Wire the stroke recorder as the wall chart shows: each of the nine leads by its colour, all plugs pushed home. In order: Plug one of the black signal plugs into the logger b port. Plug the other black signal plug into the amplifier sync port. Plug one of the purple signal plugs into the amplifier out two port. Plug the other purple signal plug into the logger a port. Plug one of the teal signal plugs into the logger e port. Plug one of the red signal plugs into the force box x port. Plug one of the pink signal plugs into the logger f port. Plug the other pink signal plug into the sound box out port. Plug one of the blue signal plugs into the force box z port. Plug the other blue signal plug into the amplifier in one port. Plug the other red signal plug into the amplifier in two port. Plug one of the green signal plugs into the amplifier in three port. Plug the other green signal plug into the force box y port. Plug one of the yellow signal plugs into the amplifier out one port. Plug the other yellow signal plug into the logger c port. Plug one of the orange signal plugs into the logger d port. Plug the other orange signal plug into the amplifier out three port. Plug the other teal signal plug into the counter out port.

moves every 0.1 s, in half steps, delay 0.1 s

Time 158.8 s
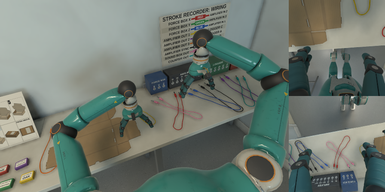C537 R547613394500600500402500480126t500425646i512574647m488574647e605589364 L470645372500600500598500522126t500575645i512426647m488426647e405613347

hold
B501499500
B502497501
B504493501
B506490502
B508486502
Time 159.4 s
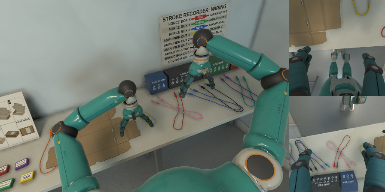C537 R548613395500600500402500480126t500425646i512574647m488574647e606589365 L471645373500600500598500522126t500575645i512426647m488426647e406613348

B510483503
B511480503
B513477504
B515475505
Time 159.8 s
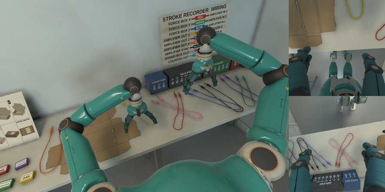C537 R553613401500600500402500479126t500425646i512574647m488574647e612589372 L476645379500600500597500523126t500575645i512426647m488426647e412613352

B517472505
B518470505
B519468505
B520466506
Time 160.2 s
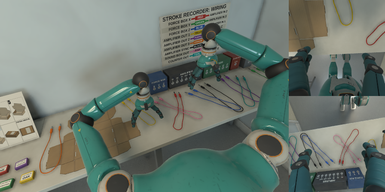C537 R561613411500600500403500478126t500425646i512574647m488574647e620589383 L485645388500600500597500524126t500575645i512426647m488426647e421613360

B521464506
B521463507
B522462507
B523462507
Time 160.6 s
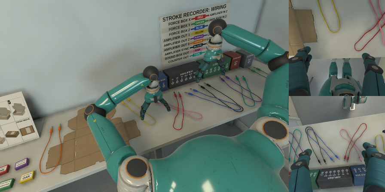C537 R572613424500600500403500476126t500425646i512574647m488574647e631589397 L496645399500600500597500526126t500575645i512426647m488426647e432613371

B523461506
B523461506
B523461507
B522462507
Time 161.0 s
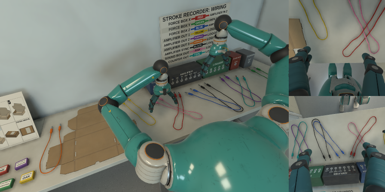C537 R583613439500600500403500474126t500425646i512574647m488574647e643589412 L508645412500600500596500528126t500575645i512426647m488426647e445613383

B522463507
B521464506
B521465506
B520467506
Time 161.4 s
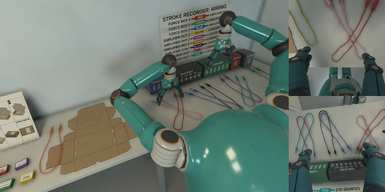C537 R594613453500600500404500472126t500425646i512574647m488574647e654589428 L519645425500600500595500530126t500575645i512426647m488426647e456613394

B518468506
B517471505
B516473504
B514476504
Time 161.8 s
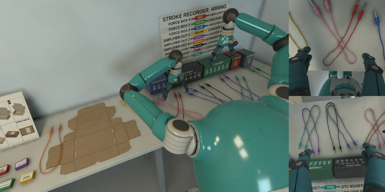C537 R602613465500600500405500470126t500425646i512574647m488574647e663589441 L528645436500600500595500531126t500575645i512426647m488426647e466613404

B512478504
B511481503
B509485503
B507488502
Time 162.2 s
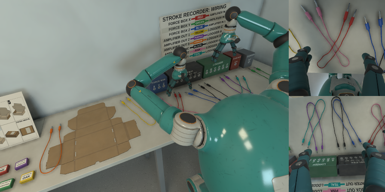C537 R609613474500600500405500469126t500425646i512574647m488574647e670589451 L535645444500600500595500532126t500575645i512426647m488426647e473613411

B505491502
B503495501
hold
hold
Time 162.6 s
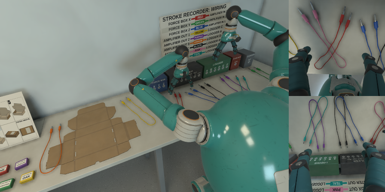C537 R611613478500600500405500469126t500425646i512574647m488574647e672589455 L537645447500600500594500533126t500575645i512426647m488426647e476613414

hold
hold
hold
R497508503500498500500t500508500i500492500m500492500 L496500502500482500500t500492500i500509500m500509500e494480492
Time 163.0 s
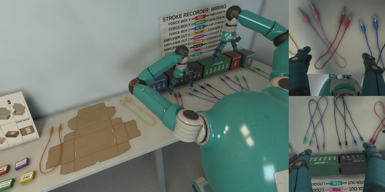C537 R611613477500600500405500469126t500425646i512574647m488574647e672589454 L537645447500600500594500533126t500575645i512426647m488426647e476613414

R496516506500496500500t500512500i500488500m500488500 L492500501500462500500t500488500i500512500m500512500e488456481
R497518508500496500500t500511500i500489500m500489500e501496497 L488500503500442500500t500489500i500511500m500511500e486436471
R496520510500496500500t500509499i500490499m500490499e504492494 L483500505500426500500t500491499i500511499m500511499e486446473
R492526512500496500500t500507500i500489500m500489500e503494497 L477498508500418500500t500493500i500511500m500511500e487470475
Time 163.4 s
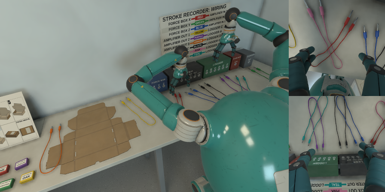C537 R610616479500600500406500467110t500436646i512563647m488563647e672589455 L535646448499600500583501556110t500564646i512437647m488437647e474605410

R491538515500494500500t500506500i500489500m500489500e502500499 L469502509500418500500t500494500i500511500m500511500
R490540517t500506500i500488500m500488500e501506502 L463500511500416500500t500494500i500512500m500512500
R489542520501496502500t500507500i500489500m500489500e499514507 L462500512500416500500t500493500i500512500m500512500
R489544520500494500500t500507500i500489500m500489500e496518510 L460498513500418500500t500492500i500512500m500512500
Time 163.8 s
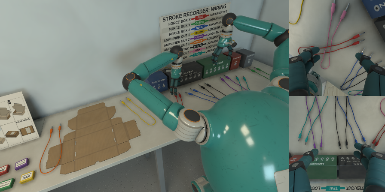C537 R608623482500600500407500464089t500444646i512550647m488550647e672589454 L529645450500600500535500594090t500557646i512450647m488450647e470601406

R489544520t500508500i500488500m500488500e495514509 L460498513500418500500t500492500i500512500m500512500
R489546520500496500500t500508500i500488500m500488500 L458500514500416500500t500491500i500512500m500512500
R489546520500496500500t500509500i500488500m500488500 L458500514500416500500t500491500i500512500m500512500
R487544521501496502500t500509500i500488500m500488500 L462500512500418500500t500491500i500512500m500512500
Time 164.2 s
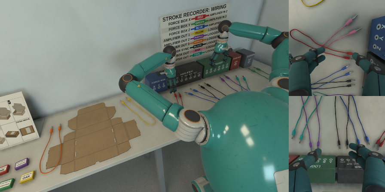C537 R606633486500600499408500460067t500452646i512537647m488537647e671593457 L520645452500600500473500596066t500547646i512464647m488464647e467600402

R489544520501494502500t500509500i500488500m500488500 L463500511500418500500t500490500i500512500m500512500
R489544520t500512500i500489500m500489500 L467500510501418502500t500488500i500507500m500507500
R489546520500496500500t500512500i500494500m500494500 L469500509501418502500t500488500i500505500m500505500e495488487
R488546518500496500500t500512500i500496500m500496500 L473500507500418500500t500488500i500504500m500504500e495490489
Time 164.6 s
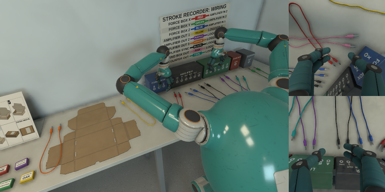C537 R603642491500600500410500457043t500463646i512523647m488523647e669597459 L512645455500600500422500562042t500536646i512477647m488477647e465599398

R490542517500494500500t500510500i500499500m500499500 L479500507500416500500t500494500i500501500m500501500e496492491
R492538517t500507498i500493498m500493498 L483502505500416500500t500492498i500508498m500508498e499490494
R492534517500496500500t500504500i500499500m500499500 L486500504500420500500t500496500i500501500m500501500
R491534515500496500500t500507498i500495499m500495499 L490500502500434500500t500493498i500505499m500505499
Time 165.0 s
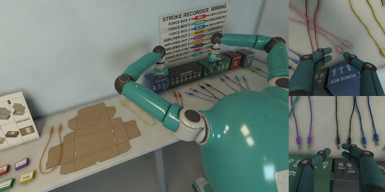C537 R601651495500600499411500454026t500476646i512519647m488519647e667600461 L507645456500600500400500504028t500525646i512480647m488480647e464596396

R491530515503496501500t500515495i500490497m500490497 L494498502500452500500t500484494i500511496m500511496
R493524509t500501500i500502500m500502500 L496500502500476500500t500497500i500501500m500501500
R496516506 Lt500503502i500496501m500496501
R498512505500500500500t500493503i500507502m500507502 L500500500500500500500
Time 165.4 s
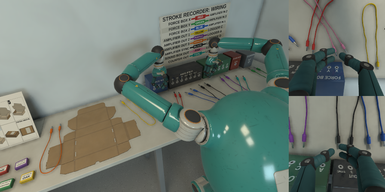C537 R600658498500600500412500452008t500487642i512512645m488512645e665603463 L506645457500600500405500468007t500513642i512489644m488489644e464596395

R498512505
hold
hold
hold
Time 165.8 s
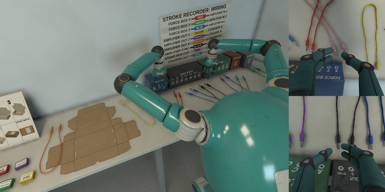C537 R599660499500600500412500452021t500480645i512519647m488519647e664604463 L506645457500600500405500468021t500520645i512482646m488482646e464596395

hold
R500510496500502500500
R502524488
R504542483500504500500
R503554481
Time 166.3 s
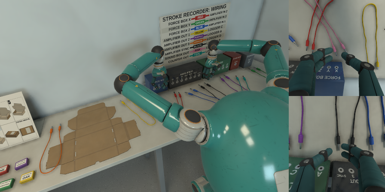C537 R599663497500600500412500452021t500480645i512519647m488519647e665605463 L506645457500600500405500468021t500520646i512482646m488482646e464596395

R501554487
R499546494
R499532498
R501520497
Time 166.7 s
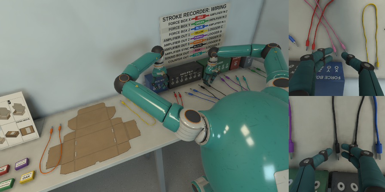C537 R600674495500600500411500454021t500480645i512519647m488519647e667610464 L506645457500600500405500468021t500520646i512482646m488482646e464596395

R502508499
hold
hold
R500504500
R500506500
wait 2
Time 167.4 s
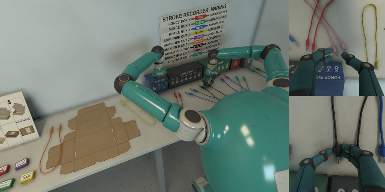C537 R600676495500600500411500454021t500480645i512519647m488519647e667611464 L506645457500600500405500468021t500520646i512482646m488482646e464596395

Rt500505500i500495500m500495500
hold
Rm500495500
Rt500505500i500495500m500495500
Rt500505500i500495500m500495500
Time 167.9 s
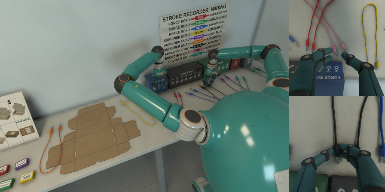C537 R600676495500600501411500454014t500484645i512514647m488514647e667611464 L506645457500600500405500468021t500520646i512482646m488482646e464596395

Rt500505500i500495500m500495500
R500500500t500501499i500499499m500499499
R500488500t500512494i500492496m500491496
R503466503498504501500t500523488i500483492m500483492
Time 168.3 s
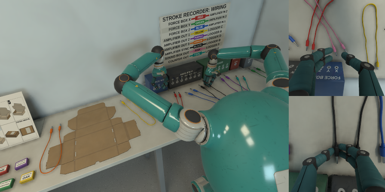C537 R600676495500600500411500454010t500485646i512512647m488512647e667611464 L506645457500600500405500468021t500520646i512482646m488482646e464596395

R510442509500510500500t500529483i500478489m500477489
R527442523500512500500i500478489
R552460545500512500500i500478489m500477489
R565482555500512500500t500526485e523492488
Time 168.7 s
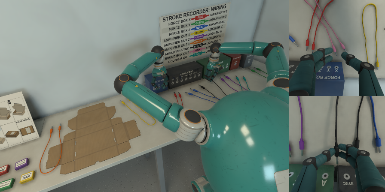C537 R604665498500600500408500460006t500488644i512511646m488511646e668607463 L506645457500600500405500468021t500520646i512482646m488482646e464596395

R561498552500514500500e519494490
R545504540500510500500
R530508524
R517506514
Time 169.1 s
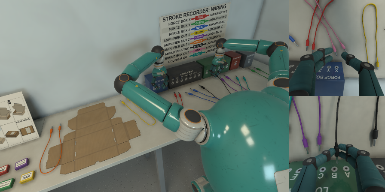C537 R616665508500600499405500467006t500488644i512511646m488511646e672607460 L506645457500600500405500468021t500520646i512482646m488482646e464596395

hold
hold
hold
R500502500
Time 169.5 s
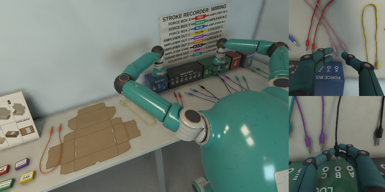C537 R617665509500600500406500467006t500488644i512511646m488511646e673607460 L506645457500600500405500468021t500520646i512482646m488482646e464596395

hold
R500502500
hold
hold
R495500513
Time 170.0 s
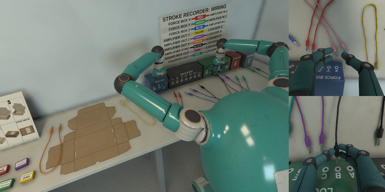C537 R617665509500600500406500467006t500488644i512511646m488511646e673607460 L506645457500600500405500468021t500520646i512482646m488482646e464596395

R489500524
R489500524500498500500
R493500520
R493500520
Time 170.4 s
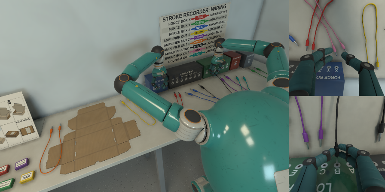C537 R616665514500600500406500467006t500488644i512511646m488511646e670608462 L506645457500600500405500468021t500520646i512482646m488482646e464596395

R492500521
R490500524
R489500526
R492500523
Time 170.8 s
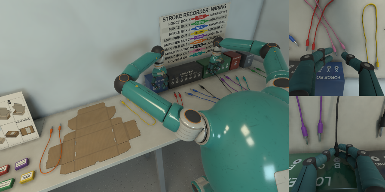C537 R614665518500600499406500467006t500488644i512511646m488511646e665609464 L506645457500600500405500468021t500520646i512482646m488482646e464596395

R494502516t500520490i500482492m500482491
Rt500507498i500494498m500494498
R497502508t500499500i500501500m500501500
Rt500498500i500502500m500502500
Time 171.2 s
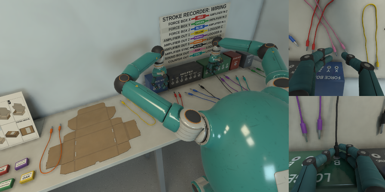C537 R614665520500600499406500466008t500487645i512512647m488512646e663609465 L506645456500600500405500468021t500520646i512482646m488482646e464596395

Rt500498500i500502500m500502500
hold
hold
Rt500500499m500502500
R498502501
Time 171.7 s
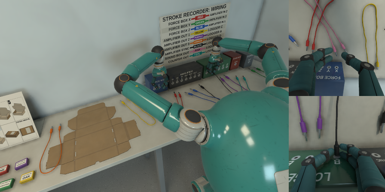C537 R614665520500600500406500466012t500484645i512514647m488513647e663609465 L506645457500600500405500468021t500520646i512482646m488482646e464596395

R502504490
R507504480
R507502482
hold
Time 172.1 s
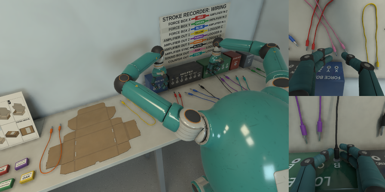C537 R614666518500600500406500466013t500484644i512514647m488515647e665609464 L506645457500600500405500468021t500520646i512482646m488482646e464596395

Rm500499500
Rt500501501i500496500m500496500
Rt500502501i500495500m500495500
Rt500497501i500495500m500495500
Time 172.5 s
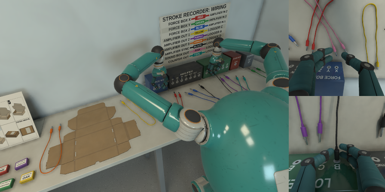C537 R615666517500600500406500466012t500484644i512513647m488514647e666609464 L506645457500600500405500468021t500520646i512482646m488482646e464596395

Ri500495500m500500499
R500502500i500495500m500500499
Ri500495500
Rt500511496i500493496m500490497
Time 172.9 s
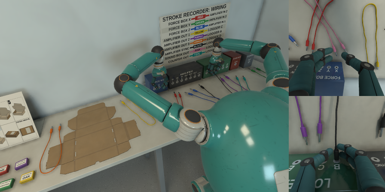C537 R614666517500600500406500466012t500482645i512508647m488513646e666609464 L506645457500600500405500468021t500520646i512482646m488482646e464596395

R499500507t500522491i500485492m500482493
R497500514t500529484i500479487m500476488
R493500520t500527485m500477489
R492500523i500479488
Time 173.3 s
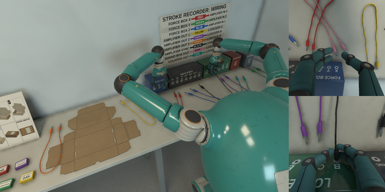C537 R614666518500600499406500466005t500486644i512507646m488510646e665610464 L506645456500600500405500468021t500520646i512482646m488482646e464596395

R493500520
R494498518
hold
hold
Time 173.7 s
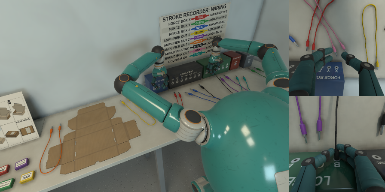C537 R614666519500600498406500466005t500486644i512507646m488510646e663610465 L506645456500600500405500468021t500520646i512482646m488482646e464596395

hold
hold
R494500518
hold
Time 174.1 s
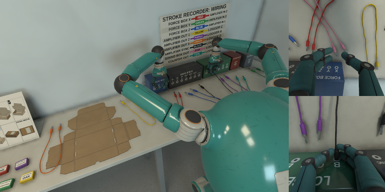C537 R614666519501600498406500466005t500486644i512507646m488510646e663610465 L506645456500600500405500468021t500520646i512482646m488482646e464596395

hold
R497500508t500524488i500481490m500479490 L487502501
R500500500t500514494i500492495m500489495 L478502499
R500498500t500500499i500506499m500503499 L475502498
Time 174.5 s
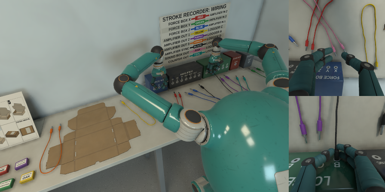C537 R614666519500600499406500467005t500486644i512507646m488510646e663610465 L504645456500600500405500468022t500520646i512481646m488481646e463596395

R498494501t500494502i500512501m500508501e503490497 L479502496
R498482496t500493502i500512501m500509501 L488500497
R495470489t500493502m500507501
R482462473500498500500t500497500i500504500m500503500
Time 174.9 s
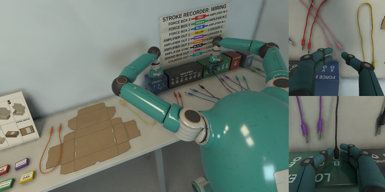C537 R614664518500600500406500466020t500481645i512518647m488518647e664608464 L500645455500600500405500468022t500520646i512481646m488481646e461596392

R466464456500496500500t500500499
R448478444500494500500t500501500i500499500m500499500
R435498439
R430506437500496500500e475496508
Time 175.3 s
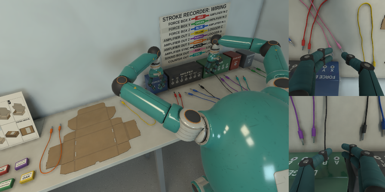C537 R605658508500600500407500464023t500479645i512519647m488519647e664605464 L501645455500600500405500468022t500520646i512481646m488481646e461596392

R431508440500494500500e471494508
R441506447498494501500e473496507
R451508456498494501500e475500507
R466502471
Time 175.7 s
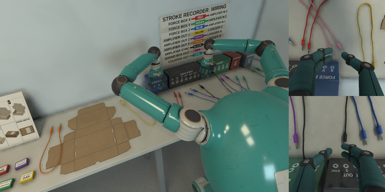C537 R591659496500600500408500460022t500480646i512519647m488519647e659605465 L500645455500600500405500468022t500520646i512481646m488481646e461596392

R479502481
hold
hold
R500500500
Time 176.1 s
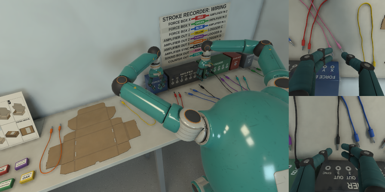C537 R587660493500600500409500459022t500480646i512519647m488519647e656604466 L501645455500600500405500468022t500520646i512481646m488481646e461596392

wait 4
R500498500
hold
hold
hold
R501512497500506500500
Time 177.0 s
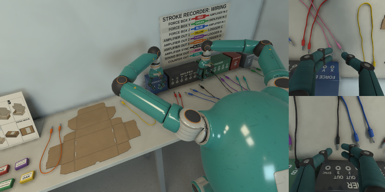C537 R587659493500600500409500459022t500480646i512519647m488519647e656604466 L501645455500600500405500468022t500520646i512481646m488481646e461596392

R501528493500510500500
R501548491500512500500
R500560489500512500500
R501558491500508500500
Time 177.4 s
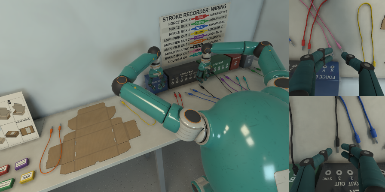C537 R587665492500600500406500465022t500480646i512519647m488519647e656607466 L501645455500600500405500468022t500520646i512481646m488481646e461596392

R500548496
R499534498e501510502
R500520500e498502501
R501508502
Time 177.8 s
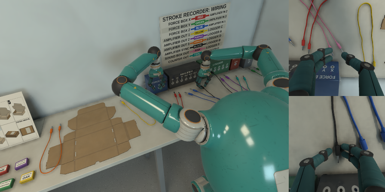C537 R587676490500600500405500468022t500480646i512519647m488519647e657611467 L501645455500600500405500468022t500520646i512481646m488481646e461597392

hold
hold
hold
Rt500504500i500496500m500495500
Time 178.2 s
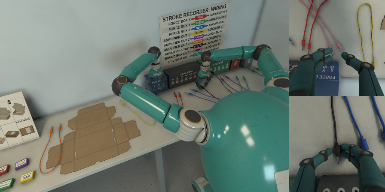C537 R587676491500600500405500468022t500480646i512519647m488519647e657611467 L501645455500600500405500468022t500520646i512481646m488481646e461596392

Rt500505500i500495500
Ri500495500m500494500
Rt500505500i500495500m500494500
Rt500505500i500495500m500494500
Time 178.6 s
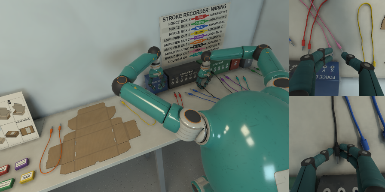C537 R587676491500600501405500468014t500483646i512514647m488514647e657611467 L501645455500600500405500468022t500520646i512481646m488481646e461596392

Rt500505500i500495500m500494500
R500504500t500501499i500499499m500499499
R500494500498500501500t500512494i500492496m500491496
R500482500t500523488i500484492m500483491
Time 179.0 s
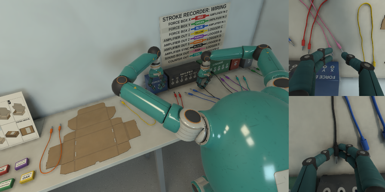C537 R587676491500600500405500468010t500484646i512512647m488511647e657611467 L501645455500600500405500468022t500520646i512481646m488481646e461596392

R504456509t500530483i500477489m500477488
R509444520
R516456537500498500500i500478489
R520478548t500527485m500477488
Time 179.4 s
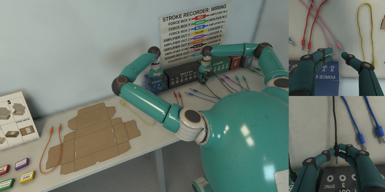C537 R588667494500600500405500468006t500487644i512511646m488510646e657608466 L501645455500600500405500468022t500520646i512481646m488481646e461596392

R519492540
R513498525
R505498513
hold
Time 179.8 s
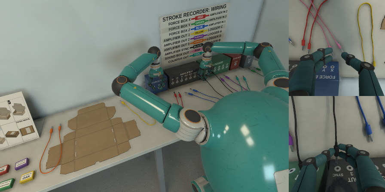C537 R592665501500600500405500468006t500487644i512511646m488510646e657608466 L501645455500600500405500468022t500520646i512481646m488481646e461596392

hold
hold
R493502509500498500500
R488502518
R489502520500498500500
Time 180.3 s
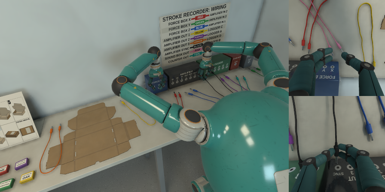C537 R591665502500600500406500467006t500487644i512511646m488510646e656608467 L501645455500600500405500468022t500520646i512481646m488481646e461596392

R493500518
R493500520502500499500
R492500523e480498504
R491502525e477494503
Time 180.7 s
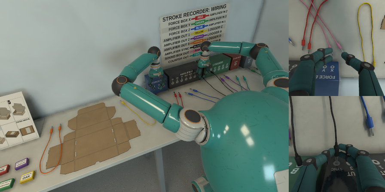C537 R589665506500600500406500466006t500487644i512511646m488510646e652609468 L501645455500600500405500468022t500520646i512481646m488481646e461596392

R491500525e481498502
R492500523
R494504516t500521490i500483492m500482492
Rt500507497i500494498m500494498
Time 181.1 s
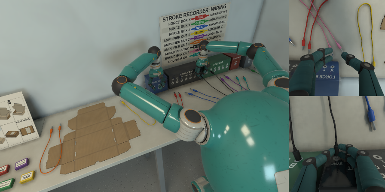C537 R588665510501600500406501466006t500487644i512511646m488510646e648608468 L501645455500600500405500468022t500520646i512481646m488481646e461596392

R497500512t500499500i500501500m500501500
Rt500498500i500502500m500502500
Rt500498500i500503500m500503500
hold
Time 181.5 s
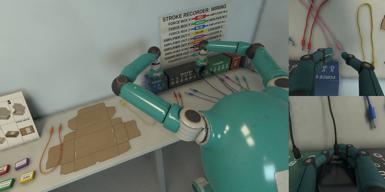C537 R588665511500600500406500466010t500485645i512512647m488512647e648608468 L501645455500600500405500468022t500520646i512481646m488481646e461596392

hold
hold
R498502501m500502500
R503504488
R508504477
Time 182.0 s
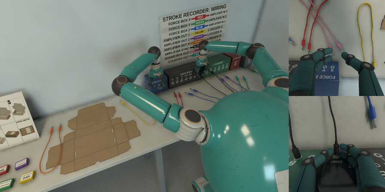C537 R588665511500600501406500466013t500484645i512514647m488513646e648608468 L501645455500600500405500468022t500520646i512481646m488481646e461596392

R507504482
hold
R501500497t500500499m500499500
Rt500503500i500496500m500496500
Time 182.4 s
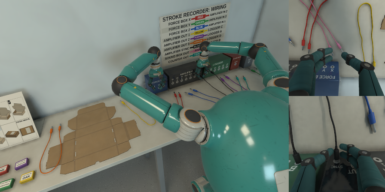C537 R589666508500600501406500466014t500483645i512514647m488515646e651608468 L501645455500600500405500468022t500520646i512481646m488481646e461596392

R500500500i500495500
Rt500498501m500495500
Ri500495500m500500499
Ri500495500m500501500
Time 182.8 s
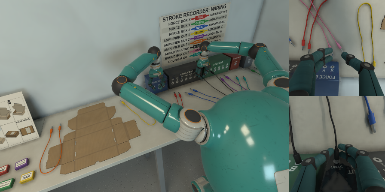C537 R589666508500600500406500466011t500483645i512510647m488512647e651608468 L501645455500600500405500468022t500520646i512481646m488481646e461596392

Ri500495500m500501500
R501500502t500506498i500497498m500496499
R499500507t500518493i500489494m500486495
R495500515t500527486i500481489m500479490
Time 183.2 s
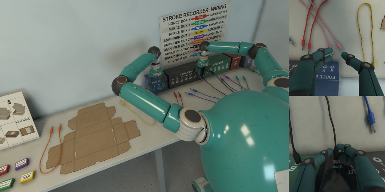C537 R589666508500600500406500466009t500483645i512507647m488511646e651608468 L501645455500600500405500468022t500520646i512481646m488481646e461596392

R493500518t500529484i500478488m500477489
R492500523
R493500520t500527485
R494498516
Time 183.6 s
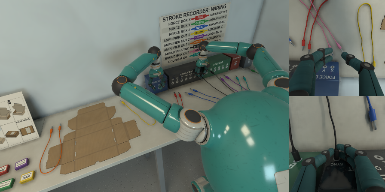C537 R588666510501600499406501466005t500486644i512507646m488510646e648609468 L501645455500600500405500468022t500520646i512481646m488481646e461596392

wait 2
R495500513
hold
Rm500478489
R498500505t500520491i500486493m500485493
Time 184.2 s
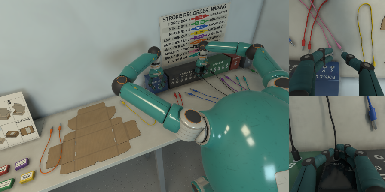C537 R588666511501600499406501466005t500486644i512507646m488510646e648609468 L501645455500600500405500468022t500520646i512481646m488481646e461596392

R500500500t500506498i500501498m500498498
R500498500t500495501i500511500m500508500
R500494500t500494501i500512500m500509500
R500480496t500493501i500512501m500508500
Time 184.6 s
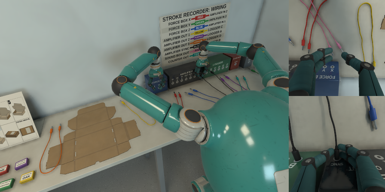C537 R588666511501600500406501466012t500484645i512512645m488514646e649609468 L501645455500600500405500468022t500520646i512481646m488481646e461596392

R508468492t500496501i500506501m500504501
R537464495500506500500t500499501i500502501
R566466498500510500500i500499500
R587480504498512501500t500501500i500499500m500499500e569486477
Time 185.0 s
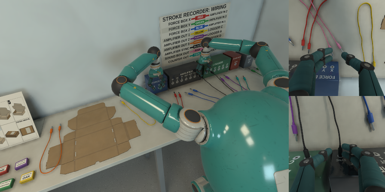C537 R594659509500600501405501469024t500479646i512520647m488520647e652607467 L500645455500600500405500468022t500520646i512481646m488481646e461596392

R595498509498514501500e570492477
R599506512500514500500e570500475
R599508512500512500500e566500472
R587506511499512498500
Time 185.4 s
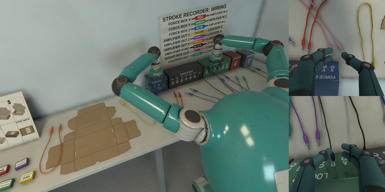C537 R614659511500600500402500478022t500480646i512519646m488519647e668605462 L501645455500600500405500468022t500520646i512481646m488481646e461596392

R572504511499512498500
R551504507500508500500
R533502506
R516500502
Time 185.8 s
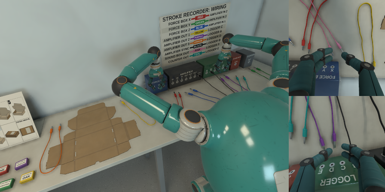C537 R628660513500600500401500485022t500480646i512519646m488519647e677605458 L501645455500600500405500468022t500520646i512481646m488481646e461597392

hold
hold
hold
R501512493
R503526486
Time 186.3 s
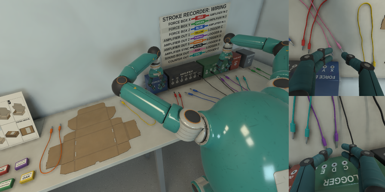C537 R630660513500600500401500485022t500480646i512519646m488519647e678605457 L501645455500600500405500468022t500520646i512481646m488481646e461597392

R505544481
R503556477
R503558481
R501550491
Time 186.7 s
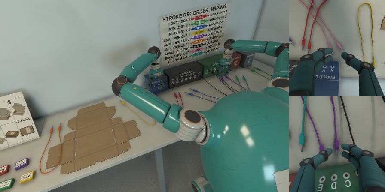C537 R630670508500600500401500485022t500480646i512519646m488519647e682608455 L501645455500600500405500468022t500520646i512481646m488481646e461597392

R501536497e497504503
R500522500
R500508500
hold
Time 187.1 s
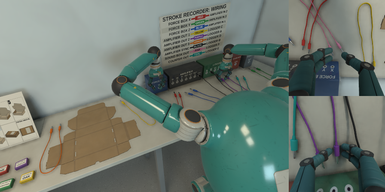C537 R630676508500600501401500485022t500480646i512519646m488519647e682609455 L501645455500600500405500468022t500520646i512481646m488481646e461596392

hold
Rt500504500i500496500m500495500
Rt500505500i500495500
Rm500495500
Rt500506500i500495500m500494500
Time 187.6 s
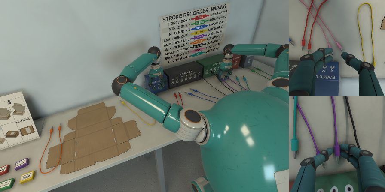C537 R631676508500600501401500485016t500482646i512516647m488516647e682609455 L501645455500600500405500468022t500520646i512481646m488481646e461596392

Rt500506500i500495500m500495500
Ri500495500m500494500
Rt500502499i500499500m500498499
R498494501t500513494i500491496m500490495
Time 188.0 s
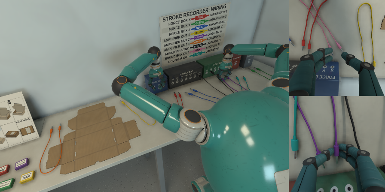C537 R631676508500600501401500485010t500485647i512513647m488512648e682609455 L501645455500600500405500468022t500520646i512481646m488481646e461596392

R498476501498498501500t500525488i500482492m500481491
R500446500500496500500t500532482i500476488m500475488
R497426497500494500500
R473428492500494500500
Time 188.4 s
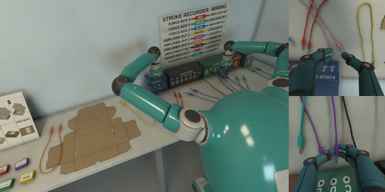C537 R630668508500600500401500483006t500488645i512512646m488511647e682608455 L501645455500600500405500468022t500520646i512481646m488481646e461596392

R443444489500494500500
R419470482499492498500
R406490479497492499500e445492528
R401500477498494501500
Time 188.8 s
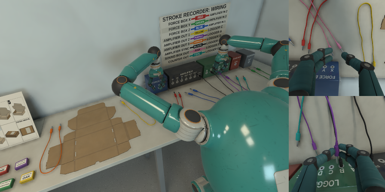C537 R617658505501600500403501478006t500488645i512512646m488511647e676605458 L501645455500600500405500468022t500520646i512481646m488481646e461596392

R401500477500494500500
R401500477500492500500
R401500477501492502500
R400502475501494502500e425498519
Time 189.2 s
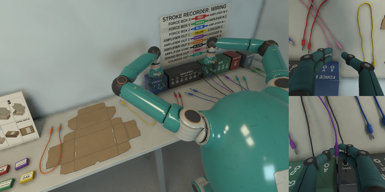C537 R595658500501600500404500473006t500488645i512512646m488511647e662604464 L501645455500600500405500468022t500520646i512481646m488481646e461596392

R405504475500494500500e424496515
R420514482500494500500e433502511
R443530488500494500500
R469532494501496502500
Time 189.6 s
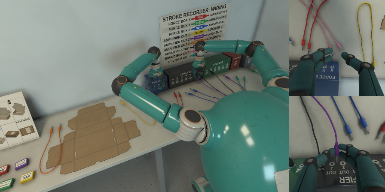C537 R576661496501600500405501468006t500488645i512512646m488511647e646605468 L500645455500600500405500468022t500520646i512481646m488481646e461596392

R490526496
R499516498
hold
hold
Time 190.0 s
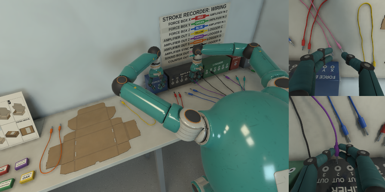C537 R574666495500600500406500467006t500488645i512512646m488511647e643607469 L501645455500600500405500468022t500520646i512481646m488481646e461596392

hold
R497498512500496500500
R492498523500494500500
R492500523
R493500518
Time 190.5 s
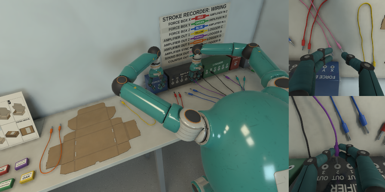C537 R573665498500600500406500465006t500488645i512512646m488511647e641608469 L501645455500600500405500468022t500520646i512481646m488481646e461596392

R493500520
R492500523
R491500525
R491500525
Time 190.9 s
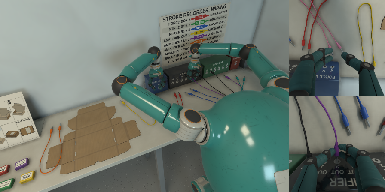C537 R571665502500600500407500464006t500488645i512512646m488511647e638609469 L501645455500600500405500468022t500520646i512481646m488481646e461596392

R493502520
R496502517t500522488i500482492m500481491
Rt500508497i500494498m500493498
R498502510t500499500i500501500m500501500
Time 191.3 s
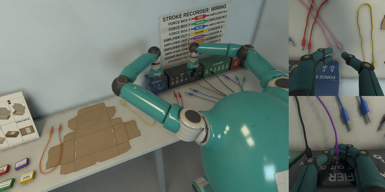C537 R570665505500600499407500464006t500488645i512512646m488511647e635609469 L501645455500600500405500468022t500520646i512481646m488481646e461596392

Rt500498500i500502500m500502500
Rt500497500i500503500m500503500
Rt500497500i500503500m500503500
Rm500503500
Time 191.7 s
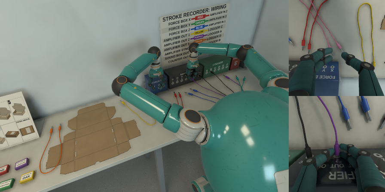C537 R570665506500600500407500464011t500485646i512514647m488513647e634609469 L501645455500600500405500468022t500520646i512481646m488481646e461596392

Rm500503500
hold
Rm500503500
R498500501
R503502488m500503500
R508504477
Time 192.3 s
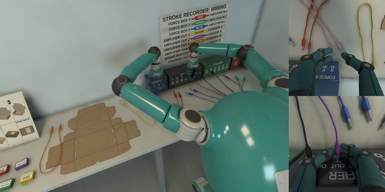C537 R570665506500600500407500464016t500483646i512516647m488516647e635609469 L501645455500600500405500468022t500520646i512481646m488481646e461596392

R507504482
Rm500499500
hold
Rt500505500i500495500m500495500
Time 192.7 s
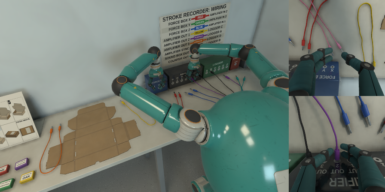C537 R571666503500600500406500465017t500483646i512516647m488518647e638609469 L501645455500600500405500468022t500520646i512481646m488481646e461596392

Ri500494500m500494500
Rt500505500m500494500
Rt500500499i500494500m500497500
Rt500500499i500494499m500499499
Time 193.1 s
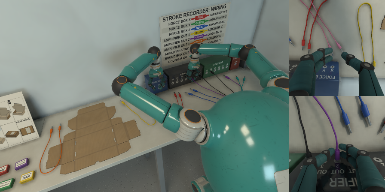C537 R571666503500600500406500465009t500486646i512512647m488514647e638609469 L501645455500600500405500468022t500520646i512481646m488481646e461596392

Rt500502499i500499499m500497499
Rt500514495i500491496m500489496
R499500507t500524489i500484492m500481492
R495500513t500531482i500477488m500475488
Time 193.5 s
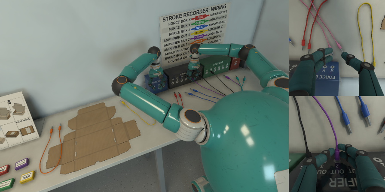C537 R571666503500600500407500464007t500487645i512509647m488513647e637609469 L501645455500600500405500468022t500520646i512481646m488481646e461596392

R493500520500500500500
R492500523
R492500521
R493500518
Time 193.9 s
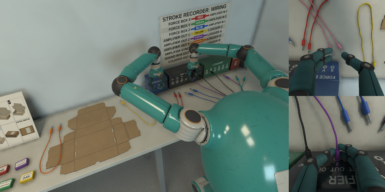C537 R571666504501600499407500464005t500488645i512509647m488512647e635610469 L501645455500600500405500468022t500520646i512481646m488481646e461596392

hold
hold
R498500510t500528483m500476488e504488498
R502498499t500520489i500485492m500483492e513488499
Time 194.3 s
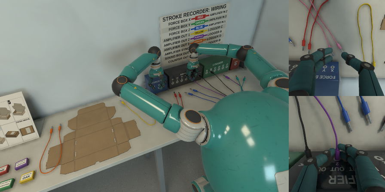C537 R571666504501600498407500464005t500488645i512509647m488512647e634610469 L501645455500600500405500468022t500520646i512481646m488481646e461596392

R502496499t500505497i500498497m500496497
R500492500t500493501i500508500m500506500
R503476497t500491501i500510501m500507500
R513462495t500491501i500510501m500506500
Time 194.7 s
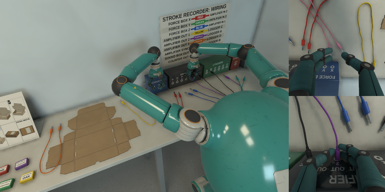C537 R571665504500600500407500464011t500485645i512513646m488515647e636609469 L501645455500600500405500468022t500520646i512481646m488481646e461596392

R546462500500502500500t500495500i500505500
R578470510t500499500i500501500m500501500
R599484519500502500500
R605498523t500501500e579496486
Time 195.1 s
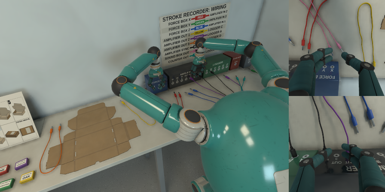C537 R583657505500600500406500465023t500479646i512520647m488520647e645605468 L501645455500600500405500468022t500520646i512481646m488481646e461596392

R606504524500504500500e579494482
R606504524
R606506524499502498500
R606506524499502498500
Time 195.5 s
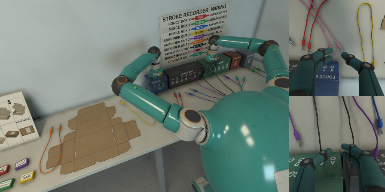C537 R606658510500600500405500467022t500480646i512519647m488519647e662605464 L501645455500600500405500468022t500520646i512481646m488481646e461596392

R606504524500504500500
R604502525
R595502525500502500500e542496476
R582504519499504498500
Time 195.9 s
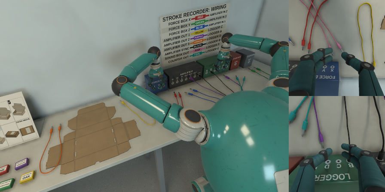C537 R629659515500600500405500469022t500480646i512519647m488519647e676606459 L501645455500600500405500468022t500520646i512481646m488481646e461596392

R560502514
R537500510
R518500506
hold
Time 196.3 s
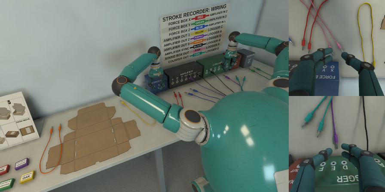C537 R641659517500600500404500471022t500480646i512519647m488519647e681606456 L501645455500600500405500468022t500520646i512481646m488481646e461596392

hold
hold
R500512496500496500500
R502528490500492500500
R505546485501490502500
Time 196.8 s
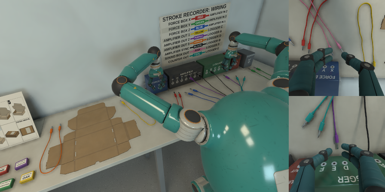C537 R641660517500600500405500470022t500480646i512519647m488519647e681606455 L501645455500600500405500468022t500520646i512481646m488481646e461596392

R506558482501490502500
R503558488
R502550495
R499536498
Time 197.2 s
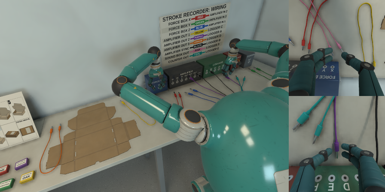C537 R642671514500600500407500464022t500480646i512519647m488519647e685609454 L501645455500600500405500468022t500520646i512481646m488481646e461596392

R499522498
hold
R500506500
hold
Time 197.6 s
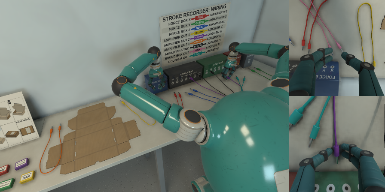C537 R642676514500600500407500464022t500480645i512519647m488519647e685611454 L501645455500600500405500468022t500520646i512481646m488481646e461596392

hold
Rt500505500i500495500m500495500
hold
Ri500495500m500495500
Rt500505500i500495500m500495500
Rt500505500i500495500m500495500
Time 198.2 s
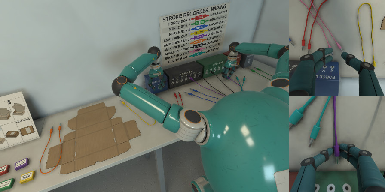C537 R642676514500600500407500464015t500483646i512515647m488515647e685611454 L501645455500600500405500468022t500520646i512481646m488481646e461596392

Rt500505500i500495500m500495500
R499500498t500501500i500497500m500499500
R497488499t500512495i500492496m500492496e497488499
R500464500t500523488i500484492m500483492
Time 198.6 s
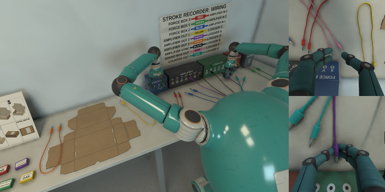C537 R642676514500600500407500464010t500484646i512512647m488512647e685611454 L501645455500600500405500468022t500520646i512481646m488481646e461596392

R500436500t500530482i500478488m500477488
R488426497
R462430492500502500500t500528484i500478489
R434452487m500477489
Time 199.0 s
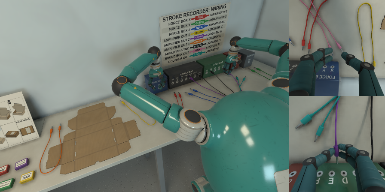C537 R641665513500600500407500464006t500487644i512511646m488511646e684607453 L501645455500600500405500468022t500520646i512481646m488481646e461596392

R413480480
R404496478499502498500e453494527
R402500479e445496530
R413508480e450500526
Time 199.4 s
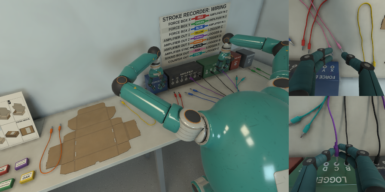C537 R624658510500600500406500465006t500487644i512511646m488511646e676605458 L501645455500600500405500468022t500520646i512481646m488481646e461596392

R433526485
R457534490499502503500
R481528495
R497520499
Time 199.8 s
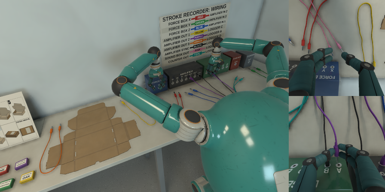C537 R608663507500600500406500466006t500487644i512511646m488511646e668606463 L500645455500600500405500468022t500520646i512481646m488481646e461596392

R500510500
hold
R500500500
hold
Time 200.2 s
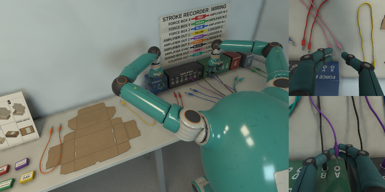C537 R608665507500600500406500466006t500487644i512511646m488511646e668607463 L501645455500600500405500468022t500520646i512481646m488481646e461596392

R501500506
R496500517500504500500
R492500521501506497500
R491500519
R493498518500500500500
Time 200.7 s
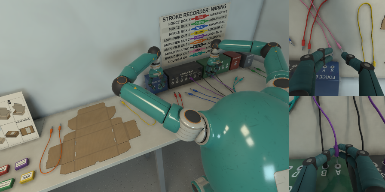C537 R607665510500600500405500468006t500487644i512511646m488511646e665608464 L501645455500600500405500468022t500520646i512481646m488481646e461596392

R493498520
R493500525
R490500528
R491500525
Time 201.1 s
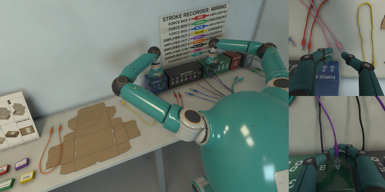C537 R606665514500600499405500468006t500487644i512511646m488511646e661609465 L501645455500600500405500468022t500520646i512481646m488481646e461596392

R494500518
Rt500514494i500488495m500488495
R498500510t500501500i500499500m500500501
Rt500499500i500501500m500501500
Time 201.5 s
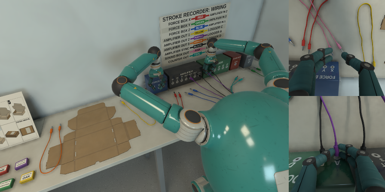C537 R605665516500600499405500468006t500487644i512511646m488511646e658609466 L501645455500600500405500468022t500520646i512481646m488481646e461596392

Rt500498500i500503500m500503500
Rt500498499
hold
hold
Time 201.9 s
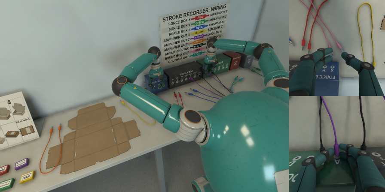C537 R605665517500600500405500468012t500485645i512514647m488513647e658609466 L501645455500600500405500468022t500520646i512481646m488481646e461596392

Rt500501500
R500502496m500502499
R506504482
R508504479t500502501i500495500m500500499
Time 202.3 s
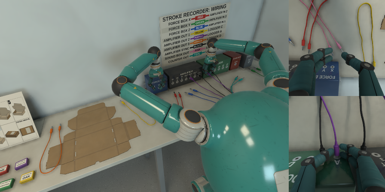C537 R605665516500600500405500468012t500484644i512514647m488514646e659609466 L501645455500600500405500468022t500520646i512481646m488481646e461596392

R505502487t500498501m500501501
Ri500495500m500501501
Ri500495500
Ri500495500m500501500
Rt500501500i500499500m500499500
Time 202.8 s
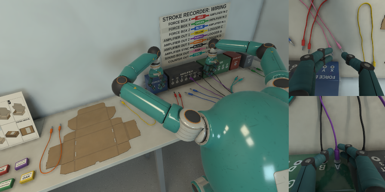C537 R606666514500600500405500468012t500483646i512509647m488516647e661609465 L500645455500600500405500468022t500520646i512481646m488481646e461596392

R500500504t500513496i500491496m500490497
R498500510t500523489i500483491m500482493
R494500516t500523488i500481490m500482492
R492500521t500523488i500481490m500482492
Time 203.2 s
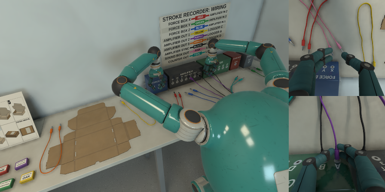C537 R605666515500600499405500469006t500487645i512508647m488512646e661609466 L501645455500600500405500468022t500520646i512481646m488481646e461596392

R492500523t500525487i500479489m500480491e484492503
R494500518t500527484i500476487m500478489e486494504
R495500515t500527485
hold
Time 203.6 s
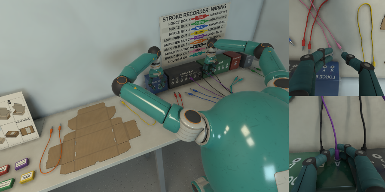C537 R605666516501600499405500468005t500487644i512508647m488512646e658609466 L501645455500600500405500468022t500520646i512481646m488481646e461596392

hold
R499500507t500526485i500477487m500479490
R502498499t500519490i500484491m500485493
R502496499t500505497i500499497m500497498
R501494502t500494501i500510500m500506501
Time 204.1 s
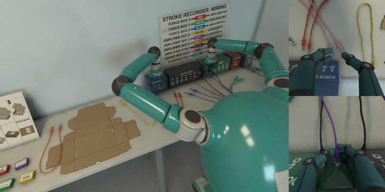C537 R605666516500600500405500468005t500487644i512508647m488512646e659609466 L501645455500600500405500468022t500520646i512481646m488481646e461596392

R502486499t500492501i500511500m500507500
R502480495500502500500t500491502i500511501m500506501 L500500500
R509472490500514500500t500495501i500505500
R521464487500528500500t500499500m500501500
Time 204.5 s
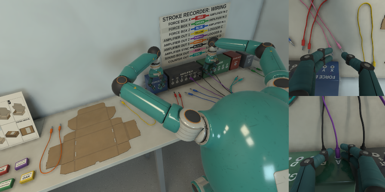C537 R606663516500600500405500469020t500481645i512518646m488518646e660608466 L501645455500600500405500468022t500520646i512481646m488481646e461596392

R542470486500536500500t500501500i500499500
R559484486500536500500
R567494489500536500500
R568500491500534500500e552492474
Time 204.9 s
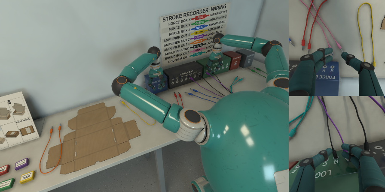C537 R614657513500600500400500492022t500480645i512519646m488519646e668605462 L501645455500600500405500468022t500520646i512481646m488481646e461596392

R570504490500534500500e551492472
R569504488498536501500e550496470
R569504488498536501500e546494470
R568502491499534498500e543496469
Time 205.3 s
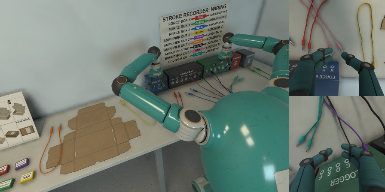C537 R629658510500600500402500519022t500480645i512519647m488519646e679604456 L501645455500600500405500468022t500520646i512481646m488481646e461596392

R568502491499534498500
R570504490500536500500
R570504490500536500500
R567502489500534500500
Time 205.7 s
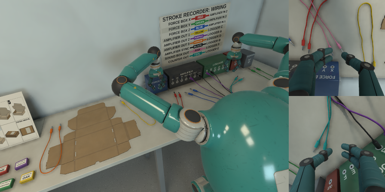C537 R644658508500600500410500544022t500480645i512519647m488519646e689603449 L501645455500600500405500468022t500520646i512481646m488481646e461596392

R561502489500534500500
R555504492500536500500
R547502493500536500500
R537502495500534500500
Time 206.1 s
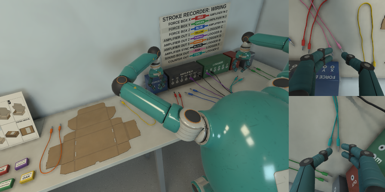C537 R657659505500600500425500566022t500480645i512519647m488519646e696603442 L501645455500600500405500468022t500520646i512481646m488481646e461596392

R527502497500534500500
R516500497498532501500
R508500499500520500500
R502500499499508498500
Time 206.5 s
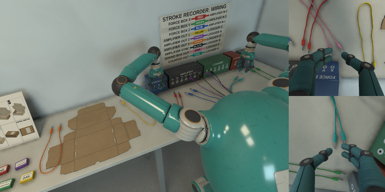C537 R663659504500600500445500583022t500480645i512519647m488519646e698603439 L501645455500600500405500468022t500520646i512481646m488481646e461596392

hold
hold
R497512497
R492526491501500502500
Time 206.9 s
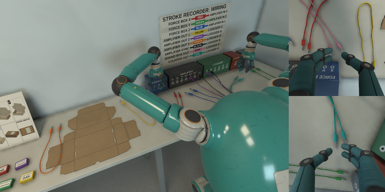C537 R664659504501600500448501585022t500480645i512519647m488519646e698603439 L501645455500600500405500468022t500520646i512481646m488481646e461596392

R487546486
R487558484500502500500
R489558489
R494548496
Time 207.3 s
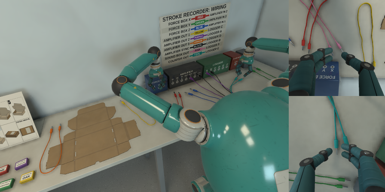C537 R661668502500600500448500586022t500480645i512519647m488519646e699604438 L501645455500600500405500468022t500520646i512481646m488481646e461596392

R499536498
R499522498
R500510500
hold
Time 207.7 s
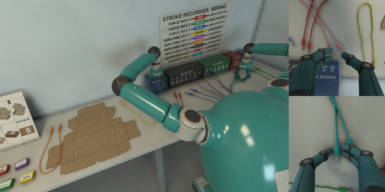C537 R661676501500600500448500586021t500480645i512518646m488519646e699606439 L501645455500600500405500468022t500520646i512481646m488481646e461596392

hold
hold
Rt500505500i500495500m500496500
hold
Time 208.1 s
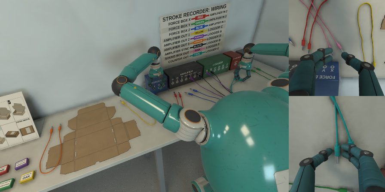C537 R661676501500600500448500586021t500480645i512518646m488519646e699606439 L501645455500600500405500468022t500520646i512481646m488481646e461596392

Rm500496500
Rt500505500i500495500m500495500
Rt500505500i500495500
Rt500505500i500495500m500495500
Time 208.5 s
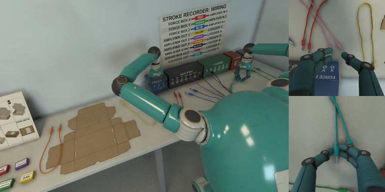C537 R661676501501600500448500586012t500484646i512513647m488514646e699606439 L501645455500600500405500468022t500520646i512481646m488481646e461596392

R500498500t500500499i500501500m500495500
R500486500t500506498i500495498m500497499
R505466507501492502500t500518492i500486494m500489495
R513446516501478502500t500528485i500478489m500482490
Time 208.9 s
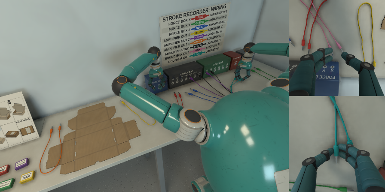C537 R661674501500600500448500585010t500485646i512512647m488512647e699606439 L501645455500600500405500468022t500520646i512481646m488481646e461596392

R532450534500468500500t500530483i500476488m500478489e492490506
R552472556500466500500i500476488m500478489e483498520
R563492571500464500500e476508530
R568500573501464497500e470512537
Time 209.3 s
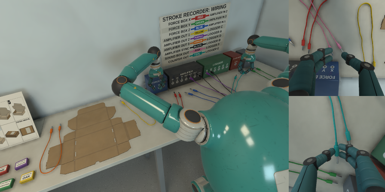C537 R669666510499600500430499571006t500488645i512511646m488511646e697604440 L501645455500600500405500468022t500520646i512481646m488481646e461596392

R564506568501464497500e466514536
R556518559502466499500
R540530542502464499500
R520542522502464499500
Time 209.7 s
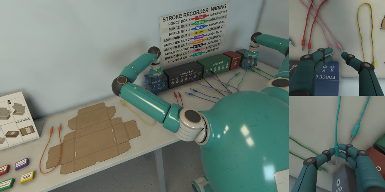C537 R682668524499600500414499550006t500488645i512511646m488511646e690608449 L501645455500600500405500468022t500520646i512481646m488481646e461596392

R506540508502464499500
R501530502502466499500
R500516500502474499500t500515493i500487495m500488495
R500506500499486498500t500500501i500499500m500499500
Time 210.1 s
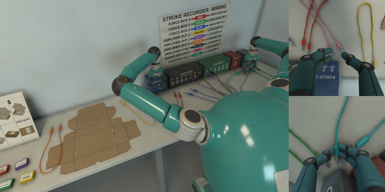C537 R684676525499600500403499526006t500488645i512511646m488511646e688612451 L501645455500600500405500468022t500520646i512481646m488481646e461596392

Rt500499500i500501500m500501500
R500502500500500500500t500498500i500503500m500503500
R500502500t500497499i500504500m500504500
Rt500495499i500506499m500506499
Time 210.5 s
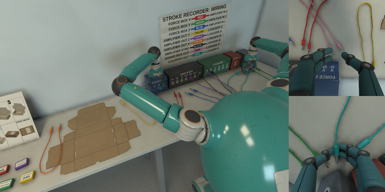C537 R684676525500600500403500523011t500485646i512514647m488514647e688612451 L501645455500600500405500468022t500520646i512481646m488481646e461596392

Rt500494500i500506500m500505500
Rt500497500i500504500
hold
hold
hold
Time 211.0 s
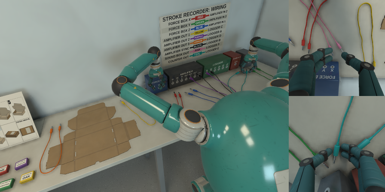C537 R684676525500600500403500523022t500480645i512519647m488519646e688612451 L501645455500600500405500468022t500520646i512481646m488481646e461596392

hold
R500494500
R500486500500502500500
R500474500500516500500
R500462500500530500500
R498450501500536500500
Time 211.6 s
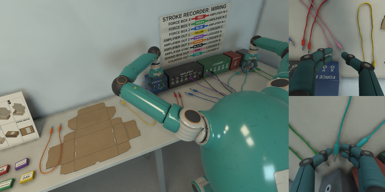C537 R684673525500600500404500527022t500480645i512519647m488519646e688611451 L501645455500600500405500468022t500520646i512481646m488481646e461596392

R494446501500538500500
R478452500500538500500
R463462500500536500500
R455480502500536500500e488486507
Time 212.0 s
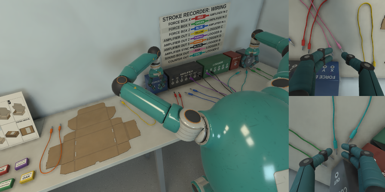C537 R682662525500600500415499553022t500480645i512519647m488519646e687608451 L501645455500600500405500468022t500520646i512481646m488481646e461596392

R457492501500536500500
R463498500500536500500
R471502499498536501500
R480500500498538501500
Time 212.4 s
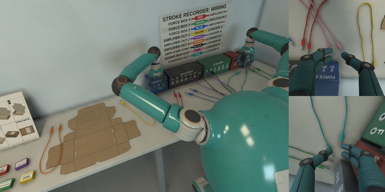C537 R673659526500600501433500574022t500480645i512519647m488519646e685606452 L501645455500600500405500468022t500520646i512481646m488481646e461596392

R487500501500534500500
R494500501500520500500
hold
R500500500500502500500
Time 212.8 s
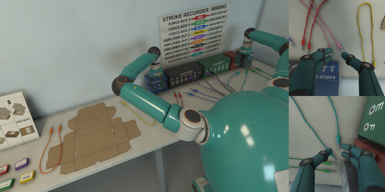C537 R670660526500600500451500587022t500480645i512519647m488519646e684606453 L501645455500600500405500468022t500520646i512481646m488481646e461596392

hold
hold
R496512500500498500500
R491526499500496500500
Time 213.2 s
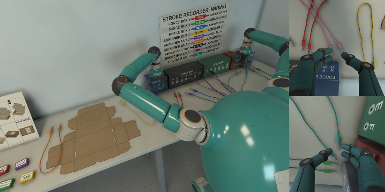C537 R670660526500600500452500588022t500480645i512519647m488519646e684606453 L501645455500600500405500468022t500520646i512481646m488481646e461596392

R486546502500494500500
R485558500
R489558500500498500500
R496548500e500510500
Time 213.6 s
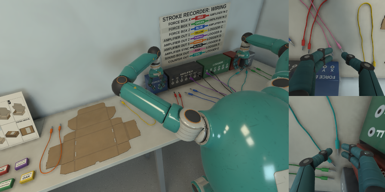C537 R667669526500600500449500586022t500480645i512519647m488519646e684609454 L501645455500600500405500468022t500520646i512481646m488481646e461596392

R498534501e500506500
R500520500e500504500
R500510500
hold
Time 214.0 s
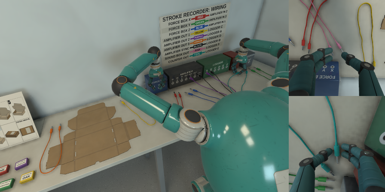C537 R666676526500600500449500586022t500480645i512519647m488519646e684611454 L501645455500600500405500468022t500520646i512481646m488481646e461596392

hold
hold
Rt500504500i500495500m500495500
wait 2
Rt500504500i500495500m500495500
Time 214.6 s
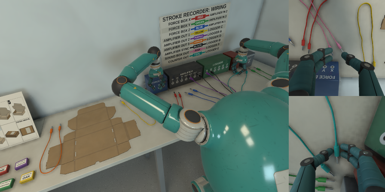C537 R666676526500600500449500586016t500483645i512516647m488515646e684611454 L500645455500600500405500468022t500520646i512481646m488481646e461596392

Rt500504500i500495500m500495500
Rt500504500i500495500
R500504500t500499500i500495500m500499500
R502502499t500506498i500496498m500496498
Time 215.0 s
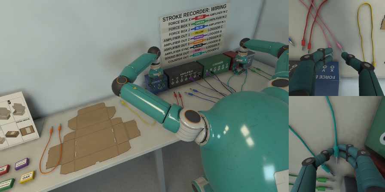C537 R666676526500600500449500586011t500484646i512512647m488512647e684611454 L501645455500600500405500468022t500520646i512481646m488481646e461596392

R501496497500490500500t500517492i500488494m500487494
R503488497500476500500t500528485i500481490m500480490
R502480495500468500500t500529483i500479489m500478489
R502474495500464500500t500527484
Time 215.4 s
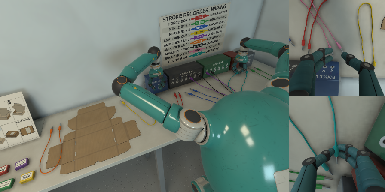C537 R667674525500600500440500580007t500487644i512511646m488511646e685610454 L501645455500600500405500468022t500520646i512481646m488481646e461596392

R501470491500464500500i500479489
R495466489500464500500t500526485i500478489
R488468488500464500500m500477489
R477472486500464500500
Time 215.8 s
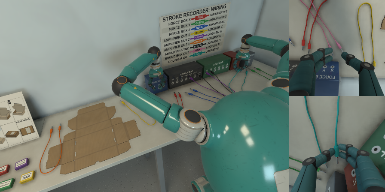C537 R666668523500600500420500560006t500488644i512511646m488511646e686608452 L501645455500600500405500468022t500520646i512481646m488481646e461596392

R465480484500464500500
R459488485500464500500
R457492486498464501500e493490503
R455494486498464501500
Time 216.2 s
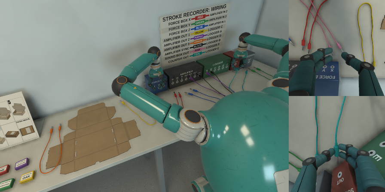C537 R658664520500600500407500536006t500487644i512511646m488511646e687607451 L501645455500600500405500468022t500520646i512481646m488481646e461596392

R459498489500464500500
R465504493500464500500
R469504498500464500500
R472504501500464500500
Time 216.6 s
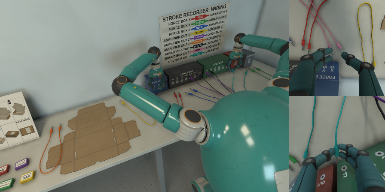C537 R650664518500600500400500510006t500487644i512511646m488511646e685606453 L501645455500600500405500468022t500520646i512481646m488481646e461596392

R477504501500464500500
R483506501500464500500
R487506501500464500500
R490502502500464500500
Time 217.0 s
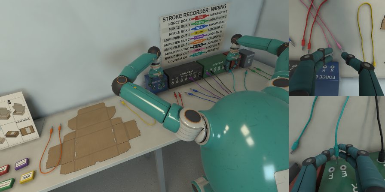C537 R645665519500600500402500482006t500487644i512511646m488511646e683607454 L501645455500600500405500468022t500520646i512481646m488481646e461596392

R494500501500472500500
hold
hold
hold
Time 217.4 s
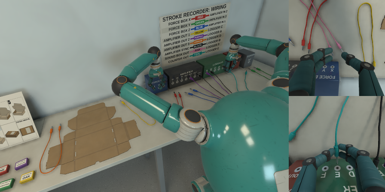C537 R644665519500600500406500467006t500488644i512511646m488511646e682608455 L501645455500600500405500468022t500520646i512481646m488481646e461596392

hold
hold
R496500510
R493502520500502500500
R492502523
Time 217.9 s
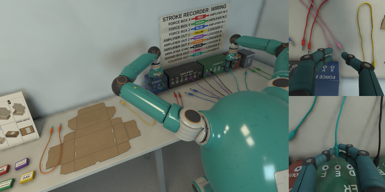C537 R644665520500600500406500467006t500488644i512511646m488511646e681608456 L501645455500600500405500468022t500520646i512481646m488481646e461596392

R493500520e479496511
R491500519
R492500521t500525486m500477488
R491500525
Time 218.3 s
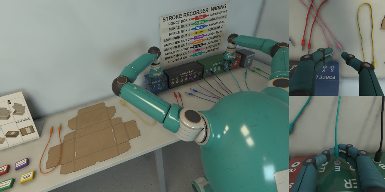C537 R642665525500600500405500468006t500488644i512511646m488511646e676608459 L501645455500600500405500468022t500520646i512481646m488481646e461596392

R492500527
R492500523
R495500515t500519490i500483492m500482491
R497500512t500507498i500494498m500494498
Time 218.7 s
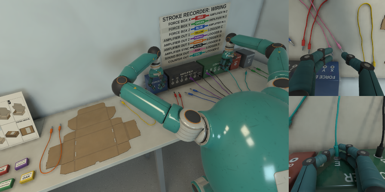C537 R641665528500600499405500468006t500487644i512511646m488511646e671609461 L501645455500600500405500468022t500520646i512481646m488481646e461596392

Rt500499500i500501500m500501500
Rt500498500i500502500m500502500
hold
Rt500499500
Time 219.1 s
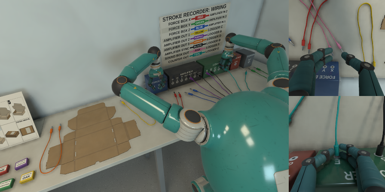C537 R641665529500600500405500467011t500485644i512513646m488513647e671609462 L501645455500600500405500468022t500520646i512481646m488481646e461596392

R499502503t500499500
R502504490m500501500
R507504480
R507504482
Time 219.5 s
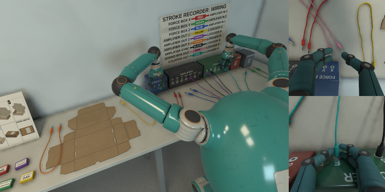C537 R641666528500600500405500467012t500484644i512514646m488514646e672609461 L500645455500600500405500468022t500520646i512481646m488481646e461596392

hold
Rt500502500
R500500500500500500500t500502501i500496500m500496500
Rt500503501m500495500
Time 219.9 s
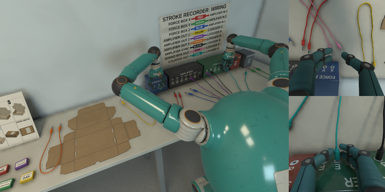C537 R642666526500600500405500468012t500485645i512514646m488515647e675609460 L501645455500600500405500468022t500520646i512481646m488481646e461596392

Rt500498501i500496500
Ri500495500m500500499
hold
R499500507i500495500m500501499
R495500515t500507497i500496498m500494498
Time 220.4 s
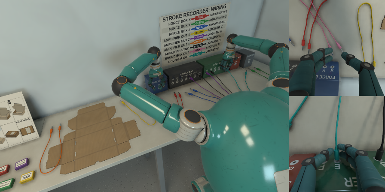C537 R642666526500600500405500468011t500483646i512509647m488513647e675609460 L500645455500600500405500468022t500520646i512481646m488481646e461596392

R494500518t500519492i500488494m500485495
R494500518t500528485i500480488m500477490
R494500518t500528484i500478487m500476489
R494500518
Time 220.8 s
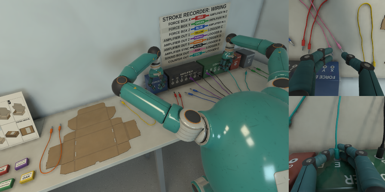C537 R641666528500600499405500468006t500487644i512509647m488512646e672610461 L501645455500600500405500468022t500520646i512481646m488481646e461596392

hold
hold
Ri500477488
hold
R498498510t500526485i500478488m500477489 L496502502
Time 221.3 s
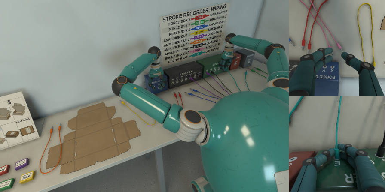C537 R641666529500600499406500467005t500488644i512509646m488512646e671610462 L501645455500600500405500468022t500520646i512481646m488481646e461596392

R500500504t500519490i500485492m500484492 L484502498
R502498499t500504498i500499498m500497498 L466502493
Rt500494501i500509500m500506500 L440500482
R500492500t500492501i500510500m500507500 L421500473
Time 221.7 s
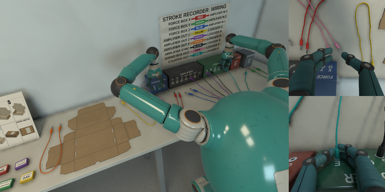C537 R641666529500600500406500467006t500487644i512510646m488513646e672610461 L497645454500600500405500468022t500520646i512481646m488481646e460597390

R499478494t500491502i500510501m500507501 L418500470
R495466487500502500500t500495501i500506500m500504500 L428500474
R473462472500510500500t500499500i500502500m500501500 L449500483
R448464455500516500500t500501500i500499500e507472491 L470500491
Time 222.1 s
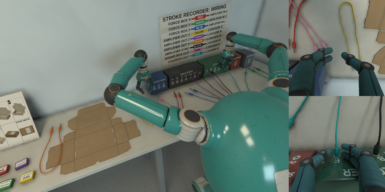C537 R640662528500600500405500468023t500479646i512520647m488520647e673608461 L480645448500600500405500468022t500520646i512481646m488481646e454598379

R427478446500520500500 L485500495
R416492445498520501500
R411502444498520501500
R411500444498522501500
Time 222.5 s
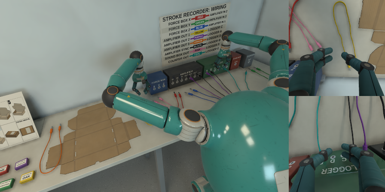C537 R626657517500600501402500481022t500480645i512519647m488520646e673604460 L476645447500600500405500468022t500520646i512481646m488481646e453598377

R413500444498522501500
R411500444498520501500e462492514
R412500446500520500500e460490513
R414500445500520500500e457488512
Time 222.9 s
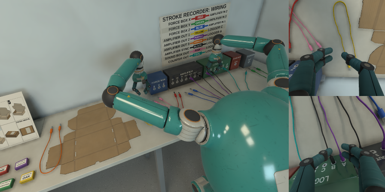C537 R606657505500600500400500497022t500480645i512519647m488520646e666603462 L476645447500600500405500468022t500520646i512481646m488481646e453598377

R413500444498522501500
R414502445498522501500
R422502450500520500500
R434500458501518502500
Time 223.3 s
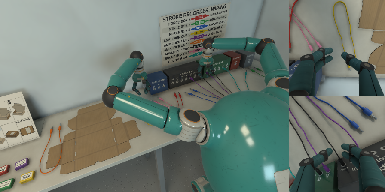C537 R587657494500600500401500513022t500480645i512519647m488520646e655601465 L476645447500600500405500468022t500520646i512481646m488481646e453599377

R453500470499512503500
R471500482
R486500493
R495500498500500500500
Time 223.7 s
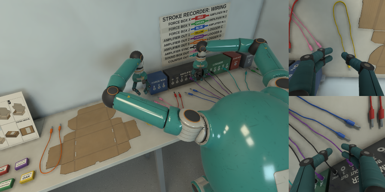C537 R576657487500600500402500522022t500480645i512519647m488520646e648601467 L476645447500600500405500468022t500520646i512481646m488481646e453599377

R500500500
hold
B500500501
B500500510
B501500526
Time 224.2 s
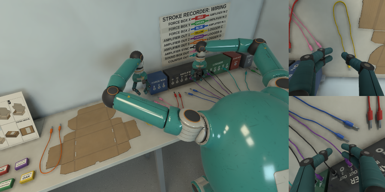C537 R575657487500600500402500522022t500480645i512519647m488520646e647601467 L476645447500600500405500468022t500520646i512481646m488481646e453599377

B502500543
B502500555
B502500562
B502500563
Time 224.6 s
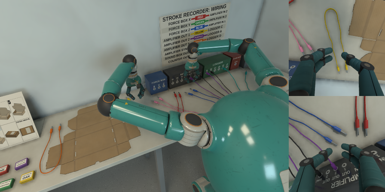C537 R560657485500600500401500510022t500480645i512519647m488520646e633601473 L465645434500600500410500457022t500520646i512481646m488481646e451599362

B502500558
B502500546
B501500530
B500500513
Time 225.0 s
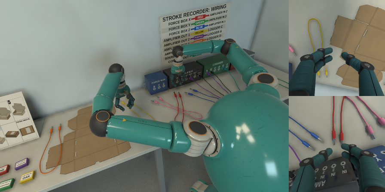C537 R536657478500600500400500493022t500480645i512519647m488520646e611601480 L452645412500600500418500442022t500520646i512481646m488481646e450599338

hold
hold
hold
hold
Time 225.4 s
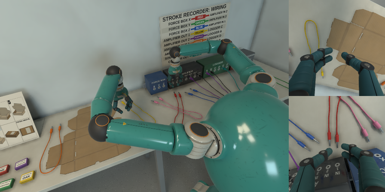C537 R534657477500600500400500491022t500480645i512519647m488520646e608601480 L451645409500600500420500441022t500520646i512481646m488481646e451599335

hold
hold
R500514496
R498530490
R498552486
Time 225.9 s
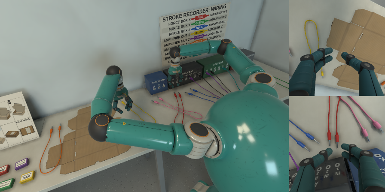C537 R534658477500600500400500491022t500480645i512519647m488520646e608602481 L451645409500600500420500440022t500520646i512481646m488481646e451599335

R497566484
R499566487
R499554494
R500538496
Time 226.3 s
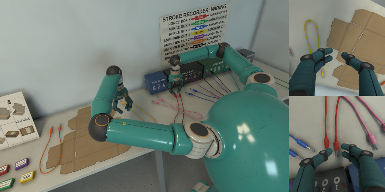C537 R533671474500600500400500491022t500480645i512519647m488520646e607608482 L451645409500600500420500440022t500520646i512481646m488481646e451599335

R499524498
R500512500
Re502494499
hold
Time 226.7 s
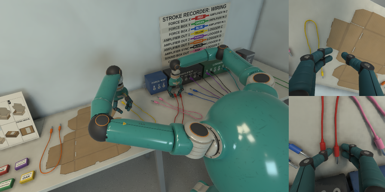C537 R533676473500600500400500491022t500480645i512519647m488520646e606610482 L451645409500600500420500440022t500520646i512481646m488481646e451599335

hold
Rt500504500i500496500m500496500
Ri500495500
Rt500505500i500495500m500496500
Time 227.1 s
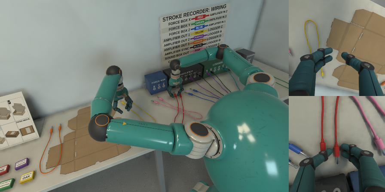C537 R533676473500600500400500491021t500480645i512519647m488519646e606609482 L451645409500600500420500440022t500520646i512481646m488481646e451598335

Rt500505500i500495500m500495500
Rt500505500i500495500
Rt500505500i500495500m500495500
R498502501t500501500i500499500m500495500
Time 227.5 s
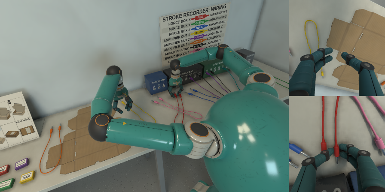C537 R533676474500600500400500491012t500484646i512513647m488514646e606609482 L451645409500600500420500440022t500520646i512481646m488481646e451598335

R498490501t500502499i500498499m500499500
R498474501t500513494i500490495m500492496
R496446500500494500500t500524487i500482491m500484492
R484430494500486500500t500530482i500477488m500478488
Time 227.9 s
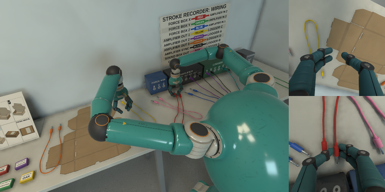C537 R533674474500600500400500491009t500485646i512511647m488512647e606608482 L451645409500600500420500440022t500520646i512481646m488481646e451598335

R455444480500482500500t500528484m500479489
R423470468500482500500i500477489
R406490462500484500500e405496466
R403498461500484500500e404496458
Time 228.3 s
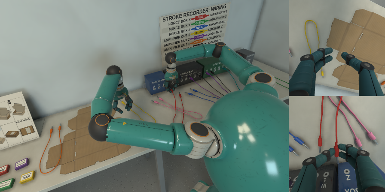C537 R524663470500600500402500479006t500487644i512511646m488511646e597605479 L451645409500600500420500440022t500520646i512481646m488481646e451598335

R405500460500482500500
R405502460500482500500
R403500461501484502500
R407504461501484502500
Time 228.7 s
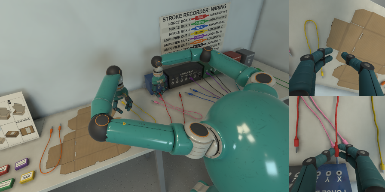C537 R503662461501600499406501467006t500487644i512511646m488511646e576606468 L451645409500600500420500440022t500520646i512481646m488481646e451599335

R423522468501484502500
R442544477501482502500
R469554489501482502500
R490552498501484502500
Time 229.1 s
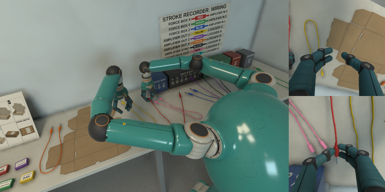C537 R486667455501600499411500455006t500487644i512511646m488511646e560611454 L451645409500600500420500440022t500520646i512481646m488481646e451599335

R499538503e500516504
R502526499t500520490i500482492m500483492e502506504
Rt500507497i500494498m500494498
R500504500t500499500i500501500m500501500
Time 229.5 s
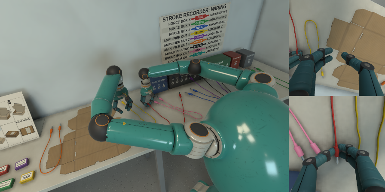C537 R484676454500600500414500449006t500487644i512511646m488511646e559615453 L451645409500600500420500440022t500520646i512481646m488481646e451599335

Rt500498500i500502500m500502500
Rt500497500i500503500m500503500
Rt500497500i500504500m500504500
Rt500497500
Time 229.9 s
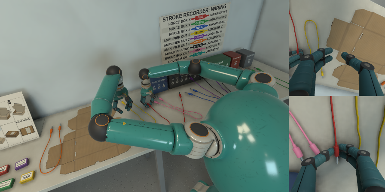C537 R484676454500600500414500449012t500484645i512513647m488513646e559615454 L451645409500600500420500440022t500520646i512481646m488481646e451598335

Ri500504500m500503500
Rt500499500m500502500
hold
Rt500501500
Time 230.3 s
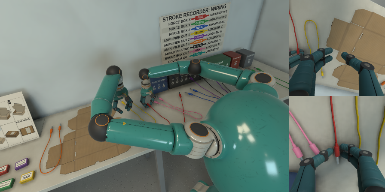C537 R484676454500600500414500449018t500482645i512517647m488517646e559615454 L451645409500600500420500440022t500520646i512481646m488481646e451598335

Ri500501500
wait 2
R500482500
R501460502 L501500502
R508434503500506500500t500499500m500501500 L512504512500498500500
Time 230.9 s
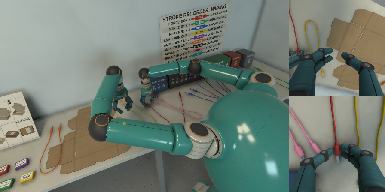C537 R484673454500600500414500449018t500483645i512518647m488518646e559615453 L451645409500600500420500440022t500520646i512481646m488481646e451599335

R521422508500514500500t500498501 L523508527500494500500
R551438522500518500500 L540514548500494500500
R578466534499520498500i500501500m500501500e576466566 L554518566500494500500
R593486541499520498500t500499500 L563522576500494500500
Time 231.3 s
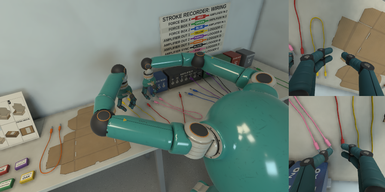C537 R492660457500600500409500458020t500481645i512518647m488518646e564607458 L457648417500600500422500438022t500520646i512481646m488481646e451599341

R596492542500518500500 L563522577500494500500
R596496542499518498500 L565522577500494500500
R596494542499518498500 L565520577500494500500
R596494542499518498500e595490540 L563522577500494500500
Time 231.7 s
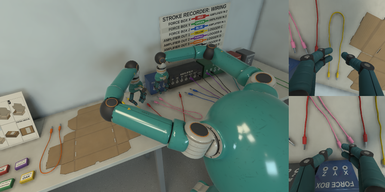C537 R513658466500600501404500471022t500480645i512519647m488519646e584603473 L472652434500600499425500434022t500520646i512481646m488481646e454600359

R596494542499518498500e598484530 L563522577502494499500
R595494540497520499500 L563522577502494499500
R593496539497520499500 L562522574500494500500
R583494536500518500500 L558516569503494501500
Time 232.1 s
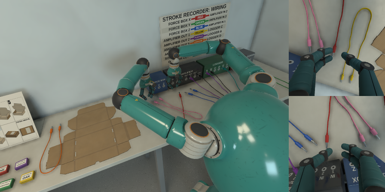C537 R534657475500600500401500485022t500480645i512519647m488519646e605601480 L485657451500600499428500431022t500520646i512481646m488481646e463603377

R572496530500516500500 L548516558503494501500
R551496522499510498500 L532512541
R532498515 L521508524
R514500507 L509504511500500500500
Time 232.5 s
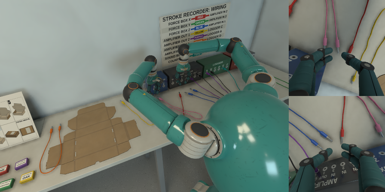C537 R548656481500600500400500495022t500480645i512519647m488519646e621601482 L495660462500600500430500428022t500520646i512481646m488481646e472605390

hold
R500500500
hold
L499502498
L500512496
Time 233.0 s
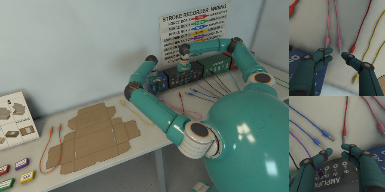C537 R549656481500600500400500495022t500480645i512519647m488519646e623601482 L495660462500600500430500428022t500520646i512481646m488481646e474605391

L501526491
L502544484500498500500e487510490
L501556482
L502554488
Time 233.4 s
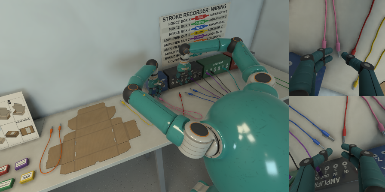C537 R549656481500600500400500495022t500480645i512519647m488519646e623601482 L496667460500600500431500428022t500520646i512481646m488481646e472607390

L501550493
L501532497
L500520500
L500510500
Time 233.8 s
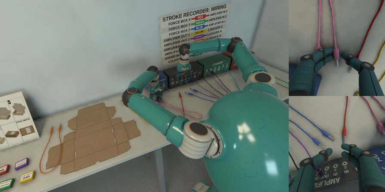C537 R549656481500600500400500495022t500480645i512519647m488519646e623601482 L496676459500600500431500428022t500520645i512481646m488481646e470611389

L500510500
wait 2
L502506499
L502504499t500496501i500503501m500503501
Lt500496500i500504500m500504500
Lt500495500i500505500
L502504499t500494500i500506500m500505500
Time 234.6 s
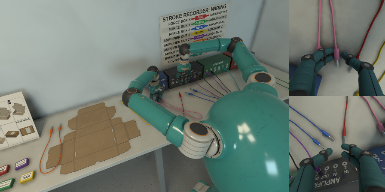C537 R549656481500600500400500495022t500480645i512519647m488519646e623601482 L496676459499600500431499428019t500519646i512483647m488483647e470611389

L502504499t500494500i500505500m500505500
Lt500494500i500505500m500505500
Lt500499500i500500499m500505500
Lt500497499i500502499m500501500
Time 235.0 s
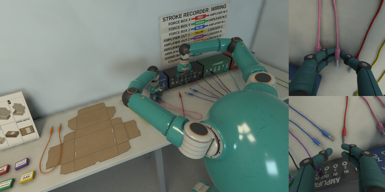C537 R549656481500600500400500495022t500480645i512519647m488519646e623601482 L496676458499600500431499428011t500516646i512487647m488488647e470611389

Lt500486494i500510496m500509496
L502502499t500475487i500519492m500516492
L502500499t500469482i500524488m500522488
L503496501
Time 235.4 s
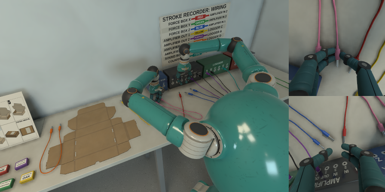C537 R549656481500600500400500495022t500480645i512519647m488519646e623601482 L496676458499600500431499428008t500514646i512488646m488490646e470611389

L500494500
L500494500
L500492500t500472484
R491504495 L500482500
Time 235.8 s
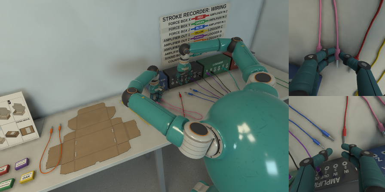C537 R549656481500600500400500495022t500480645i512519647m488519646e623601482 L496675458500600500431500428006t500513645i512489646m488490646e470611389

R483508486 L500470500
R473514477 L498450501
R467516475503500501500 L493432494
R472514479 L477432473
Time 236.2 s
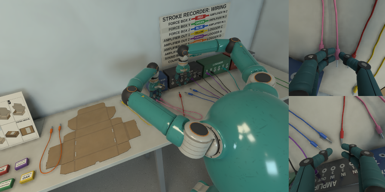C537 R546658478500600500400500495022t500480645i512519647m488519646e619601482 L496668458500600500431500428006t500513645i512489646m488490646e470608388

R481510486 L459446450
R491504493 L446466434
L438482426
L437488424
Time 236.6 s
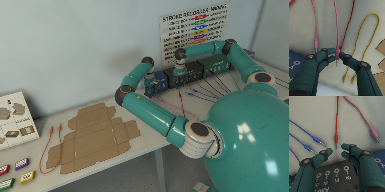C537 R541660475500600501400500495022t500480645i512519647m488519646e615602482 L488656449500600500431500428006t500513645i512489646m488490646e464602378

L440488426
L448490433
L455492445
L468494461m500523488
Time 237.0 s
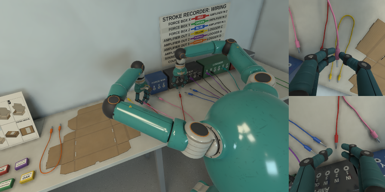C537 R541660475500600501400500495022t500480645i512519647m488519646e615602482 L475654433500600501431500428006t500513645i512489646m488490646e455601361

L481496476
L491498489
hold
hold
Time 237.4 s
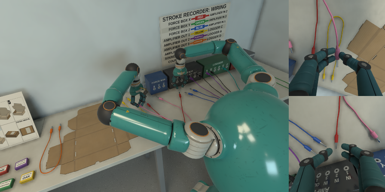C537 R541660475500600501400500495022t500480645i512519647m488519646e615602482 L471653427500600500431500428006t500513645i512489646m488490646e453600355

hold
R500512496499506498500
R500526489497512499500e500502500
R502546484498514501500 Le501496497
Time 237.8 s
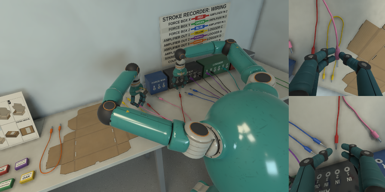C537 R541661475501600500400501498022t500480645i512519647m488519646e615603482 L471653427500600500431500428006t500513645i512489646m488490646e453600355

R502558484500512500500
R501556487500506500500
R501550491
R499534498
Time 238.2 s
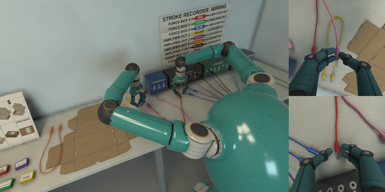C537 R541673472500600500400500505022t500480645i512519647m488519646e614606482 L471653427500600500431500428006t500513645i512489646m488490646e453600355

R500520500
R500508500
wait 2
Rt500504500i500495500m500496500
hold
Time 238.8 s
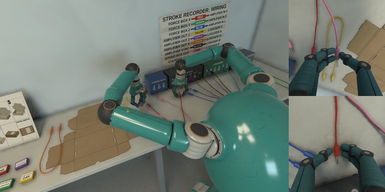C537 R541676472500600500400500505022t500480645i512519646m488519646e614609483 L471653427500600500431500428006t500513645i512489646m488490646e453600355

Rm500496500
Rt500505500i500495500m500496500
Ri500495500m500496500
Rt500505500i500495500m500496500
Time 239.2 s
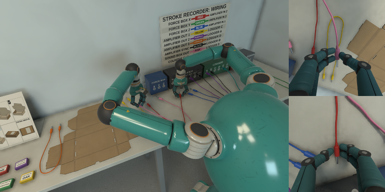C537 R541676471500600500400500505013t500484645i512514647m488514646e614609483 L471653427500600500431500428006t500513645i512489646m488490646e453600355

R500498500t500501500i500499500m500495500
R500484500t500506498i500496499m500497499
R492462501500496500500t500517492i500487494m500488495
R476440499500484500500t500527485i500479489m500481490
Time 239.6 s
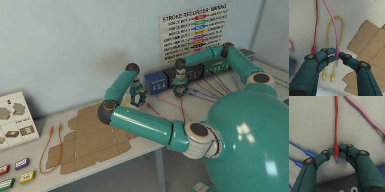C537 R541674471501600500400501504010t500485646i512512647m488512647e614608483 L471653427500600500431500428006t500513645i512489646m488490646e453600355

R448444496500476500500t500529483i500477488m500478489
R417468494500474500500m500478489e420488482 Lt500473485m500523487
R397488494500474500500i500477489
R393492493501474502500t500527485
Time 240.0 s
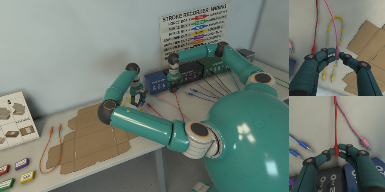C537 R528664471501600500401501487006t500488644i512511646m488511646e604605480 L471653427500600500431500428006t500513645i512489646m488490646e453600355

R400498495501474502500
R411504495501474502500
R430508495501480502500
R454508498
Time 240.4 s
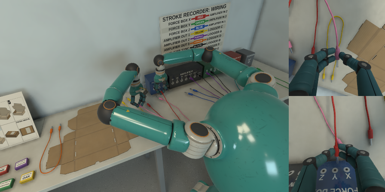C537 R507665470501600499405500469006t500488644i512511646m488511646e583607473 L471653427500600500431500428006t500513645i512489646m488490646e453600355

R474506500
hold
hold
hold
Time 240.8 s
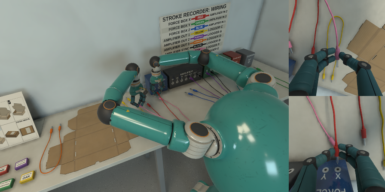C537 R502665470500600500406500467006t500488644i512511646m488511646e576609469 L471653427500600500431500428006t500513645i512489646m488490646e453600355

hold
R498500505
R496500510
R494500511
R494500511
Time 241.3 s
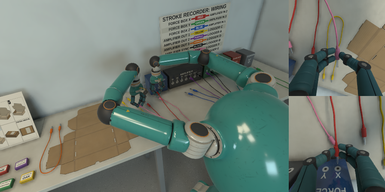C537 R502665471500600500406500467006t500488644i512511646m488511646e576609469 L471653427500600500431500428006t500513645i512489646m488490646e453600355

R496500510502500499500
R497500512
R495500515
R494500518
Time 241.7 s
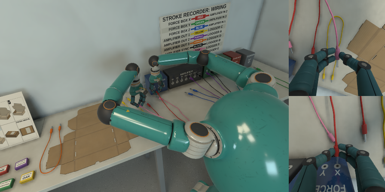C537 R501666473500600500406500467006t500488644i512511646m488511646e575609468 L471653427500600500431500428006t500513645i512489646m488490646e453600355

R493500518
R492500521
R491500525
R490500528
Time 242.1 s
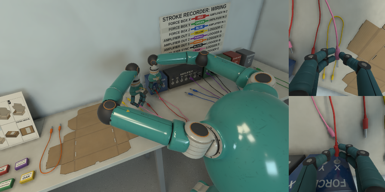C537 R499665477500600500406500467006t500488644i512511646m488511646e573610467 L471653427500600500431500428006t500513645i512489646m488490646e453600355

R492502523
R494502518t500521490i500482492m500483492
Rt500507497i500494498m500494498
Rt500499500i500501500m500501500
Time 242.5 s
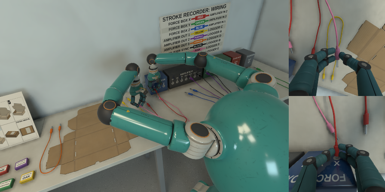C537 R498665480500600500406500467006t500487645i512511646m488511646e570611465 L471653427500600500431500428006t500513645i512489646m488490646e453600355

Rt500498500i500502500m500502500
Rt500498500i500503500m500503500
hold
R500502504500502500500
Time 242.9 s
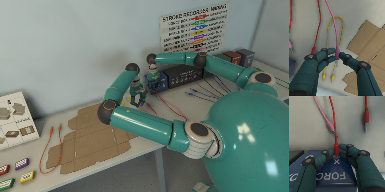C537 R498665481500600500406500467012t500484645i512514647m488512646e570611465 L471653427500600500431500428006t500513645i512489646m488490646e453600355

Rt500500499m500502500
R501502502m500503500
R504504490e507492506
R508504479t500501500
R507502482
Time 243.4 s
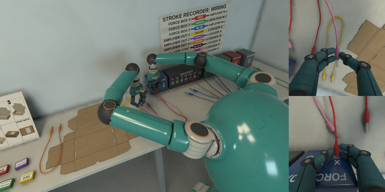C537 R498666480500600500406500467013t500484644i512514647m488515646e571610465 L471653427500600500431500428006t500513645i512489646m488490646e453600355

Ri500502500
Rt500499501
Rt500502501i500495500m500497501
Rt500503501m500496501
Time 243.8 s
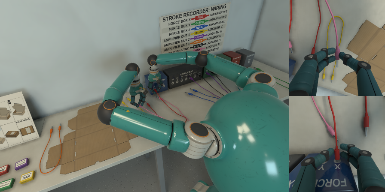C537 R499666478500600500405500467014t500484645i512516647m488516646e573610466 L471653427500600500431500428006t500513645i512489646m488490646e453600355

Rt500504501
Rt500499500i500494500m500494500
Ri500494500m500499500
Rt500507497i500496498m500494497
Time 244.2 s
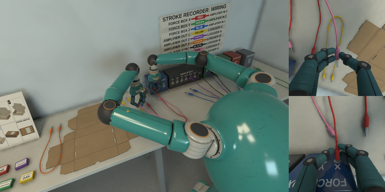C537 R499666478500600500405500467009t500485646i512510647m488513648e573610466 L471653427500600500431500428006t500513645i512489646m488490646e453600355

Rt500520491i500489494m500487494
R499500507t500529485i500481489m500479489
R495500515t500531482i500478488m500476488
R493500520
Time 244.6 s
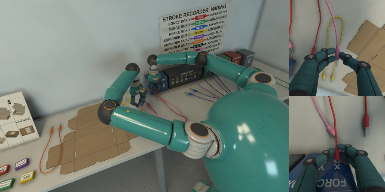C537 R499666478500600500406500467006t500487645i512509646m488512647e572610466 L471653427500600500431500428006t500513645i512489646m488490646e453600355

R491500525t500529483 Lt500474486i500524488m500524487
R492500523
R495500519
hold
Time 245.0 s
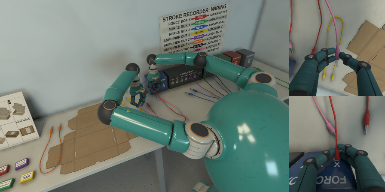C537 R498666480501600499406500467005t500487645i512508646m488512646e570611465 L471653427500600500431500428006t500513645i512489646m488490646e453600355

hold
hold
R497500508t500526485i500481490m500479490
R500498500t500514493i500492495m500490495
R500496500t500498499i500506499m500503499
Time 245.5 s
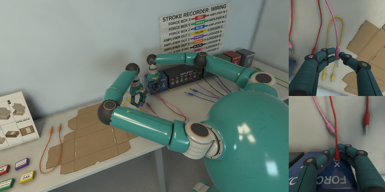C537 R498666480501600500406500467005t500487645i512509646m488512646e570611465 L471653427500600500431500428006t500513645i512489646m488490646e453600355

R500494500t500493500i500510500m500507500
R501484497t500492501i500511501m500507500
R503478492500498500500t500492501i500508501m500506500
R512472482500486500500t500497501i500503501m500502501
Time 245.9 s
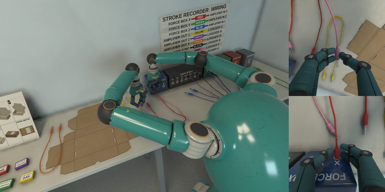C537 R499664479500600500406500467020t500481645i512518646m488518646e571610466 L470653427500600500431500428006t500513645i512489646m488490646e453600355

R519470472500472500500
R523480468500466500500t500501500m500499500
R525494467500466500500i500499500e527488517
R519504474499466498500e520494511
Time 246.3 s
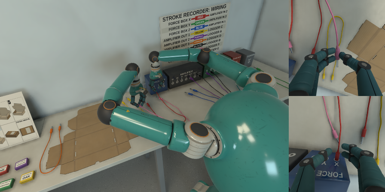C537 R503659473500600501414500449023t500479646i512520647m488519647e576606468 L471653427500600500431500428006t500513645i512489646m488490646e453600355

R511504485499468498500e513496505
R506504493500480500500e504504505
Re503502503
R500500500
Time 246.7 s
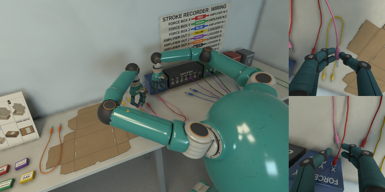C537 R505659470500600501425501434022t500479646i512519647m488518646e579606470 L471653427500600500431500428006t500513645i512489646m488490646e453600355

hold
hold
hold
R510508502498492501500 L500500500
R521518504498486501500
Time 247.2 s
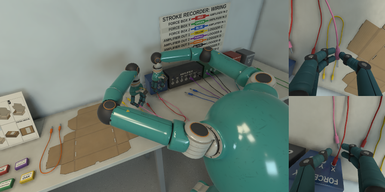C537 R505660470500600500425500433022t500479646i512519647m488518646e579606470 L471653427500600500431500428006t500513645i512489646m488490646e453600355

R522532506500484500500
R516540502499482498500
R506546498
R497544493
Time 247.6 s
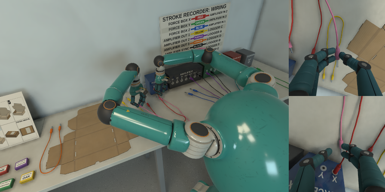C537 R509667471501600500434500425022t500479646i512519647m488518646e583609473 L471653427500600500431500428006t500513645i512489646m488490646e453600355

R489538485
R486530482m500501501e486510493
R491524489e494506496
R496518495e497508499
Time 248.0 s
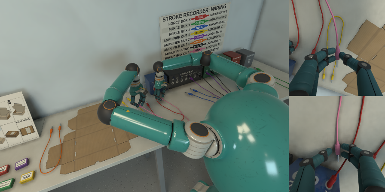C537 R507675468501600500434500425022t500479646i512519647m488518646e581613473 L471653427500600500431500428006t500513645i512489646m488490646e453600355

R500512500m500501500e500504500
Rm500502500
Rt500501500
hold
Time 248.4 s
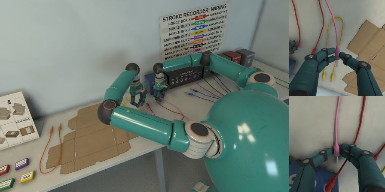C537 R507676468500600500434500425022t500479645i512519647m488519647e580614472 L471653427500600500431500428006t500513645i512489646m488490646e453600355

hold
Rt500504500i500495500m500497500
Rt500505500m500495500
Ri500494500
Rt500505500i500494500m500495500 Lm500524486
Rt500505500i500494500m500495500
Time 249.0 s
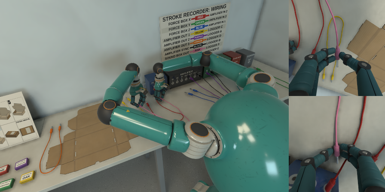C537 R507676468501600500434500425016t500483646i512515647m488516647e580614472 L471653427500600500431500428006t500513645i512489646m488490646e453600355

Rt500505500i500494500m500495500
Rt500501500i500499500m500494500 L503500501
Rt500507497i500494498m500495498 L515498505
Rt500519492i500485494m500486494 L532496508
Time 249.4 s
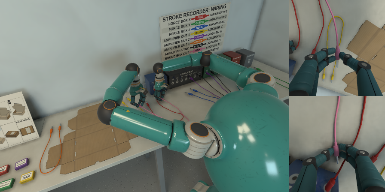C537 R507676468501600500434500425010t500484646i512512648m488512647e580614472 L471653427500600500431500428006t500513645i512489646m488490646e453600355

Rt500529484i500477489m500478489 L560492514500506500500
Rt500531482i500475487m500477488 L584488519500512500500
L598486521500514500500
Rt500529483 L603486523500514500500
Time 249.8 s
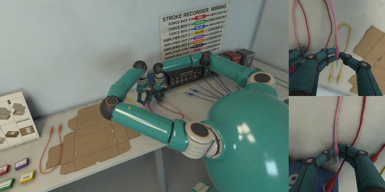C537 R507676468500600500434500425006t500487645i512510647m488511647e580614472 L483651430500600500428500431006t500513645i512489646m488490646e456598361

L606486524499516498500
L608486524499516498500
L608486524502514499500
L605486523502514499500
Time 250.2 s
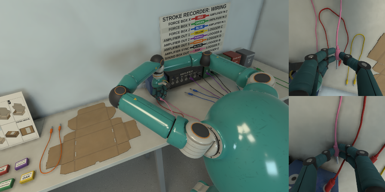C537 R507676468500600500434500425006t500487645i512510647m488511647e580614472 L506648435500600500420500439006t500513645i512489646m488490646e463596374

L605486523499514498500e558480560
L606486524499514498500
L606486524500514500500
L606486524500514500500e577480554
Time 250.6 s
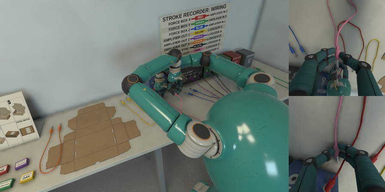C537 R507676468500600500434500425006t500487645i512510647m488511646e580614473 L530645440500600500414500448006t500513645i512489646m488490646e476592388

L606486524500514500500
L606486524502516499500
L605486523501516497500
L603486522501514497500
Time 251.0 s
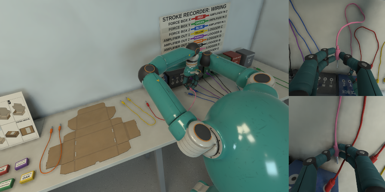C537 R507676468500600500434500425006t500487645i512510647m488511646e580614472 L553642445499600500409499458006t500513645i512489646m488490646e494588399

L574490516500510500500
L532496508
R500506500500500500500
hold
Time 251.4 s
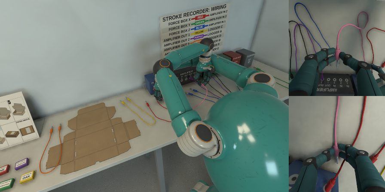C537 R507676468500600500434500425006t500487645i512510647m488511646e580614472 L569640448499600499406499465006t500513645i512489646m488490646e509588405

hold
R501504502
hold
R509494505
R523482508
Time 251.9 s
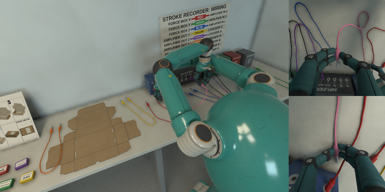C537 R507676468500600500434500425006t500487645i512510647m488511646e580614473 L568640448500600500406500465006t500513645i512489646m488490646e508588405

R549472518500504500500 L494500496500498500500
R573466528500508500500 L485500491500496500500
R580452535500510500500 L471500484500496500500
R577438539500510500500e578460521 L460500478500496500500
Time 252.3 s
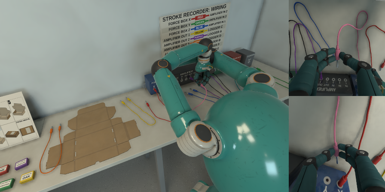C537 R517671472500600500432500427006t500487645i512510647m488511646e590611477 L567640447500600500407500464006t500513645i512489646m488490646e506587404

R574434540500510500500 L452498475500496500500
R576438541499508498500 L450500474500496500500e451488471
R587458541499508498500 L448504479500496500500e452488468
R595476540499510498500 L446506486498496501500
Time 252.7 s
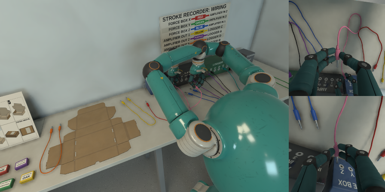C537 R533658480500600500427500432006t500487645i512510647m488511646e608604481 L557640442500600501408500461006t500513645i512489646m488490646e496586399

R601492538499510498500 L450512500498496501500
R601498538499510498500 L452520516500496500500
R603498539500510500500e596494490 L462526529500496500500
R603498539500510500500e599492482 L473528540500496500500
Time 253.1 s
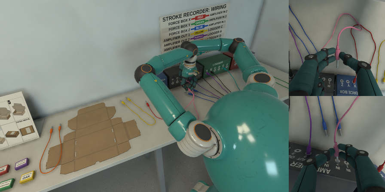C537 R555655488500600500422500437006t500487645i512510647m488511646e629603482 L546643442500600500409500458006t500513645i512489646m488490646e488587395

R603498539500508500500e593498478 L483530546500496500500
R601500538499510498500e585502475 L486530549500496500500
R601500538499510498500e581500470 L488530549500496500500
R603498537499510498500e577498465 L487532547500496500500
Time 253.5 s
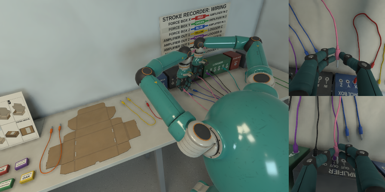C537 R578654496500600500418500443006t500487645i512510647m488511646e649602477 L541649452500600500411500455006t500513645i512489646m488490646e489592398

R603498539500510500500e572494461 L488534544501496502500
R602498539500510500500 L490540539501496502500
R601498538502508499500 L493542535502496499500
R603500537501508497500 L492548532502494499500
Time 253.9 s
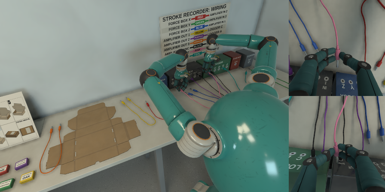C537 R600654504499600500414499449006t500487645i512510647m488511646e665601469 L539656461500600500412500453006t500513645i512489646m488490646e493597402

R602498539499510498500 L494552522
R602498539500510500500 L497554514500496500500
R603498537502510499500 L501552508500496500500
R603500537502510499500 L502544504500496500500
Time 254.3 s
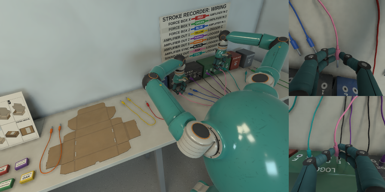C537 R623653512500600500410499455006t500487645i512510647m488511646e675601460 L538668466500600500414500450006t500513645i512489646m488490646e495604405

R600508540500510500500 L501534502
R595520540500510500500 L501522502t500480491i500518491m500519490
R577538532501510497500 L500510500t500493497i500507497m500507497
R555552522501508497500 L500502500502500499500t500501500i500499500m500499500
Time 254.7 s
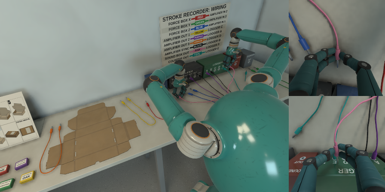C537 R645655520499600500407499462006t500487645i512510647m488511646e680600455 L538675467500600500414500448006t500513645i512489646m488490646e495608406

R530548513 Lt500502500i500498500m500498500
R511536506500502500500 Lt500502499i500497500m500497500
R500520500 Lt500503500i500496500m500496500
Lt500505499i500494500m500494500
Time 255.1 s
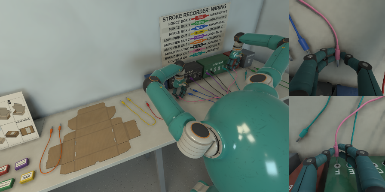C537 R653665523500600500406500466006t500487645i512510647m488511646e680601455 L538676467501600501414501448012t500517646i512487647m488488646e495608406

R500500500502500499500 Lt500504500m500494500
Lt500502500
hold
hold
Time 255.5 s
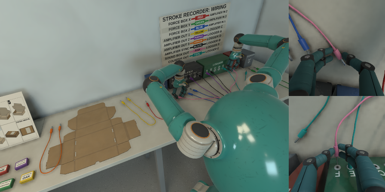C537 R653666523500600500406500466006t500487645i512510647m488511646e681601455 L538675467501600501414501448022t500521645i512481647m488482646e495608406

Lm500499501
hold
hold
R497500503500502500500
R495498509500506500500
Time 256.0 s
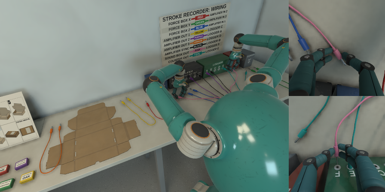C537 R652666523500600500406500466006t500487645i512510647m488511646e681601455 L538675467501600501414501448023t500521645i512481647m488481647e495608406

R493498514
R492498517
R495500513
R498500510
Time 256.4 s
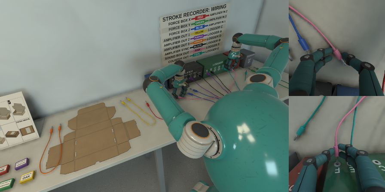C537 R651665526500600500405500469006t500487645i512510647m488511646e679601457 L538676467500600501414501448023t500521645i512481647m488481647e495608406

R498500505
hold
hold
hold
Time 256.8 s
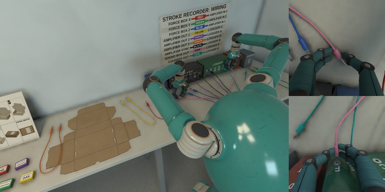C537 R651665527500600500405500469006t500487645i512510647m488511646e678602458 L538675467500600501414501448023t500521645i512481647m488481647e495608406

R497500508
R494500516
R492500523
R489500526
R492502521
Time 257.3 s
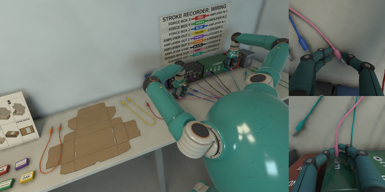C537 R650665530500600500405500469006t500487645i512510647m488511646e676602461 L538675467500600501414501448023t500521645i512481647m488481647e495608406

R494502518t500522488i500481491m500482492
Rt500508497i500493498m500494498
R495502513t500499500i500501500m500501500
Rt500498500i500502500m500502500
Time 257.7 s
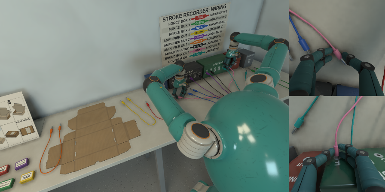C537 R650665532501600500405500469007t500487645i512511647m488511647e674603462 L538675467500600501414501448023t500521645i512481647m488481647e495608406

Rt500497500i500503500m500503500
hold
Rt500498500m500503500
Rt500500499
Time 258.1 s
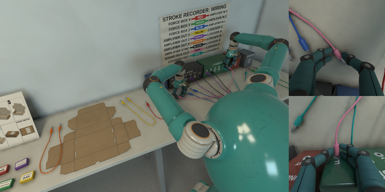C537 R649665532500600501405500468013t500484645i512514647m488513647e674603462 L538675467500600501414501448023t500521645i512481647m488481647e495608406

Rt500501500
Ri500500499m500503500
R497502503
R501502491m500503500
R504504479m500503500
R506504482
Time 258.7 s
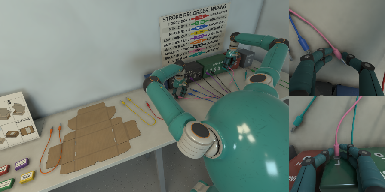C537 R649665532500600501405500468014t500484645i512514647m488515646e675603462 L538675467500600501414501448023t500521645i512481647m488481647e495608406

R503502492m500501500
hold
Rt500504500i500496500m500498501
Ri500495500m500497501
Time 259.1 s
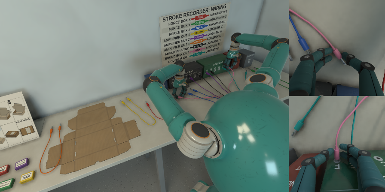C537 R650666529500600501405500469014t500484645i512514647m488515646e676602460 L538675467501600501414501448023t500521645i512481647m488481647e495608406

Rt500499500i500495500
Ri500495500m500495500
Ri500495500m500500499
Ri500494500
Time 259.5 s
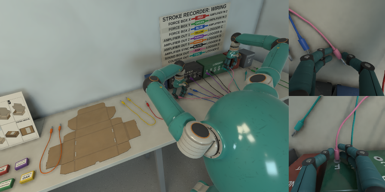C537 R650666529500600500405500469010t500484646i512510647m488513647e676602460 L538675467501600501414501448023t500521645i512481647m488481647e495608406

Rt500507498i500496498m500495498
R499500507t500518492i500489494m500486495
R495500513t500528485i500480488m500478490
R493500518t500529484i500478488m500477489
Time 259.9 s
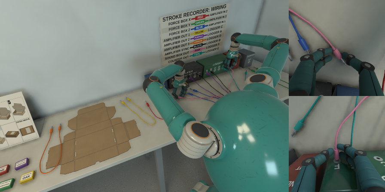C537 R650666530500600500405500469007t500485645i512508647m488512646e676602460 L538675467500600501414501448023t500521645i512481647m488481647e495608406

R492500523
R492500521t500527485
R492500517
R494500516
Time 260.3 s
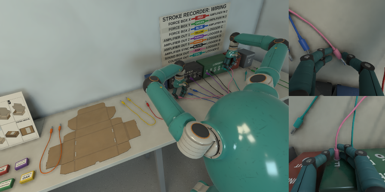C537 R650666532501600499405501469005t500487644i512507646m488511646e674603463 L538675467500600501414501448023t500521645i512481647m488481647e495608406

hold
hold
hold
R496500506t500524487i500481490m500480491 L499482503
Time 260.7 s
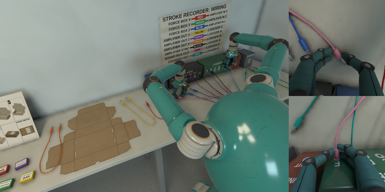C537 R650666532501600499405501469005t500487644i512507646m488511646e674604463 L538675467500600501414501448023t500521645i512481647m488481647e495608406

R500498500t500513494i500493495m500490496 L496460502
R500496500t500499500i500507500m500503500 L490432496500498500500
R498492501t500494501i500511500m500508500 L476420484
R498476494t500492501i500512500m500508500 L448436465500498500500
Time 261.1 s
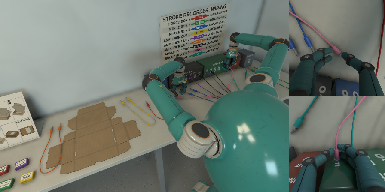C537 R650666532501600500405501469007t500486644i512509646m488513646e675603462 L537667466500600501415501448023t500521645i512481647m488481647e494604405

R492464486t500493501 L423464448498496501500
R465462469500490500500t500497501i500503501m500502501 L411480440
R436468456500482500500 L411486438500498500500
R418482450500478500500t500501500m500499500 L411488438500498500500
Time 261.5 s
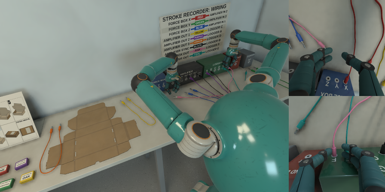C537 R646659528500600500406500466024t500479646i512520646m488520646e676602460 L522657457500600501416500446023t500521645i512481647m488481647e480597394

R410496447498476501500i500499500 L409488439
R406504447498476501500 L410486441497496499500
R406504447498476501500 L411488440
R405502449500476500500 L411488438498498501500
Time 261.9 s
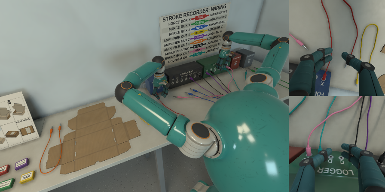C537 R627658517500600501413501450022t500479646i512519647m488519646e675601461 L503654443501600501417501444023t500521645i512481647m488481647e465596378

R406502449500478500500e468498527 L411486438498498501500e462494416
R406502449498478501500 L410486441500496500500e467496416
R405500449498476501500 L410488441e472500419
R406504449498476501500 L411488440498498501500e477502421
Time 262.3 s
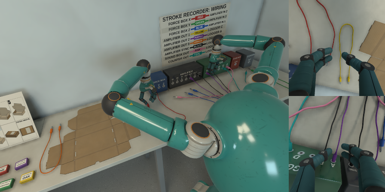C537 R606658506500600501423501436022t500479646i512519647m488519646e669601466 L483651430501600501418501442023t500521645i512481647m488481647e456596359

R406502449501476502500 L412486442498496501500e484500426
R406504449500476500500 L418488446
R406502449498478501500e427498533 L429490452
R406502449498478501500 L448492465501498502500
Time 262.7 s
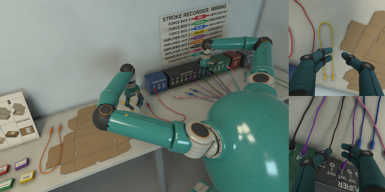C537 R586659495501600501436501423022t500479646i512519647m488519646e656602474 L464649417501600500419501441023t500521645i512481647m488481647e452596343

R406502449500476500500 L467496479
R406504449500476500500 L485498491
R405502449499478503500 L495500498
R406502449499478503500e411498512
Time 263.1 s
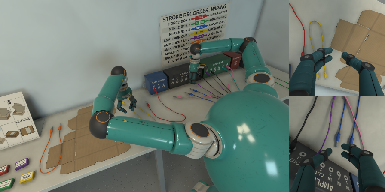C537 R565659484501600500451501413022t500479646i512519647m488519646e638603480 L456647411500600501420501440023t500521645i512481647m488481647e451597337

R409502450500476500500
R415502454500476500500
R426504460501478502500
R446502471501486502500
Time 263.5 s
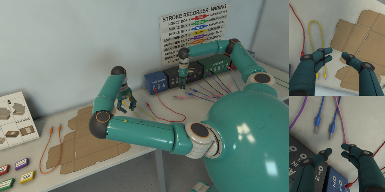C537 R545660474501600500467500406022t500479646i512519647m488519646e618603482 L456647411500600501420500440023t500521645i512481647m488481647e451597337

R466500482
R483500492
hold
hold
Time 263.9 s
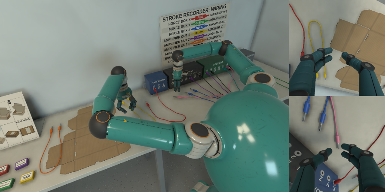C537 R536660469500600500473501404022t500479646i512519647m488519646e609604481 L456647411500600501420500440023t500521645i512481647m488481647e451597337

hold
hold
R506512498500498500500
R511526495498494501500e510506502
R515544494498492501500
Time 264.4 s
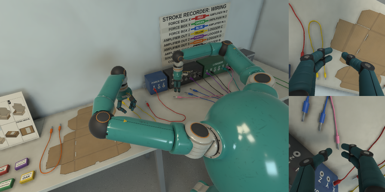C537 R537662469500600500474500404022t500479646i512519647m488519646e610604481 L456648411500600501420501440023t500521645i512481647m488481647e451597337

R516556491500494500500 L500498500
R512558493500496500500
R506548498
R502532499
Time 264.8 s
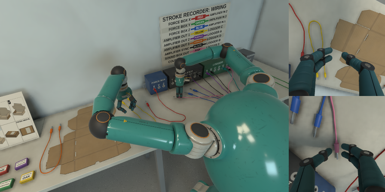C537 R540673467500600500478500403022t500479646i512519647m488519646e612609483 L456647411500600501420501440023t500521645i512481647m488481647e451597337

R500520500
R498510501
hold
hold
Rt500504500i500496500m500496500
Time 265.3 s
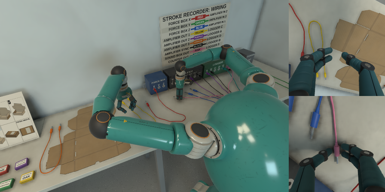C537 R540676467500600500478500403022t500480645i512519647m488519646e612611483 L456647411500600501420501440023t500521645i512481647m488481647e451597337

Rt500505500i500495500m500495500
Ri500495500
Rt500505500i500495500m500495500
Rt500505500i500495500m500495500
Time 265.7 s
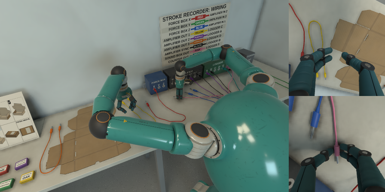C537 R540676468500600500478500403014t500483646i512515647m488515646e612611483 L456647411500600501420501440023t500521645i512481647m488481647e451597337

Rt500505500i500495500m500495500
R501502497t500501500i500495500m500500499
R501490497t500507497i500495498m500495498
R502470499499502498500t500518491i500488494m500487494
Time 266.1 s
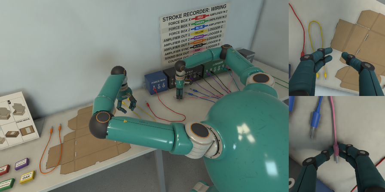C537 R540676467500600500478500402010t500484646i512511647m488512647e612611483 L456647411500600501420501440023t500521645i512481647m488481647e451597337

R501438502500508500500t500528484i500480489m500479490e499464494
R501416502500514500500t500529483i500478488m500477489e507452491
R513408505500518500500
R530414513499518498500
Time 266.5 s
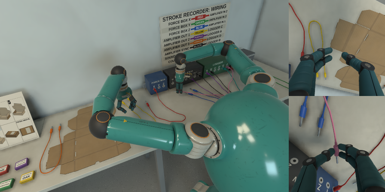C537 R540662468500600500471500404006t500487644i512510646m488511646e613604482 L456647411500600501420501440023t500521645i512481647m488481647e451597337

R558444530499518498500
R583480541500518500500
R596498546500518500500e604498495
R598500547500516500500e603496487
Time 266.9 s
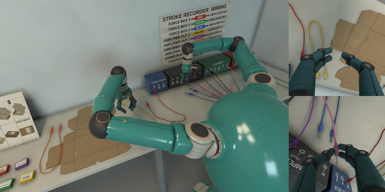C537 R554652474500600500458500409006t500487644i512510646m488511646e625600481 L456647412500600501420501440023t500521645i512481647m488481647e451597337

R598500545499516498500
R598502545499518498500
R596500546500518500500
R597500548500518500500
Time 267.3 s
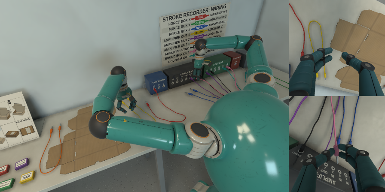C537 R576652484500600500446500416006t500487644i512510646m488511646e647600477 L456647411500600501420501440023t500521645i512481647m488481647e451597337

R597500548499518498500
R596500546499518498500
R598500545502518499500
R598500547502518499500
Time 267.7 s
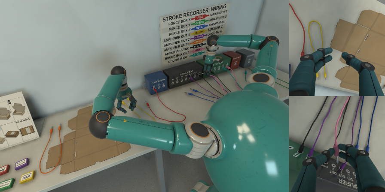C537 R597652494500600499435499424006t500487644i512510646m488511646e664600469 L456647412500600501420501440023t500521645i512481647m488481647e451597337

R597500548499516498500
R596500546499516498500
R596500546502518499500
R596500546502518499500
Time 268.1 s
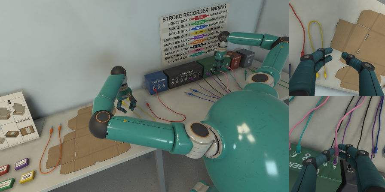C537 R619652504500600499426500433006t500487644i512510646m488511646e676600460 L456647412500600501420501440023t500521645i512481647m488481647e451597337

R598500545500518500500
R597500548500518500500e520506481
R597500548501518497500
R596500546501518497500
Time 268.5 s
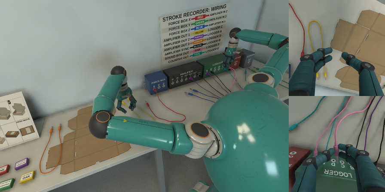C537 R640652514499600499418499443006t500487644i512510646m488511646e682600454 L456647411500600501420501440023t500521645i512481647m488481647e451597337

R598502545499518498500
R597500548502516499500
R597504548502516499500t500527485
R590514544502518499500
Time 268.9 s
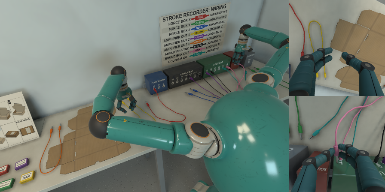C537 R661652524500600500411499455006t500487644i512510646m488511646e682600453 L456647411500600501420501440023t500521645i512481647m488481647e451597337

R560540529502518499500
R530562513499516498500
R509558505499510498500
R501540502502504499500
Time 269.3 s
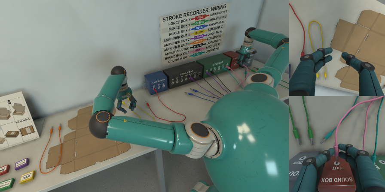C537 R673662529500600499406500466006t500487644i512510646m488511646e680601455 L456647411500600501420501440023t500521645i512481647m488481647e451597337

R498518501
hold
R500500500
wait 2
R495500509500502500500
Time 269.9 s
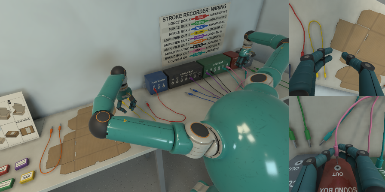C537 R673665529500600500406500467006t500487644i512510646m488511646e680602456 L456647412500600501420501440023t500521645i512481647m488481647e451597337

R493502518500506500500
R492502521
R493500518
R493500520
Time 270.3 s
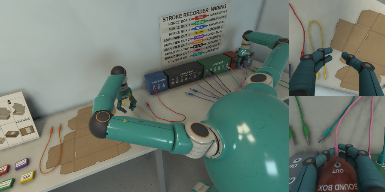C537 R672666533500600500405500469006t500487644i512510646m488511646e678602458 L456647412500600501420500440023t500521645i512481647m488481647e451597337

R492500523
R491502525
R491502525
R492502521
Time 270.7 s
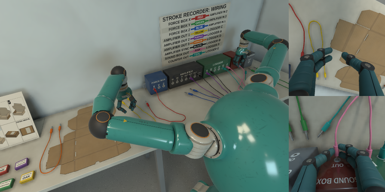C537 R670665537500600500405500469006t500487644i512510646m488511646e674604463 L456647411500600501420501440023t500521645i512481647m488481647e451597337

R494502516t500521490i500483492m500482492
Rt500507498i500494498m500494498
Rt500499500i500501500m500501500
Rt500498500i500502500m500502500
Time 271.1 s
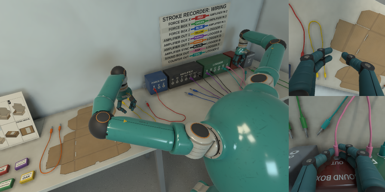C537 R670665538500600499405500469008t500486645i512511647m488512646e672605465 L456647411500600501420501440023t500521645i512481647m488481647e451597337

Rt500498500i500502500m500502500
hold
hold
Rt500500499i500500499
R497502503t500501499
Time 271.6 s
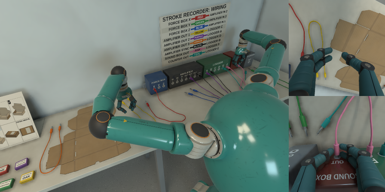C537 R670665539500600500405500469012t500484645i512514647m488514646e672604465 L456647411500600501420501440023t500521645i512481647m488481647e451597337

R501504491m500501499
R506504478
R507504482
Rt500501500
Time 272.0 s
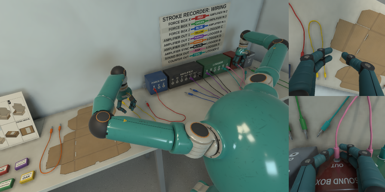C537 R670666536500600500405500469012t500484644i512514646m488514646e674604462 L456647412500600501420501440023t500521645i512481647m488481647e451597337

R499500498
Rt500498501i500498501m500498501
Rt500497501i500497501
Ri500496501m500497501
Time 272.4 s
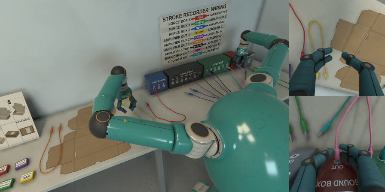C537 R670666536500600500405500469013t500484645i512513646m488514646e675603462 L456647412500600501420501440023t500521645i512481647m488481647e451597337

Ri500495500m500496500
Ri500494500m500495500
Ri500494500m500500499
Rt500506498i500496498m500496498
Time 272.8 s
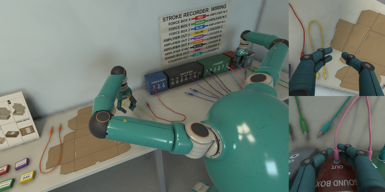C537 R670666536500600500405500469011t500482645i512508647m488512647e675603462 L456647411500600501420501440023t500521645i512481647m488481647e451597337

Rt500517493i500489494m500487494
Rt500527486i500481488m500479490
Rt500528485i500479488m500477489
hold
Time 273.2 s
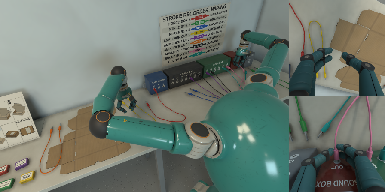C537 R670666536500600500405500469006t500485644i512506646m488510646e675604462 L456647412500600501420501440023t500521645i512481647m488481647e451597337

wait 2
R499500507
R495500515
R493500520
R490500524
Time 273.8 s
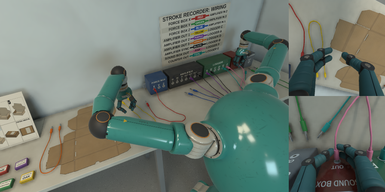C537 R671666536500600499405500469005t500486644i512506646m488511646e674604463 L456647411500600501420501440023t500521645i512481647m488481647e451597337

R490500524
R493500518
hold
hold
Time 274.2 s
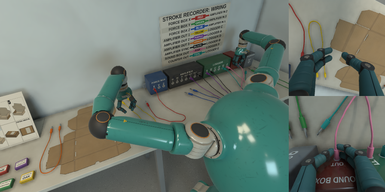C537 R670666538500600499405500469005t500486644i512506646m488511646e672605465 L456647411500600501420501440023t500521645i512481647m488481647e451597337

R498500505t500524487i500482490m500480490 L490502496
R499500498t500513494i500494495m500491495 L479502487
R499498498t500499500i500508500m500504500 L479500485
R499492498t500494502i500512501m500508501 L482500488
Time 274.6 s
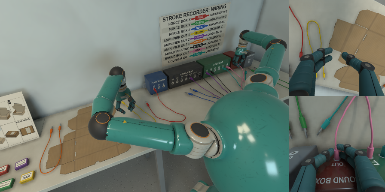C537 R670666538500600500405500469006t500486644i512507646m488511646e673604464 L454647410500600501420501440023t500521645i512481647m488481647e451597335

R498476494t500493502i500513502m500508501 L490500491
R495462487t500494501i500508501
R470462469500494500500t500498500i500503500m500503500 L500500500
R437468455500488500500
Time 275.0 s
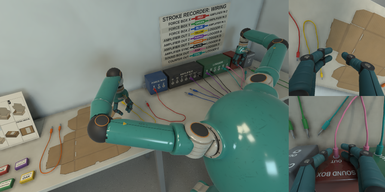C537 R669661537500600500405500469022t500480646i512519647m488519647e674603463 L451647408500600501420501440023t500521645i512481647m488481647e451597333

R420482449500486500500t500501500m500499500
R410494447498486501500
R406502447498486501500
R405502449498486501500
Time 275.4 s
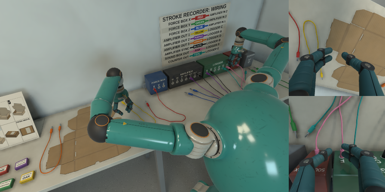C537 R653657526500600500408500460022t500479646i512519646m488519647e679601457 L451647408500600501420501440023t500521645i512481647m488481647e451597333

R406502449498486501500
R406502447498486501500
R406502447498486501500
R406504449498488501500
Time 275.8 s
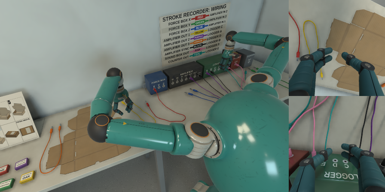C537 R632658515501600500413501451022t500480646i512519646m488519647e678600457 L451647408500600501420500440023t500521645i512481647m488481647e451597333

R406504449499488503500
R406502449499486503500
R408502448500486500500e461496530
R408502448500486500500e454498535
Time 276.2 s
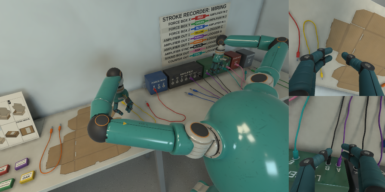C537 R612658504500600500418500442022t500480646i512519646m488519647e673601463 L451647408500600501420500440023t500521645i512481647m488481647e451597333

R400500445500486500500e445498539
R403504446498486501500e438498539
R406502449499486503500
R408502448498486501500
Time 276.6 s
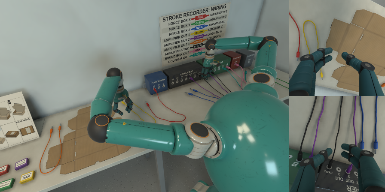C537 R591659493501600500425501434022t500480646i512519646m488519647e661601471 L451647408500600501420500440023t500521645i512481647m488481647e451597333

R406502449500486500500
R406502449500486500500
R415502454498486501500e422496522
R429502461499488503500e432494514
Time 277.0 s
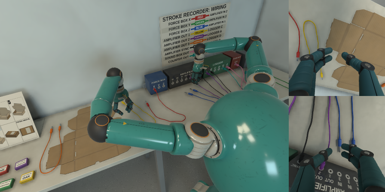C537 R570659482501600500432501427022t500480646i512519646m488519647e644601479 L451647408500600501420500440023t500521645i512481647m488481647e451597333

R448502470
R468502481500498500500
R483500492
hold
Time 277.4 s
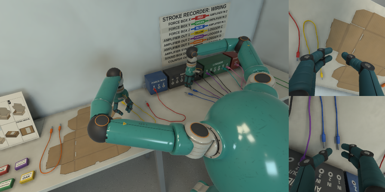C537 R558660476500600500436500423022t500480646i512519646m488519647e632600481 L451647408500600501420500440023t500521645i512481647m488481647e451597334

hold
hold
hold
R504512498
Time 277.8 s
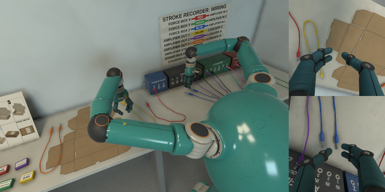C537 R558660475500600500436500423022t500480646i512519646m488519647e631601481 L451647408500600501420501440023t500521645i512481647m488481647e451597333

R508526494500498500500
R511544491
R511558491
R508556494
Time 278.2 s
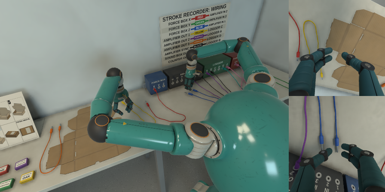C537 R559665474500600500437500422022t500480646i512519646m488519647e633603481 L451647408500600501420501440023t500521645i512481647m488481647e451597333

R505546496
R501534497
R500522500
hold
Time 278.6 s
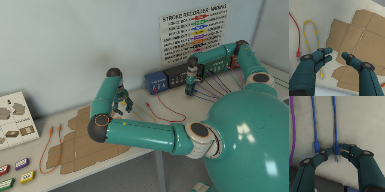C537 R560675473500600500437500422022t500480646i512519646m488519647e633607482 L451647408500600501420501440023t500521645i512481647m488481647e451597333

hold
Rm500501500
hold
Rt500504500i500496500m500496500
Rt500505500i500495500m500495500
hold
Rt500506500i500495500m500495500
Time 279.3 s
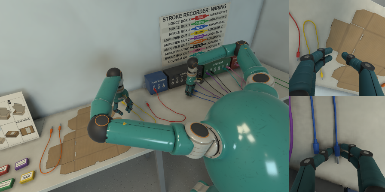C537 R560676473500600500437500422018t500482646i512517647m488517647e633607482 L451647408500600501420501440023t500521645i512481647m488481647e451597333

R499504498t500505500i500495500m500495500
Rt500506500i500495500m500495500
R499502498t500502499i500499499m500499499
R499490498t500513494i500492496m500491496e501488497
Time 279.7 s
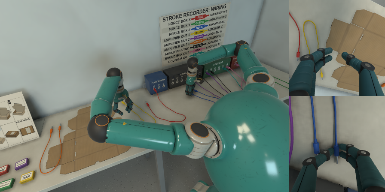C537 R560676473500600501437501422010t500485646i512513647m488512647e633607482 L451647408500600501420501440023t500521645i512481647m488481647e451597333

R497474499t500524487i500484492m500483491
R481450502500512500500t500530482i500478489m500477488
R460438504500524500500t500528483i500478489
R428454505500528500500t500527484
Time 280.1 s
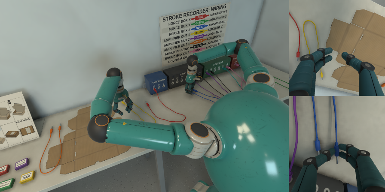C537 R559671473500600500434500425007t500488645i512512646m488512646e632604482 L451647408500600501420500440023t500521645i512481647m488481647e451597333

R403478507500530500500t500526485i500477489
R391492509500530500500e395498494
R393494509500530500500e399496487
R403500507501528502500
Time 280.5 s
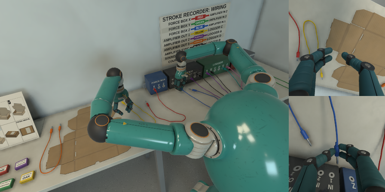C537 R540664475501600500419500441006t500488644i512512646m488512646e613603482 L451647408500600501420500440023t500521645i512481647m488481647e451597333

R417508505501528502500
R441510505501530502500
R462506503501528502500
R483504501501516502500
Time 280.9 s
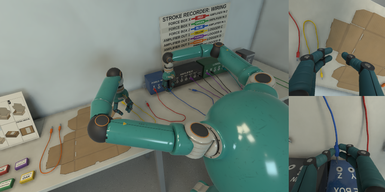C537 R522665477500600499408500460006t500488644i512512646m488512646e596604478 L451647408500600501420500440023t500521645i512481647m488481647e451597333

hold
R500500500
hold
R499500503
R495500513
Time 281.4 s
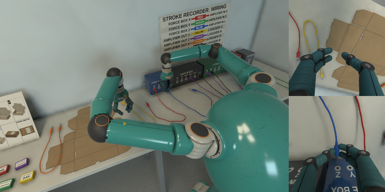C537 R520665477500600500406500467006t500488644i512512646m488512646e594605477 L451647408500600501420501440023t500521645i512481647m488481647e451597333

R492502523
R492502523
R493500520502500499500
R493500520
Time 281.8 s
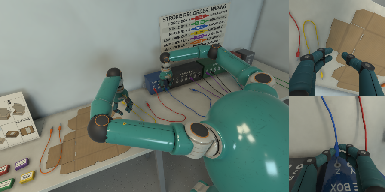C537 R518665480500600500406500467006t500488644i512512646m488512646e593606477 L451647408500600501420500440023t500521645i512481647m488481647e451597333

R492500521
R490500524
R492500527
R492500523
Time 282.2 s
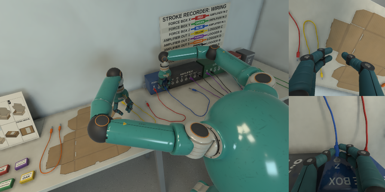C537 R517665485500600500406500466006t500488644i512512646m488511646e590606476 L451647408500600501420500440023t500521645i512481647m488481647e451597333

R494500518t500520490i500482492m500482492
Rt500507497i500494498m500494498
Rt500499500i500501500m500501500
Rt500498500i500502500m500502500
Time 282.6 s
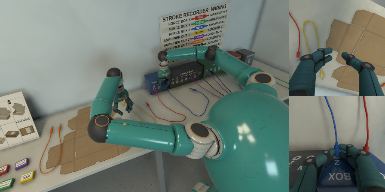C537 R516665487500600500406500466007t500488645i512512646m488512646e589607476 L451647408500600501420501440023t500521645i512481647m488481647e451597333

Rt500498500i500502500m500503500
R499502507
Ri500501500
hold
R499502503
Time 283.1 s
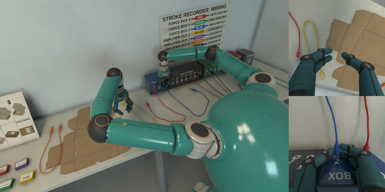C537 R516665487500600501406500466012t500485645i512515647m488514646e589607476 L452647408500600501420501440023t500521645i512481647m488481647e451597333

R503502492t500501500m500502500e500492500
R507504480497502499500
R507504482
Rm500499500
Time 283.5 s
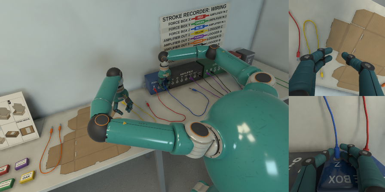C537 R517666485500600500406500466013t500485645i512515646m488515646e590606476 L451647408500600501420501440023t500521645i512481647m488481647e451597333

Rt500500499m500499500
Rt500503500i500496500m500497500
Ri500495500m500496500
Rt500500501m500496500
Rt500497500i500495500m500501500
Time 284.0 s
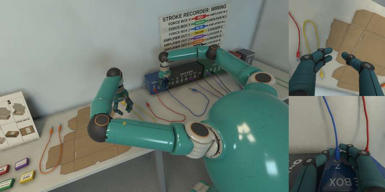C537 R517666484500600500406500466010t500486645i512512647m488514647e591606476 L451647408500600501420500440023t500521645i512481647m488481647e451597333

R498500501i500495500
R497500508i500495500
R495500513t500512496i500493496m500491497
R496502517t500523490i500485492m500482493
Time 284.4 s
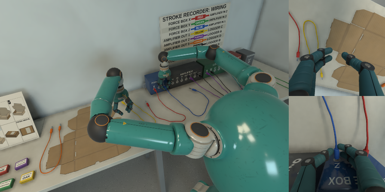C537 R517666485500600500406500466011t500483645i512509647m488515647e590606476 L451647408500600501420501440023t500521645i512481647m488481647e451597333

R495500519t500530484i500478488m500476489
R495500519i500478488
R494500518
R495500515
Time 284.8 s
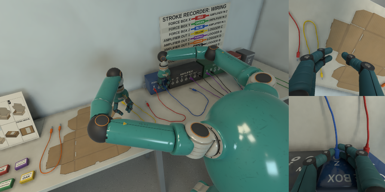C537 R516666487501600499406500466006t500488644i512509647m488512646e589607476 L452647408500600501420501440023t500521645i512481647m488481647e451597333

hold
hold
R499500507t500524487i500480490m500481491
R500498500t500512494i500492495m500491496
R500496500t500498500i500505499m500503500
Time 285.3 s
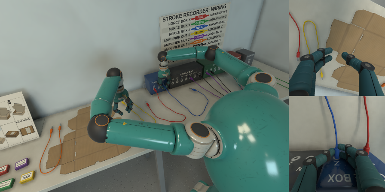C537 R516666487500600500406500466006t500487644i512509646m488512646e589607476 L451647408500600501420501440023t500521645i512481647m488481647e451597333

R500492500t500493501i500510500m500507501
R501480497t500492501i500510500m500507500
R509468492500498500500t500493501i500508501m500507501
R537464489500490500500t500497500i500503500m500503500
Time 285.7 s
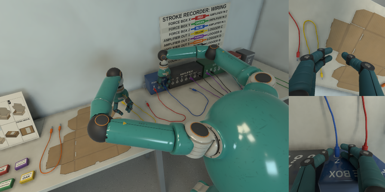C537 R517663486500600500406500466020t500481645i512518646m488518646e590606476 L451647408500600501420501440023t500521645i512481647m488481647e451597333

R566466491500482500500
R586480498500478500500t500501500i500499500m500499500e587480521
R596498500500476500500e596488520
R600506499499478498500e596496516
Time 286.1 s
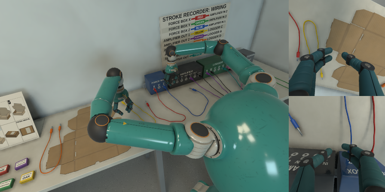C537 R531658485500600501411500454023t500480645i512520646m488520647e603601479 L451648408500600501420501440023t500521645i512481647m488481647e451597333

R600504501499478498500e597496509
R598504502497476499500
R597506502497476499500
R585504501500478500500
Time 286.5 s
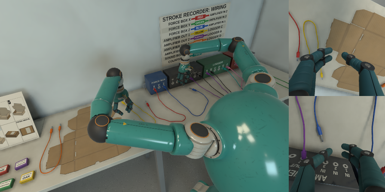C537 R553659485500600500421500439022t500480645i512519646m488519647e625601482 L451647408500600501420501440023t500521645i512481647m488481647e451598333

R572504500500480500500
R550502500499486498500
R531502502
R513502501
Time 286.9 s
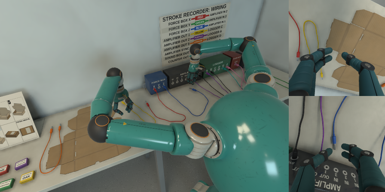C537 R567659485500600500429500429022t500480645i512519646m488519647e640601480 L451647408500600501420501440023t500521645i512481647m488481647e451598333

R504500500
hold
hold
R500512500500502500500
R504528498
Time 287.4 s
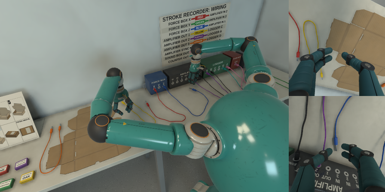C537 R568660485500600500429500430022t500480645i512519646m488519647e642601479 L451647408500600501420501440023t500521645i512481647m488481647e451598333

R506546499
R508560499e505514502
R506558499e505512502
R502546499
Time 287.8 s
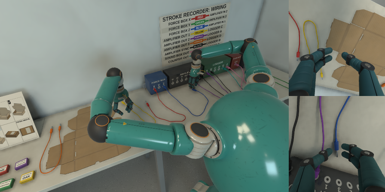C537 R570670485501600500428500430022t500480645i512519646m488519647e643604480 L451647408500600501420501440023t500521645i512481647m488481647e451597333

R500534500
R500522500
hold
R500504500
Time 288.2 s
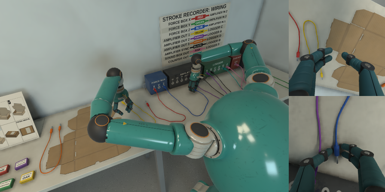C537 R570676485500600500428500430022t500480645i512519646m488519647e642606480 L451647408500600501420501440023t500521645i512481647m488481647e451597333

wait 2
Rt500505500i500496500m500495500
hold
Ri500495500
Rt500505500i500495500m500495500
Rt500505500i500495500m500495500
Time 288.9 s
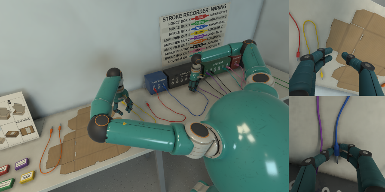C537 R570676485500600501428501430014t500484645i512515646m488515646e642606480 L451647408500600501420501440023t500521645i512481647m488481647e451597333

Rt500505500i500495500m500495500
R501498497t500502500i500499500m500499500
R501488497t500513494i500490496m500490496
R500466500498506501500t500524487i500481491m500481491
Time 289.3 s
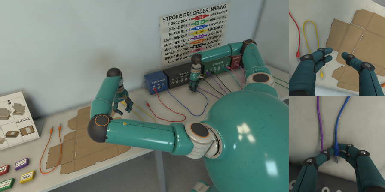C537 R570676484501600500428501430010t500485646i512513647m488513647e642606480 L451647408500600501420501440023t500521645i512481647m488481647e451597333

R499440503501516502500t500531482i500476488m500475488
R487428501500522500500m500476488
R466430497500522500500
R439448495500522500500e442480507
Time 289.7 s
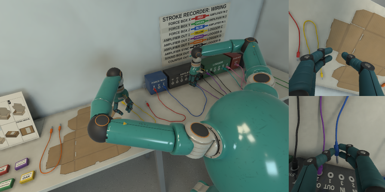C537 R568663485500600500421500439006t500488645i512511646m488511646e643603479 L452647408500600501420500440023t500521645i512481647m488481647e451597333

R418478496500524500500e415486510
R404496495500524500500
R402500494500522500500
R415510495500522500500
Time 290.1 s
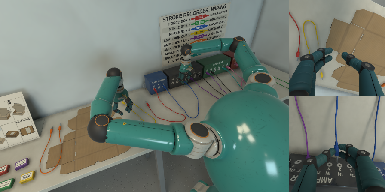C537 R550658484500600500411500454006t500488645i512511646m488511646e626600481 L451647408500600501420500440023t500521645i512481647m488481647e451597333

R435524495500524500500
R460534498501518502500
R482530499501508502500
R498520501
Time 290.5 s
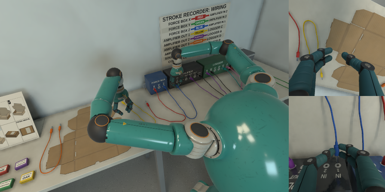C537 R537664483500600500406500467006t500488645i512511646m488511646e612603481 L451647408500600501420500440023t500521645i512481647m488481647e451597333

hold
R500502500
hold
hold
R496500510500498500500
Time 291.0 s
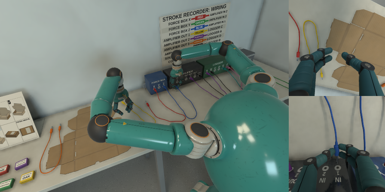C537 R537665483500600500405500467006t500488645i512511646m488511646e611604482 L451647408500600501420501440023t500521645i512481647m488481647e451597333

R493500520500496500500
R492502521
R493502518e491498499
R493500520e488498498
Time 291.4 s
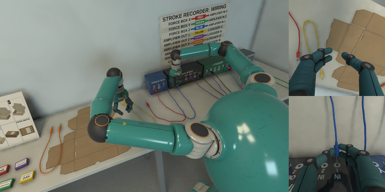C537 R536665486500600500406500466006t500488645i512511646m488511646e610605482 L451647408500600501420500440023t500521645i512481647m488481647e451597333

R492498523e491500499
R490502524e488502498
R490500524
R492500521
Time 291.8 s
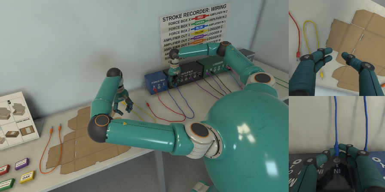C537 R535665490500600500406500466006t500488645i512511646m488511646e608605481 L451647408500600501420500440023t500521645i512481647m488481647e451597333

R495502515t500522488i500482492m500482492
R495502513t500508497i500494498m500494498
Rt500499500i500501500m500501500
Rt500498500i500502500m500502500
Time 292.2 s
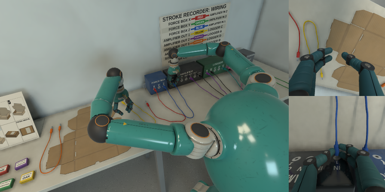C537 R534665492500600499406500466007t500487645i512512647m488511647e607605481 L452647408500600501420501440023t500521645i512481647m488481647e451597333

Rt500498500i500504500m500504500
Rt500498500
hold
Rt500499499m500503500
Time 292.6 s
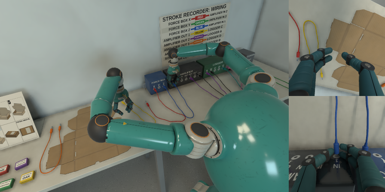C537 R534665493500600500406500465013t500484645i512515647m488513646e607605481 L451647408500600501420501440023t500521645i512481647m488481647e451597334

R500502500m500503500
R506504489
R510504476t500501500m500503501
R507502480t500500501
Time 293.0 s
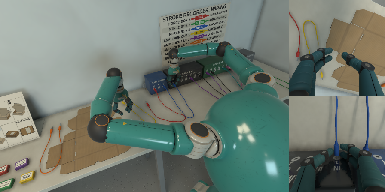C537 R534666492500600500406500466015t500483644i512516647m488516646e607605481 L451647408500600501420501440023t500521645i512481647m488481647e451597333

hold
hold
Rt500503500i500496500m500495500
Rt500505500i500495500
Rt500505500i500495500m500494500
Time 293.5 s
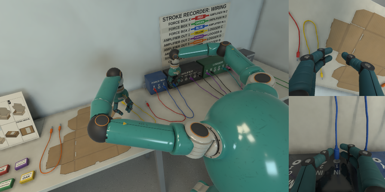C537 R535666490500600500406500466015t500483645i512515647m488516647e608605481 L451647408500600501420501440023t500521645i512481647m488481647e451597333

Rt500499500i500495500m500494500
Ri500495500m500499500
Ri500494500
Rt500502500i500497500m500497499
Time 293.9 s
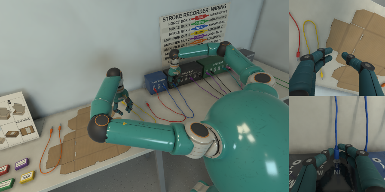C537 R535666490500600500406500466010t500484646i512510647m488512648e608605481 L451647408500600501420501440023t500521645i512481647m488481647e451597333

R499502507t500513495i500492496m500488496
R495502515t500524488i500485491m500480491
R493500520t500531482i500478487m500475487
R492500527i500478488m500475487
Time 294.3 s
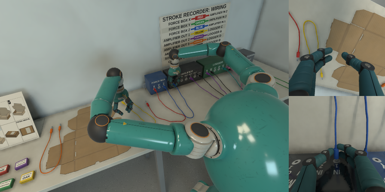C537 R534666490500600499406500466007t500485645i512508647m488510647e608605481 L451647408500600501420501440023t500521645i512481647m488481647e451597333

R493500525
R494500518
hold
hold
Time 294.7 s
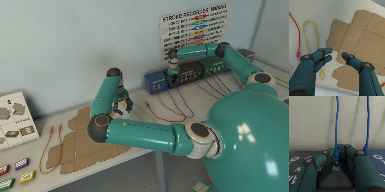C537 R534666492501600499406500465005t500486645i512508646m488510647e606606481 L452647408500600501420501440023t500521645i512481647m488481647e451597333

hold
R498500505t500526486i500481490m500478489
R500498500t500514493i500492495m500490494
R499496498t500499499i500506499m500504498
R499492498t500494501i500511501m500509500
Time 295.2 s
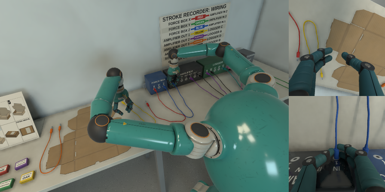C537 R534666492500600500406500466006t500486645i512508646m488510647e607606481 L451647408500600501420501440023t500521645i512481647m488481647e451597333

R500480496t500493501i500512501m500509500
R495468489t500494501
R476464473500498500500t500498500i500503500m500503500
R452466458e454476483
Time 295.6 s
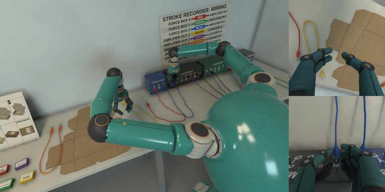C537 R533662491500600500406500466022t500480645i512519647m488519646e607604481 L451647408500600501420501440023t500521645i512481647m488481647e451597333

R432482448499498498500m500499500
R421496447500498500500
R417506448500496500500
R415504449
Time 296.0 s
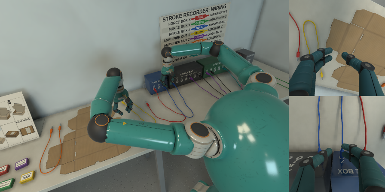C537 R520658481500600500407500464023t500479645i512519647m488519646e594602477 L451647408500600501420500440023t500521645i512481647m488481647e451597333

R415504447500498500500
R416504446501496502500e420504449
R417506448e418502441
R420504449500498500500
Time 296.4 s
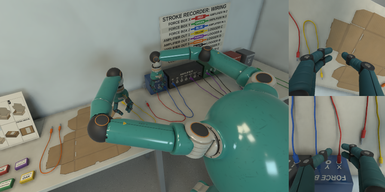C537 R501659470500600500408500462023t500479645i512519647m488519646e575604467 L451647408500600501420500440023t500521645i512481647m488481647e451597333

R428504454500498500500
R439502463501496502500
R457504475
R473502483
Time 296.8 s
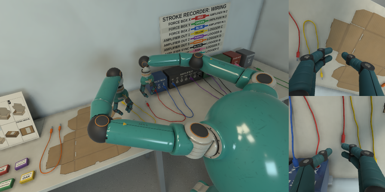C537 R485659460500600500408500460023t500479645i512519647m488519646e559606452 L451647408500600501420500440023t500521645i512481647m488481647e451598334

R486502493
hold
hold
hold
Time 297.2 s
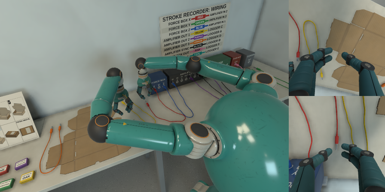C537 R482660458500600500409500460023t500479645i512519647m488519646e555608447 L451647408500600501420500440023t500521645i512481647m488481647e451598334

hold
hold
R501500502
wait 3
R502512495500506500500
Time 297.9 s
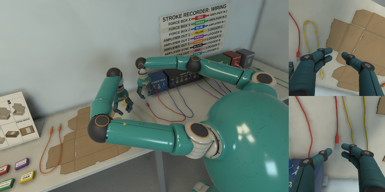C537 R482660458500600500409500460023t500479645i512519647m488519646e555608447 L451647408500600501420501440023t500521645i512481647m488481647e451598334

R503526492500510500500
R504544490500510500500
R505556485500510500500
R504556490e503520512
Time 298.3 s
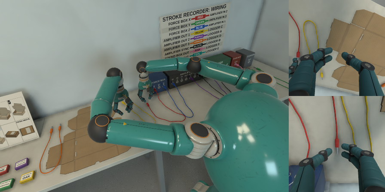C537 R482667456500600500406500466023t500479645i512519647m488519646e556610450 L451647408500600501420501440023t500521645i512481647m488481647e451598333

R500548496
R499532498
R500522500
R501510502500502500500
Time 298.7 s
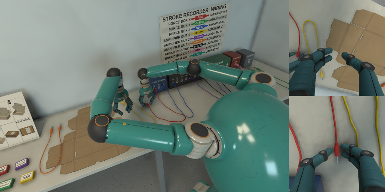C537 R483676455500600500406500467022t500479645i512519647m488519646e557614451 L451647408500600501420501440023t500521645i512481647m488481647e451598333

hold
hold
Rt500504499i500497499m500497499
Rt500513495i500490497m500490497
Rt500523489i500482493m500482493
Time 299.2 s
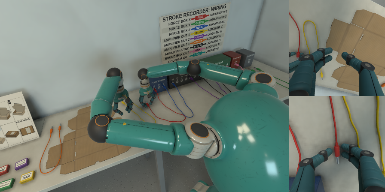C537 R483676455500600500405500468020t500481645i512518646m488518646e557615451 L451647408500600501420500440023t500521645i512481647m488481647e451598333

Rt500526486i500479491m500479491
Rt500521489
Ri500481492m500482492
hold
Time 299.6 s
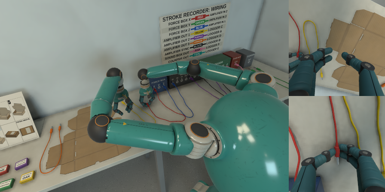C537 R483677455500600500405500468007t500489642i512513644m488513644e557615451 L451647408500600501420501440023t500521645i512481647m488481647e451598334

Rm500481492
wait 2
R500498500
R500488500
R500470500
R500442500
R503422503
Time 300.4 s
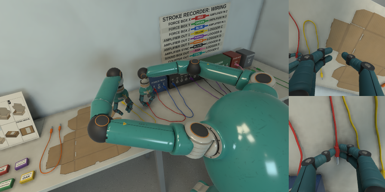C537 R483674456500600500405500468007t500489642i512512645m488512645e557613451 L451647408500600501420501440023t500521645i512481647m488481647e451598334

R525424513
R551440524e549456549
R575466538e573464569
R589488545e587480576
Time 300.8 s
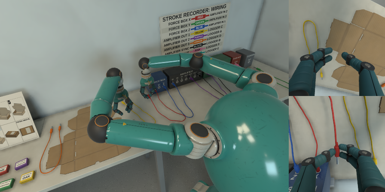C537 R488659458500600500405500468007t500489642i512512645m488512645e563605456 L451647408500600501420501440023t500521645i512481647m488481647e451598333

R594500547e589490571
R593502545e590492559
R593500545e591492550
R596502546e592496543
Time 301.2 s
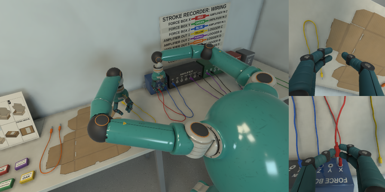C537 R508657468499600500405500468007t500489642i512512645m488512645e582601471 L451647408500600501420501440023t500521645i512481647m488481647e451597333

R596500546e596494535
R594498547
R591496546
R590504544
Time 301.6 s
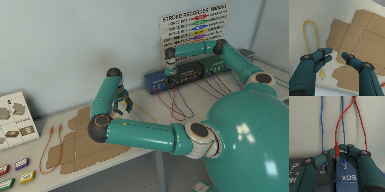C537 R529657478499600500405500468007t500489642i512512645m488512645e603600479 L451647408500600501420501440023t500521645i512481647m488481647e451597333

R574518536
R555534527
R528536514
R509530505
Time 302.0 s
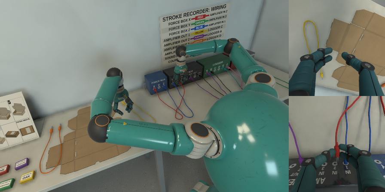C537 R545661485500600500405500468007t500489642i512512645m488512645e619602482 L451647408500600501420501440023t500521645i512481647m488481647e451598333

R500516500
R500506500
hold
hold
R496500510500498500500e495492498
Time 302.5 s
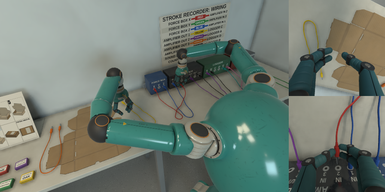C537 R547665486500600500405500468007t500489642i512512645m488512645e620604482 L451647408500600501420501440023t500521645i512481647m488481647e451598333

R493502518500496500500e491498499
R493502518e494504501
R494502518e494504501
R495500513e496500500
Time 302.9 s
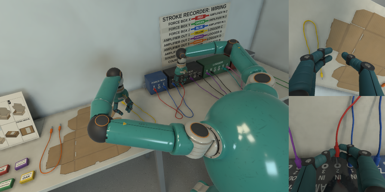C537 R546665489500600500406500466007t500489642i512512645m488512645e619604482 L451647408500600501420500440023t500521645i512481647m488481647e451598334

R497498508
hold
hold
Rt500521490i500481491m500481491
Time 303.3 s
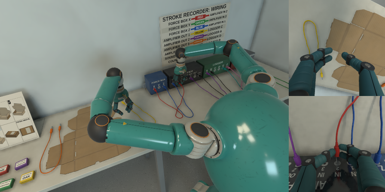C537 R545665491500600500406500466007t500489642i512512645m488512645e618604482 L451647408500600501420501440023t500521645i512481647m488481647e451597333

hold
R499500503
R497500508
R495500515t500522489i500480491m500480491
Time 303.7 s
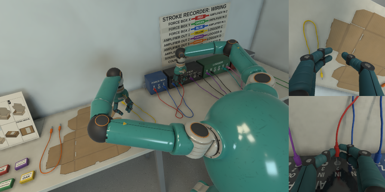C537 R545665491500600500406500466006t500488643i512512645m488512645e618604482 L451647408500600501420501440023t500521645i512481647m488481647e451597333

R492500521
R489500526
R492500523t500523487
R495500515t500518491i500486494m500485494
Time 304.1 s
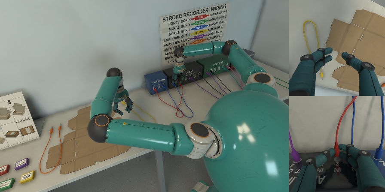C537 R543665494501600499406500466006t500488644i512511645m488511645e616605482 L451647408500600501420501440023t500521645i512481647m488481647e451597333

R497500514503500501500t500506497i500495498m500495498
R498500510t500499500i500501500m500501500
R503500497
R506502484t500501500m500499500
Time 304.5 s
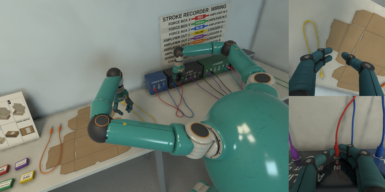C537 R543665496500600500406500466009t500486644i512512645m488512645e616605482 L451647408500600501420501440023t500521645i512481647m488481647e451597333

R506502484t500513495i500490497m500490497
Rt500523489i500482493m500481493
Rt500525486i500481492m500478490
Rt500525486i500482492m500478490
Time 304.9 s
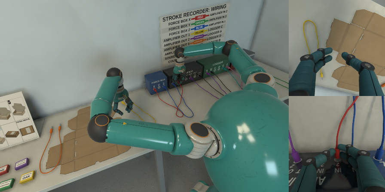C537 R544665494500600501406500466005t500489644i512509644m488513646e617605483 L451647408500600501420501440023t500521645i512481647m488481647e451597334

hold
hold
R497502503m500478490
R495502509
R494502516
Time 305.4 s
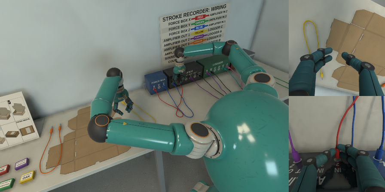C537 R544665494500600500406500466004t500489643i512508644m488512646e617605482 L451647408500600501420501440023t500521645i512481647m488481647e451597333

R493502520
R492502521
R493502518
R494502516
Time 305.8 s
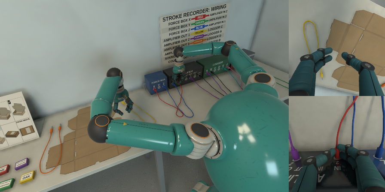C537 R543665495501600499406500466004t500489643i512508644m488512646e616605482 L452647408500600501420501440023t500521645i512481647m488481647e451597333

hold
hold
R498500505t500522488i500485493m500480491
R500500500t500510495i500495498m500491496
R500498500t500496501i500506502m500502500
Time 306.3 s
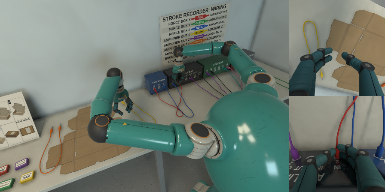C537 R543665496501600500406500466004t500489643i512508644m488512646e615605482 L452647408500600501420501440023t500521645i512481647m488481647e451597333

R500492500t500491502i500510502m500507500
R505476496t500490502i500511502m500507500
R517464493
R548464501t500497501i500503501e548474495
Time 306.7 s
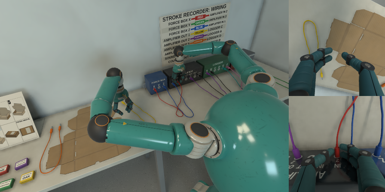C537 R543663495500600500406500466017t500482645i512516646m488517646e616604482 L451647408500600501420501440023t500521645i512481647m488481647e451597333

R580472514m500500501
R599484523t500501500
R606496529500498500500m500499500
R607504531
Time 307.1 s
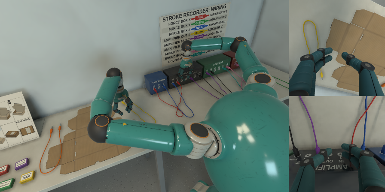C537 R559657497500600500406500466023t500479646i512519647m488519647e631601481 L451647408500600501420501440023t500521645i512481647m488481647e451598333

R606502529
R606502529e583494471
R606502529i500500499
R604502530
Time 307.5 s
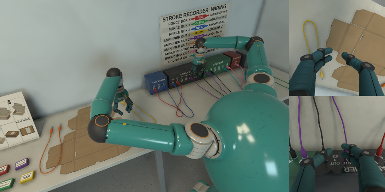C537 R582657503500600500406500465022t500480646i512519647m488519646e651601476 L451647408500600501420501440023t500521645i512481647m488481647e451598333

R606504529
R606502529500498500500
R607502531
R605500532
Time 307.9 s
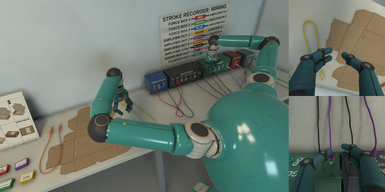C537 R605658509499600500406499465022t500480646i512519646m488519646e667601468 L451647408500600501420501440023t500521645i512481647m488481647e451597333

R604502530
R606502529
R606502529
R604502530501498497500
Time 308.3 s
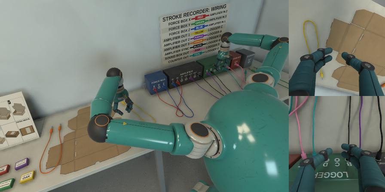C537 R628658516499600500407499464022t500480646i512519646m488519646e677601459 L451647408500600501420501440023t500521645i512481647m488481647e451597333

R605502532
R607502531
R606502529500500500500e512506488
R606502529
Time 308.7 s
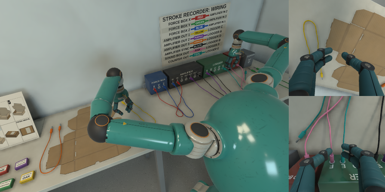C537 R652659522500600500407500464022t500480646i512519646m488519646e681600454 L451647408500600501420501440023t500521645i512481647m488481647e451597333

R604502530
R606502529
R604502530
R595504529501498497500
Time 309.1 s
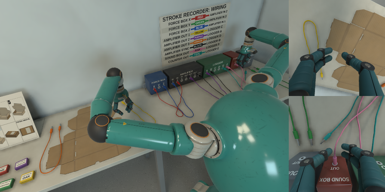C537 R675659528499600500407499464022t500480646i512519646m488519646e682601454 L451647408500600501420501440023t500521645i512481647m488481647e451597333

R584504523
R562502517
R540500511
R518500506
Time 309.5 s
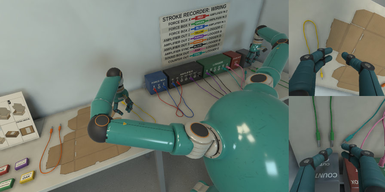C537 R693659532500600500407500463022t500480646i512519646m488519646e677603460 L451647408500600501420501440023t500521645i512481647m488481647e451597333

R507500501
hold
hold
R502512495500502500500
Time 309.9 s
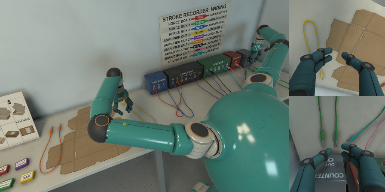C537 R695659533500600500407500463022t500480646i512519646m488519646e676604461 L451647408500600501420501440023t500521645i512481647m488481647e451597333

R505526487500506500500
R510544478500508500500
R512556473501506502500
R509558481
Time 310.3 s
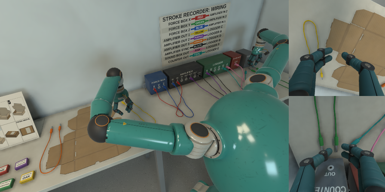C537 R697666530500600500406500466022t500480646i512519646m488519646e679603458 L451647408500600501420501440023t500521645i512481647m488481647e451597333

R504550490500502500500
R501536497
R500522500
R500510500
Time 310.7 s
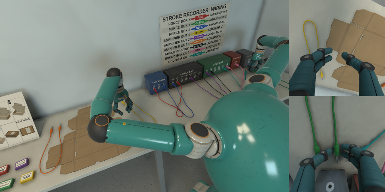C537 R698676528500600500405500468021t500480645i512519646m488519646e680604457 L451647408500600501420501440023t500521645i512481647m488481647e451598333

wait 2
Rt500504500i500497500m500497500
Ri500496500m500496500
Rt500505500
Rt500505500i500496500m500496500
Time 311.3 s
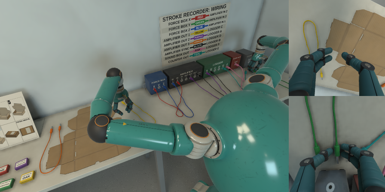C537 R698676528501600501405501468019t500481645i512517646m488517646e680604457 L451647408500600501420501440023t500521645i512481647m488481647e451598333

Rt500505500i500496500m500496500
Rt500505500m500496500
R496504500t500505500i500496500m500495500
R496492500t500501499i500496500m500495500
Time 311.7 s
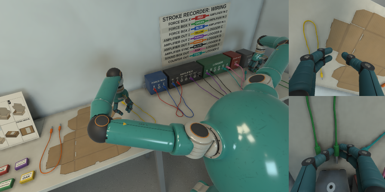C537 R698676528501600501405501468012t500484646i512513646m488513646e680604456 L451647408500600501420501440023t500521645i512481647m488481647e451598334

R496472500t500502499i500501500m500499500
R500438500t500513494i500492496m500492496
R499412498t500524488i500485493m500484492
R487404495t500530483i500478489m500478488
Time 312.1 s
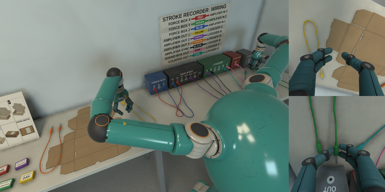C537 R698669528500600500405500468010t500485645i512512646m488511647e681603456 L451647408500600501420500440023t500521645i512481647m488481647e451598333

R468412492i500478489m500478488
R438444481t500527485m500477488e518494475
R409480471e525498467
R396496466
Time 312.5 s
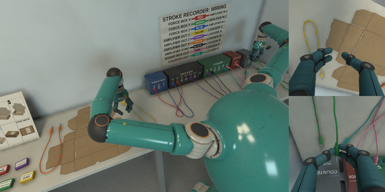C537 R690652526500600500405500468006t500488644i512512646m488511646e683600452 L451647408500600501420500440023t500521645i512481647m488481647e451598334

R396500466
R396502466
R395502467
R396500466
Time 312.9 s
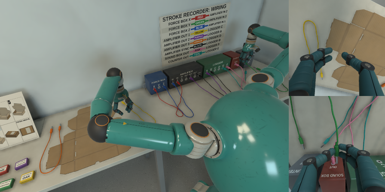C537 R668652519501600501405501468006t500488644i512512646m488511646e687600447 L451647408500600501420500440023t500521645i512481647m488481647e451597333

R396500466
R396500466
R395502467
R396500466
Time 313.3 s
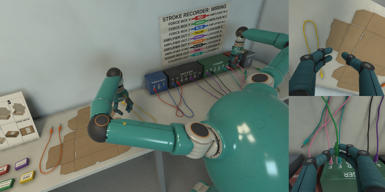C537 R645652512501600501405501468006t500488644i512512646m488511646e685599449 L451647408500600501420500440023t500521645i512481647m488481647e451597333

R396500466
R397500468
R397500468
R396500466
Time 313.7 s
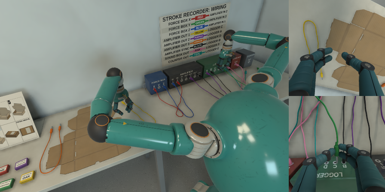C537 R622652505501600501405501468006t500488644i512512646m488511646e679600457 L451647408500600501420500440023t500521645i512481647m488481647e451597333

R396500466
R397500468e440502547
R397500468e433500546
R396498466e426500545
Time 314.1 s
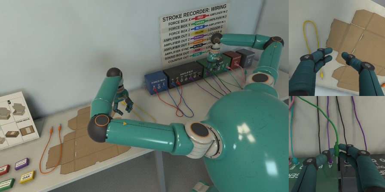C537 R600652498501600500405501468006t500488644i512512646m488511646e667601467 L451647408500600501420500440023t500521645i512481647m488481647e451597333

R396500466e420498541
R397500468
R397502468
R398506470
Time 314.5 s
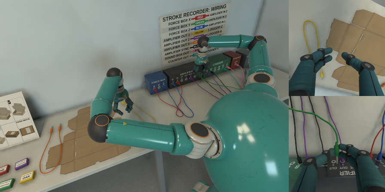C537 R577652491501600501405501468006t500488644i512512646m488511646e649600477 L451647408500600501420500440023t500521645i512481647m488481647e451598334

R404514474
R431540492
R463562511
R488558518t500526486i500478489e487518505
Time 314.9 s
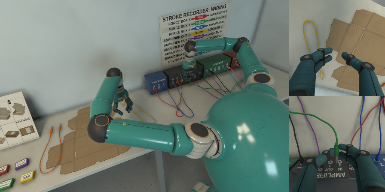C537 R557656486501600501405501468006t500488644i512512646m488511646e631603482 L451647408500600501420500440023t500521645i512481647m488481647e451597334

R495538513
R498518505
hold
hold
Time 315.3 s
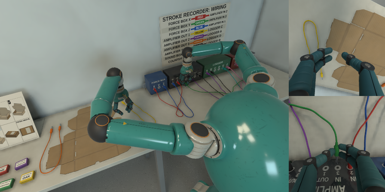C537 R555665489500600500405501468006t500488645i512511646m488511646e629606483 L451647408500600501420501440023t500521645i512481647m488481647e451597333

hold
R497500512498496501500
R492500523498494501500
R492500523
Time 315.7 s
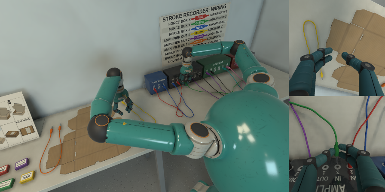C537 R555665491500600500406500466006t500488645i512511646m488511646e629606483 L451647408500600501420501440023t500521645i512481647m488481647e451597333

R493500520500498500500
R493500520
R492500521m500476487
R490500524
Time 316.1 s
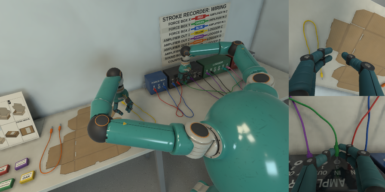C537 R553665495500600499406500465006t500488645i512511646m488511646e627607483 L451647408500600501420500440023t500521645i512481647m488481647e451597333

R491500525
R494500522
R496500517t500520490i500483492m500482491
Rt500507498i500494498m500494498
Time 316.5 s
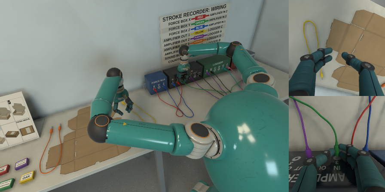C537 R552665498500600499407500464006t500488645i512511646m488511646e624608483 L452647408500600501420501440023t500521645i512481647m488481647e451597333

Rt500499500i500501500m500501500
R497500508t500498500i500502500m500502500
Rt500498500i500503500m500502500
hold
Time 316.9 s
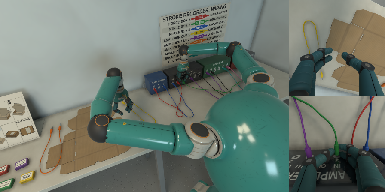C537 R552665499500600499407500464010t500485645i512513646m488512646e624608483 L451647408500600501420501440023t500521645i512481647m488481647e451597333

Rt500499500m500502500
hold
R501500502
R504502490t500501500m500502500
R508502477m500502500
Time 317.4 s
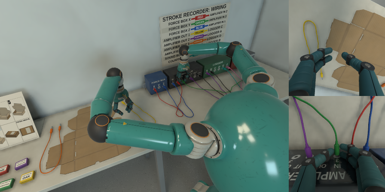C537 R552665499500600500407500464013t500484645i512515646m488514646e624608483 L451647408500600501420501440023t500521645i512481647m488481647e451597333

R507502480t500500499m500502500
Rt500499500i500501500
hold
Rt500503500i500497500m500496500
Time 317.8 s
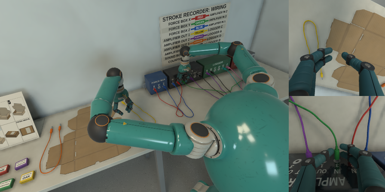C537 R553665496500600500406500465014t500484645i512515646m488516646e626608483 L451647408500600501420501440023t500521645i512481647m488481647e451597333

Rt500504500i500496500
Rm500495500
Rt500498500i500496500m500499500
Rt500498500i500496500
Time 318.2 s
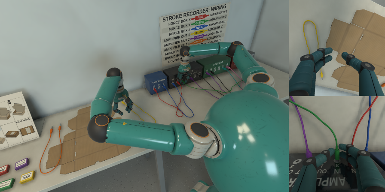C537 R553665496500600500406500465010t500485646i512512646m488513647e626608483 L451647408500600501420501440023t500521645i512481647m488481647e451597333

Ri500496500m500500499
Ri500496500
R499500507i500495500
R495500515t500510496i500493497m500492497
R494500518t500521490i500485492m500483493
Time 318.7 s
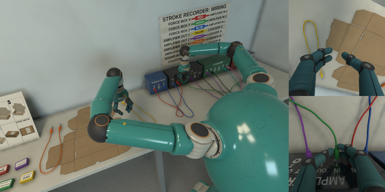C537 R553665497500600500406500465010t500484645i512509647m488513646e626608483 L451647408500600501420501440023t500521645i512481647m488481647e451597333

R493502520t500529483i500478487m500477489
R493500520t500528484
R496500517t500527485m500479490
hold
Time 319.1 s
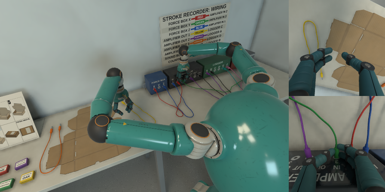C537 R552665499500600499407500464005t500487644i512508646m488510645e624608483 L451647408500600501420501440023t500521645i512481647m488481647e451597333

hold
R499500507t500523488i500481490m500482492
R501498502t500512494i500493495m500492496
R500496500t500498500i500506499m500504500
R502490499t500493501i500511500m500508501
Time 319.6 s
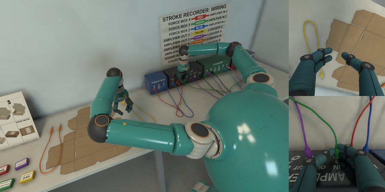C537 R552665499500600499407500464005t500487644i512508646m488511645e624608483 L451647408500600501420501440023t500521645i512481647m488481647e451597333

R505476496t500492502i500511501m500508501
R515464494500502500500t500493502e515476494
R547464497500512500500t500497501i500503501m500503501
R579472506500522500500
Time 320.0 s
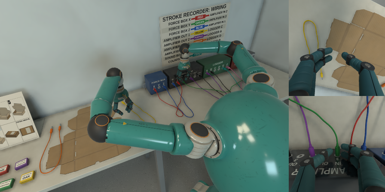C537 R553661498500600500406500465021t500480645i512519646m488519646e626606483 L451647408500600501420501440023t500521645i512481647m488481647e451597334

R599486512500528500500i500499500
R605498516500530500500m500499500
R606502518500530500500
R606502518499530498500
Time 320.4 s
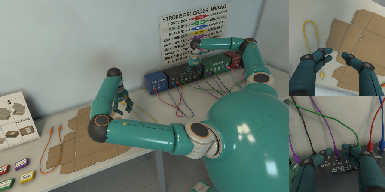C537 R573657500499600500401499484023t500479646i512519647m488520647e644603479 L451647408500600501420501440023t500521645i512481647m488481647e451597333

R606502518497530499500
R606502518498528501500
R606502518500528500500
R606502518499528498500
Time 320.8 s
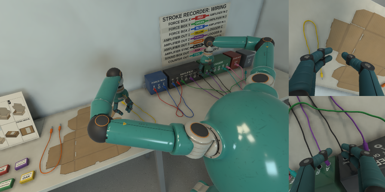C537 R596658504499600500400499506022t500479646i512519647m488519647e663603470 L451647408500600501420501440023t500521645i512481647m488481647e451597333

R604502519499530498500
R604504519499530498500
R606504520500528500500
R606502520500528500500
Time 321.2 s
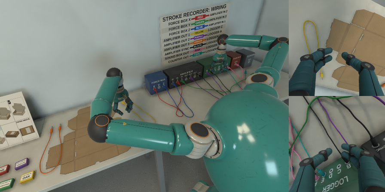C537 R619658507500600500404500528022t500479646i512519647m488519647e676601460 L451647408500600501420501440023t500521645i512481647m488481647e451597333

R606502518499530498500e538498456
R606502518499530498500
R606502518502528499500
R606504518502528499500
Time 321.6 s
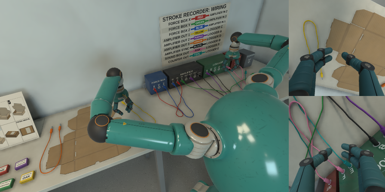C537 R642659511499600499412500548022t500479646i512519647m488519647e684600450 L451647408500600501420501440023t500521645i512481647m488481647e451597333

R606504518499530498500
R604502521499530498500
R604502521500528500500
R604502519502528499500e507506495
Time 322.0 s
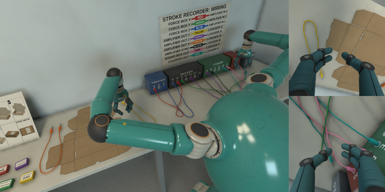C537 R666659515499600499425500566022t500479646i512519647m488519647e688599444 L451647408500600501420501440023t500521645i512481647m488481647e451597333

R596502516501530497500
R582502513499528498500
R559502512500516500500
R538502508
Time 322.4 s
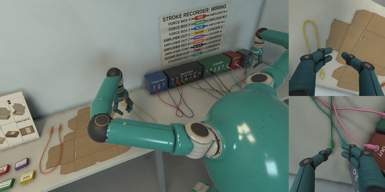C537 R686660518499600499441500581022t500479646i512519647m488519647e688599444 L451647408500600501420501440023t500521645i512481647m488481647e451597333

R519500503
hold
hold
hold
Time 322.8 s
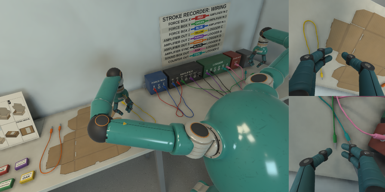C537 R692660519499600500443500582022t500479646i512519647m488519647e688600445 L451647408500600501420501440023t500521645i512481647m488481647e451597333

R496512495
R493526490
R491544484499500498500
R490558482
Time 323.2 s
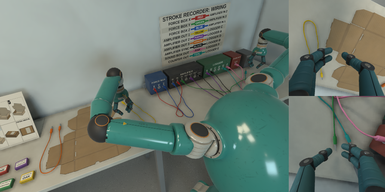C537 R691662518499600500443500582022t500479646i512519647m488519647e688599444 L451647408500600501420501440023t500521645i512481647m488481647e451597333

R493558488
R498548494
R497534499
R499520498
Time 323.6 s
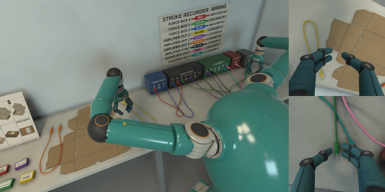C537 R689674515500600500443501582022t500479646i512519647m488519647e689600443 L451647408500600501420501440023t500521645i512481647m488481647e451597333

R500510500
Rt500501500
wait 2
Rt500505500i500495500m500495500
hold
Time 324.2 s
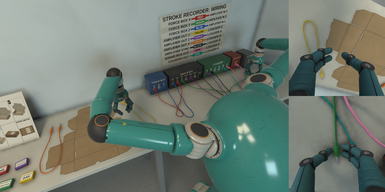C537 R689676515500600500443500582022t500479646i512519647m488519647e689600444 L451647408500600501420501440023t500521645i512481647m488481647e451597333

Rt500505500i500495500m500495500
Rt500506500i500495500m500495500
Rt500506500i500495500m500495500
Rt500506500i500495500m500495500
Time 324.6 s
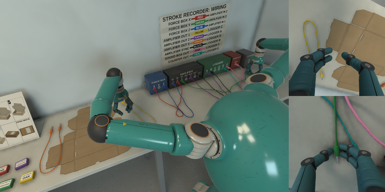C537 R690676515501600499443501582014t500482646i512514647m488514647e689600444 L451647408500600501420501440023t500521645i512481647m488481647e451597333

R497498503t500504499i500495500m500494500
R497482503t500508497i500496498m500496498
R501454502503494501500t500519491i500487494m500487494
R502424499503488501500t500528484i500479489m500479489
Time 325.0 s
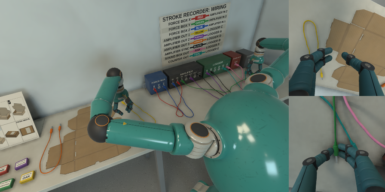C537 R689675515500600499443501582009t500484646i512511647m488511648e689600443 L451647408500600501420500440023t500521645i512481647m488481647e451597333

R492408497500482500500t500530483i500477488m500477488e506498489
R478406494500482500500t500529483i500476487m500476487
R451428488500482500500t500528484
R421466477497480499500
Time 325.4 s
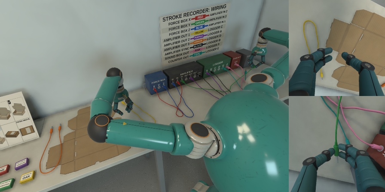C537 R687656515500600501434499575006t500487645i512511647m488510647e690599440 L451647408500600501420500440023t500521645i512481647m488481647e451597333

R401492472497480499500
R394500471500482500500
R394500471501482502500
R396500470499480503500e494506516
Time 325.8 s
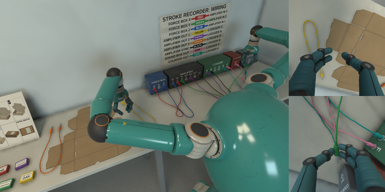C537 R667652510501600500424500565006t500487645i512510647m488510647e690597439 L451647408500600501420500440023t500521645i512481647m488481647e451597333

R394502471498480501500e489508524
R394502471498482501500e483506531
R396500470498482501500
R396500470499482503500
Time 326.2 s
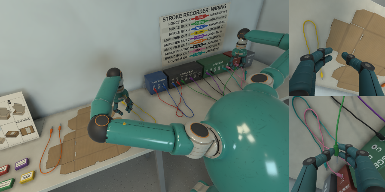C537 R644652504501600500415501553006t500487645i512510647m488510647e688598444 L451647408500600501420500440023t500521645i512481647m488481647e451598334

R394500471499480503500
R395500473500480500500
R397500472500482500500
R396500470498482501500
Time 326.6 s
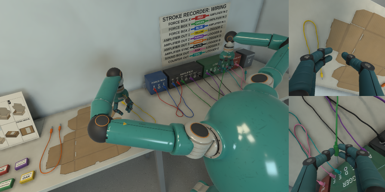C537 R621652498501600500408501540006t500487645i512510647m488510647e681599454 L451647408500600501420500440023t500521645i512481647m488481647e451598334

R396500470498480501500
R395500473501480502500e433506557
R395500473501482502500e427502553
R396500470500482500500e419500550
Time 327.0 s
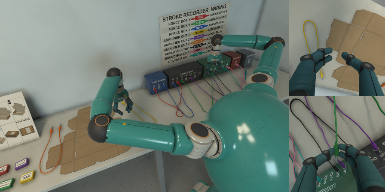C537 R599652492501600500404501526006t500487645i512510647m488510647e668601467 L451647408500600501420500440023t500521645i512481647m488481647e451597333

R396502470500480500500e411504547
R394500471499480503500
R394500471499482503500
R397500472500482500500
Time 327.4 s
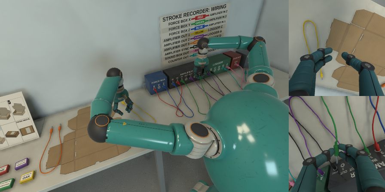C537 R575652486500600500401500512006t500487645i512510647m488510647e648602477 L451647408500600500420500440023t500521645i512481647m488481647e451598334

R397500472500482500500
R394500471501480502500
R396500470501480502500e398502504
R396500470501482502500t500527485i500475487e398498496
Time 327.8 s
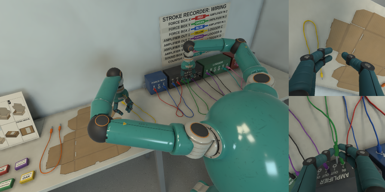C537 R552652480501600500400501498006t500487645i512510647m488510647e626604482 L451647408500600501420500440023t500521645i512481647m488481647e451598334

R396500470500482500500e399500488
R397502472500480500500e396502481
R395504473501480502500
R396508475501482502500
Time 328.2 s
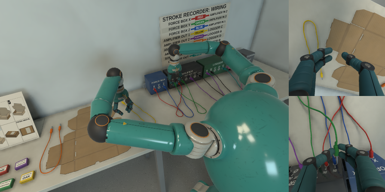C537 R530652474501600500401501484006t500487645i512510647m488510647e602604480 L451647408500600501420500440023t500521645i512481647m488481647e451597333

R416526486501482502500
R449554507501480502500
R477562518501486502500
R492548517501494502500
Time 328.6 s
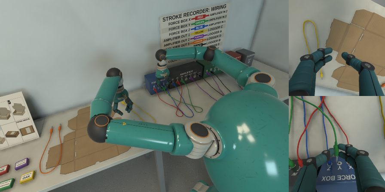C537 R512658471501600500405501470006t500487645i512510647m488510647e585608474 L451647408500600501420500440023t500521645i512481647m488481647e451597333

R496528510
hold
hold
hold
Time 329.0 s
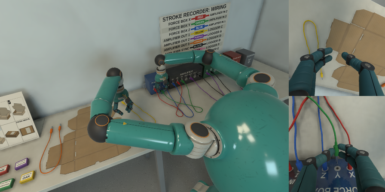C537 R510666474500600500406500467006t500487645i512510647m488510647e584612474 L451647408500600501420501440023t500521645i512481647m488481647e451597333

R497498512
R492496523
R492498523m500475486
R493500518
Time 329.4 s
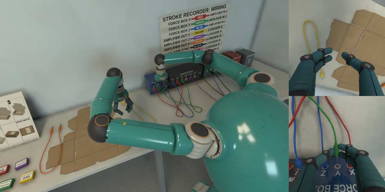C537 R510665476500600500406500467006t500487645i512510647m488510647e584612474 L451647408500600501420501440023t500521645i512481647m488481647e451597333

R493500518e491496495
R492500523500502500500e489494494
R493500525
R492500523
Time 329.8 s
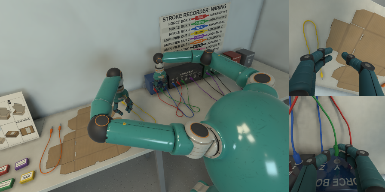C537 R508665481500600500405500467006t500487645i512510647m488510646e582612473 L451647408500600501420500440023t500521645i512481647m488481647e451598334

R493500520
R495500515t500521490i500481490m500481490
Rt500507497i500493497m500493497
Rt500499500i500501500m500501500
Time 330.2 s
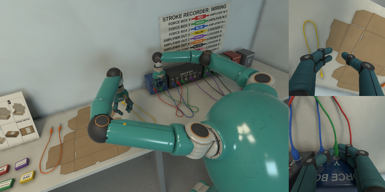C537 R507665483501600499405500467006t500487645i512510647m488510646e580612472 L452647408500600501420501440023t500521645i512481647m488481647e451598333

Rt500498500i500502500m500502500
Rt500497500i500504500m500504500
hold
Rm500503500
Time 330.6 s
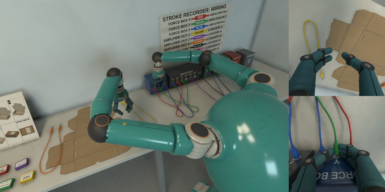C537 R507665484500600500406500467011t500484645i512513647m488512646e580612472 L451647408500600501420501440023t500521645i512481647m488481647e451598334

Rt500501500m500503500
R501502502
R505502487m500503501
R509504475
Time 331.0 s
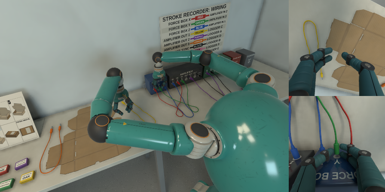C537 R507665484500600501405500467013t500484645i512515647m488514646e580612472 L451647408500600501420501440023t500521645i512481647m488481647e451598334

R507502480i500502500m500503500
R503500492t500499500m500501500
hold
Rt500504500i500495500m500495500
hold
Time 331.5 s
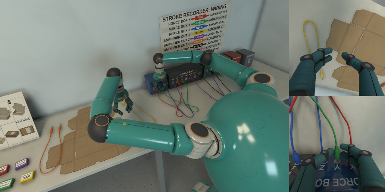C537 R508665480500600500405500468016t500483645i512516647m488517647e582612473 L451647408500600501420501440023t500521645i512481647m488481647e451598333

Rt500505500m500494500
Rt500499500i500494500m500497500
Ri500495500m500499500
Ri500495500
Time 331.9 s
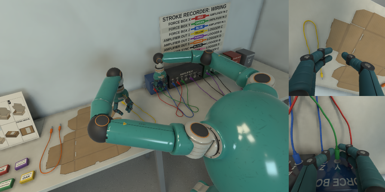C537 R508665480500600500405500468009t500486646i512511647m488513647e582612473 L451647408500600501420501440023t500521645i512481647m488481647e451598333

Rt500506498i500496498m500494498
R497500508t500518492i500488494m500486494
R495500515t500528485i500481489m500478489
R494500522t500530483i500478488m500476488
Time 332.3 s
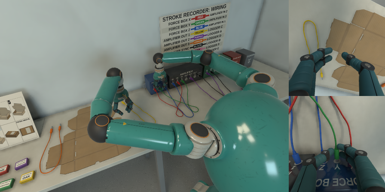C537 R508665481500600500405500468007t500486645i512508647m488512647e582612473 L451647408500600501420501440023t500521645i512481647m488481647e451598333

R492502527
R493502525
R495500519
hold
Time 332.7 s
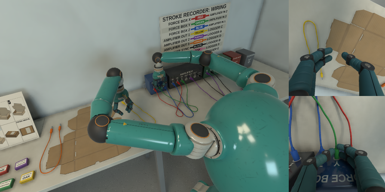C537 R507665483501600499405500467004t500487645i512507646m488511646e580612472 L452647408500600501420501440023t500521645i512481647m488481647e451598333

hold
R495502515
hold
Rt500528484i500479489m500478489
R499500507t500521489i500486492m500484492
R503498501t500505497i500501498m500498498
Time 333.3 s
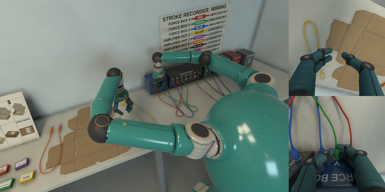C537 R507665483501600499405500467004t500487645i512507646m488511646e580612472 L452647408500600501420501440023t500521645i512481647m488481647e451598333

R502496499t500494500i500511500m500507500
R500492500t500492501i500512501m500508500
R500480496t500492501i500511501m500507500
R502466490t500496501i500505501m500504500
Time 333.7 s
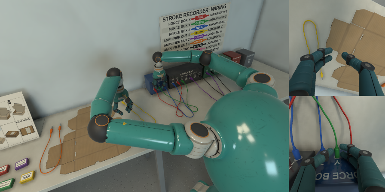C537 R507664483500600500405500468018t500482645i512516646m488517646e581612472 L451647408500600501420501440023t500521645i512481647m488481647e451598334

R503442488500498500500m500501500e504462494
R506420484500496500500
R506406484500496500500i500499500
R510410493499496498500
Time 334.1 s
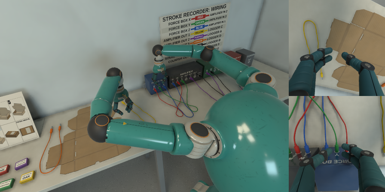C537 R508650480500600500406500466023t500479646i512520647m488519646e581605471 L451647408500600501420501440023t500521645i512481647m488481647e451597333

R522428521500496500500
R535454552500496500500
R546480576500496500500
R549498584500496500500
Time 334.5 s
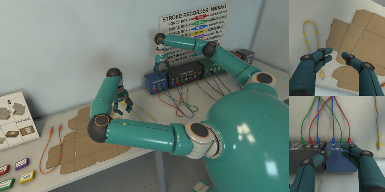C537 R514636487500600500407500463023t500479646i512519647m488519646e583598471 L451647408500600501420501440023t500521645i512481647m488481647e451597333

R549508585500496500500
R549508584500496500500e523498512
R543508575502496499500
R535504561502496499500
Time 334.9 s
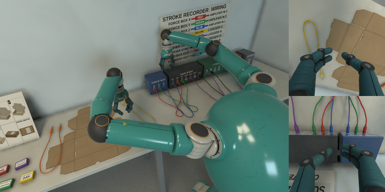C537 R525638505500600499408499461023t500479646i512519647m488519646e590599474 L451648408500600501420500440023t500521645i512481647m488481647e451598333

R525502544
R516502528
R508502514
hold
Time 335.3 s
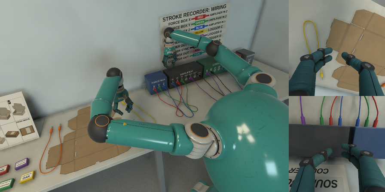C537 R530638513500600500409500459023t500479646i512519647m488519646e591599475 L451647408500600501420501440023t500521645i512481647m488481647e451598333

hold
hold
B500501501
B502506505
B504512511
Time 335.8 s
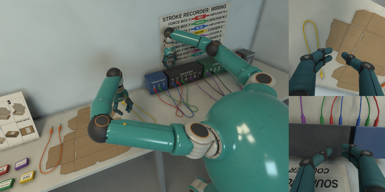C537 R530638513500600500409500459023t500479646i512519647m488519646e590599475 L451647408500600501420500440023t500521645i512481647m488481647e451598333

B506518516
B507524521
B508528525
B509532528
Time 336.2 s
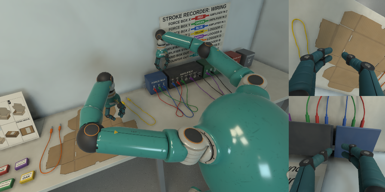C537 R513638507500600500411500454023t500479646i512519647m488519646e578599472 L440647397500600501423500436023t500521645i512481647m488481647e445598325

B510534530
R497500499 B510535532
B510535532
B510534530
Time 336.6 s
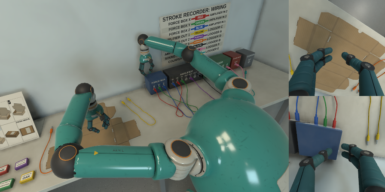C537 R484638493500600500416500446023t500479646i512519647m488519646e553599465 L421647377500600501430501429023t500521645i512481647m488481647e434598306

B509531528
B508527525
B507523521
B506518516
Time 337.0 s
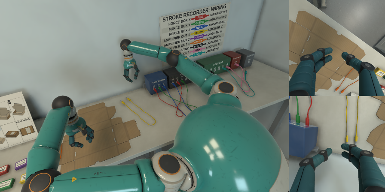C537 R460638479500600500420500439023t500479646i512519647m488519646e529599456 L407647359500600501436501423023t500521645i512481647m488481647e425598288

B504512511
B502506505
hold
hold
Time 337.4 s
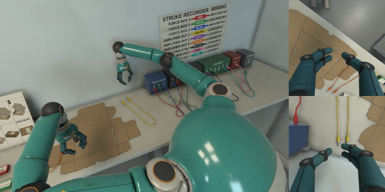C537 R452638474500600500422500437023t500479646i512519647m488519646e520599452 L402648352500600501438501422023t500521645i512481647m488481647e421598280

hold
hold
R496514500
R492530501
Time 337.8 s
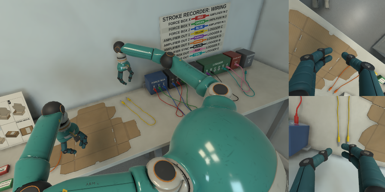C537 R452638474500600500422500437023t500479646i512519647m488519646e520599452 L403647352500600501438501422023t500521645i512481647m488481647e422598280

R484554503
R477570503500498500500
R477572503
R481562502
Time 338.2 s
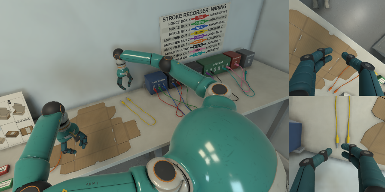C537 R448651475500600500423500437023t500479646i512519647m488519646e518605452 L403647352500600501438500422023t500521645i512481647m488481647e421598280

R487544501
R492526501
R496512502
hold
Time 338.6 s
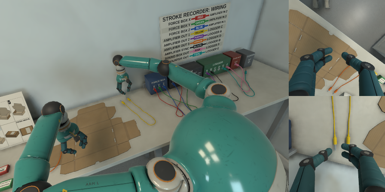C537 R446659475500600500423500437023t500479646i512519647m488519646e515610451 L403647352500600501438500422023t500521645i512481647m488481647e421598280

hold
hold
R502512499
R506526499
R511544500
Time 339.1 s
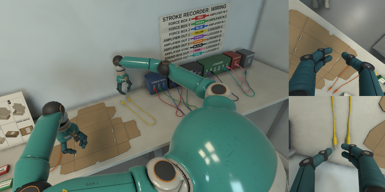C537 R446660475500600500423500437023t500479646i512519647m488519646e516611452 L403647352500600501438501422023t500521645i512481647m488481647e421598280

R513556499498502501500e526520521
R510558498
R504548500
R500534500
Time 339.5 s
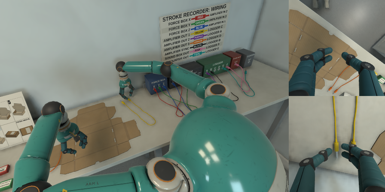C537 R448671475500600500422500437023t500479646i512519647m488519646e520616456 L403647352500600501438501422023t500521645i512481647m488481647e421598280

R499520498
R499508498
hold
R500502500t500501500
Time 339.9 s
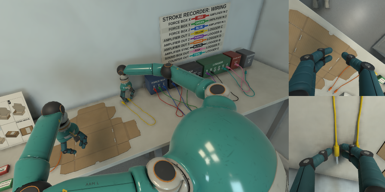C537 R448676475500600500422500437023t500479646i512519647m488519646e520618456 L403647352500600501438501422023t500521645i512481647m488481647e421598280

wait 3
R500504500t500505500i500496500m500496500
Ri500495500
Rt500505500i500495500m500495500
Rt500505500i500495500m500495500
Rt500505500i500495500m500495500
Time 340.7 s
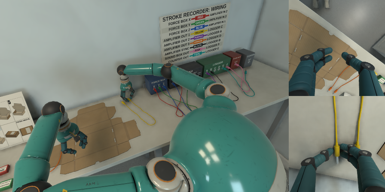C537 R448676475500600500422500437015t500483646i512515647m488516646e520618456 L403647352500600501438501422023t500521645i512481647m488481647e421598280

R497504499t500506500i500495500m500495500
Rt500501500i500499500m500498500
Rt500512495i500491496m500492497
Rt500523488i500483492m500484492
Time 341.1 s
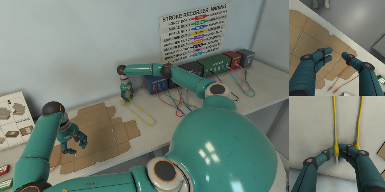C537 R448676475500600500422500437010t500485647i512512647m488512647e520618456 L403647352500600501438501422023t500521645i512481647m488481647e421598280

Rt500531482i500477488m500478489
R500502500t500529483
R500488500m500478489
R500468500i500477489
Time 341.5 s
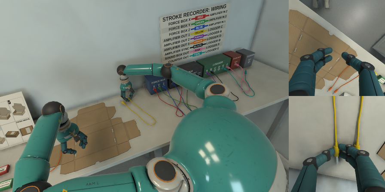C537 R448676475500600500422500437006t500487645i512511646m488511646e520618456 L403647352500600501438501422023t500521645i512481647m488481647e421598280

R498436501501504502500
R502414499500506500500
R514406492500506500500
R530414483502506499500
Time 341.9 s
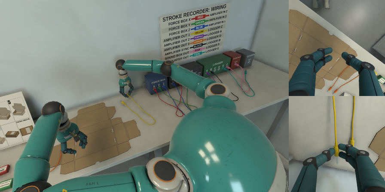C537 R448664475500600500421499439006t500488645i512511646m488511646e520613455 L403647352500600501438501422023t500521645i512481647m488481647e421598280

R554446473502506499500e560464533
R574480460499506498500e582478545
R589500453497508499500e591492546
R594502451497508499500e595498540
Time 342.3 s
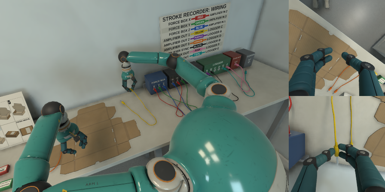C537 R459652469500600501418500443006t500488645i512511646m488511646e532605461 L403647352500600501438501422023t500521645i512481647m488481647e421598280

R598500465497506499500e594496532
R603502487497506499500e600492525
R605502512499506498500
R606502529499508498500
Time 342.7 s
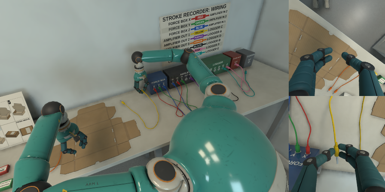C537 R480652462499600501415500447006t500488645i512511646m488511646e553604469 L403647352500600501438501422023t500521645i512481647m488481647e421598280

R603502537497508499500
R603502537497506499500
R603500537499506498500
R603500537500506500500
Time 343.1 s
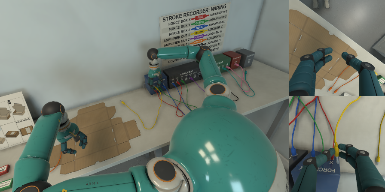C537 R503652468499600500413500451006t500488645i512511646m488511646e576603470 L403647352500600501438501422023t500521645i512481647m488481647e421598280

R603500537500506500500
R601500538499508498500
R601500538499508498500
R601500538499506498500
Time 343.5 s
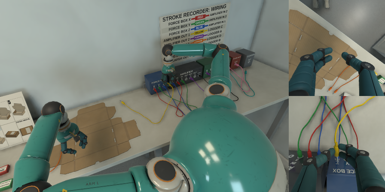C537 R525652476499600500410499456006t500488645i512511646m488511646e598602464 L403647352500600501438501422023t500521645i512481647m488481647e421598280

R603500537500506500500
R603500537500508500500e570494451
R601502538501508497500
R598506536501506497500
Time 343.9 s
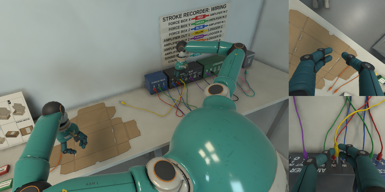C537 R548652484499600500408499461006t500488645i512511646m488511646e615599453 L403647352500600501438501422023t500521645i512481647m488481647e421598280

R575530527500506500500
R541558515500506500500
R516562506499504498500
R505546502
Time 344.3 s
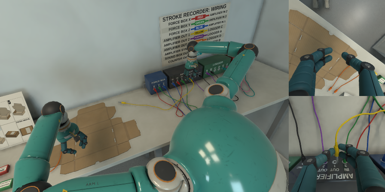C537 R564659489499600500406499465006t500488645i512511646m488511646e623598446 L403647352500600501438501422023t500521645i512481647m488481647e421598280

R500526500
hold
Rt500527485i500476488
hold
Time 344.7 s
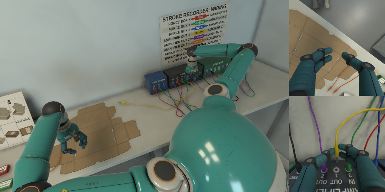C537 R564665490500600499406500466006t500488645i512511646m488511646e623598446 L403647352500600501438501422023t500521645i512481647m488481647e421598280

hold
R500500504
R498500512501502502500
R500500515
R500500515
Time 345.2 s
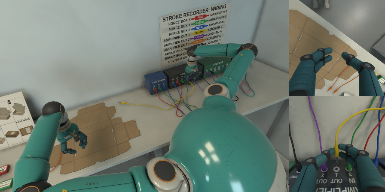C537 R564665491500600500406500467006t500487645i512511646m488511646e623598446 L403647352500600501438501422023t500521645i512481647m488481647e421598280

R498500512
R497500512
R495500513
R494500516
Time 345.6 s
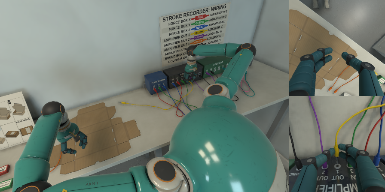C537 R564665494499600500406499467006t500487645i512511646m488511646e621598448 L403647352500600501438501422023t500521645i512481647m488481647e421598280

R493500518
R492500521502500499500
R491500525
R491500525
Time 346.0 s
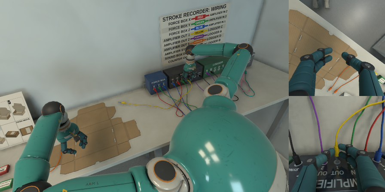C537 R562665498500600500406500467006t500487645i512511646m488511646e619599450 L403647352500600501438500422023t500521645i512481647m488481647e421598280

R492500523
R494500518t500525487i500478489m500480490
R495500515t500512495i500490496m500490496
Rt500499500i500501500m500501500
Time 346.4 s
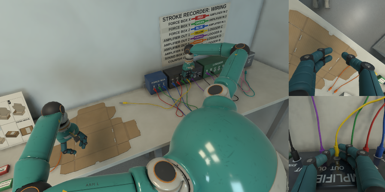C537 R561665501500600500406500467006t500487645i512511646m488511646e616600452 L403647352500600501438501422023t500521645i512481647m488481647e421598280

Rt500498500i500502500m500502500
Rt500497500i500503500m500503500
hold
Rm500502500
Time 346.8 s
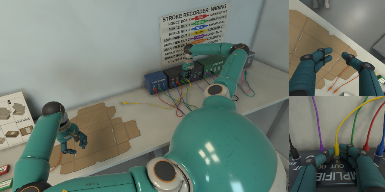C537 R561665502500600500406500467011t500485645i512513647m488513646e616600453 L403647352500600501438501422023t500521645i512481647m488481647e421598280

Rm500502500
R497500503m500502500
R499500494
R505502481t500501500i500498500m500502501
R507502480t500505500i500495500
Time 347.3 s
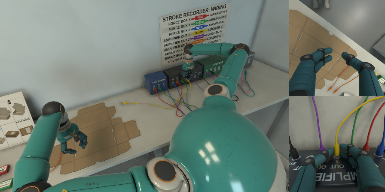C537 R561665501499600501406500466014t500483645i512515647m488514646e617599452 L403647352500600501438501422023t500521645i512481647m488481647e421598280

R504500490t500502500i500495500
Rt500499500i500495500
Ri500494500
Ri500497500
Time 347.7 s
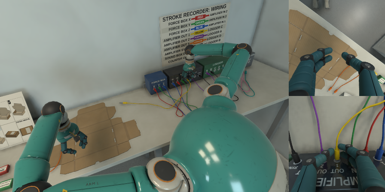C537 R562665499500600501406500467011t500484646i512510647m488516647e618599451 L403647352500600501438501422023t500521645i512481647m488481647e421598280

Rt500510497i500494497m500493498
Rt500521491i500486493m500484494
Rt500530483i500479487m500477489
Rt500529483i500477487m500479489
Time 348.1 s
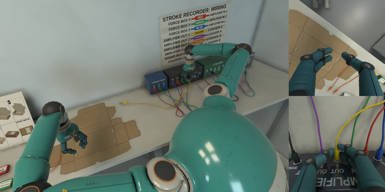C537 R562666499500600501406500467006t500487645i512508647m488512646e618599451 L403647352500600501438501422023t500521645i512481647m488481647e421598280

Rm500479490
R498500505i500478488
R497500512
R493500518500500500500
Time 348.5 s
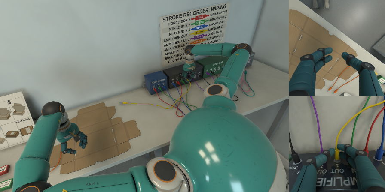C537 R562666499500600500406500467005t500488644i512508646m488512646e618599451 L403647352500600501438501422023t500521645i512481647m488481647e421598280

R490500524
R492500521
R493500518
hold
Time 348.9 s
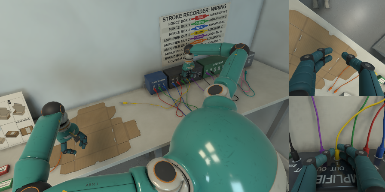C537 R562665501501600499406500467005t500488644i512508646m488512646e616600453 L403647352500600501438501422023t500521645i512481647m488481647e421598280

hold
R497500508
R500498500t500523488i500482491m500483492
R500496500t500509495i500495496m500494497
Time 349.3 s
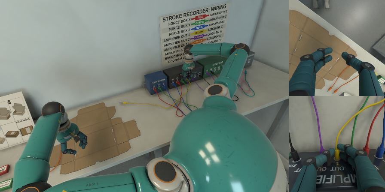C537 R562665500500600500406500467005t500488644i512508646m488512646e616599452 L403647352500600501438501422023t500521645i512481647m488481647e421598280

R500490500t500496500i500508499m500504500
R501478491t500492501i500511500m500507501
R497466477t500491502i500512501m500507501e513502490
R473464462500490500500t500494502i500507502e503506501
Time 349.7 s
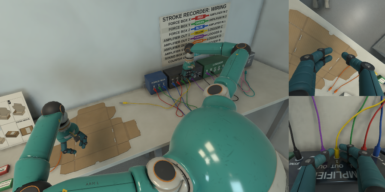C537 R562662499500600500406500467015t500483645i512515646m488516646e618599451 L403647352500600501438501422023t500521645i512481647m488481647e421598280

R440468452500480500500m500502500
R416480451500476500500i500499500
R404494454499474498500t500501500i500499500
R398500459500474500500
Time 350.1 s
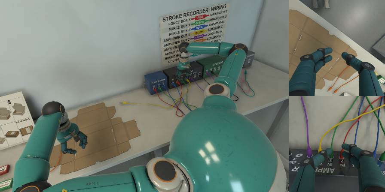C537 R548657489500600501411500454023t500479646i512520647m488519646e615600454 L403647352500600501438500422023t500521645i512481647m488481647e421598280

R398500459498476501500
R400500458498476501500
R400500458500474500500
R400500458500474500500
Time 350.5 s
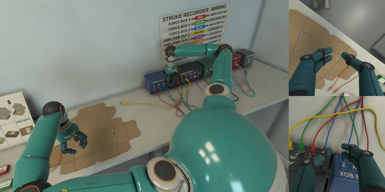C537 R525657480500600500422500438022t500480646i512519647m488519646e600602463 L403647352500600501438500422023t500521645i512481647m488481647e421598280

R400500458500476500500
R398500459501476502500e402506520
R398500459501476502500e399502513
R400500458498474501500e398504506
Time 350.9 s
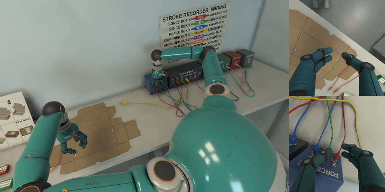C537 R503657472500600501435501424022t500480646i512519647m488519646e579604469 L403648352500600500438500422023t500521645i512481647m488481647e421598280

R400500458498474501500
R399502462501476502500
R395500468501476502500
R393504483501474502500
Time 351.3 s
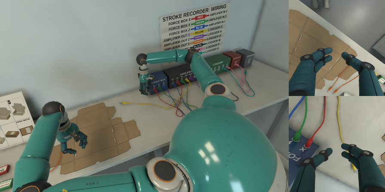C537 R481657463500600500450500413022t500480646i512519647m488519646e557605470 L403647352500600501438500422023t500521645i512481647m488481647e421598280

R392508496501474502500
R391508505501476502500e393506459
R393508509501476502500
R400506510503474501500
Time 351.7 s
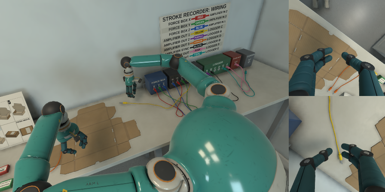C537 R457658463500600499467499405022t500480646i512519647m488519646e533608463 L403647352500600501438500422023t500521645i512481647m488481647e421598280

R413506509503476501500
R437504505501486502500
R461504506
R483502505
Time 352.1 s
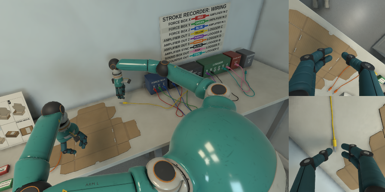C537 R441659464500600499481499402022t500480646i512519647m488519646e514610449 L403647352500600501438500422023t500521645i512481647m488481647e421598280

R494500502503500501500
hold
hold
R503512503
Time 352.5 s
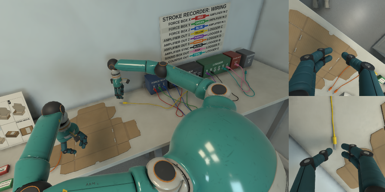C537 R439659464500600500481500402022t500480646i512519647m488519646e511610447 L403647352500600501438500422023t500521645i512481647m488481647e421598280

R507528506500498500500
R510546509
R512558508498498501500
R509558505
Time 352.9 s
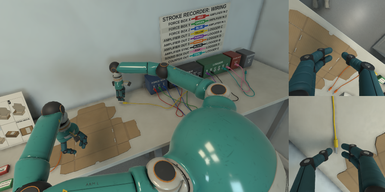C537 R441667466500600500482500402022t500480646i512519647m488519646e513613449 L403647352500600501438501422023t500521645i512481647m488481647e421598280

R503550503e508518508
R500534500
R500520500
hold
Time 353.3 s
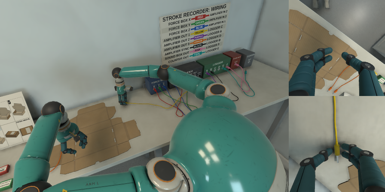C537 R441676466500600500482500402022t500480646i512519647m488519646e515618451 L403647352500600501438501422023t500521645i512481647m488481647e421598280

hold
R500506500
hold
Rt500505499i500495499m500496500
Rt500506500i500494500
Rm500495500
Rt500505500i500495500m500495500
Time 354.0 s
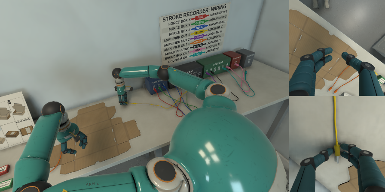C537 R441676466500600500482500402017t500483645i512516647m488517646e515618451 L403647352500600501438501422023t500521645i512481647m488481647e421598280

Rt500505500i500494500m500495500
Rt500506500i500494500m500495500
R501504497t500506497i500496498m500496498
R501490497t500517491i500488494m500488495
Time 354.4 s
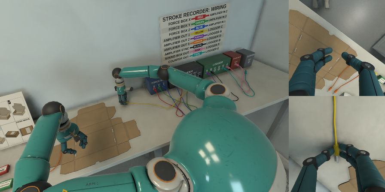C537 R441676466500600500482500402010t500485646i512512647m488513647e515618451 L403647352500600501438501422023t500521645i512481647m488481647e421598280

R499472498t500527484i500480489m500480490
R500438500500506500500t500529483i500477488m500478489
R504414498500512500500
R514406498500514500500
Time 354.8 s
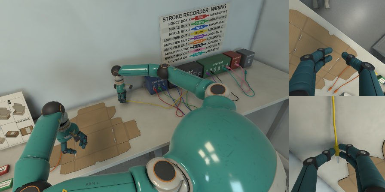C537 R441669466500600500481500402006t500488644i512512646m488512646e514615451 L403647352500600501438501422023t500521645i512481647m488481647e421598280

R531414496500514500500
R557446491500514500500i500477488e558462540
R581478487500514500500
R598498484499514498500
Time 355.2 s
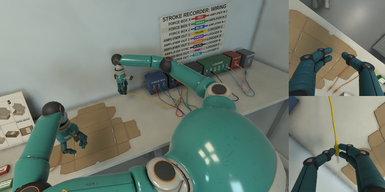C537 R448652465499600500470500405006t500488644i512512646m488512646e521606455 L403647352500600501438501422023t500521645i512481647m488481647e421598280

R605502481499514498500
R607502485497514499500
R607502491497514499500
R607502507499514498500
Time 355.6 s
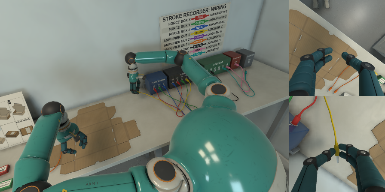C537 R470652461499600501460500408006t500488644i512512646m488512646e544605466 L403647352500600501438501422023t500521645i512481647m488481647e421598280

R605502523499514498500e607490515
R604502534497514499500t500526485m500477488
R603500537497514499500
R601500538499516498500
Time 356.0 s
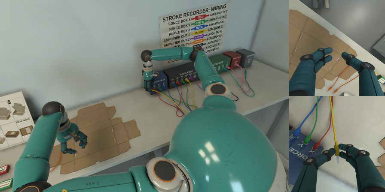C537 R493652465499600501451500413006t500488644i512512646m488512646e567603470 L403647352500600501438501422023t500521645i512481647m488481647e421598280

R600500536499516498500
R600502536499514498500
R601500538499514498500
R601500538499514498500
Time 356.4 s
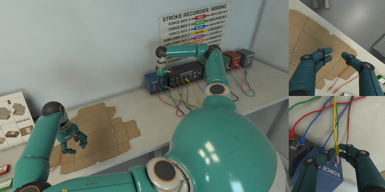C537 R515652472499600500441500419006t500488644i512512646m488512646e589602467 L403647352500600501438501422023t500521645i512481647m488481647e421598280

R602500535500514500500
R602500535500514500500
R601500538499514498500
R599500538499516498500e566498455
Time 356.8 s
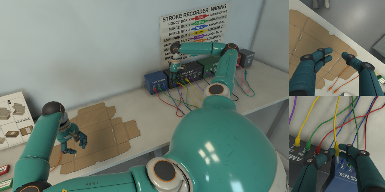C537 R538652480499600500433500426006t500488644i512512646m488512646e609600458 L403647352500600501438501422023t500521645i512481647m488481647e421598280

R599500538500516500500e560500453
R601500538500514500500
R603500537501514497500
R600500536502514499500
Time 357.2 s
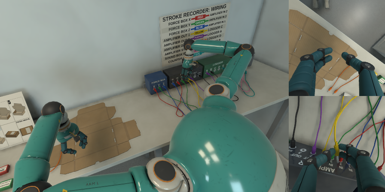C537 R560652488499600500425499434006t500488644i512512646m488512646e622599447 L403647352500600501438501422023t500521645i512481647m488481647e421598280

R600500536500514500500
R601500538499516498500e528502469
R601500538501516497500
R601500538502514499500
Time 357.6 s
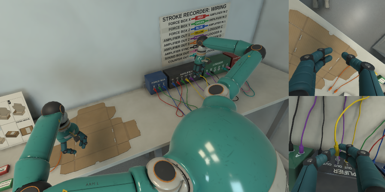C537 R582652496499600500418499443006t500488644i512512646m488512646e629598439 L403647352500600501438501422023t500521645i512481647m488481647e421598280

R603500537500514500500
R602500535500514500500
R600500536501514497500
R599504538501514497500e500508504
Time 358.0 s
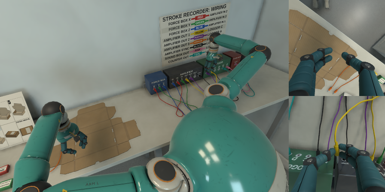C537 R604652503499600500412499452006t500488644i512512646m488512646e632598435 L403647352500600501438501422023t500521645i512481647m488481647e421598280

R598508536502516499500
R575530527500516500500
R541558515499514498500
R516560506501510497500
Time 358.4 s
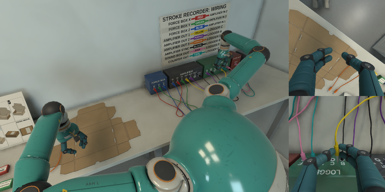C537 R624655510499600500407499463006t500488644i512512646m488512646e632600436 L403647352500600501438501422023t500521645i512481647m488481647e421598280

R503544503
R500524500
R498510501
hold
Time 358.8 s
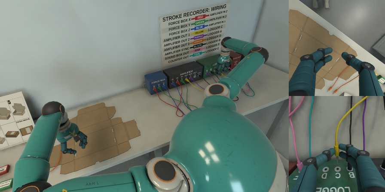C537 R626665511500600500406500467006t500488644i512512646m488512646e632601437 L403647352500600501438501422023t500521645i512481647m488481647e421598280

R500500500
hold
R500498504
R496498510500502500500
R493498514500504500500
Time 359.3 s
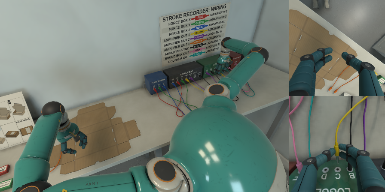C537 R626665511500600500406500467006t500488644i512512646m488512646e632601437 L403647352500600501438501422023t500521645i512481647m488481647e421598280

R495500513500504500500
R497500512
R496500510500502500500
R497498512
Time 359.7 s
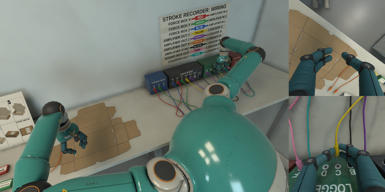C537 R625665514500600500405500469006t500488644i512512646m488512646e630601440 L403647352500600501438501422023t500521645i512481647m488481647e421598280

R495500515
R493500518t500525486i500476487m500477488
R492500521
R492500523
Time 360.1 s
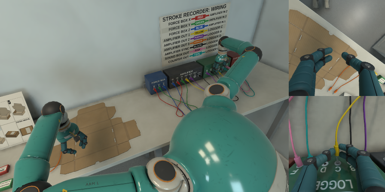C537 R624665517500600500405500470006t500488644i512512646m488512646e627601443 L403647352500600501438501422023t500521645i512481647m488481647e421598280

R492500523
R492500521
R494500516t500523488i500478489m500479489
Rt500511496i500490496m500490496
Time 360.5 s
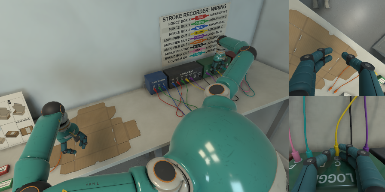C537 R623665521500600499405500470006t500488645i512511646m488512646e623602448 L403647352500600501438501422023t500521645i512481647m488481647e421598280

Rt500499500i500501500m500501500
Rt500498500i500502500m500502500
Rt500497500i500503500m500503500
R498502505
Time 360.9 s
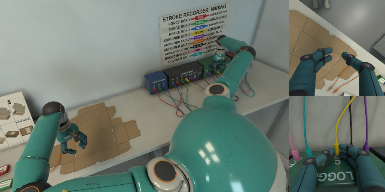C537 R623665522500600500405500470009t500486645i512513646m488513646e623602448 L403647352500600501438501422023t500521645i512481647m488481647e421598280

hold
hold
Rt500500499
R501502491m500502500
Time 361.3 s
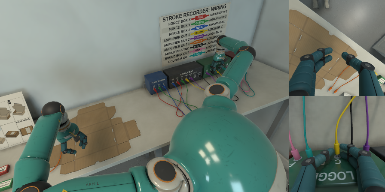C537 R623665522500600500405500469013t500484645i512515647m488514646e623602448 L403647352500600501438501422023t500521645i512481647m488481647e421598280

R506502478t500501500i500498500m500500501
R508502477t500503501i500495500m500496501
R503500488
Rt500501501i500495500m500494500
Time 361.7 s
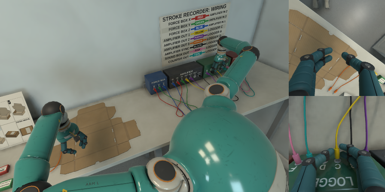C537 R624665519500600500405500470011t500485645i512512647m488514647e626602445 L403647352500600501438501422023t500521645i512481647m488481647e421598280

Rt500499500i500495500m500499499
Ri500495500
Ri500495500
R500502504t500511496i500495497m500491497
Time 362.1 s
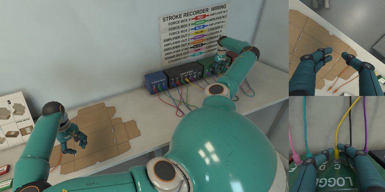C537 R624665519500600500405500470009t500484646i512508647m488513647e626601445 L403647352500600501438501422023t500521645i512481647m488481647e421598280

R497502512t500522490i500487492m500482493
R495500519t500530483i500479487m500475488
R491500525t500529483i500478488m500475488
R489502526
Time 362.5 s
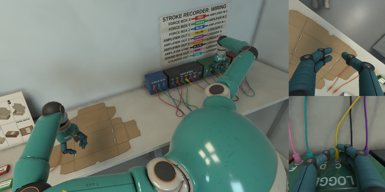C537 R624665520500600499405500470004t500488645i512507646m488512647e624602447 L403647352500600501438501422023t500521645i512481647m488481647e421598280

R492502521
hold
hold
hold
R498500505
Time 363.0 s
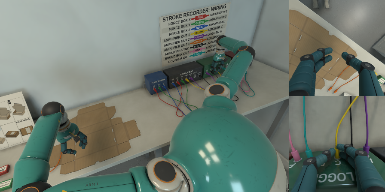C537 R623665522500600499405500470004t500488644i512508646m488512647e622602449 L403647352500600501438501422023t500521645i512481647m488481647e421598280

R499498498t500522488i500483491m500479490
R499496498t500509496i500496497m500492496
R499490498t500495500i500508500m500504499
R499474494t500492501i500511501m500507500
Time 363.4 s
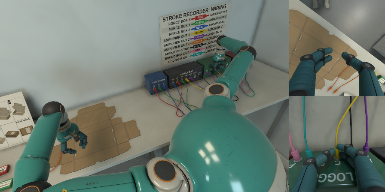C537 R623665522500600500405500470005t500488644i512508646m488512647e623602448 L403647352500600501438500422023t500521645i512481647m488481647e421598280

R491462484t500490501i500513501m500508500
R463464468500498500500t500494501i500507501m500506501
R431472455500496500500m500502500e528498469
R413484448500494500500
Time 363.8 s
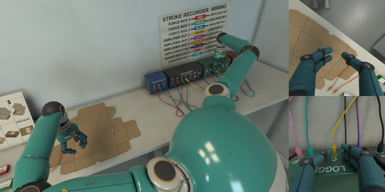C537 R619658518500600500405500469022t500480645i512519646m488519647e626600444 L403647352500600501438500422023t500521645i512481647m488481647e421598280

R405496449
R402502448498496501500
R402500448498494501500
R403500450498494501500
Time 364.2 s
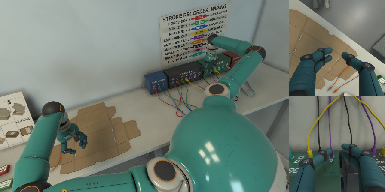C537 R599657507500600501406501466023t500479645i512519647m488519646e630600440 L403647352500600501438500422023t500521645i512481647m488481647e421598280

R403500450499494503500
R403500450e486506519
R403500450498496501500
R401500451498494501500
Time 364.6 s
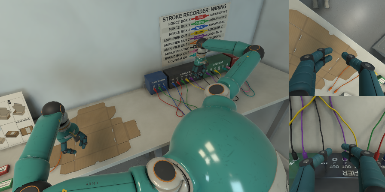C537 R578656497500600501407500462023t500479645i512519647m488519646e628599442 L403647352500600501438500422023t500521645i512481647m488481647e421598280

R403502450498494501500
R403500450
R403500450498496501500
R403500450498494501500
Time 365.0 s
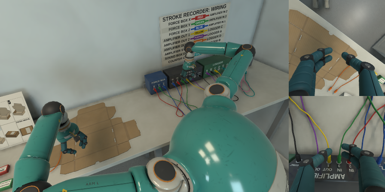C537 R556656486500600500409500459023t500479645i512519647m488519646e620599449 L403647352500600501438500422023t500521645i512481647m488481647e421598280

R403500450500494500500
R403500450501494502500
R403500450499494503500
R403500450
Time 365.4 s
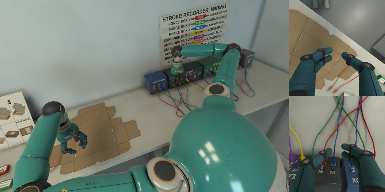C537 R535656476500600501411501455023t500479645i512519647m488519646e607601459 L403647352500600501438500422023t500521645i512481647m488481647e421598280

R403500450500496500500e409504537
R403500450500494500500e404502530
R403500450500494500500e401500523
R403502450500496500500
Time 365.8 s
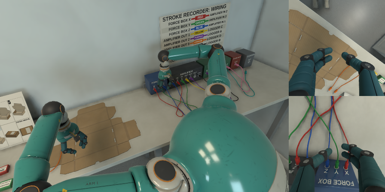C537 R513656465500600500412500452023t500479645i512519647m488519646e587602468 L403647352500600501438500422023t500521645i512481647m488481647e421598280

R403498450499496503500
R403500450499494503500
R403500450501494502500
R403500450500496500500
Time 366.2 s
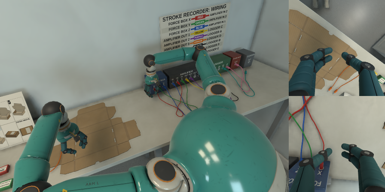C537 R492656454500600500414500449023t500479645i512519647m488519646e564603470 L403647352500600501438500422023t500521645i512481647m488481647e421598280

R403500450500496500500e398496476
R403500450501494502500
R403500450501494502500
R403502450500494500500
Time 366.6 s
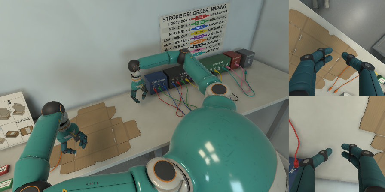C537 R470656444500600500416500445023t500479645i512519647m488519646e541603465 L403647352500600501438500422023t500521645i512481647m488481647e421598280

R403500452
R403500450501496502500
R405500449499494503500e416500431
R411500455499494503500
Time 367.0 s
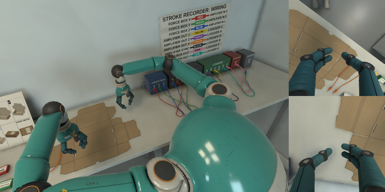C537 R449656433501600500418501443023t500479645i512519647m488519646e519605453 L403647352500600501438500422023t500521645i512481647m488481647e421598280

R423500461501496502500
R442500470
R462500482
R482500493
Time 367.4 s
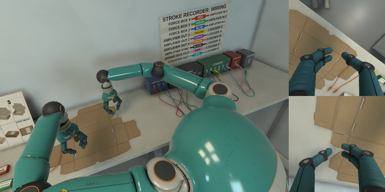C537 R432657424501600500420500440023t500479645i512519647m488519646e504606438 L403647352500600501438500422023t500521645i512481647m488481647e421598280

hold
hold
hold
B500501499
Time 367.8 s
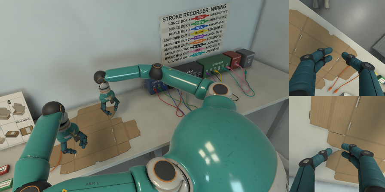C537 R430657424500600500420500440023t500479645i512519647m488519646e503606435 L403647352500600501438500422023t500521645i512481647m488481647e421598280

B502506498
B504514496
B507521494
B508527492
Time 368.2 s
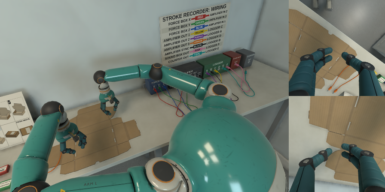C537 R428656423500600500420500441023t500479645i512519647m488519646e501606434 L401647352500600500437500422023t500521645i512481647m488481647e419598279

B509531491
B510533490
B510533490
B510531490
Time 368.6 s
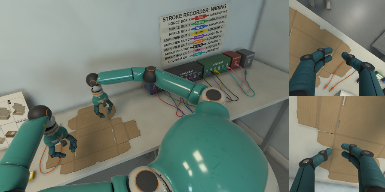C537 R419656418500600500418500443023t500479645i512519647m488519646e493606428 L390647348500600501435500424023t500521645i512481647m488481647e406598275

B509527491
B507523493
B505517495
B503510497
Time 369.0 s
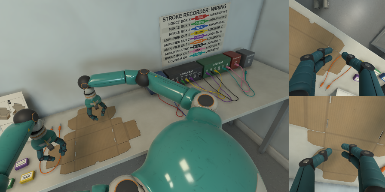C537 R411657415500600500417500445023t500479645i512519647m488519646e484606422 L380648345500600501433501425023t500521645i512481647m488481647e394598272

hold
B502502499
B504506498
B507511496
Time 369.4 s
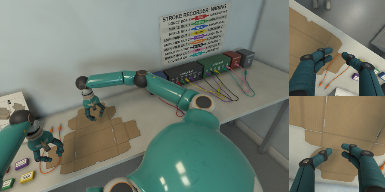C537 R409656414500600500416500445023t500479645i512519647m488519646e482606421 L378647345500600501433500426023t500521645i512481647m488481647e391598271

B510515495
B512519493
B514523492
B516526491
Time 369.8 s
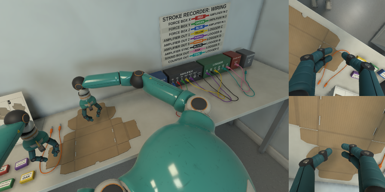C537 R404657414500600500415500447023t500479645i512519647m488519646e477606420 L371647345500600501432500427023t500521645i512481647m488481647e384598272

B519528490
B520530489
B521532488
B523535488
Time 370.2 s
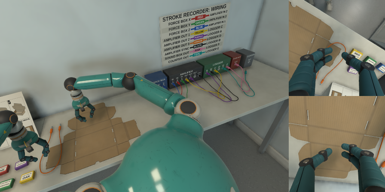C537 R393657414500600500414500449023t500479645i512519647m488519646e466606417 L358647346500600501430500429023t500521645i512481647m488481647e369598272

B524536487
B524537487
B525538486
B525538486
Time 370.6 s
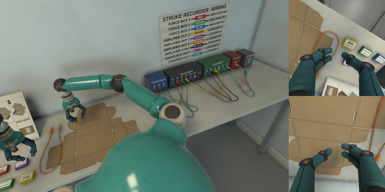C537 R378657414500600500412500453023t500479645i512519647m488519646e452606415 L341647348500600501427500432023t500521645i512481647m488481647e349598274

B525538486
B524537487
B524536487
B523534488
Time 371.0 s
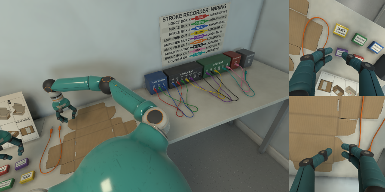C537 R363657415500600500410500456023t500479645i512519647m488519646e437606413 L323647351500600501424501435023t500521645i512481647m488481647e328598276

B521533488
B520530489
B518528490
B516525491
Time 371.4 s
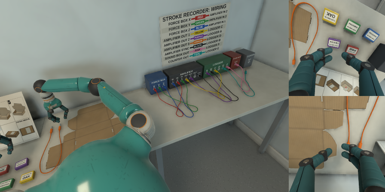C537 R350657417500600500408500460023t500479645i512519647m488519646e424606412 L308647354500600501422501438023t500521645i512481647m488481647e310598279

B514522492
B512518494
B510514495
B507511496
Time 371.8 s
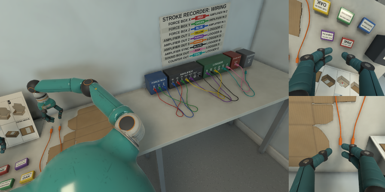C537 R342657418500600500408500462023t500479645i512519647m488519646e415606411 L298647356500600501420501440023t500521645i512481647m488481647e298598281

B504507497
hold
hold
hold
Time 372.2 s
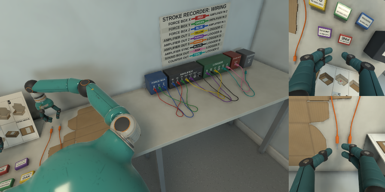C537 R339657419500600500407500463023t500479645i512519647m488519646e412606411 L294648357500600501420501440023t500521645i512481647m488481647e294598282

R500500500
hold
hold
hold
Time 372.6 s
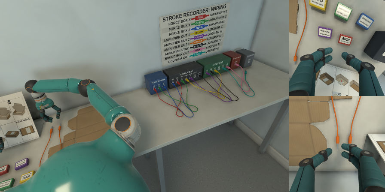C537 R339657419500600500407500463023t500479645i512519647m488519646e413606411 L295647357500600501420501440023t500521645i512481647m488481647e294598282

R497506503500502500500
R494512507500506500500
R494516507500508500500
R496512506500508500500
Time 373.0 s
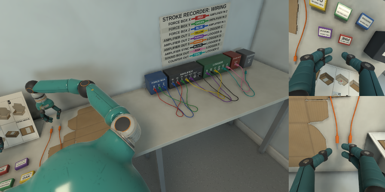C537 R338658420500600500406500465023t500479645i512519647m488519646e412607411 L295647357500600501420501440023t500521645i512481647m488481647e294598282

R497506503
R498502501
hold
hold
R502512495
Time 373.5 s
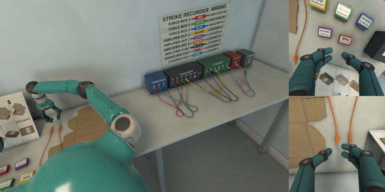C537 R338659420500600500405500468023t500479645i512519647m488519646e411608410 L295647357500600501420501440023t500521645i512481647m488481647e294598282

R503526492
R505546487
R506558484
R504558490
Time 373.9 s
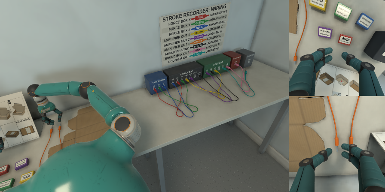C537 R338665418500600500405500468023t500479645i512519647m488519646e412611412 L295647357500600501420501440023t500521645i512481647m488481647e294598282

R502548495
R499534498
R500520500
R500508500
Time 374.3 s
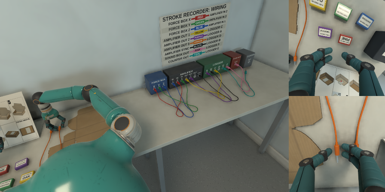C537 R339676417500600500405500468023t500479645i512519647m488519646e413616413 L295647357500600501420501440023t500521645i512481647m488481647e294598282

R500504500
Rt500501500
hold
Rt500504500i500496500m500496500
Ri500495500
Rt500505500m500495500
Rt500505500i500495500m500495500
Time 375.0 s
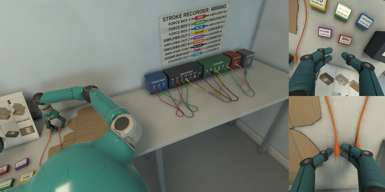C537 R339676417500600500405500468019t500481645i512517647m488517646e413617413 L295647357500600501420501440023t500521645i512481647m488481647e294598282

Ri500495500m500495500
Rt500505500i500495500m500495500
R499502498t500501500i500495500m500495500 L501500502
R499490498t500506497i500496498m500496498e502488499 L514502512
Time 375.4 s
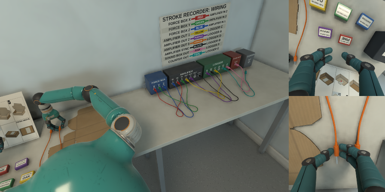C537 R339676417500600500405500468011t500484646i512513647m488512647e413617413 L295647357500600501420500440023t500521645i512481647m488481647e294598282

R500472500t500517492i500488494m500488494e502480499 L531506526
R501440502501498502500t500528485i500481490m500481490e504464498 L553508543500506500500
R510420502500496500500t500529483i500479489m500479489 L570512557500512500500
R537420506500494500500t500528484i500479489m500479489 L580512566500514500500
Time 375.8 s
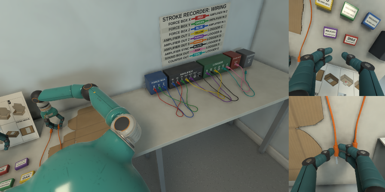C537 R339670417500600500405500467007t500486645i512511646m488511646e413612413 L301649362500600501419500442023t500521645i512481647m488481647e294598288

R569438510i500478489m500478489 L583516567500514500500
R593458515500496500500 L582514570500512500500
R604472514497496499500e599478549 L578514571500512500500e527498584
R607480515497496499500 L564518579500514500500
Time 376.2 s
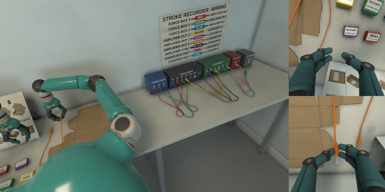C537 R352656419499600501407500464006t500487644i512511646m488511646e426605421 L319652377500600500413500450023t500521645i512481647m488481647e298598305

R604480514499496498500 L545520590502514499500
R595482514499496498500 L520522598502514499500
R582484513499496498500 L497522599500514500500
R560490509 L480520591500514500500
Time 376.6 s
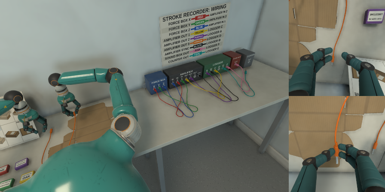C537 R374651421499600500408500461006t500487644i512511646m488511646e448602428 L329655396500600500409500459023t500521645i512481647m488481647e306600325

R537494506 L473516579503512501500
R516496502 L475510554503508501500
R504498500 L484506533
L489502515
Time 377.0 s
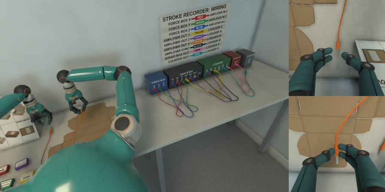C537 R384650423500600500408500460006t500487644i512511646m488511646e457601430 L325659413500600500405500467023t500521645i512481647m488481647e316605339

hold
hold
L500500500
L500502500
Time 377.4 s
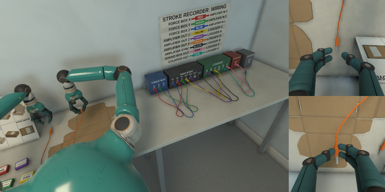C537 R384650423500600500408500460006t500487644i512511646m488511646e457601430 L323659415500600500405500468023t500521645i512481647m488481647e317605340

L502512495
L504524490
L506544484
L506558482
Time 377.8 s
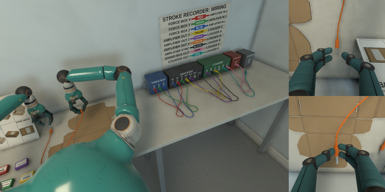C537 R384650423500600500408500460006t500487644i512511646m488511646e457601430 L324663413500600500405500468023t500521645i512481647m488481647e316606339

L503558486
L501548493
L501534497
L502522499
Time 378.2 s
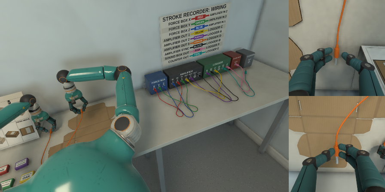C537 R384650423500600500408500460006t500487644i512511646m488511646e457601430 L325674411500600500405500468023t500521645i512481647m488481647e313612337

hold
L500504500
Lt500499500
hold
Lt500496500i500504500m500505500
Lt500495500i500505500
Li500505500m500506500
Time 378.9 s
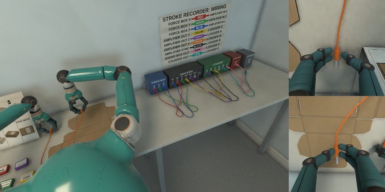C537 R384650423500600500408500460006t500487644i512511646m488511646e457601430 L325676411500600501405500468022t500520645i512481647m488481647e312613337

Lt500495500i500505500m500506500
Lt500495500i500505500m500505500
Lt500495500i500505500m500506500
R501498502500498500500t500526485 L500502500t500499499i500501499m500502499
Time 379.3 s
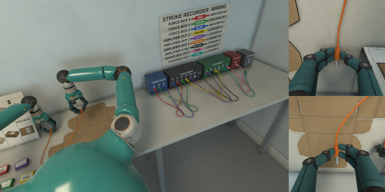C537 R384650423500600500408500460006t500487644i512511646m488511646e457601430 L325676411500600501405500468011t500515646i512487647m488487647e312613337

R505488507500492500500 L500492500t500488495i500509496m500509496
R510474513500488500500 L500474500t500477488i500517492m500517491
R521452524500486500500e519474494 L500444500500494500500t500470483i500522489m500523488
R531432532500486500500 L501422497500488500500t500472483
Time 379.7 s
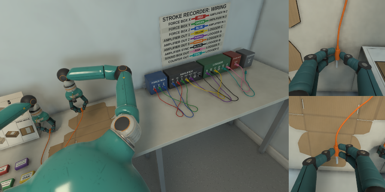C537 R385647424500600500410500456006t500487644i512511646m488511646e458601429 L325673411500600500405500468008t500514645i512489646m488489646e312612337

R537418541500486500500 L504408483500486500500t500472484i500522489
R538414543500484500500 L506406469498486501500
R534420540500484500500e518460486 L508410453498486501500t500473485
R530432535500486500500e518452481 L508416442499486498500e482448453
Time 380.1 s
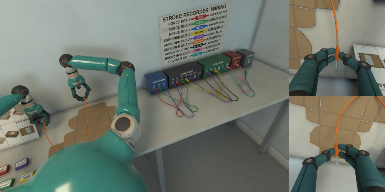C537 R392630432500600500416500446006t500487644i512511646m488511646e463594428 L326655407500600500409500459006t500512644i512489646m488489646e312602334

R524450525e513460484 L502416438499488498500
R514468513502498499500e507480491 L495414441500488500500
R506486508e500490496 L490414446498486501500
L487416449497486499500
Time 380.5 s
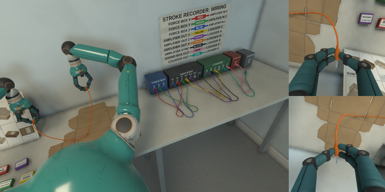C537 R398619437499600500420499441006t500487644i512511646m488511646e466587425 L326636395500600501413500450006t500512644i512489646m488489646e308592323

L486422456500488500500
L485434461500488500500e505458465
L492454471e509462475
L495470483
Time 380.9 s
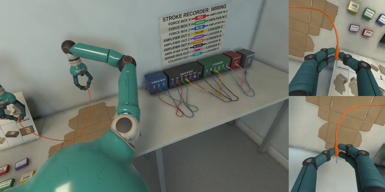C537 R398619438500600500420500441006t500487644i512511646m488511646e466586424 L323619384500600501419500442006t500512644i512489646m488489646e308583314

L497486493498498501500
hold
hold
hold
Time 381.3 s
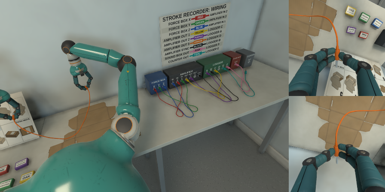C537 R398619438500600500419500441006t500487644i512511646m488511646e466586424 L323615382500600500420500440006t500512644i512489646m488489646e309580312

Rt500526486m500477488
hold
hold
hold
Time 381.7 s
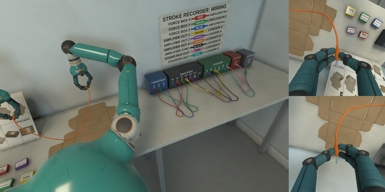C537 R398618438500600500419500441006t500487644i512511646m488511646e466586424 L323615382500600500420500440006t500512644i512489646m488489646e309580313

hold
hold
hold
hold
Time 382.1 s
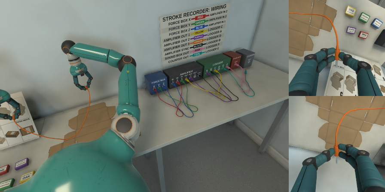C537 R398618438500600500419500441006t500487644i512511646m488511646e466586424 L323615382500600500420500440006t500512644i512489646m488489646e309580313

hold
hold
B499499500
B498495499
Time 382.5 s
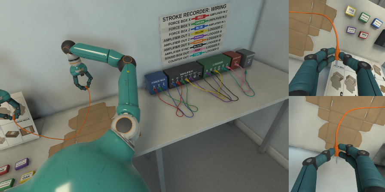C537 R398619438500600500419500441006t500487644i512511646m488511646e466586424 L323615382500600500420500440006t500512644i512489646m488489646e309580313

B496491498
B494487497
B493483496
B491480496
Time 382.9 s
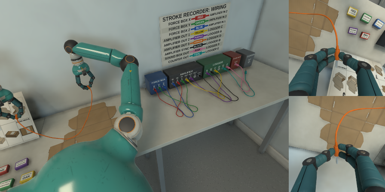C537 R402619439500600500419500441006t500487644i512511646m488511646e470586425 L327616383500600500420500441006t500512644i512489646m488489646e312580314

Lt500474485i500523488m500523488 B489477495
B488473494
B487470494
R503500501 B485468493
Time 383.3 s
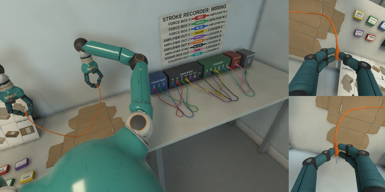C537 R415618442500600500418500442006t500487644i512511646m488511646e483586427 L338615387500600500419500442006t500512644i512489646m488489646e323580318

B484466493
B484464492
B483463492
B483462492
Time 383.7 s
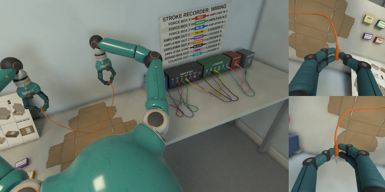C537 R434618445500600500417500444006t500487644i512511646m488511646e501586429 L356615392500600500417500444006t500512644i512489646m488489646e340580324

B483462492
B483463492
B483463492
B483464492
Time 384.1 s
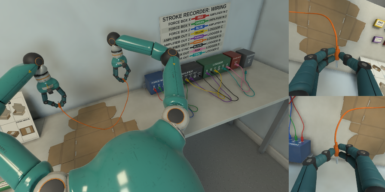C537 R455618449500600500416500446006t500487644i512511646m488511646e522586431 L377615398500600500416500446006t500512644i512489646m488489646e358580330

B484465493
B485467493
B486470493
B488472494
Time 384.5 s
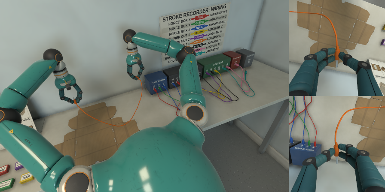C537 R475618452500600500415500448006t500487644i512511646m488511646e542586432 L396615403500600500415500448006t500512644i512489646m488489646e375580335

Rt500525486i500477488 B489475495
B490478495
B492482496
B494486497
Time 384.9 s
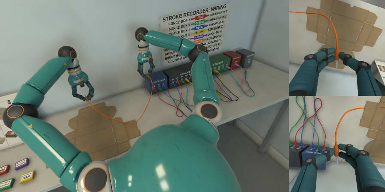C537 R490619454500600500414500450006t500487644i512511646m488511646e556586433 L409615406500600500414499449006t500512644i512489646m488489646e388580338

B495490498
B497494499
hold
B500498499
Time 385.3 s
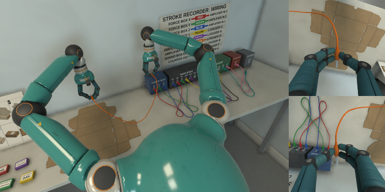C537 R496618454500600500413500450006t500487644i512511646m488511646e562586433 L415615407499600500414499450006t500512644i512489646m488489646e393580340

B500496499
B500493499
B500490498
B500487497
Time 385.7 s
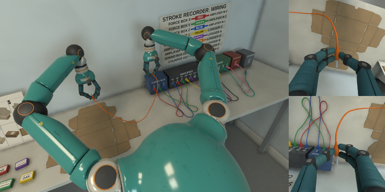C537 R497618455500600500413500450006t500487644i512511646m488511646e564586434 L416615408500600500414500450006t500512644i512489646m488489646e395580341

B500485497
B500482496
B500480496
B500478495
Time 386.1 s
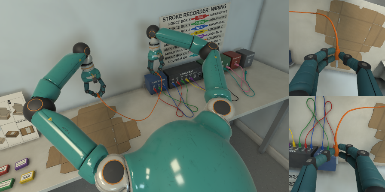C537 R504618458500600500413500451006t500487644i512511646m488511646e570586436 L423615412500600500413500451006t500512644i512489646m488489646e400580345

B500475495
B500473494
B500471494
B500469494
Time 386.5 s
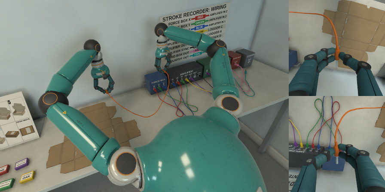C537 R516618464500600500412500453006t500487644i512511646m488511646e582586441 L434615419500600500412500452006t500512644i512489646m488489646e410580352

B500468493
B500466493
B500465493
B500464492
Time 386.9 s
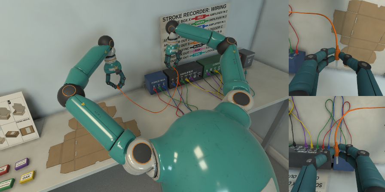C537 R531618471500600500411500454006t500487644i512511646m488511646e596586446 L448615428500600500411500454006t500512644i512489646m488489646e423580361

B500463492
B500461492
B500461492
B500461492
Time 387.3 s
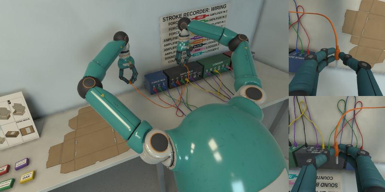C537 R549618478500600500410500457006t500487644i512511646m488511646e614586452 L465615437500600500410500456006t500512644i512489646m488489646e439580371

B500460492
B500460491
B500460491
B500460492
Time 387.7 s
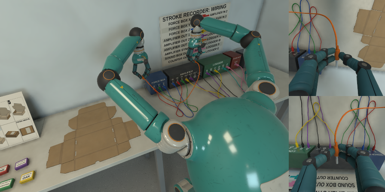C537 R568618486500600500409500459006t500487644i512511646m488511646e632586458 L483615447500600500409500458006t500512644i512489646m488489646e455580382

B500461492
B500462492
B500463492
Lt500475486i500524487 B500464492
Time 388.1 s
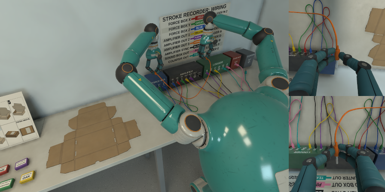C537 R588618493500600500408500461006t500487644i512511646m488511646e651586464 L502615456500600500408500461006t500512644i512489646m488489646e472580392

B500465493
B500466493
B500468493
B500470493
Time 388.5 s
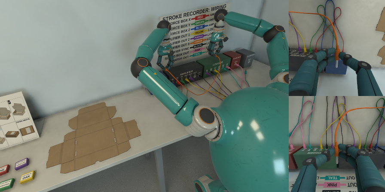C537 R605618499500600500407500463006t500487644i512511646m488511646e667586468 L518615464500600500407500463006t500513644i512489646m488489646e487580400

B500472494
B500474495
B500476495
Rt500525487m500476487 B500478495
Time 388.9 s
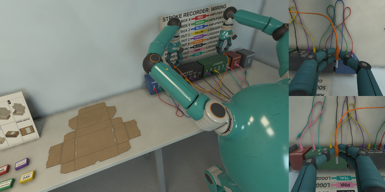C537 R619618503500600500406500465006t500487644i512511646m488511646e681586472 L532615470500600500407500464006t500513644i512489646m488489646e499580407

B501480496
B501483497
B500486497
B500488497
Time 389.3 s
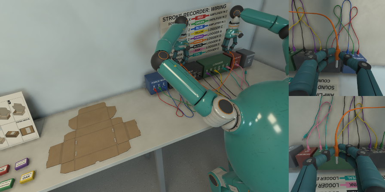C537 R629619507500600500406500466006t500487645i512511646m488510646e691586474 L541615475499600500406500465006t500513644i512489646m488489646e508580412

B500491498
B500494499
B500496499
hold
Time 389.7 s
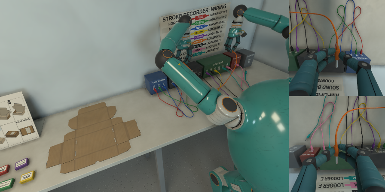C537 R634619508500600500406500467006t500487645i512511646m488510646e695586475 L546615476499600500406499466006t500513644i512489646m488489646e512580414

hold
hold
hold
hold
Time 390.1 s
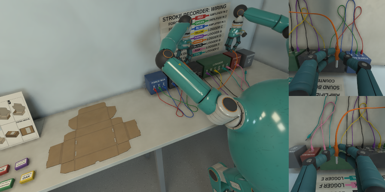C537 R634618508500600500406500467006t500487645i512511646m488510646e696586475 L546615477500600500406500466006t500513644i512489646m488489646e513580414

R502514504 L510510504
R501530506 L524522511
R501556513 L544542521
R500578520 L559558527
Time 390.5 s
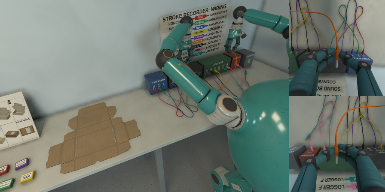C537 R635622509500600500406500467006t500487645i512511646m488510646e696588476 L549618478500600500406500466006t500513644i512489646m488489646e514581416

R501592523 L571568533500502500500
R501598523e509536511 L576570535
R501602523e508534509 L578572534
R500602522e507538510 L577572532
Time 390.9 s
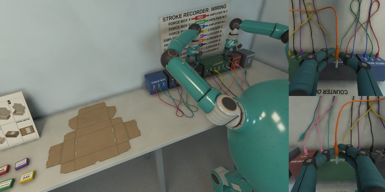C537 R635640513500600500406500467006t500487645i512510646m488510646e698595478 L563632485499600500406499467006t500513644i512489646m488489646e520585425

R501592517e502534510 L570566531501502497500
R498578512 L560558529
R498556505 L544542521
R501534502 L527524512
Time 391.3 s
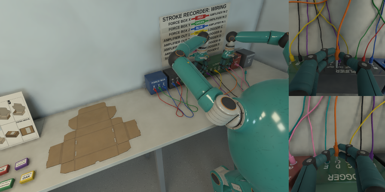C537 R635661517500600500406500467006t500487645i512510646m488510646e699603480 L578646491500600500405500468006t500512644i512489646m488489646e530592434

R502514499 L510510504
R500504500 L503504501
hold
hold
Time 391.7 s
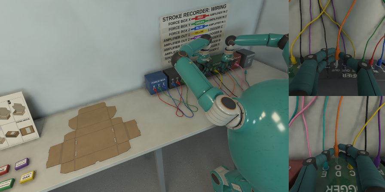C537 R635665517500600500406500467006t500487645i512510646m488510646e699605481 L582649493500600500405500468006t500513644i512489646m488489646e533594436

hold
hold
hold
R496500506498498501500
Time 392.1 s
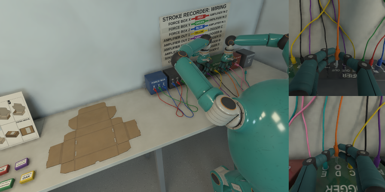C537 R635665518500600500406500467006t500487645i512510646m488510646e699605481 L582649493500600500405500468006t500512644i512489646m488489646e533594436

R493500514
R492500517500498500500
R493500518
R493500520
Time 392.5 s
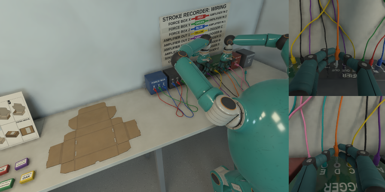C537 R634665520500600500406500466006t500487645i512510646m488510646e697605482 L582649493500600500405500468006t500512644i512489646m488489646e533594436

R492500523
R490500524
R490500524
R493500520 L500500500t500475487m500524487
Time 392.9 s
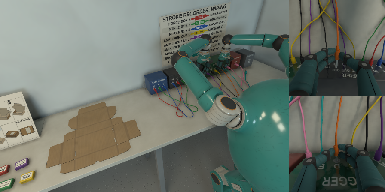C537 R632665524500600499406500465006t500487645i512510646m488510646e693606483 L582649493500600500405500468006t500512644i512489646m488489646e533593436

R495500515t500520491i500482491m500482491
R497500512t500507498i500494498m500494498
Rt500499500i500501500m500501500
Rt500498500i500502500m500502500
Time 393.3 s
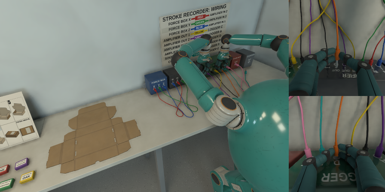C537 R631665526500600499406500465007t500486645i512511646m488510646e691607483 L582649493500600500405500468006t500513645i512489646m488489646e533593436

Rt500498499i500503500m500503500
hold
hold
Rt500501500
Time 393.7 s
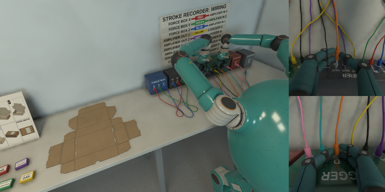C537 R631665527500600500406500465012t500484645i512514646m488513646e691607483 L582649493500600500405500468006t500513645i512489646m488489646e533593436

R500502500
R503502488
R508504477
R507502482
R503500492
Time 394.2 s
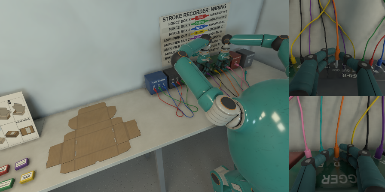C537 R632666525500600500406500465013t500484645i512514646m488514646e693607483 L582649493500600500405500468006t500513645i512489646m488489646e533593436

hold
Rt500503500i500496500m500497500
Rm500496500
Rt500499500i500495500
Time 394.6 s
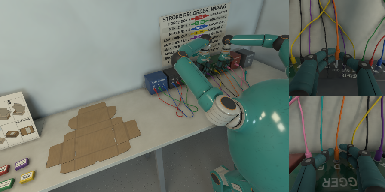C537 R632666524500600500406500465012t500484645i512514646m488514646e694607483 L582649493500600500405500468006t500513645i512489646m488489646e533593436

Rt500498500i500495500m500501500
Ri500495500
R499502507i500495500
R495502515t500505498i500496498m500495498
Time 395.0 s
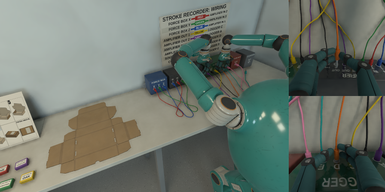C537 R632666524500600500406500465010t500483645i512509647m488513647e694607483 L582649493500600500405500468006t500513645i512489646m488489646e533593436

R494500518t500517493i500488494m500486495
R493500520t500527486i500480488m500478490e484496504
R493500520t500528484i500478487m500478489
R496498517t500527485i500478488
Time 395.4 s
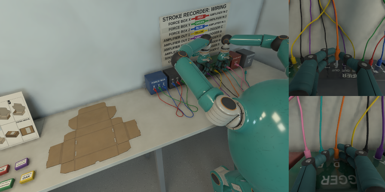C537 R631666526500600499406500465006t500486644i512508647m488511646e691607483 L582649493500600500405500468006t500513645i512489646m488489646e533593436

hold
hold
R500500504m500479490 L499508507
R500500500t500519490i500485492m500485493 L496520510
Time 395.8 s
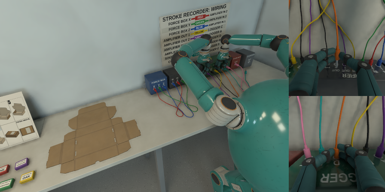C537 R631666527500600499406500465005t500487644i512508646m488511646e691607484 L582649493500600500405500468006t500513645i512489646m488489646e533593436

R502498499t500505498i500499498m500498499 L494536516
R501492497t500495501i500510500m500507501 L493548518
R500482496t500493502i500511501m500508501 L495552515
R503470492t500492501i500511500m500508500 L498548510500500500500
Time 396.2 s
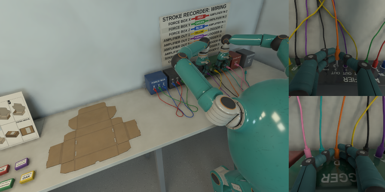C537 R631665526500600500406500465009t500486644i512511646m488513646e692606483 L581656496500600500405500468006t500513645i512489646m488489646e534597438

R507452482t500496501i500505500m500504500 L498536505
R511438474500502500500t500499500i500501500 L499522503
R513440469 L500510500
R511450469e518470486
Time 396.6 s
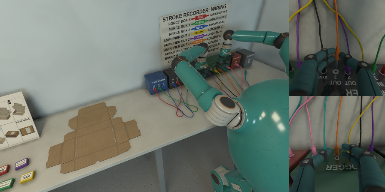C537 R633656523500600500406500466023t500479646i512520646m488519646e694602482 L580664498500600500405500468006t500513645i512489646m488489646e534602439

R510466478e513480490
R505478487e507490495
R504490494 L500500500
R501496497
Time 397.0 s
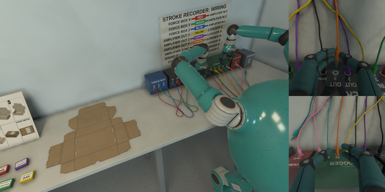C537 R635648518500600500406500466023t500479645i512519647m488519646e698598479 L580665497500600500405500468006t500513645i512489646m488489646e534602439

hold
hold
L495500515
L493500529500502500500
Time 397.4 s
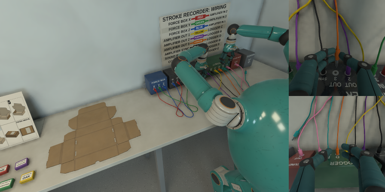C537 R635647517500600500406500466023t500479645i512519647m488519646e698598479 L580665497500600500405500468006t500513645i512489646m488489646e534602439

L494502527
L493500520
L493500520
L492500523
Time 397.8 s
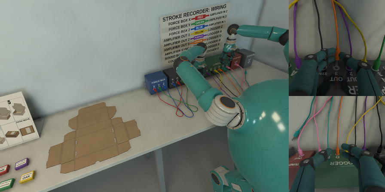C537 R635647517500600500406500466023t500479645i512519647m488519646e698598479 L579665503500600500405500469006t500513645i512489646m488489646e537603441

L491502525
L491502525
L493500520
L494500516t500480490i500518491m500518491
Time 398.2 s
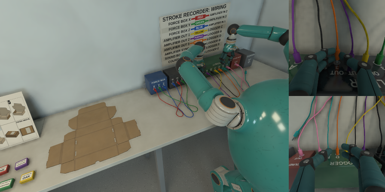C537 R635647517500600500406500466023t500479645i512519647m488519646e698598479 L578665507500600499405500469006t500513645i512489646m488490646e541605443

Lt500493498i500506498m500506498
Lt500501500i500499500m500499500
Lt500502500i500498500m500498500
Lt500502500i500497500m500497500
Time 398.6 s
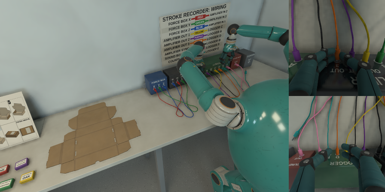C537 R635647517500600500406500466023t500479645i512519647m488519646e698598479 L577665508500600499405500469009t500514645i512488646m488489646e542605443

hold
hold
hold
L499502503m500498500
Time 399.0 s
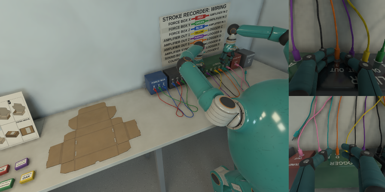C537 R635647517500600500406500466023t500479645i512519647m488519646e698598479 L577665508500600500405500469013t500516645i512485646m488487646e541605443

L502502490
L508504477
L507502480498500501500
hold
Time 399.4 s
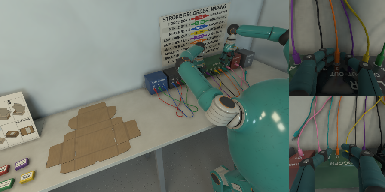C537 R635647518500600500406500466023t500479645i512519647m488519646e698598479 L578665506500600500405500469014t500516645i512485646m488486646e539605442

Lm500499500
Lt500496500i500504500m500503500
Lt500495500m500504500
Lt500495500i500504500
Lt500501500i500505500m500499500
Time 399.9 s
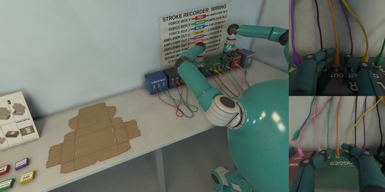C537 R635647517500600500406500466023t500479645i512519647m488519646e698598479 L578665505500600500405500469010t500514646i512488646m488486646e539604442

Li500505500
Lt500497499i500501500m500502500
Lt500485494i500508496m500510496
L497500508t500475488i500516492m500518493
L495500515t500469482i500522488m500523489
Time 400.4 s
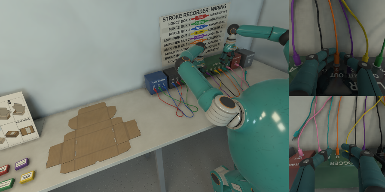C537 R635647517500600500406500466023t500479645i512519647m488519646e698598479 L578665505500600500405500469008t500514646i512490647m488487647e539604442

L493500520m500523489
L491500525
L492500523
L493500520
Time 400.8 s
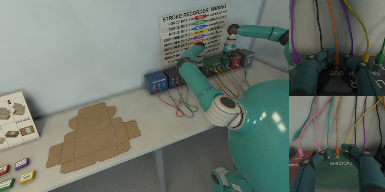C537 R635647517500600500406500466023t500479645i512519647m488519646e698598479 L577665507500600499405499469005t500512645i512491646m488488646e541605443

hold
hold
hold
R517508508500516500500 L497500508t500474485i500519491m500520491
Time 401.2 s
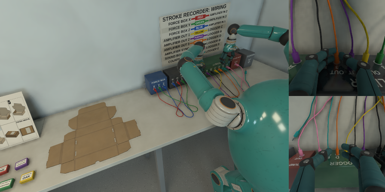C537 R635647517500600500406500466023t500479645i512519647m488519646e698598479 L577665507500600498405499469005t500512645i512491646m488488646e542606443

R538514512500532500500 L500498500t500487493i500508496m500509496
R568520517499538498500 L500496500t500502499i500495500m500497500
R590522518500538500500 L500492500t500508500i500490500m500493500
R601524518500536500500 L501482497t500509500i500490500m500493500
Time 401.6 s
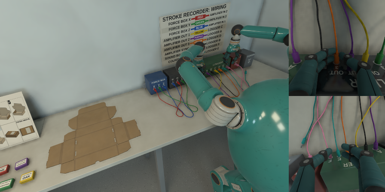C537 R645650520500600500401500488023t500479645i512519647m488519646e704599477 L577665507500600499405499469009t500514645i512489646m488486646e540605443

R602526520500536500500e560504468 L503472492t500508501m500494500
R602526520500536500500 L506454484500498500500t500503501i500497501m500498501
R602524520500538500500 L507440475
R594522517500538500500 L508438473500496500500t500499500i500501500m500501500
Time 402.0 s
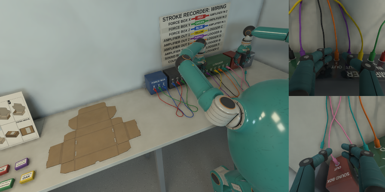C537 R668656523500600500401500516023t500479645i512519647m488519646e717601470 L578657504500600500405500468024t500521646i512480647m488480647e539602441

R581520516500536500500 L508450473i500501500
R556516513499536498500 L507466480
R534510507499534498500 L503480488
R517504504500522500500 L502490495
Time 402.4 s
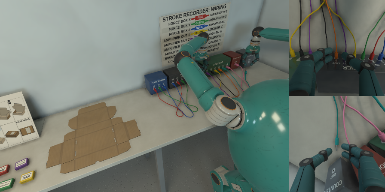C537 R683659526500600500409500542023t500479645i512519647m488519646e725603465 L580648499500600500406500467022t500521645i512481647m488481647e537595439

hold
hold
hold
hold
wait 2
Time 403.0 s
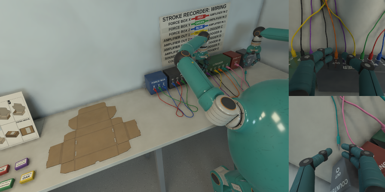C537 R685660526500600500412500548023t500479645i512519647m488519646e726603465 L580647499500600500406500467022t500521645i512481647m488481647e537594438

R497500499
hold
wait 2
R497512499
R495526498
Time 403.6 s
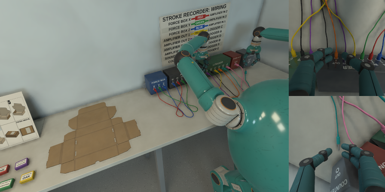C537 R684660526500600500412500548023t500479645i512519647m488519646e726603465 L580647499500600500406500467022t500521645i512481647m488481647e537594438

R491546495500498500500
R489558494e501508502
R491558495e496506506
R495546498
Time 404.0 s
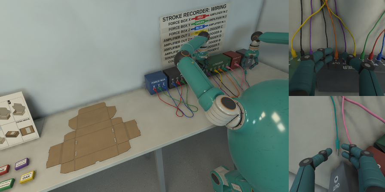C537 R683669525500600500412500547023t500479645i512519647m488519646e726605465 L580647499500600500406500467022t500521645i512481647m488481647e537594438

R499534498
R500522500
R500512500
Rm500499500
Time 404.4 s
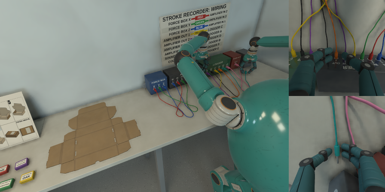C537 R682676525500600500412500547023t500479645i512519647m488519646e725606466 L580647499500600500406500467022t500521645i512481647m488481647e537594438

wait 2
Rt500505500i500495500m500495500
hold
Ri500495500m500495500
Rt500505500i500495500m500495500
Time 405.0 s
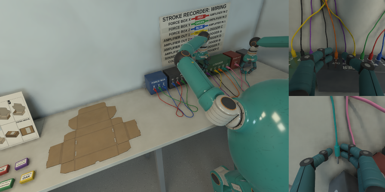C537 R682676525500600500412500547017t500481646i512516647m488516647e726606466 L580647499500600500406500467022t500521645i512481647m488481647e537594438

Rt500505500i500495500m500495500
Rt500505500i500495500m500495500
Rt500501500i500499500m500499500
Rt500513495i500490496m500491496
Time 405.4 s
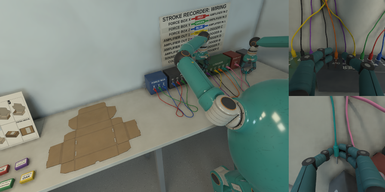C537 R682676525500600500412500547011t500484646i512512647m488512647e725606466 L580647499500600500406500467022t500521645i512481647m488481647e537594438

Rt500524488i500482492m500482492
Rt500532482i500476488m500476488
R501500502t500530483
R501494502
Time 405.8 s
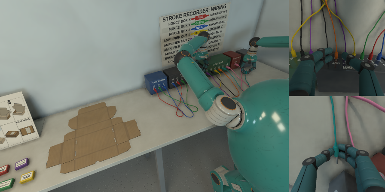C537 R682676525500600500412500547007t500486645i512510646m488510646e725606466 L580647499500600500406500467022t500521645i512481647m488481647e537594438

R501480502500492500500
R500464500500480500500
R500450500500470500500
R501438502500466500500
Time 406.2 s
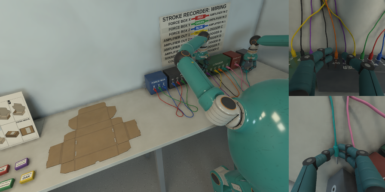C537 R682672525500600500409500541006t500487645i512510646m488510646e726605466 L580647499500600500406500467022t500521645i512481647m488481647e537594438

R513438505500466500500
R534450509500466500500
R554470514500466500500
R564488518500468500500
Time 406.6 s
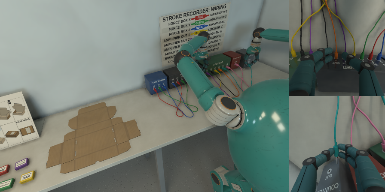C537 R685660526500600500401500516006t500487645i512510646m488510646e726603464 L580647499500600500406500467022t500521645i512481647m488481647e537594438

R567502519500468500500
R562510519499466498500
R547518515501466497500
R528526510502466499500
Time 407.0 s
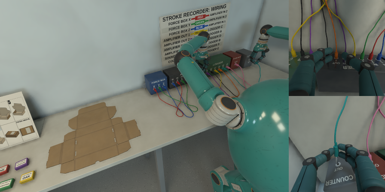C537 R699659530500600499400500491006t500487645i512510646m488510646e729604462 L580647499500600500406500467022t500521645i512481647m488481647e537594438

R515528505500466500500e503502497
R504522500500466500500e500498500
R498512501502474499500
R500506500
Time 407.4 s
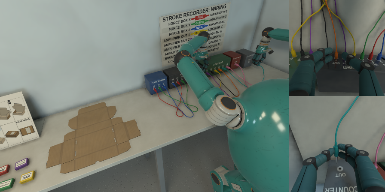C537 R704665531500600500406500466006t500487645i512510646m488510646e730605462 L580647499500600500406500467022t500521645i512481647m488481647e537594438

R500502500500498500500
hold
hold
R496500506
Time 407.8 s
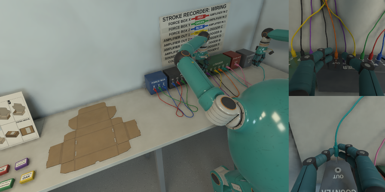C537 R703665531500600500408500461006t500487645i512510646m488510646e730605462 L580647499500600500406500467022t500521645i512481647m488481647e537594438

R490500513
R491500515
R492500512
R492500512
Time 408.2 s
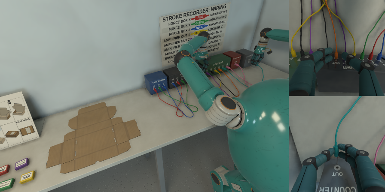C537 R702665533500600500408500461006t500487645i512510646m488510646e728605464 L580647499500600500406500467022t500521645i512481647m488481647e537594438

R495500513
R495500515
R492500517
R488500529
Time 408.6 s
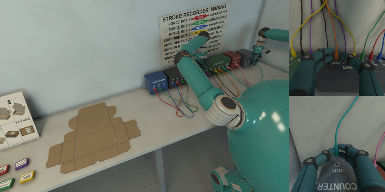C537 R700665537500600500408500461006t500487645i512510646m488510646e725606466 L580647499500600500406500467022t500521645i512481647m488481647e537594438

R482500540
R479502548
R478502551
R481502543503500501500
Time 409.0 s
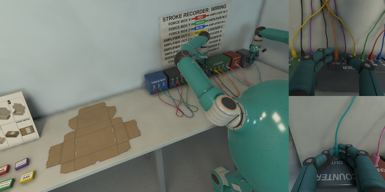C537 R698665544500600499408500462006t500487645i512510647m488510646e718608472 L580646498500600500406500467022t500521645i512481647m488481647e537594438

R486502528t500522489i500482492m500483492
Rt500508497i500494498m500494498
Rt500499500i500501500m500501500
Rt500498500i500502500m500502500
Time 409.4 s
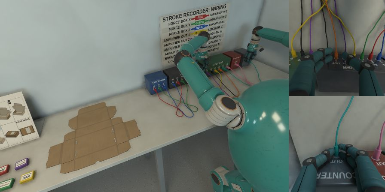C537 R696665547500600500408500462008t500486645i512512647m488511647e713609475 L580647499500600500406500467022t500521645i512481647m488481647e537594438

R495502509t500497500i500502500m500503500
Rt500497500
Ri500501499m500503500
Rt500501500
R497502503m500503500
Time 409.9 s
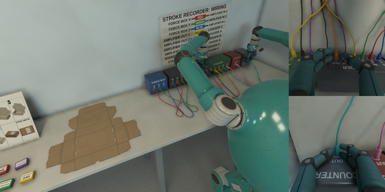C537 R696665548500600500408500461014t500482645i512515647m488513646e713609476 L580647499500600500406500467022t500521645i512481647m488481647e537594438

R502502490
R507504480m500503500
R507504482
Rm500499500
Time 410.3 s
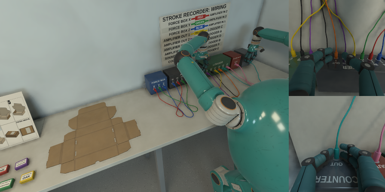C537 R697666545500600500408500461014t500484645i512515646m488515646e716608474 L580647499500600500406500467022t500521645i512481647m488481647e537594438

Rm500499500
Rt500504500i500496500m500497500
Ri500495500m500496500
Rt500502500
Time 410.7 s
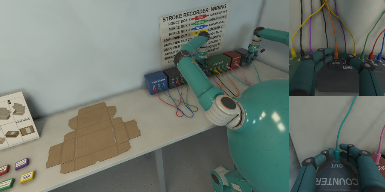C537 R697666545500600500408500462011t500485645i512514647m488514646e717608473 L580647499500600500406500467022t500521645i512481647m488481647e537594438

Rt500499500i500495500m500501500
R500500500t500501500i500499500m500499500
Rt500512495i500492497m500491497
R501500502t500523489i500484492m500483493
R499500507t500530482i500477488m500477489
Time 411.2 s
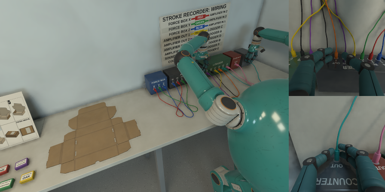C537 R697666545500600500408500462007t500487645i512510647m488513646e717608473 L580647499500600500406500467022t500521645i512481647m488481647e537594438

R495500513
R491500519
R488500523t500527484
R488500523
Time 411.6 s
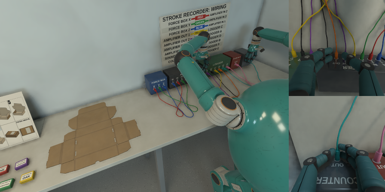C537 R697666546500600499408500462005t500489644i512510646m488513646e715609475 L580647499500600500406500467022t500521645i512481647m488481647e537594438

hold
R493500514
hold
hold
R496500506e501492497
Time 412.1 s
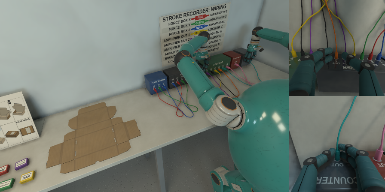C537 R697666547501600499408500462005t500489644i512510646m488513646e712610476 L580646499500600500406500467022t500521645i512481647m488481647e537594438

R499498498t500519490i500485493m500484493
R499496498t500504498i500498498m500496498
R500492500t500493501i500508500m500505500
R500478496t500491501i500509500m500507500
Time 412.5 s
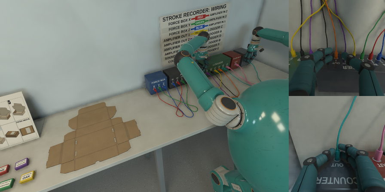C537 R697666547500600500408500462006t500488644i512510646m488513646e714608475 L580647499500600500406500467022t500521645i512481647m488481647e537594438

R504462490m500505500
R512446471t500488500i500511500m500511500
R520432455t500488500i500512500m500512500
R524436444
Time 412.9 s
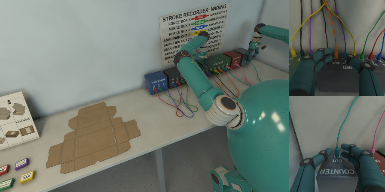C537 R698658544500600500408500462024t500479645i512520646m488520646e717605472 L580647499500600500406500467022t500521645i512481647m488481647e537594438

R523450447
R516466461
R511480476
R504490490
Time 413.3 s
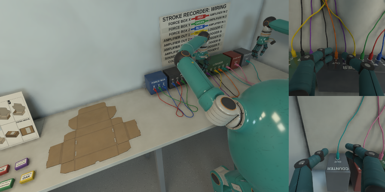C537 R702647533500600501408500462043t500469645i512529646m488530646e726601464 L580647499500600500406500467022t500521645i512481647m488481647e537594438

hold
R500500500
hold
hold
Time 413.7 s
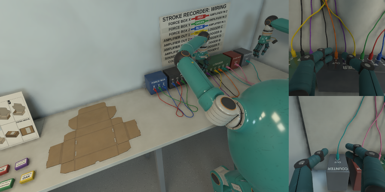C537 R703646532500600500408500462043t500469645i512530646m488530646e727601463 L580647499500600500406500467022t500521645i512481647m488481647e537594438

hold
hold
hold
hold
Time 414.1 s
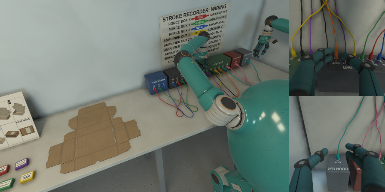C537 R703646532500600500408500462043t500469645i512530646m488530646e727601463 L580647499500600500406500467022t500521645i512481647m488481647e537594438

hold
hold
hold
hold
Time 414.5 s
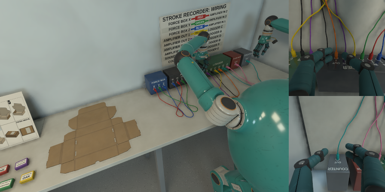C537 R703646532500600500408500462043t500469645i512530646m488530646e727601463 L580647499500600500406500467022t500521645i512481647m488481647e537594438

done
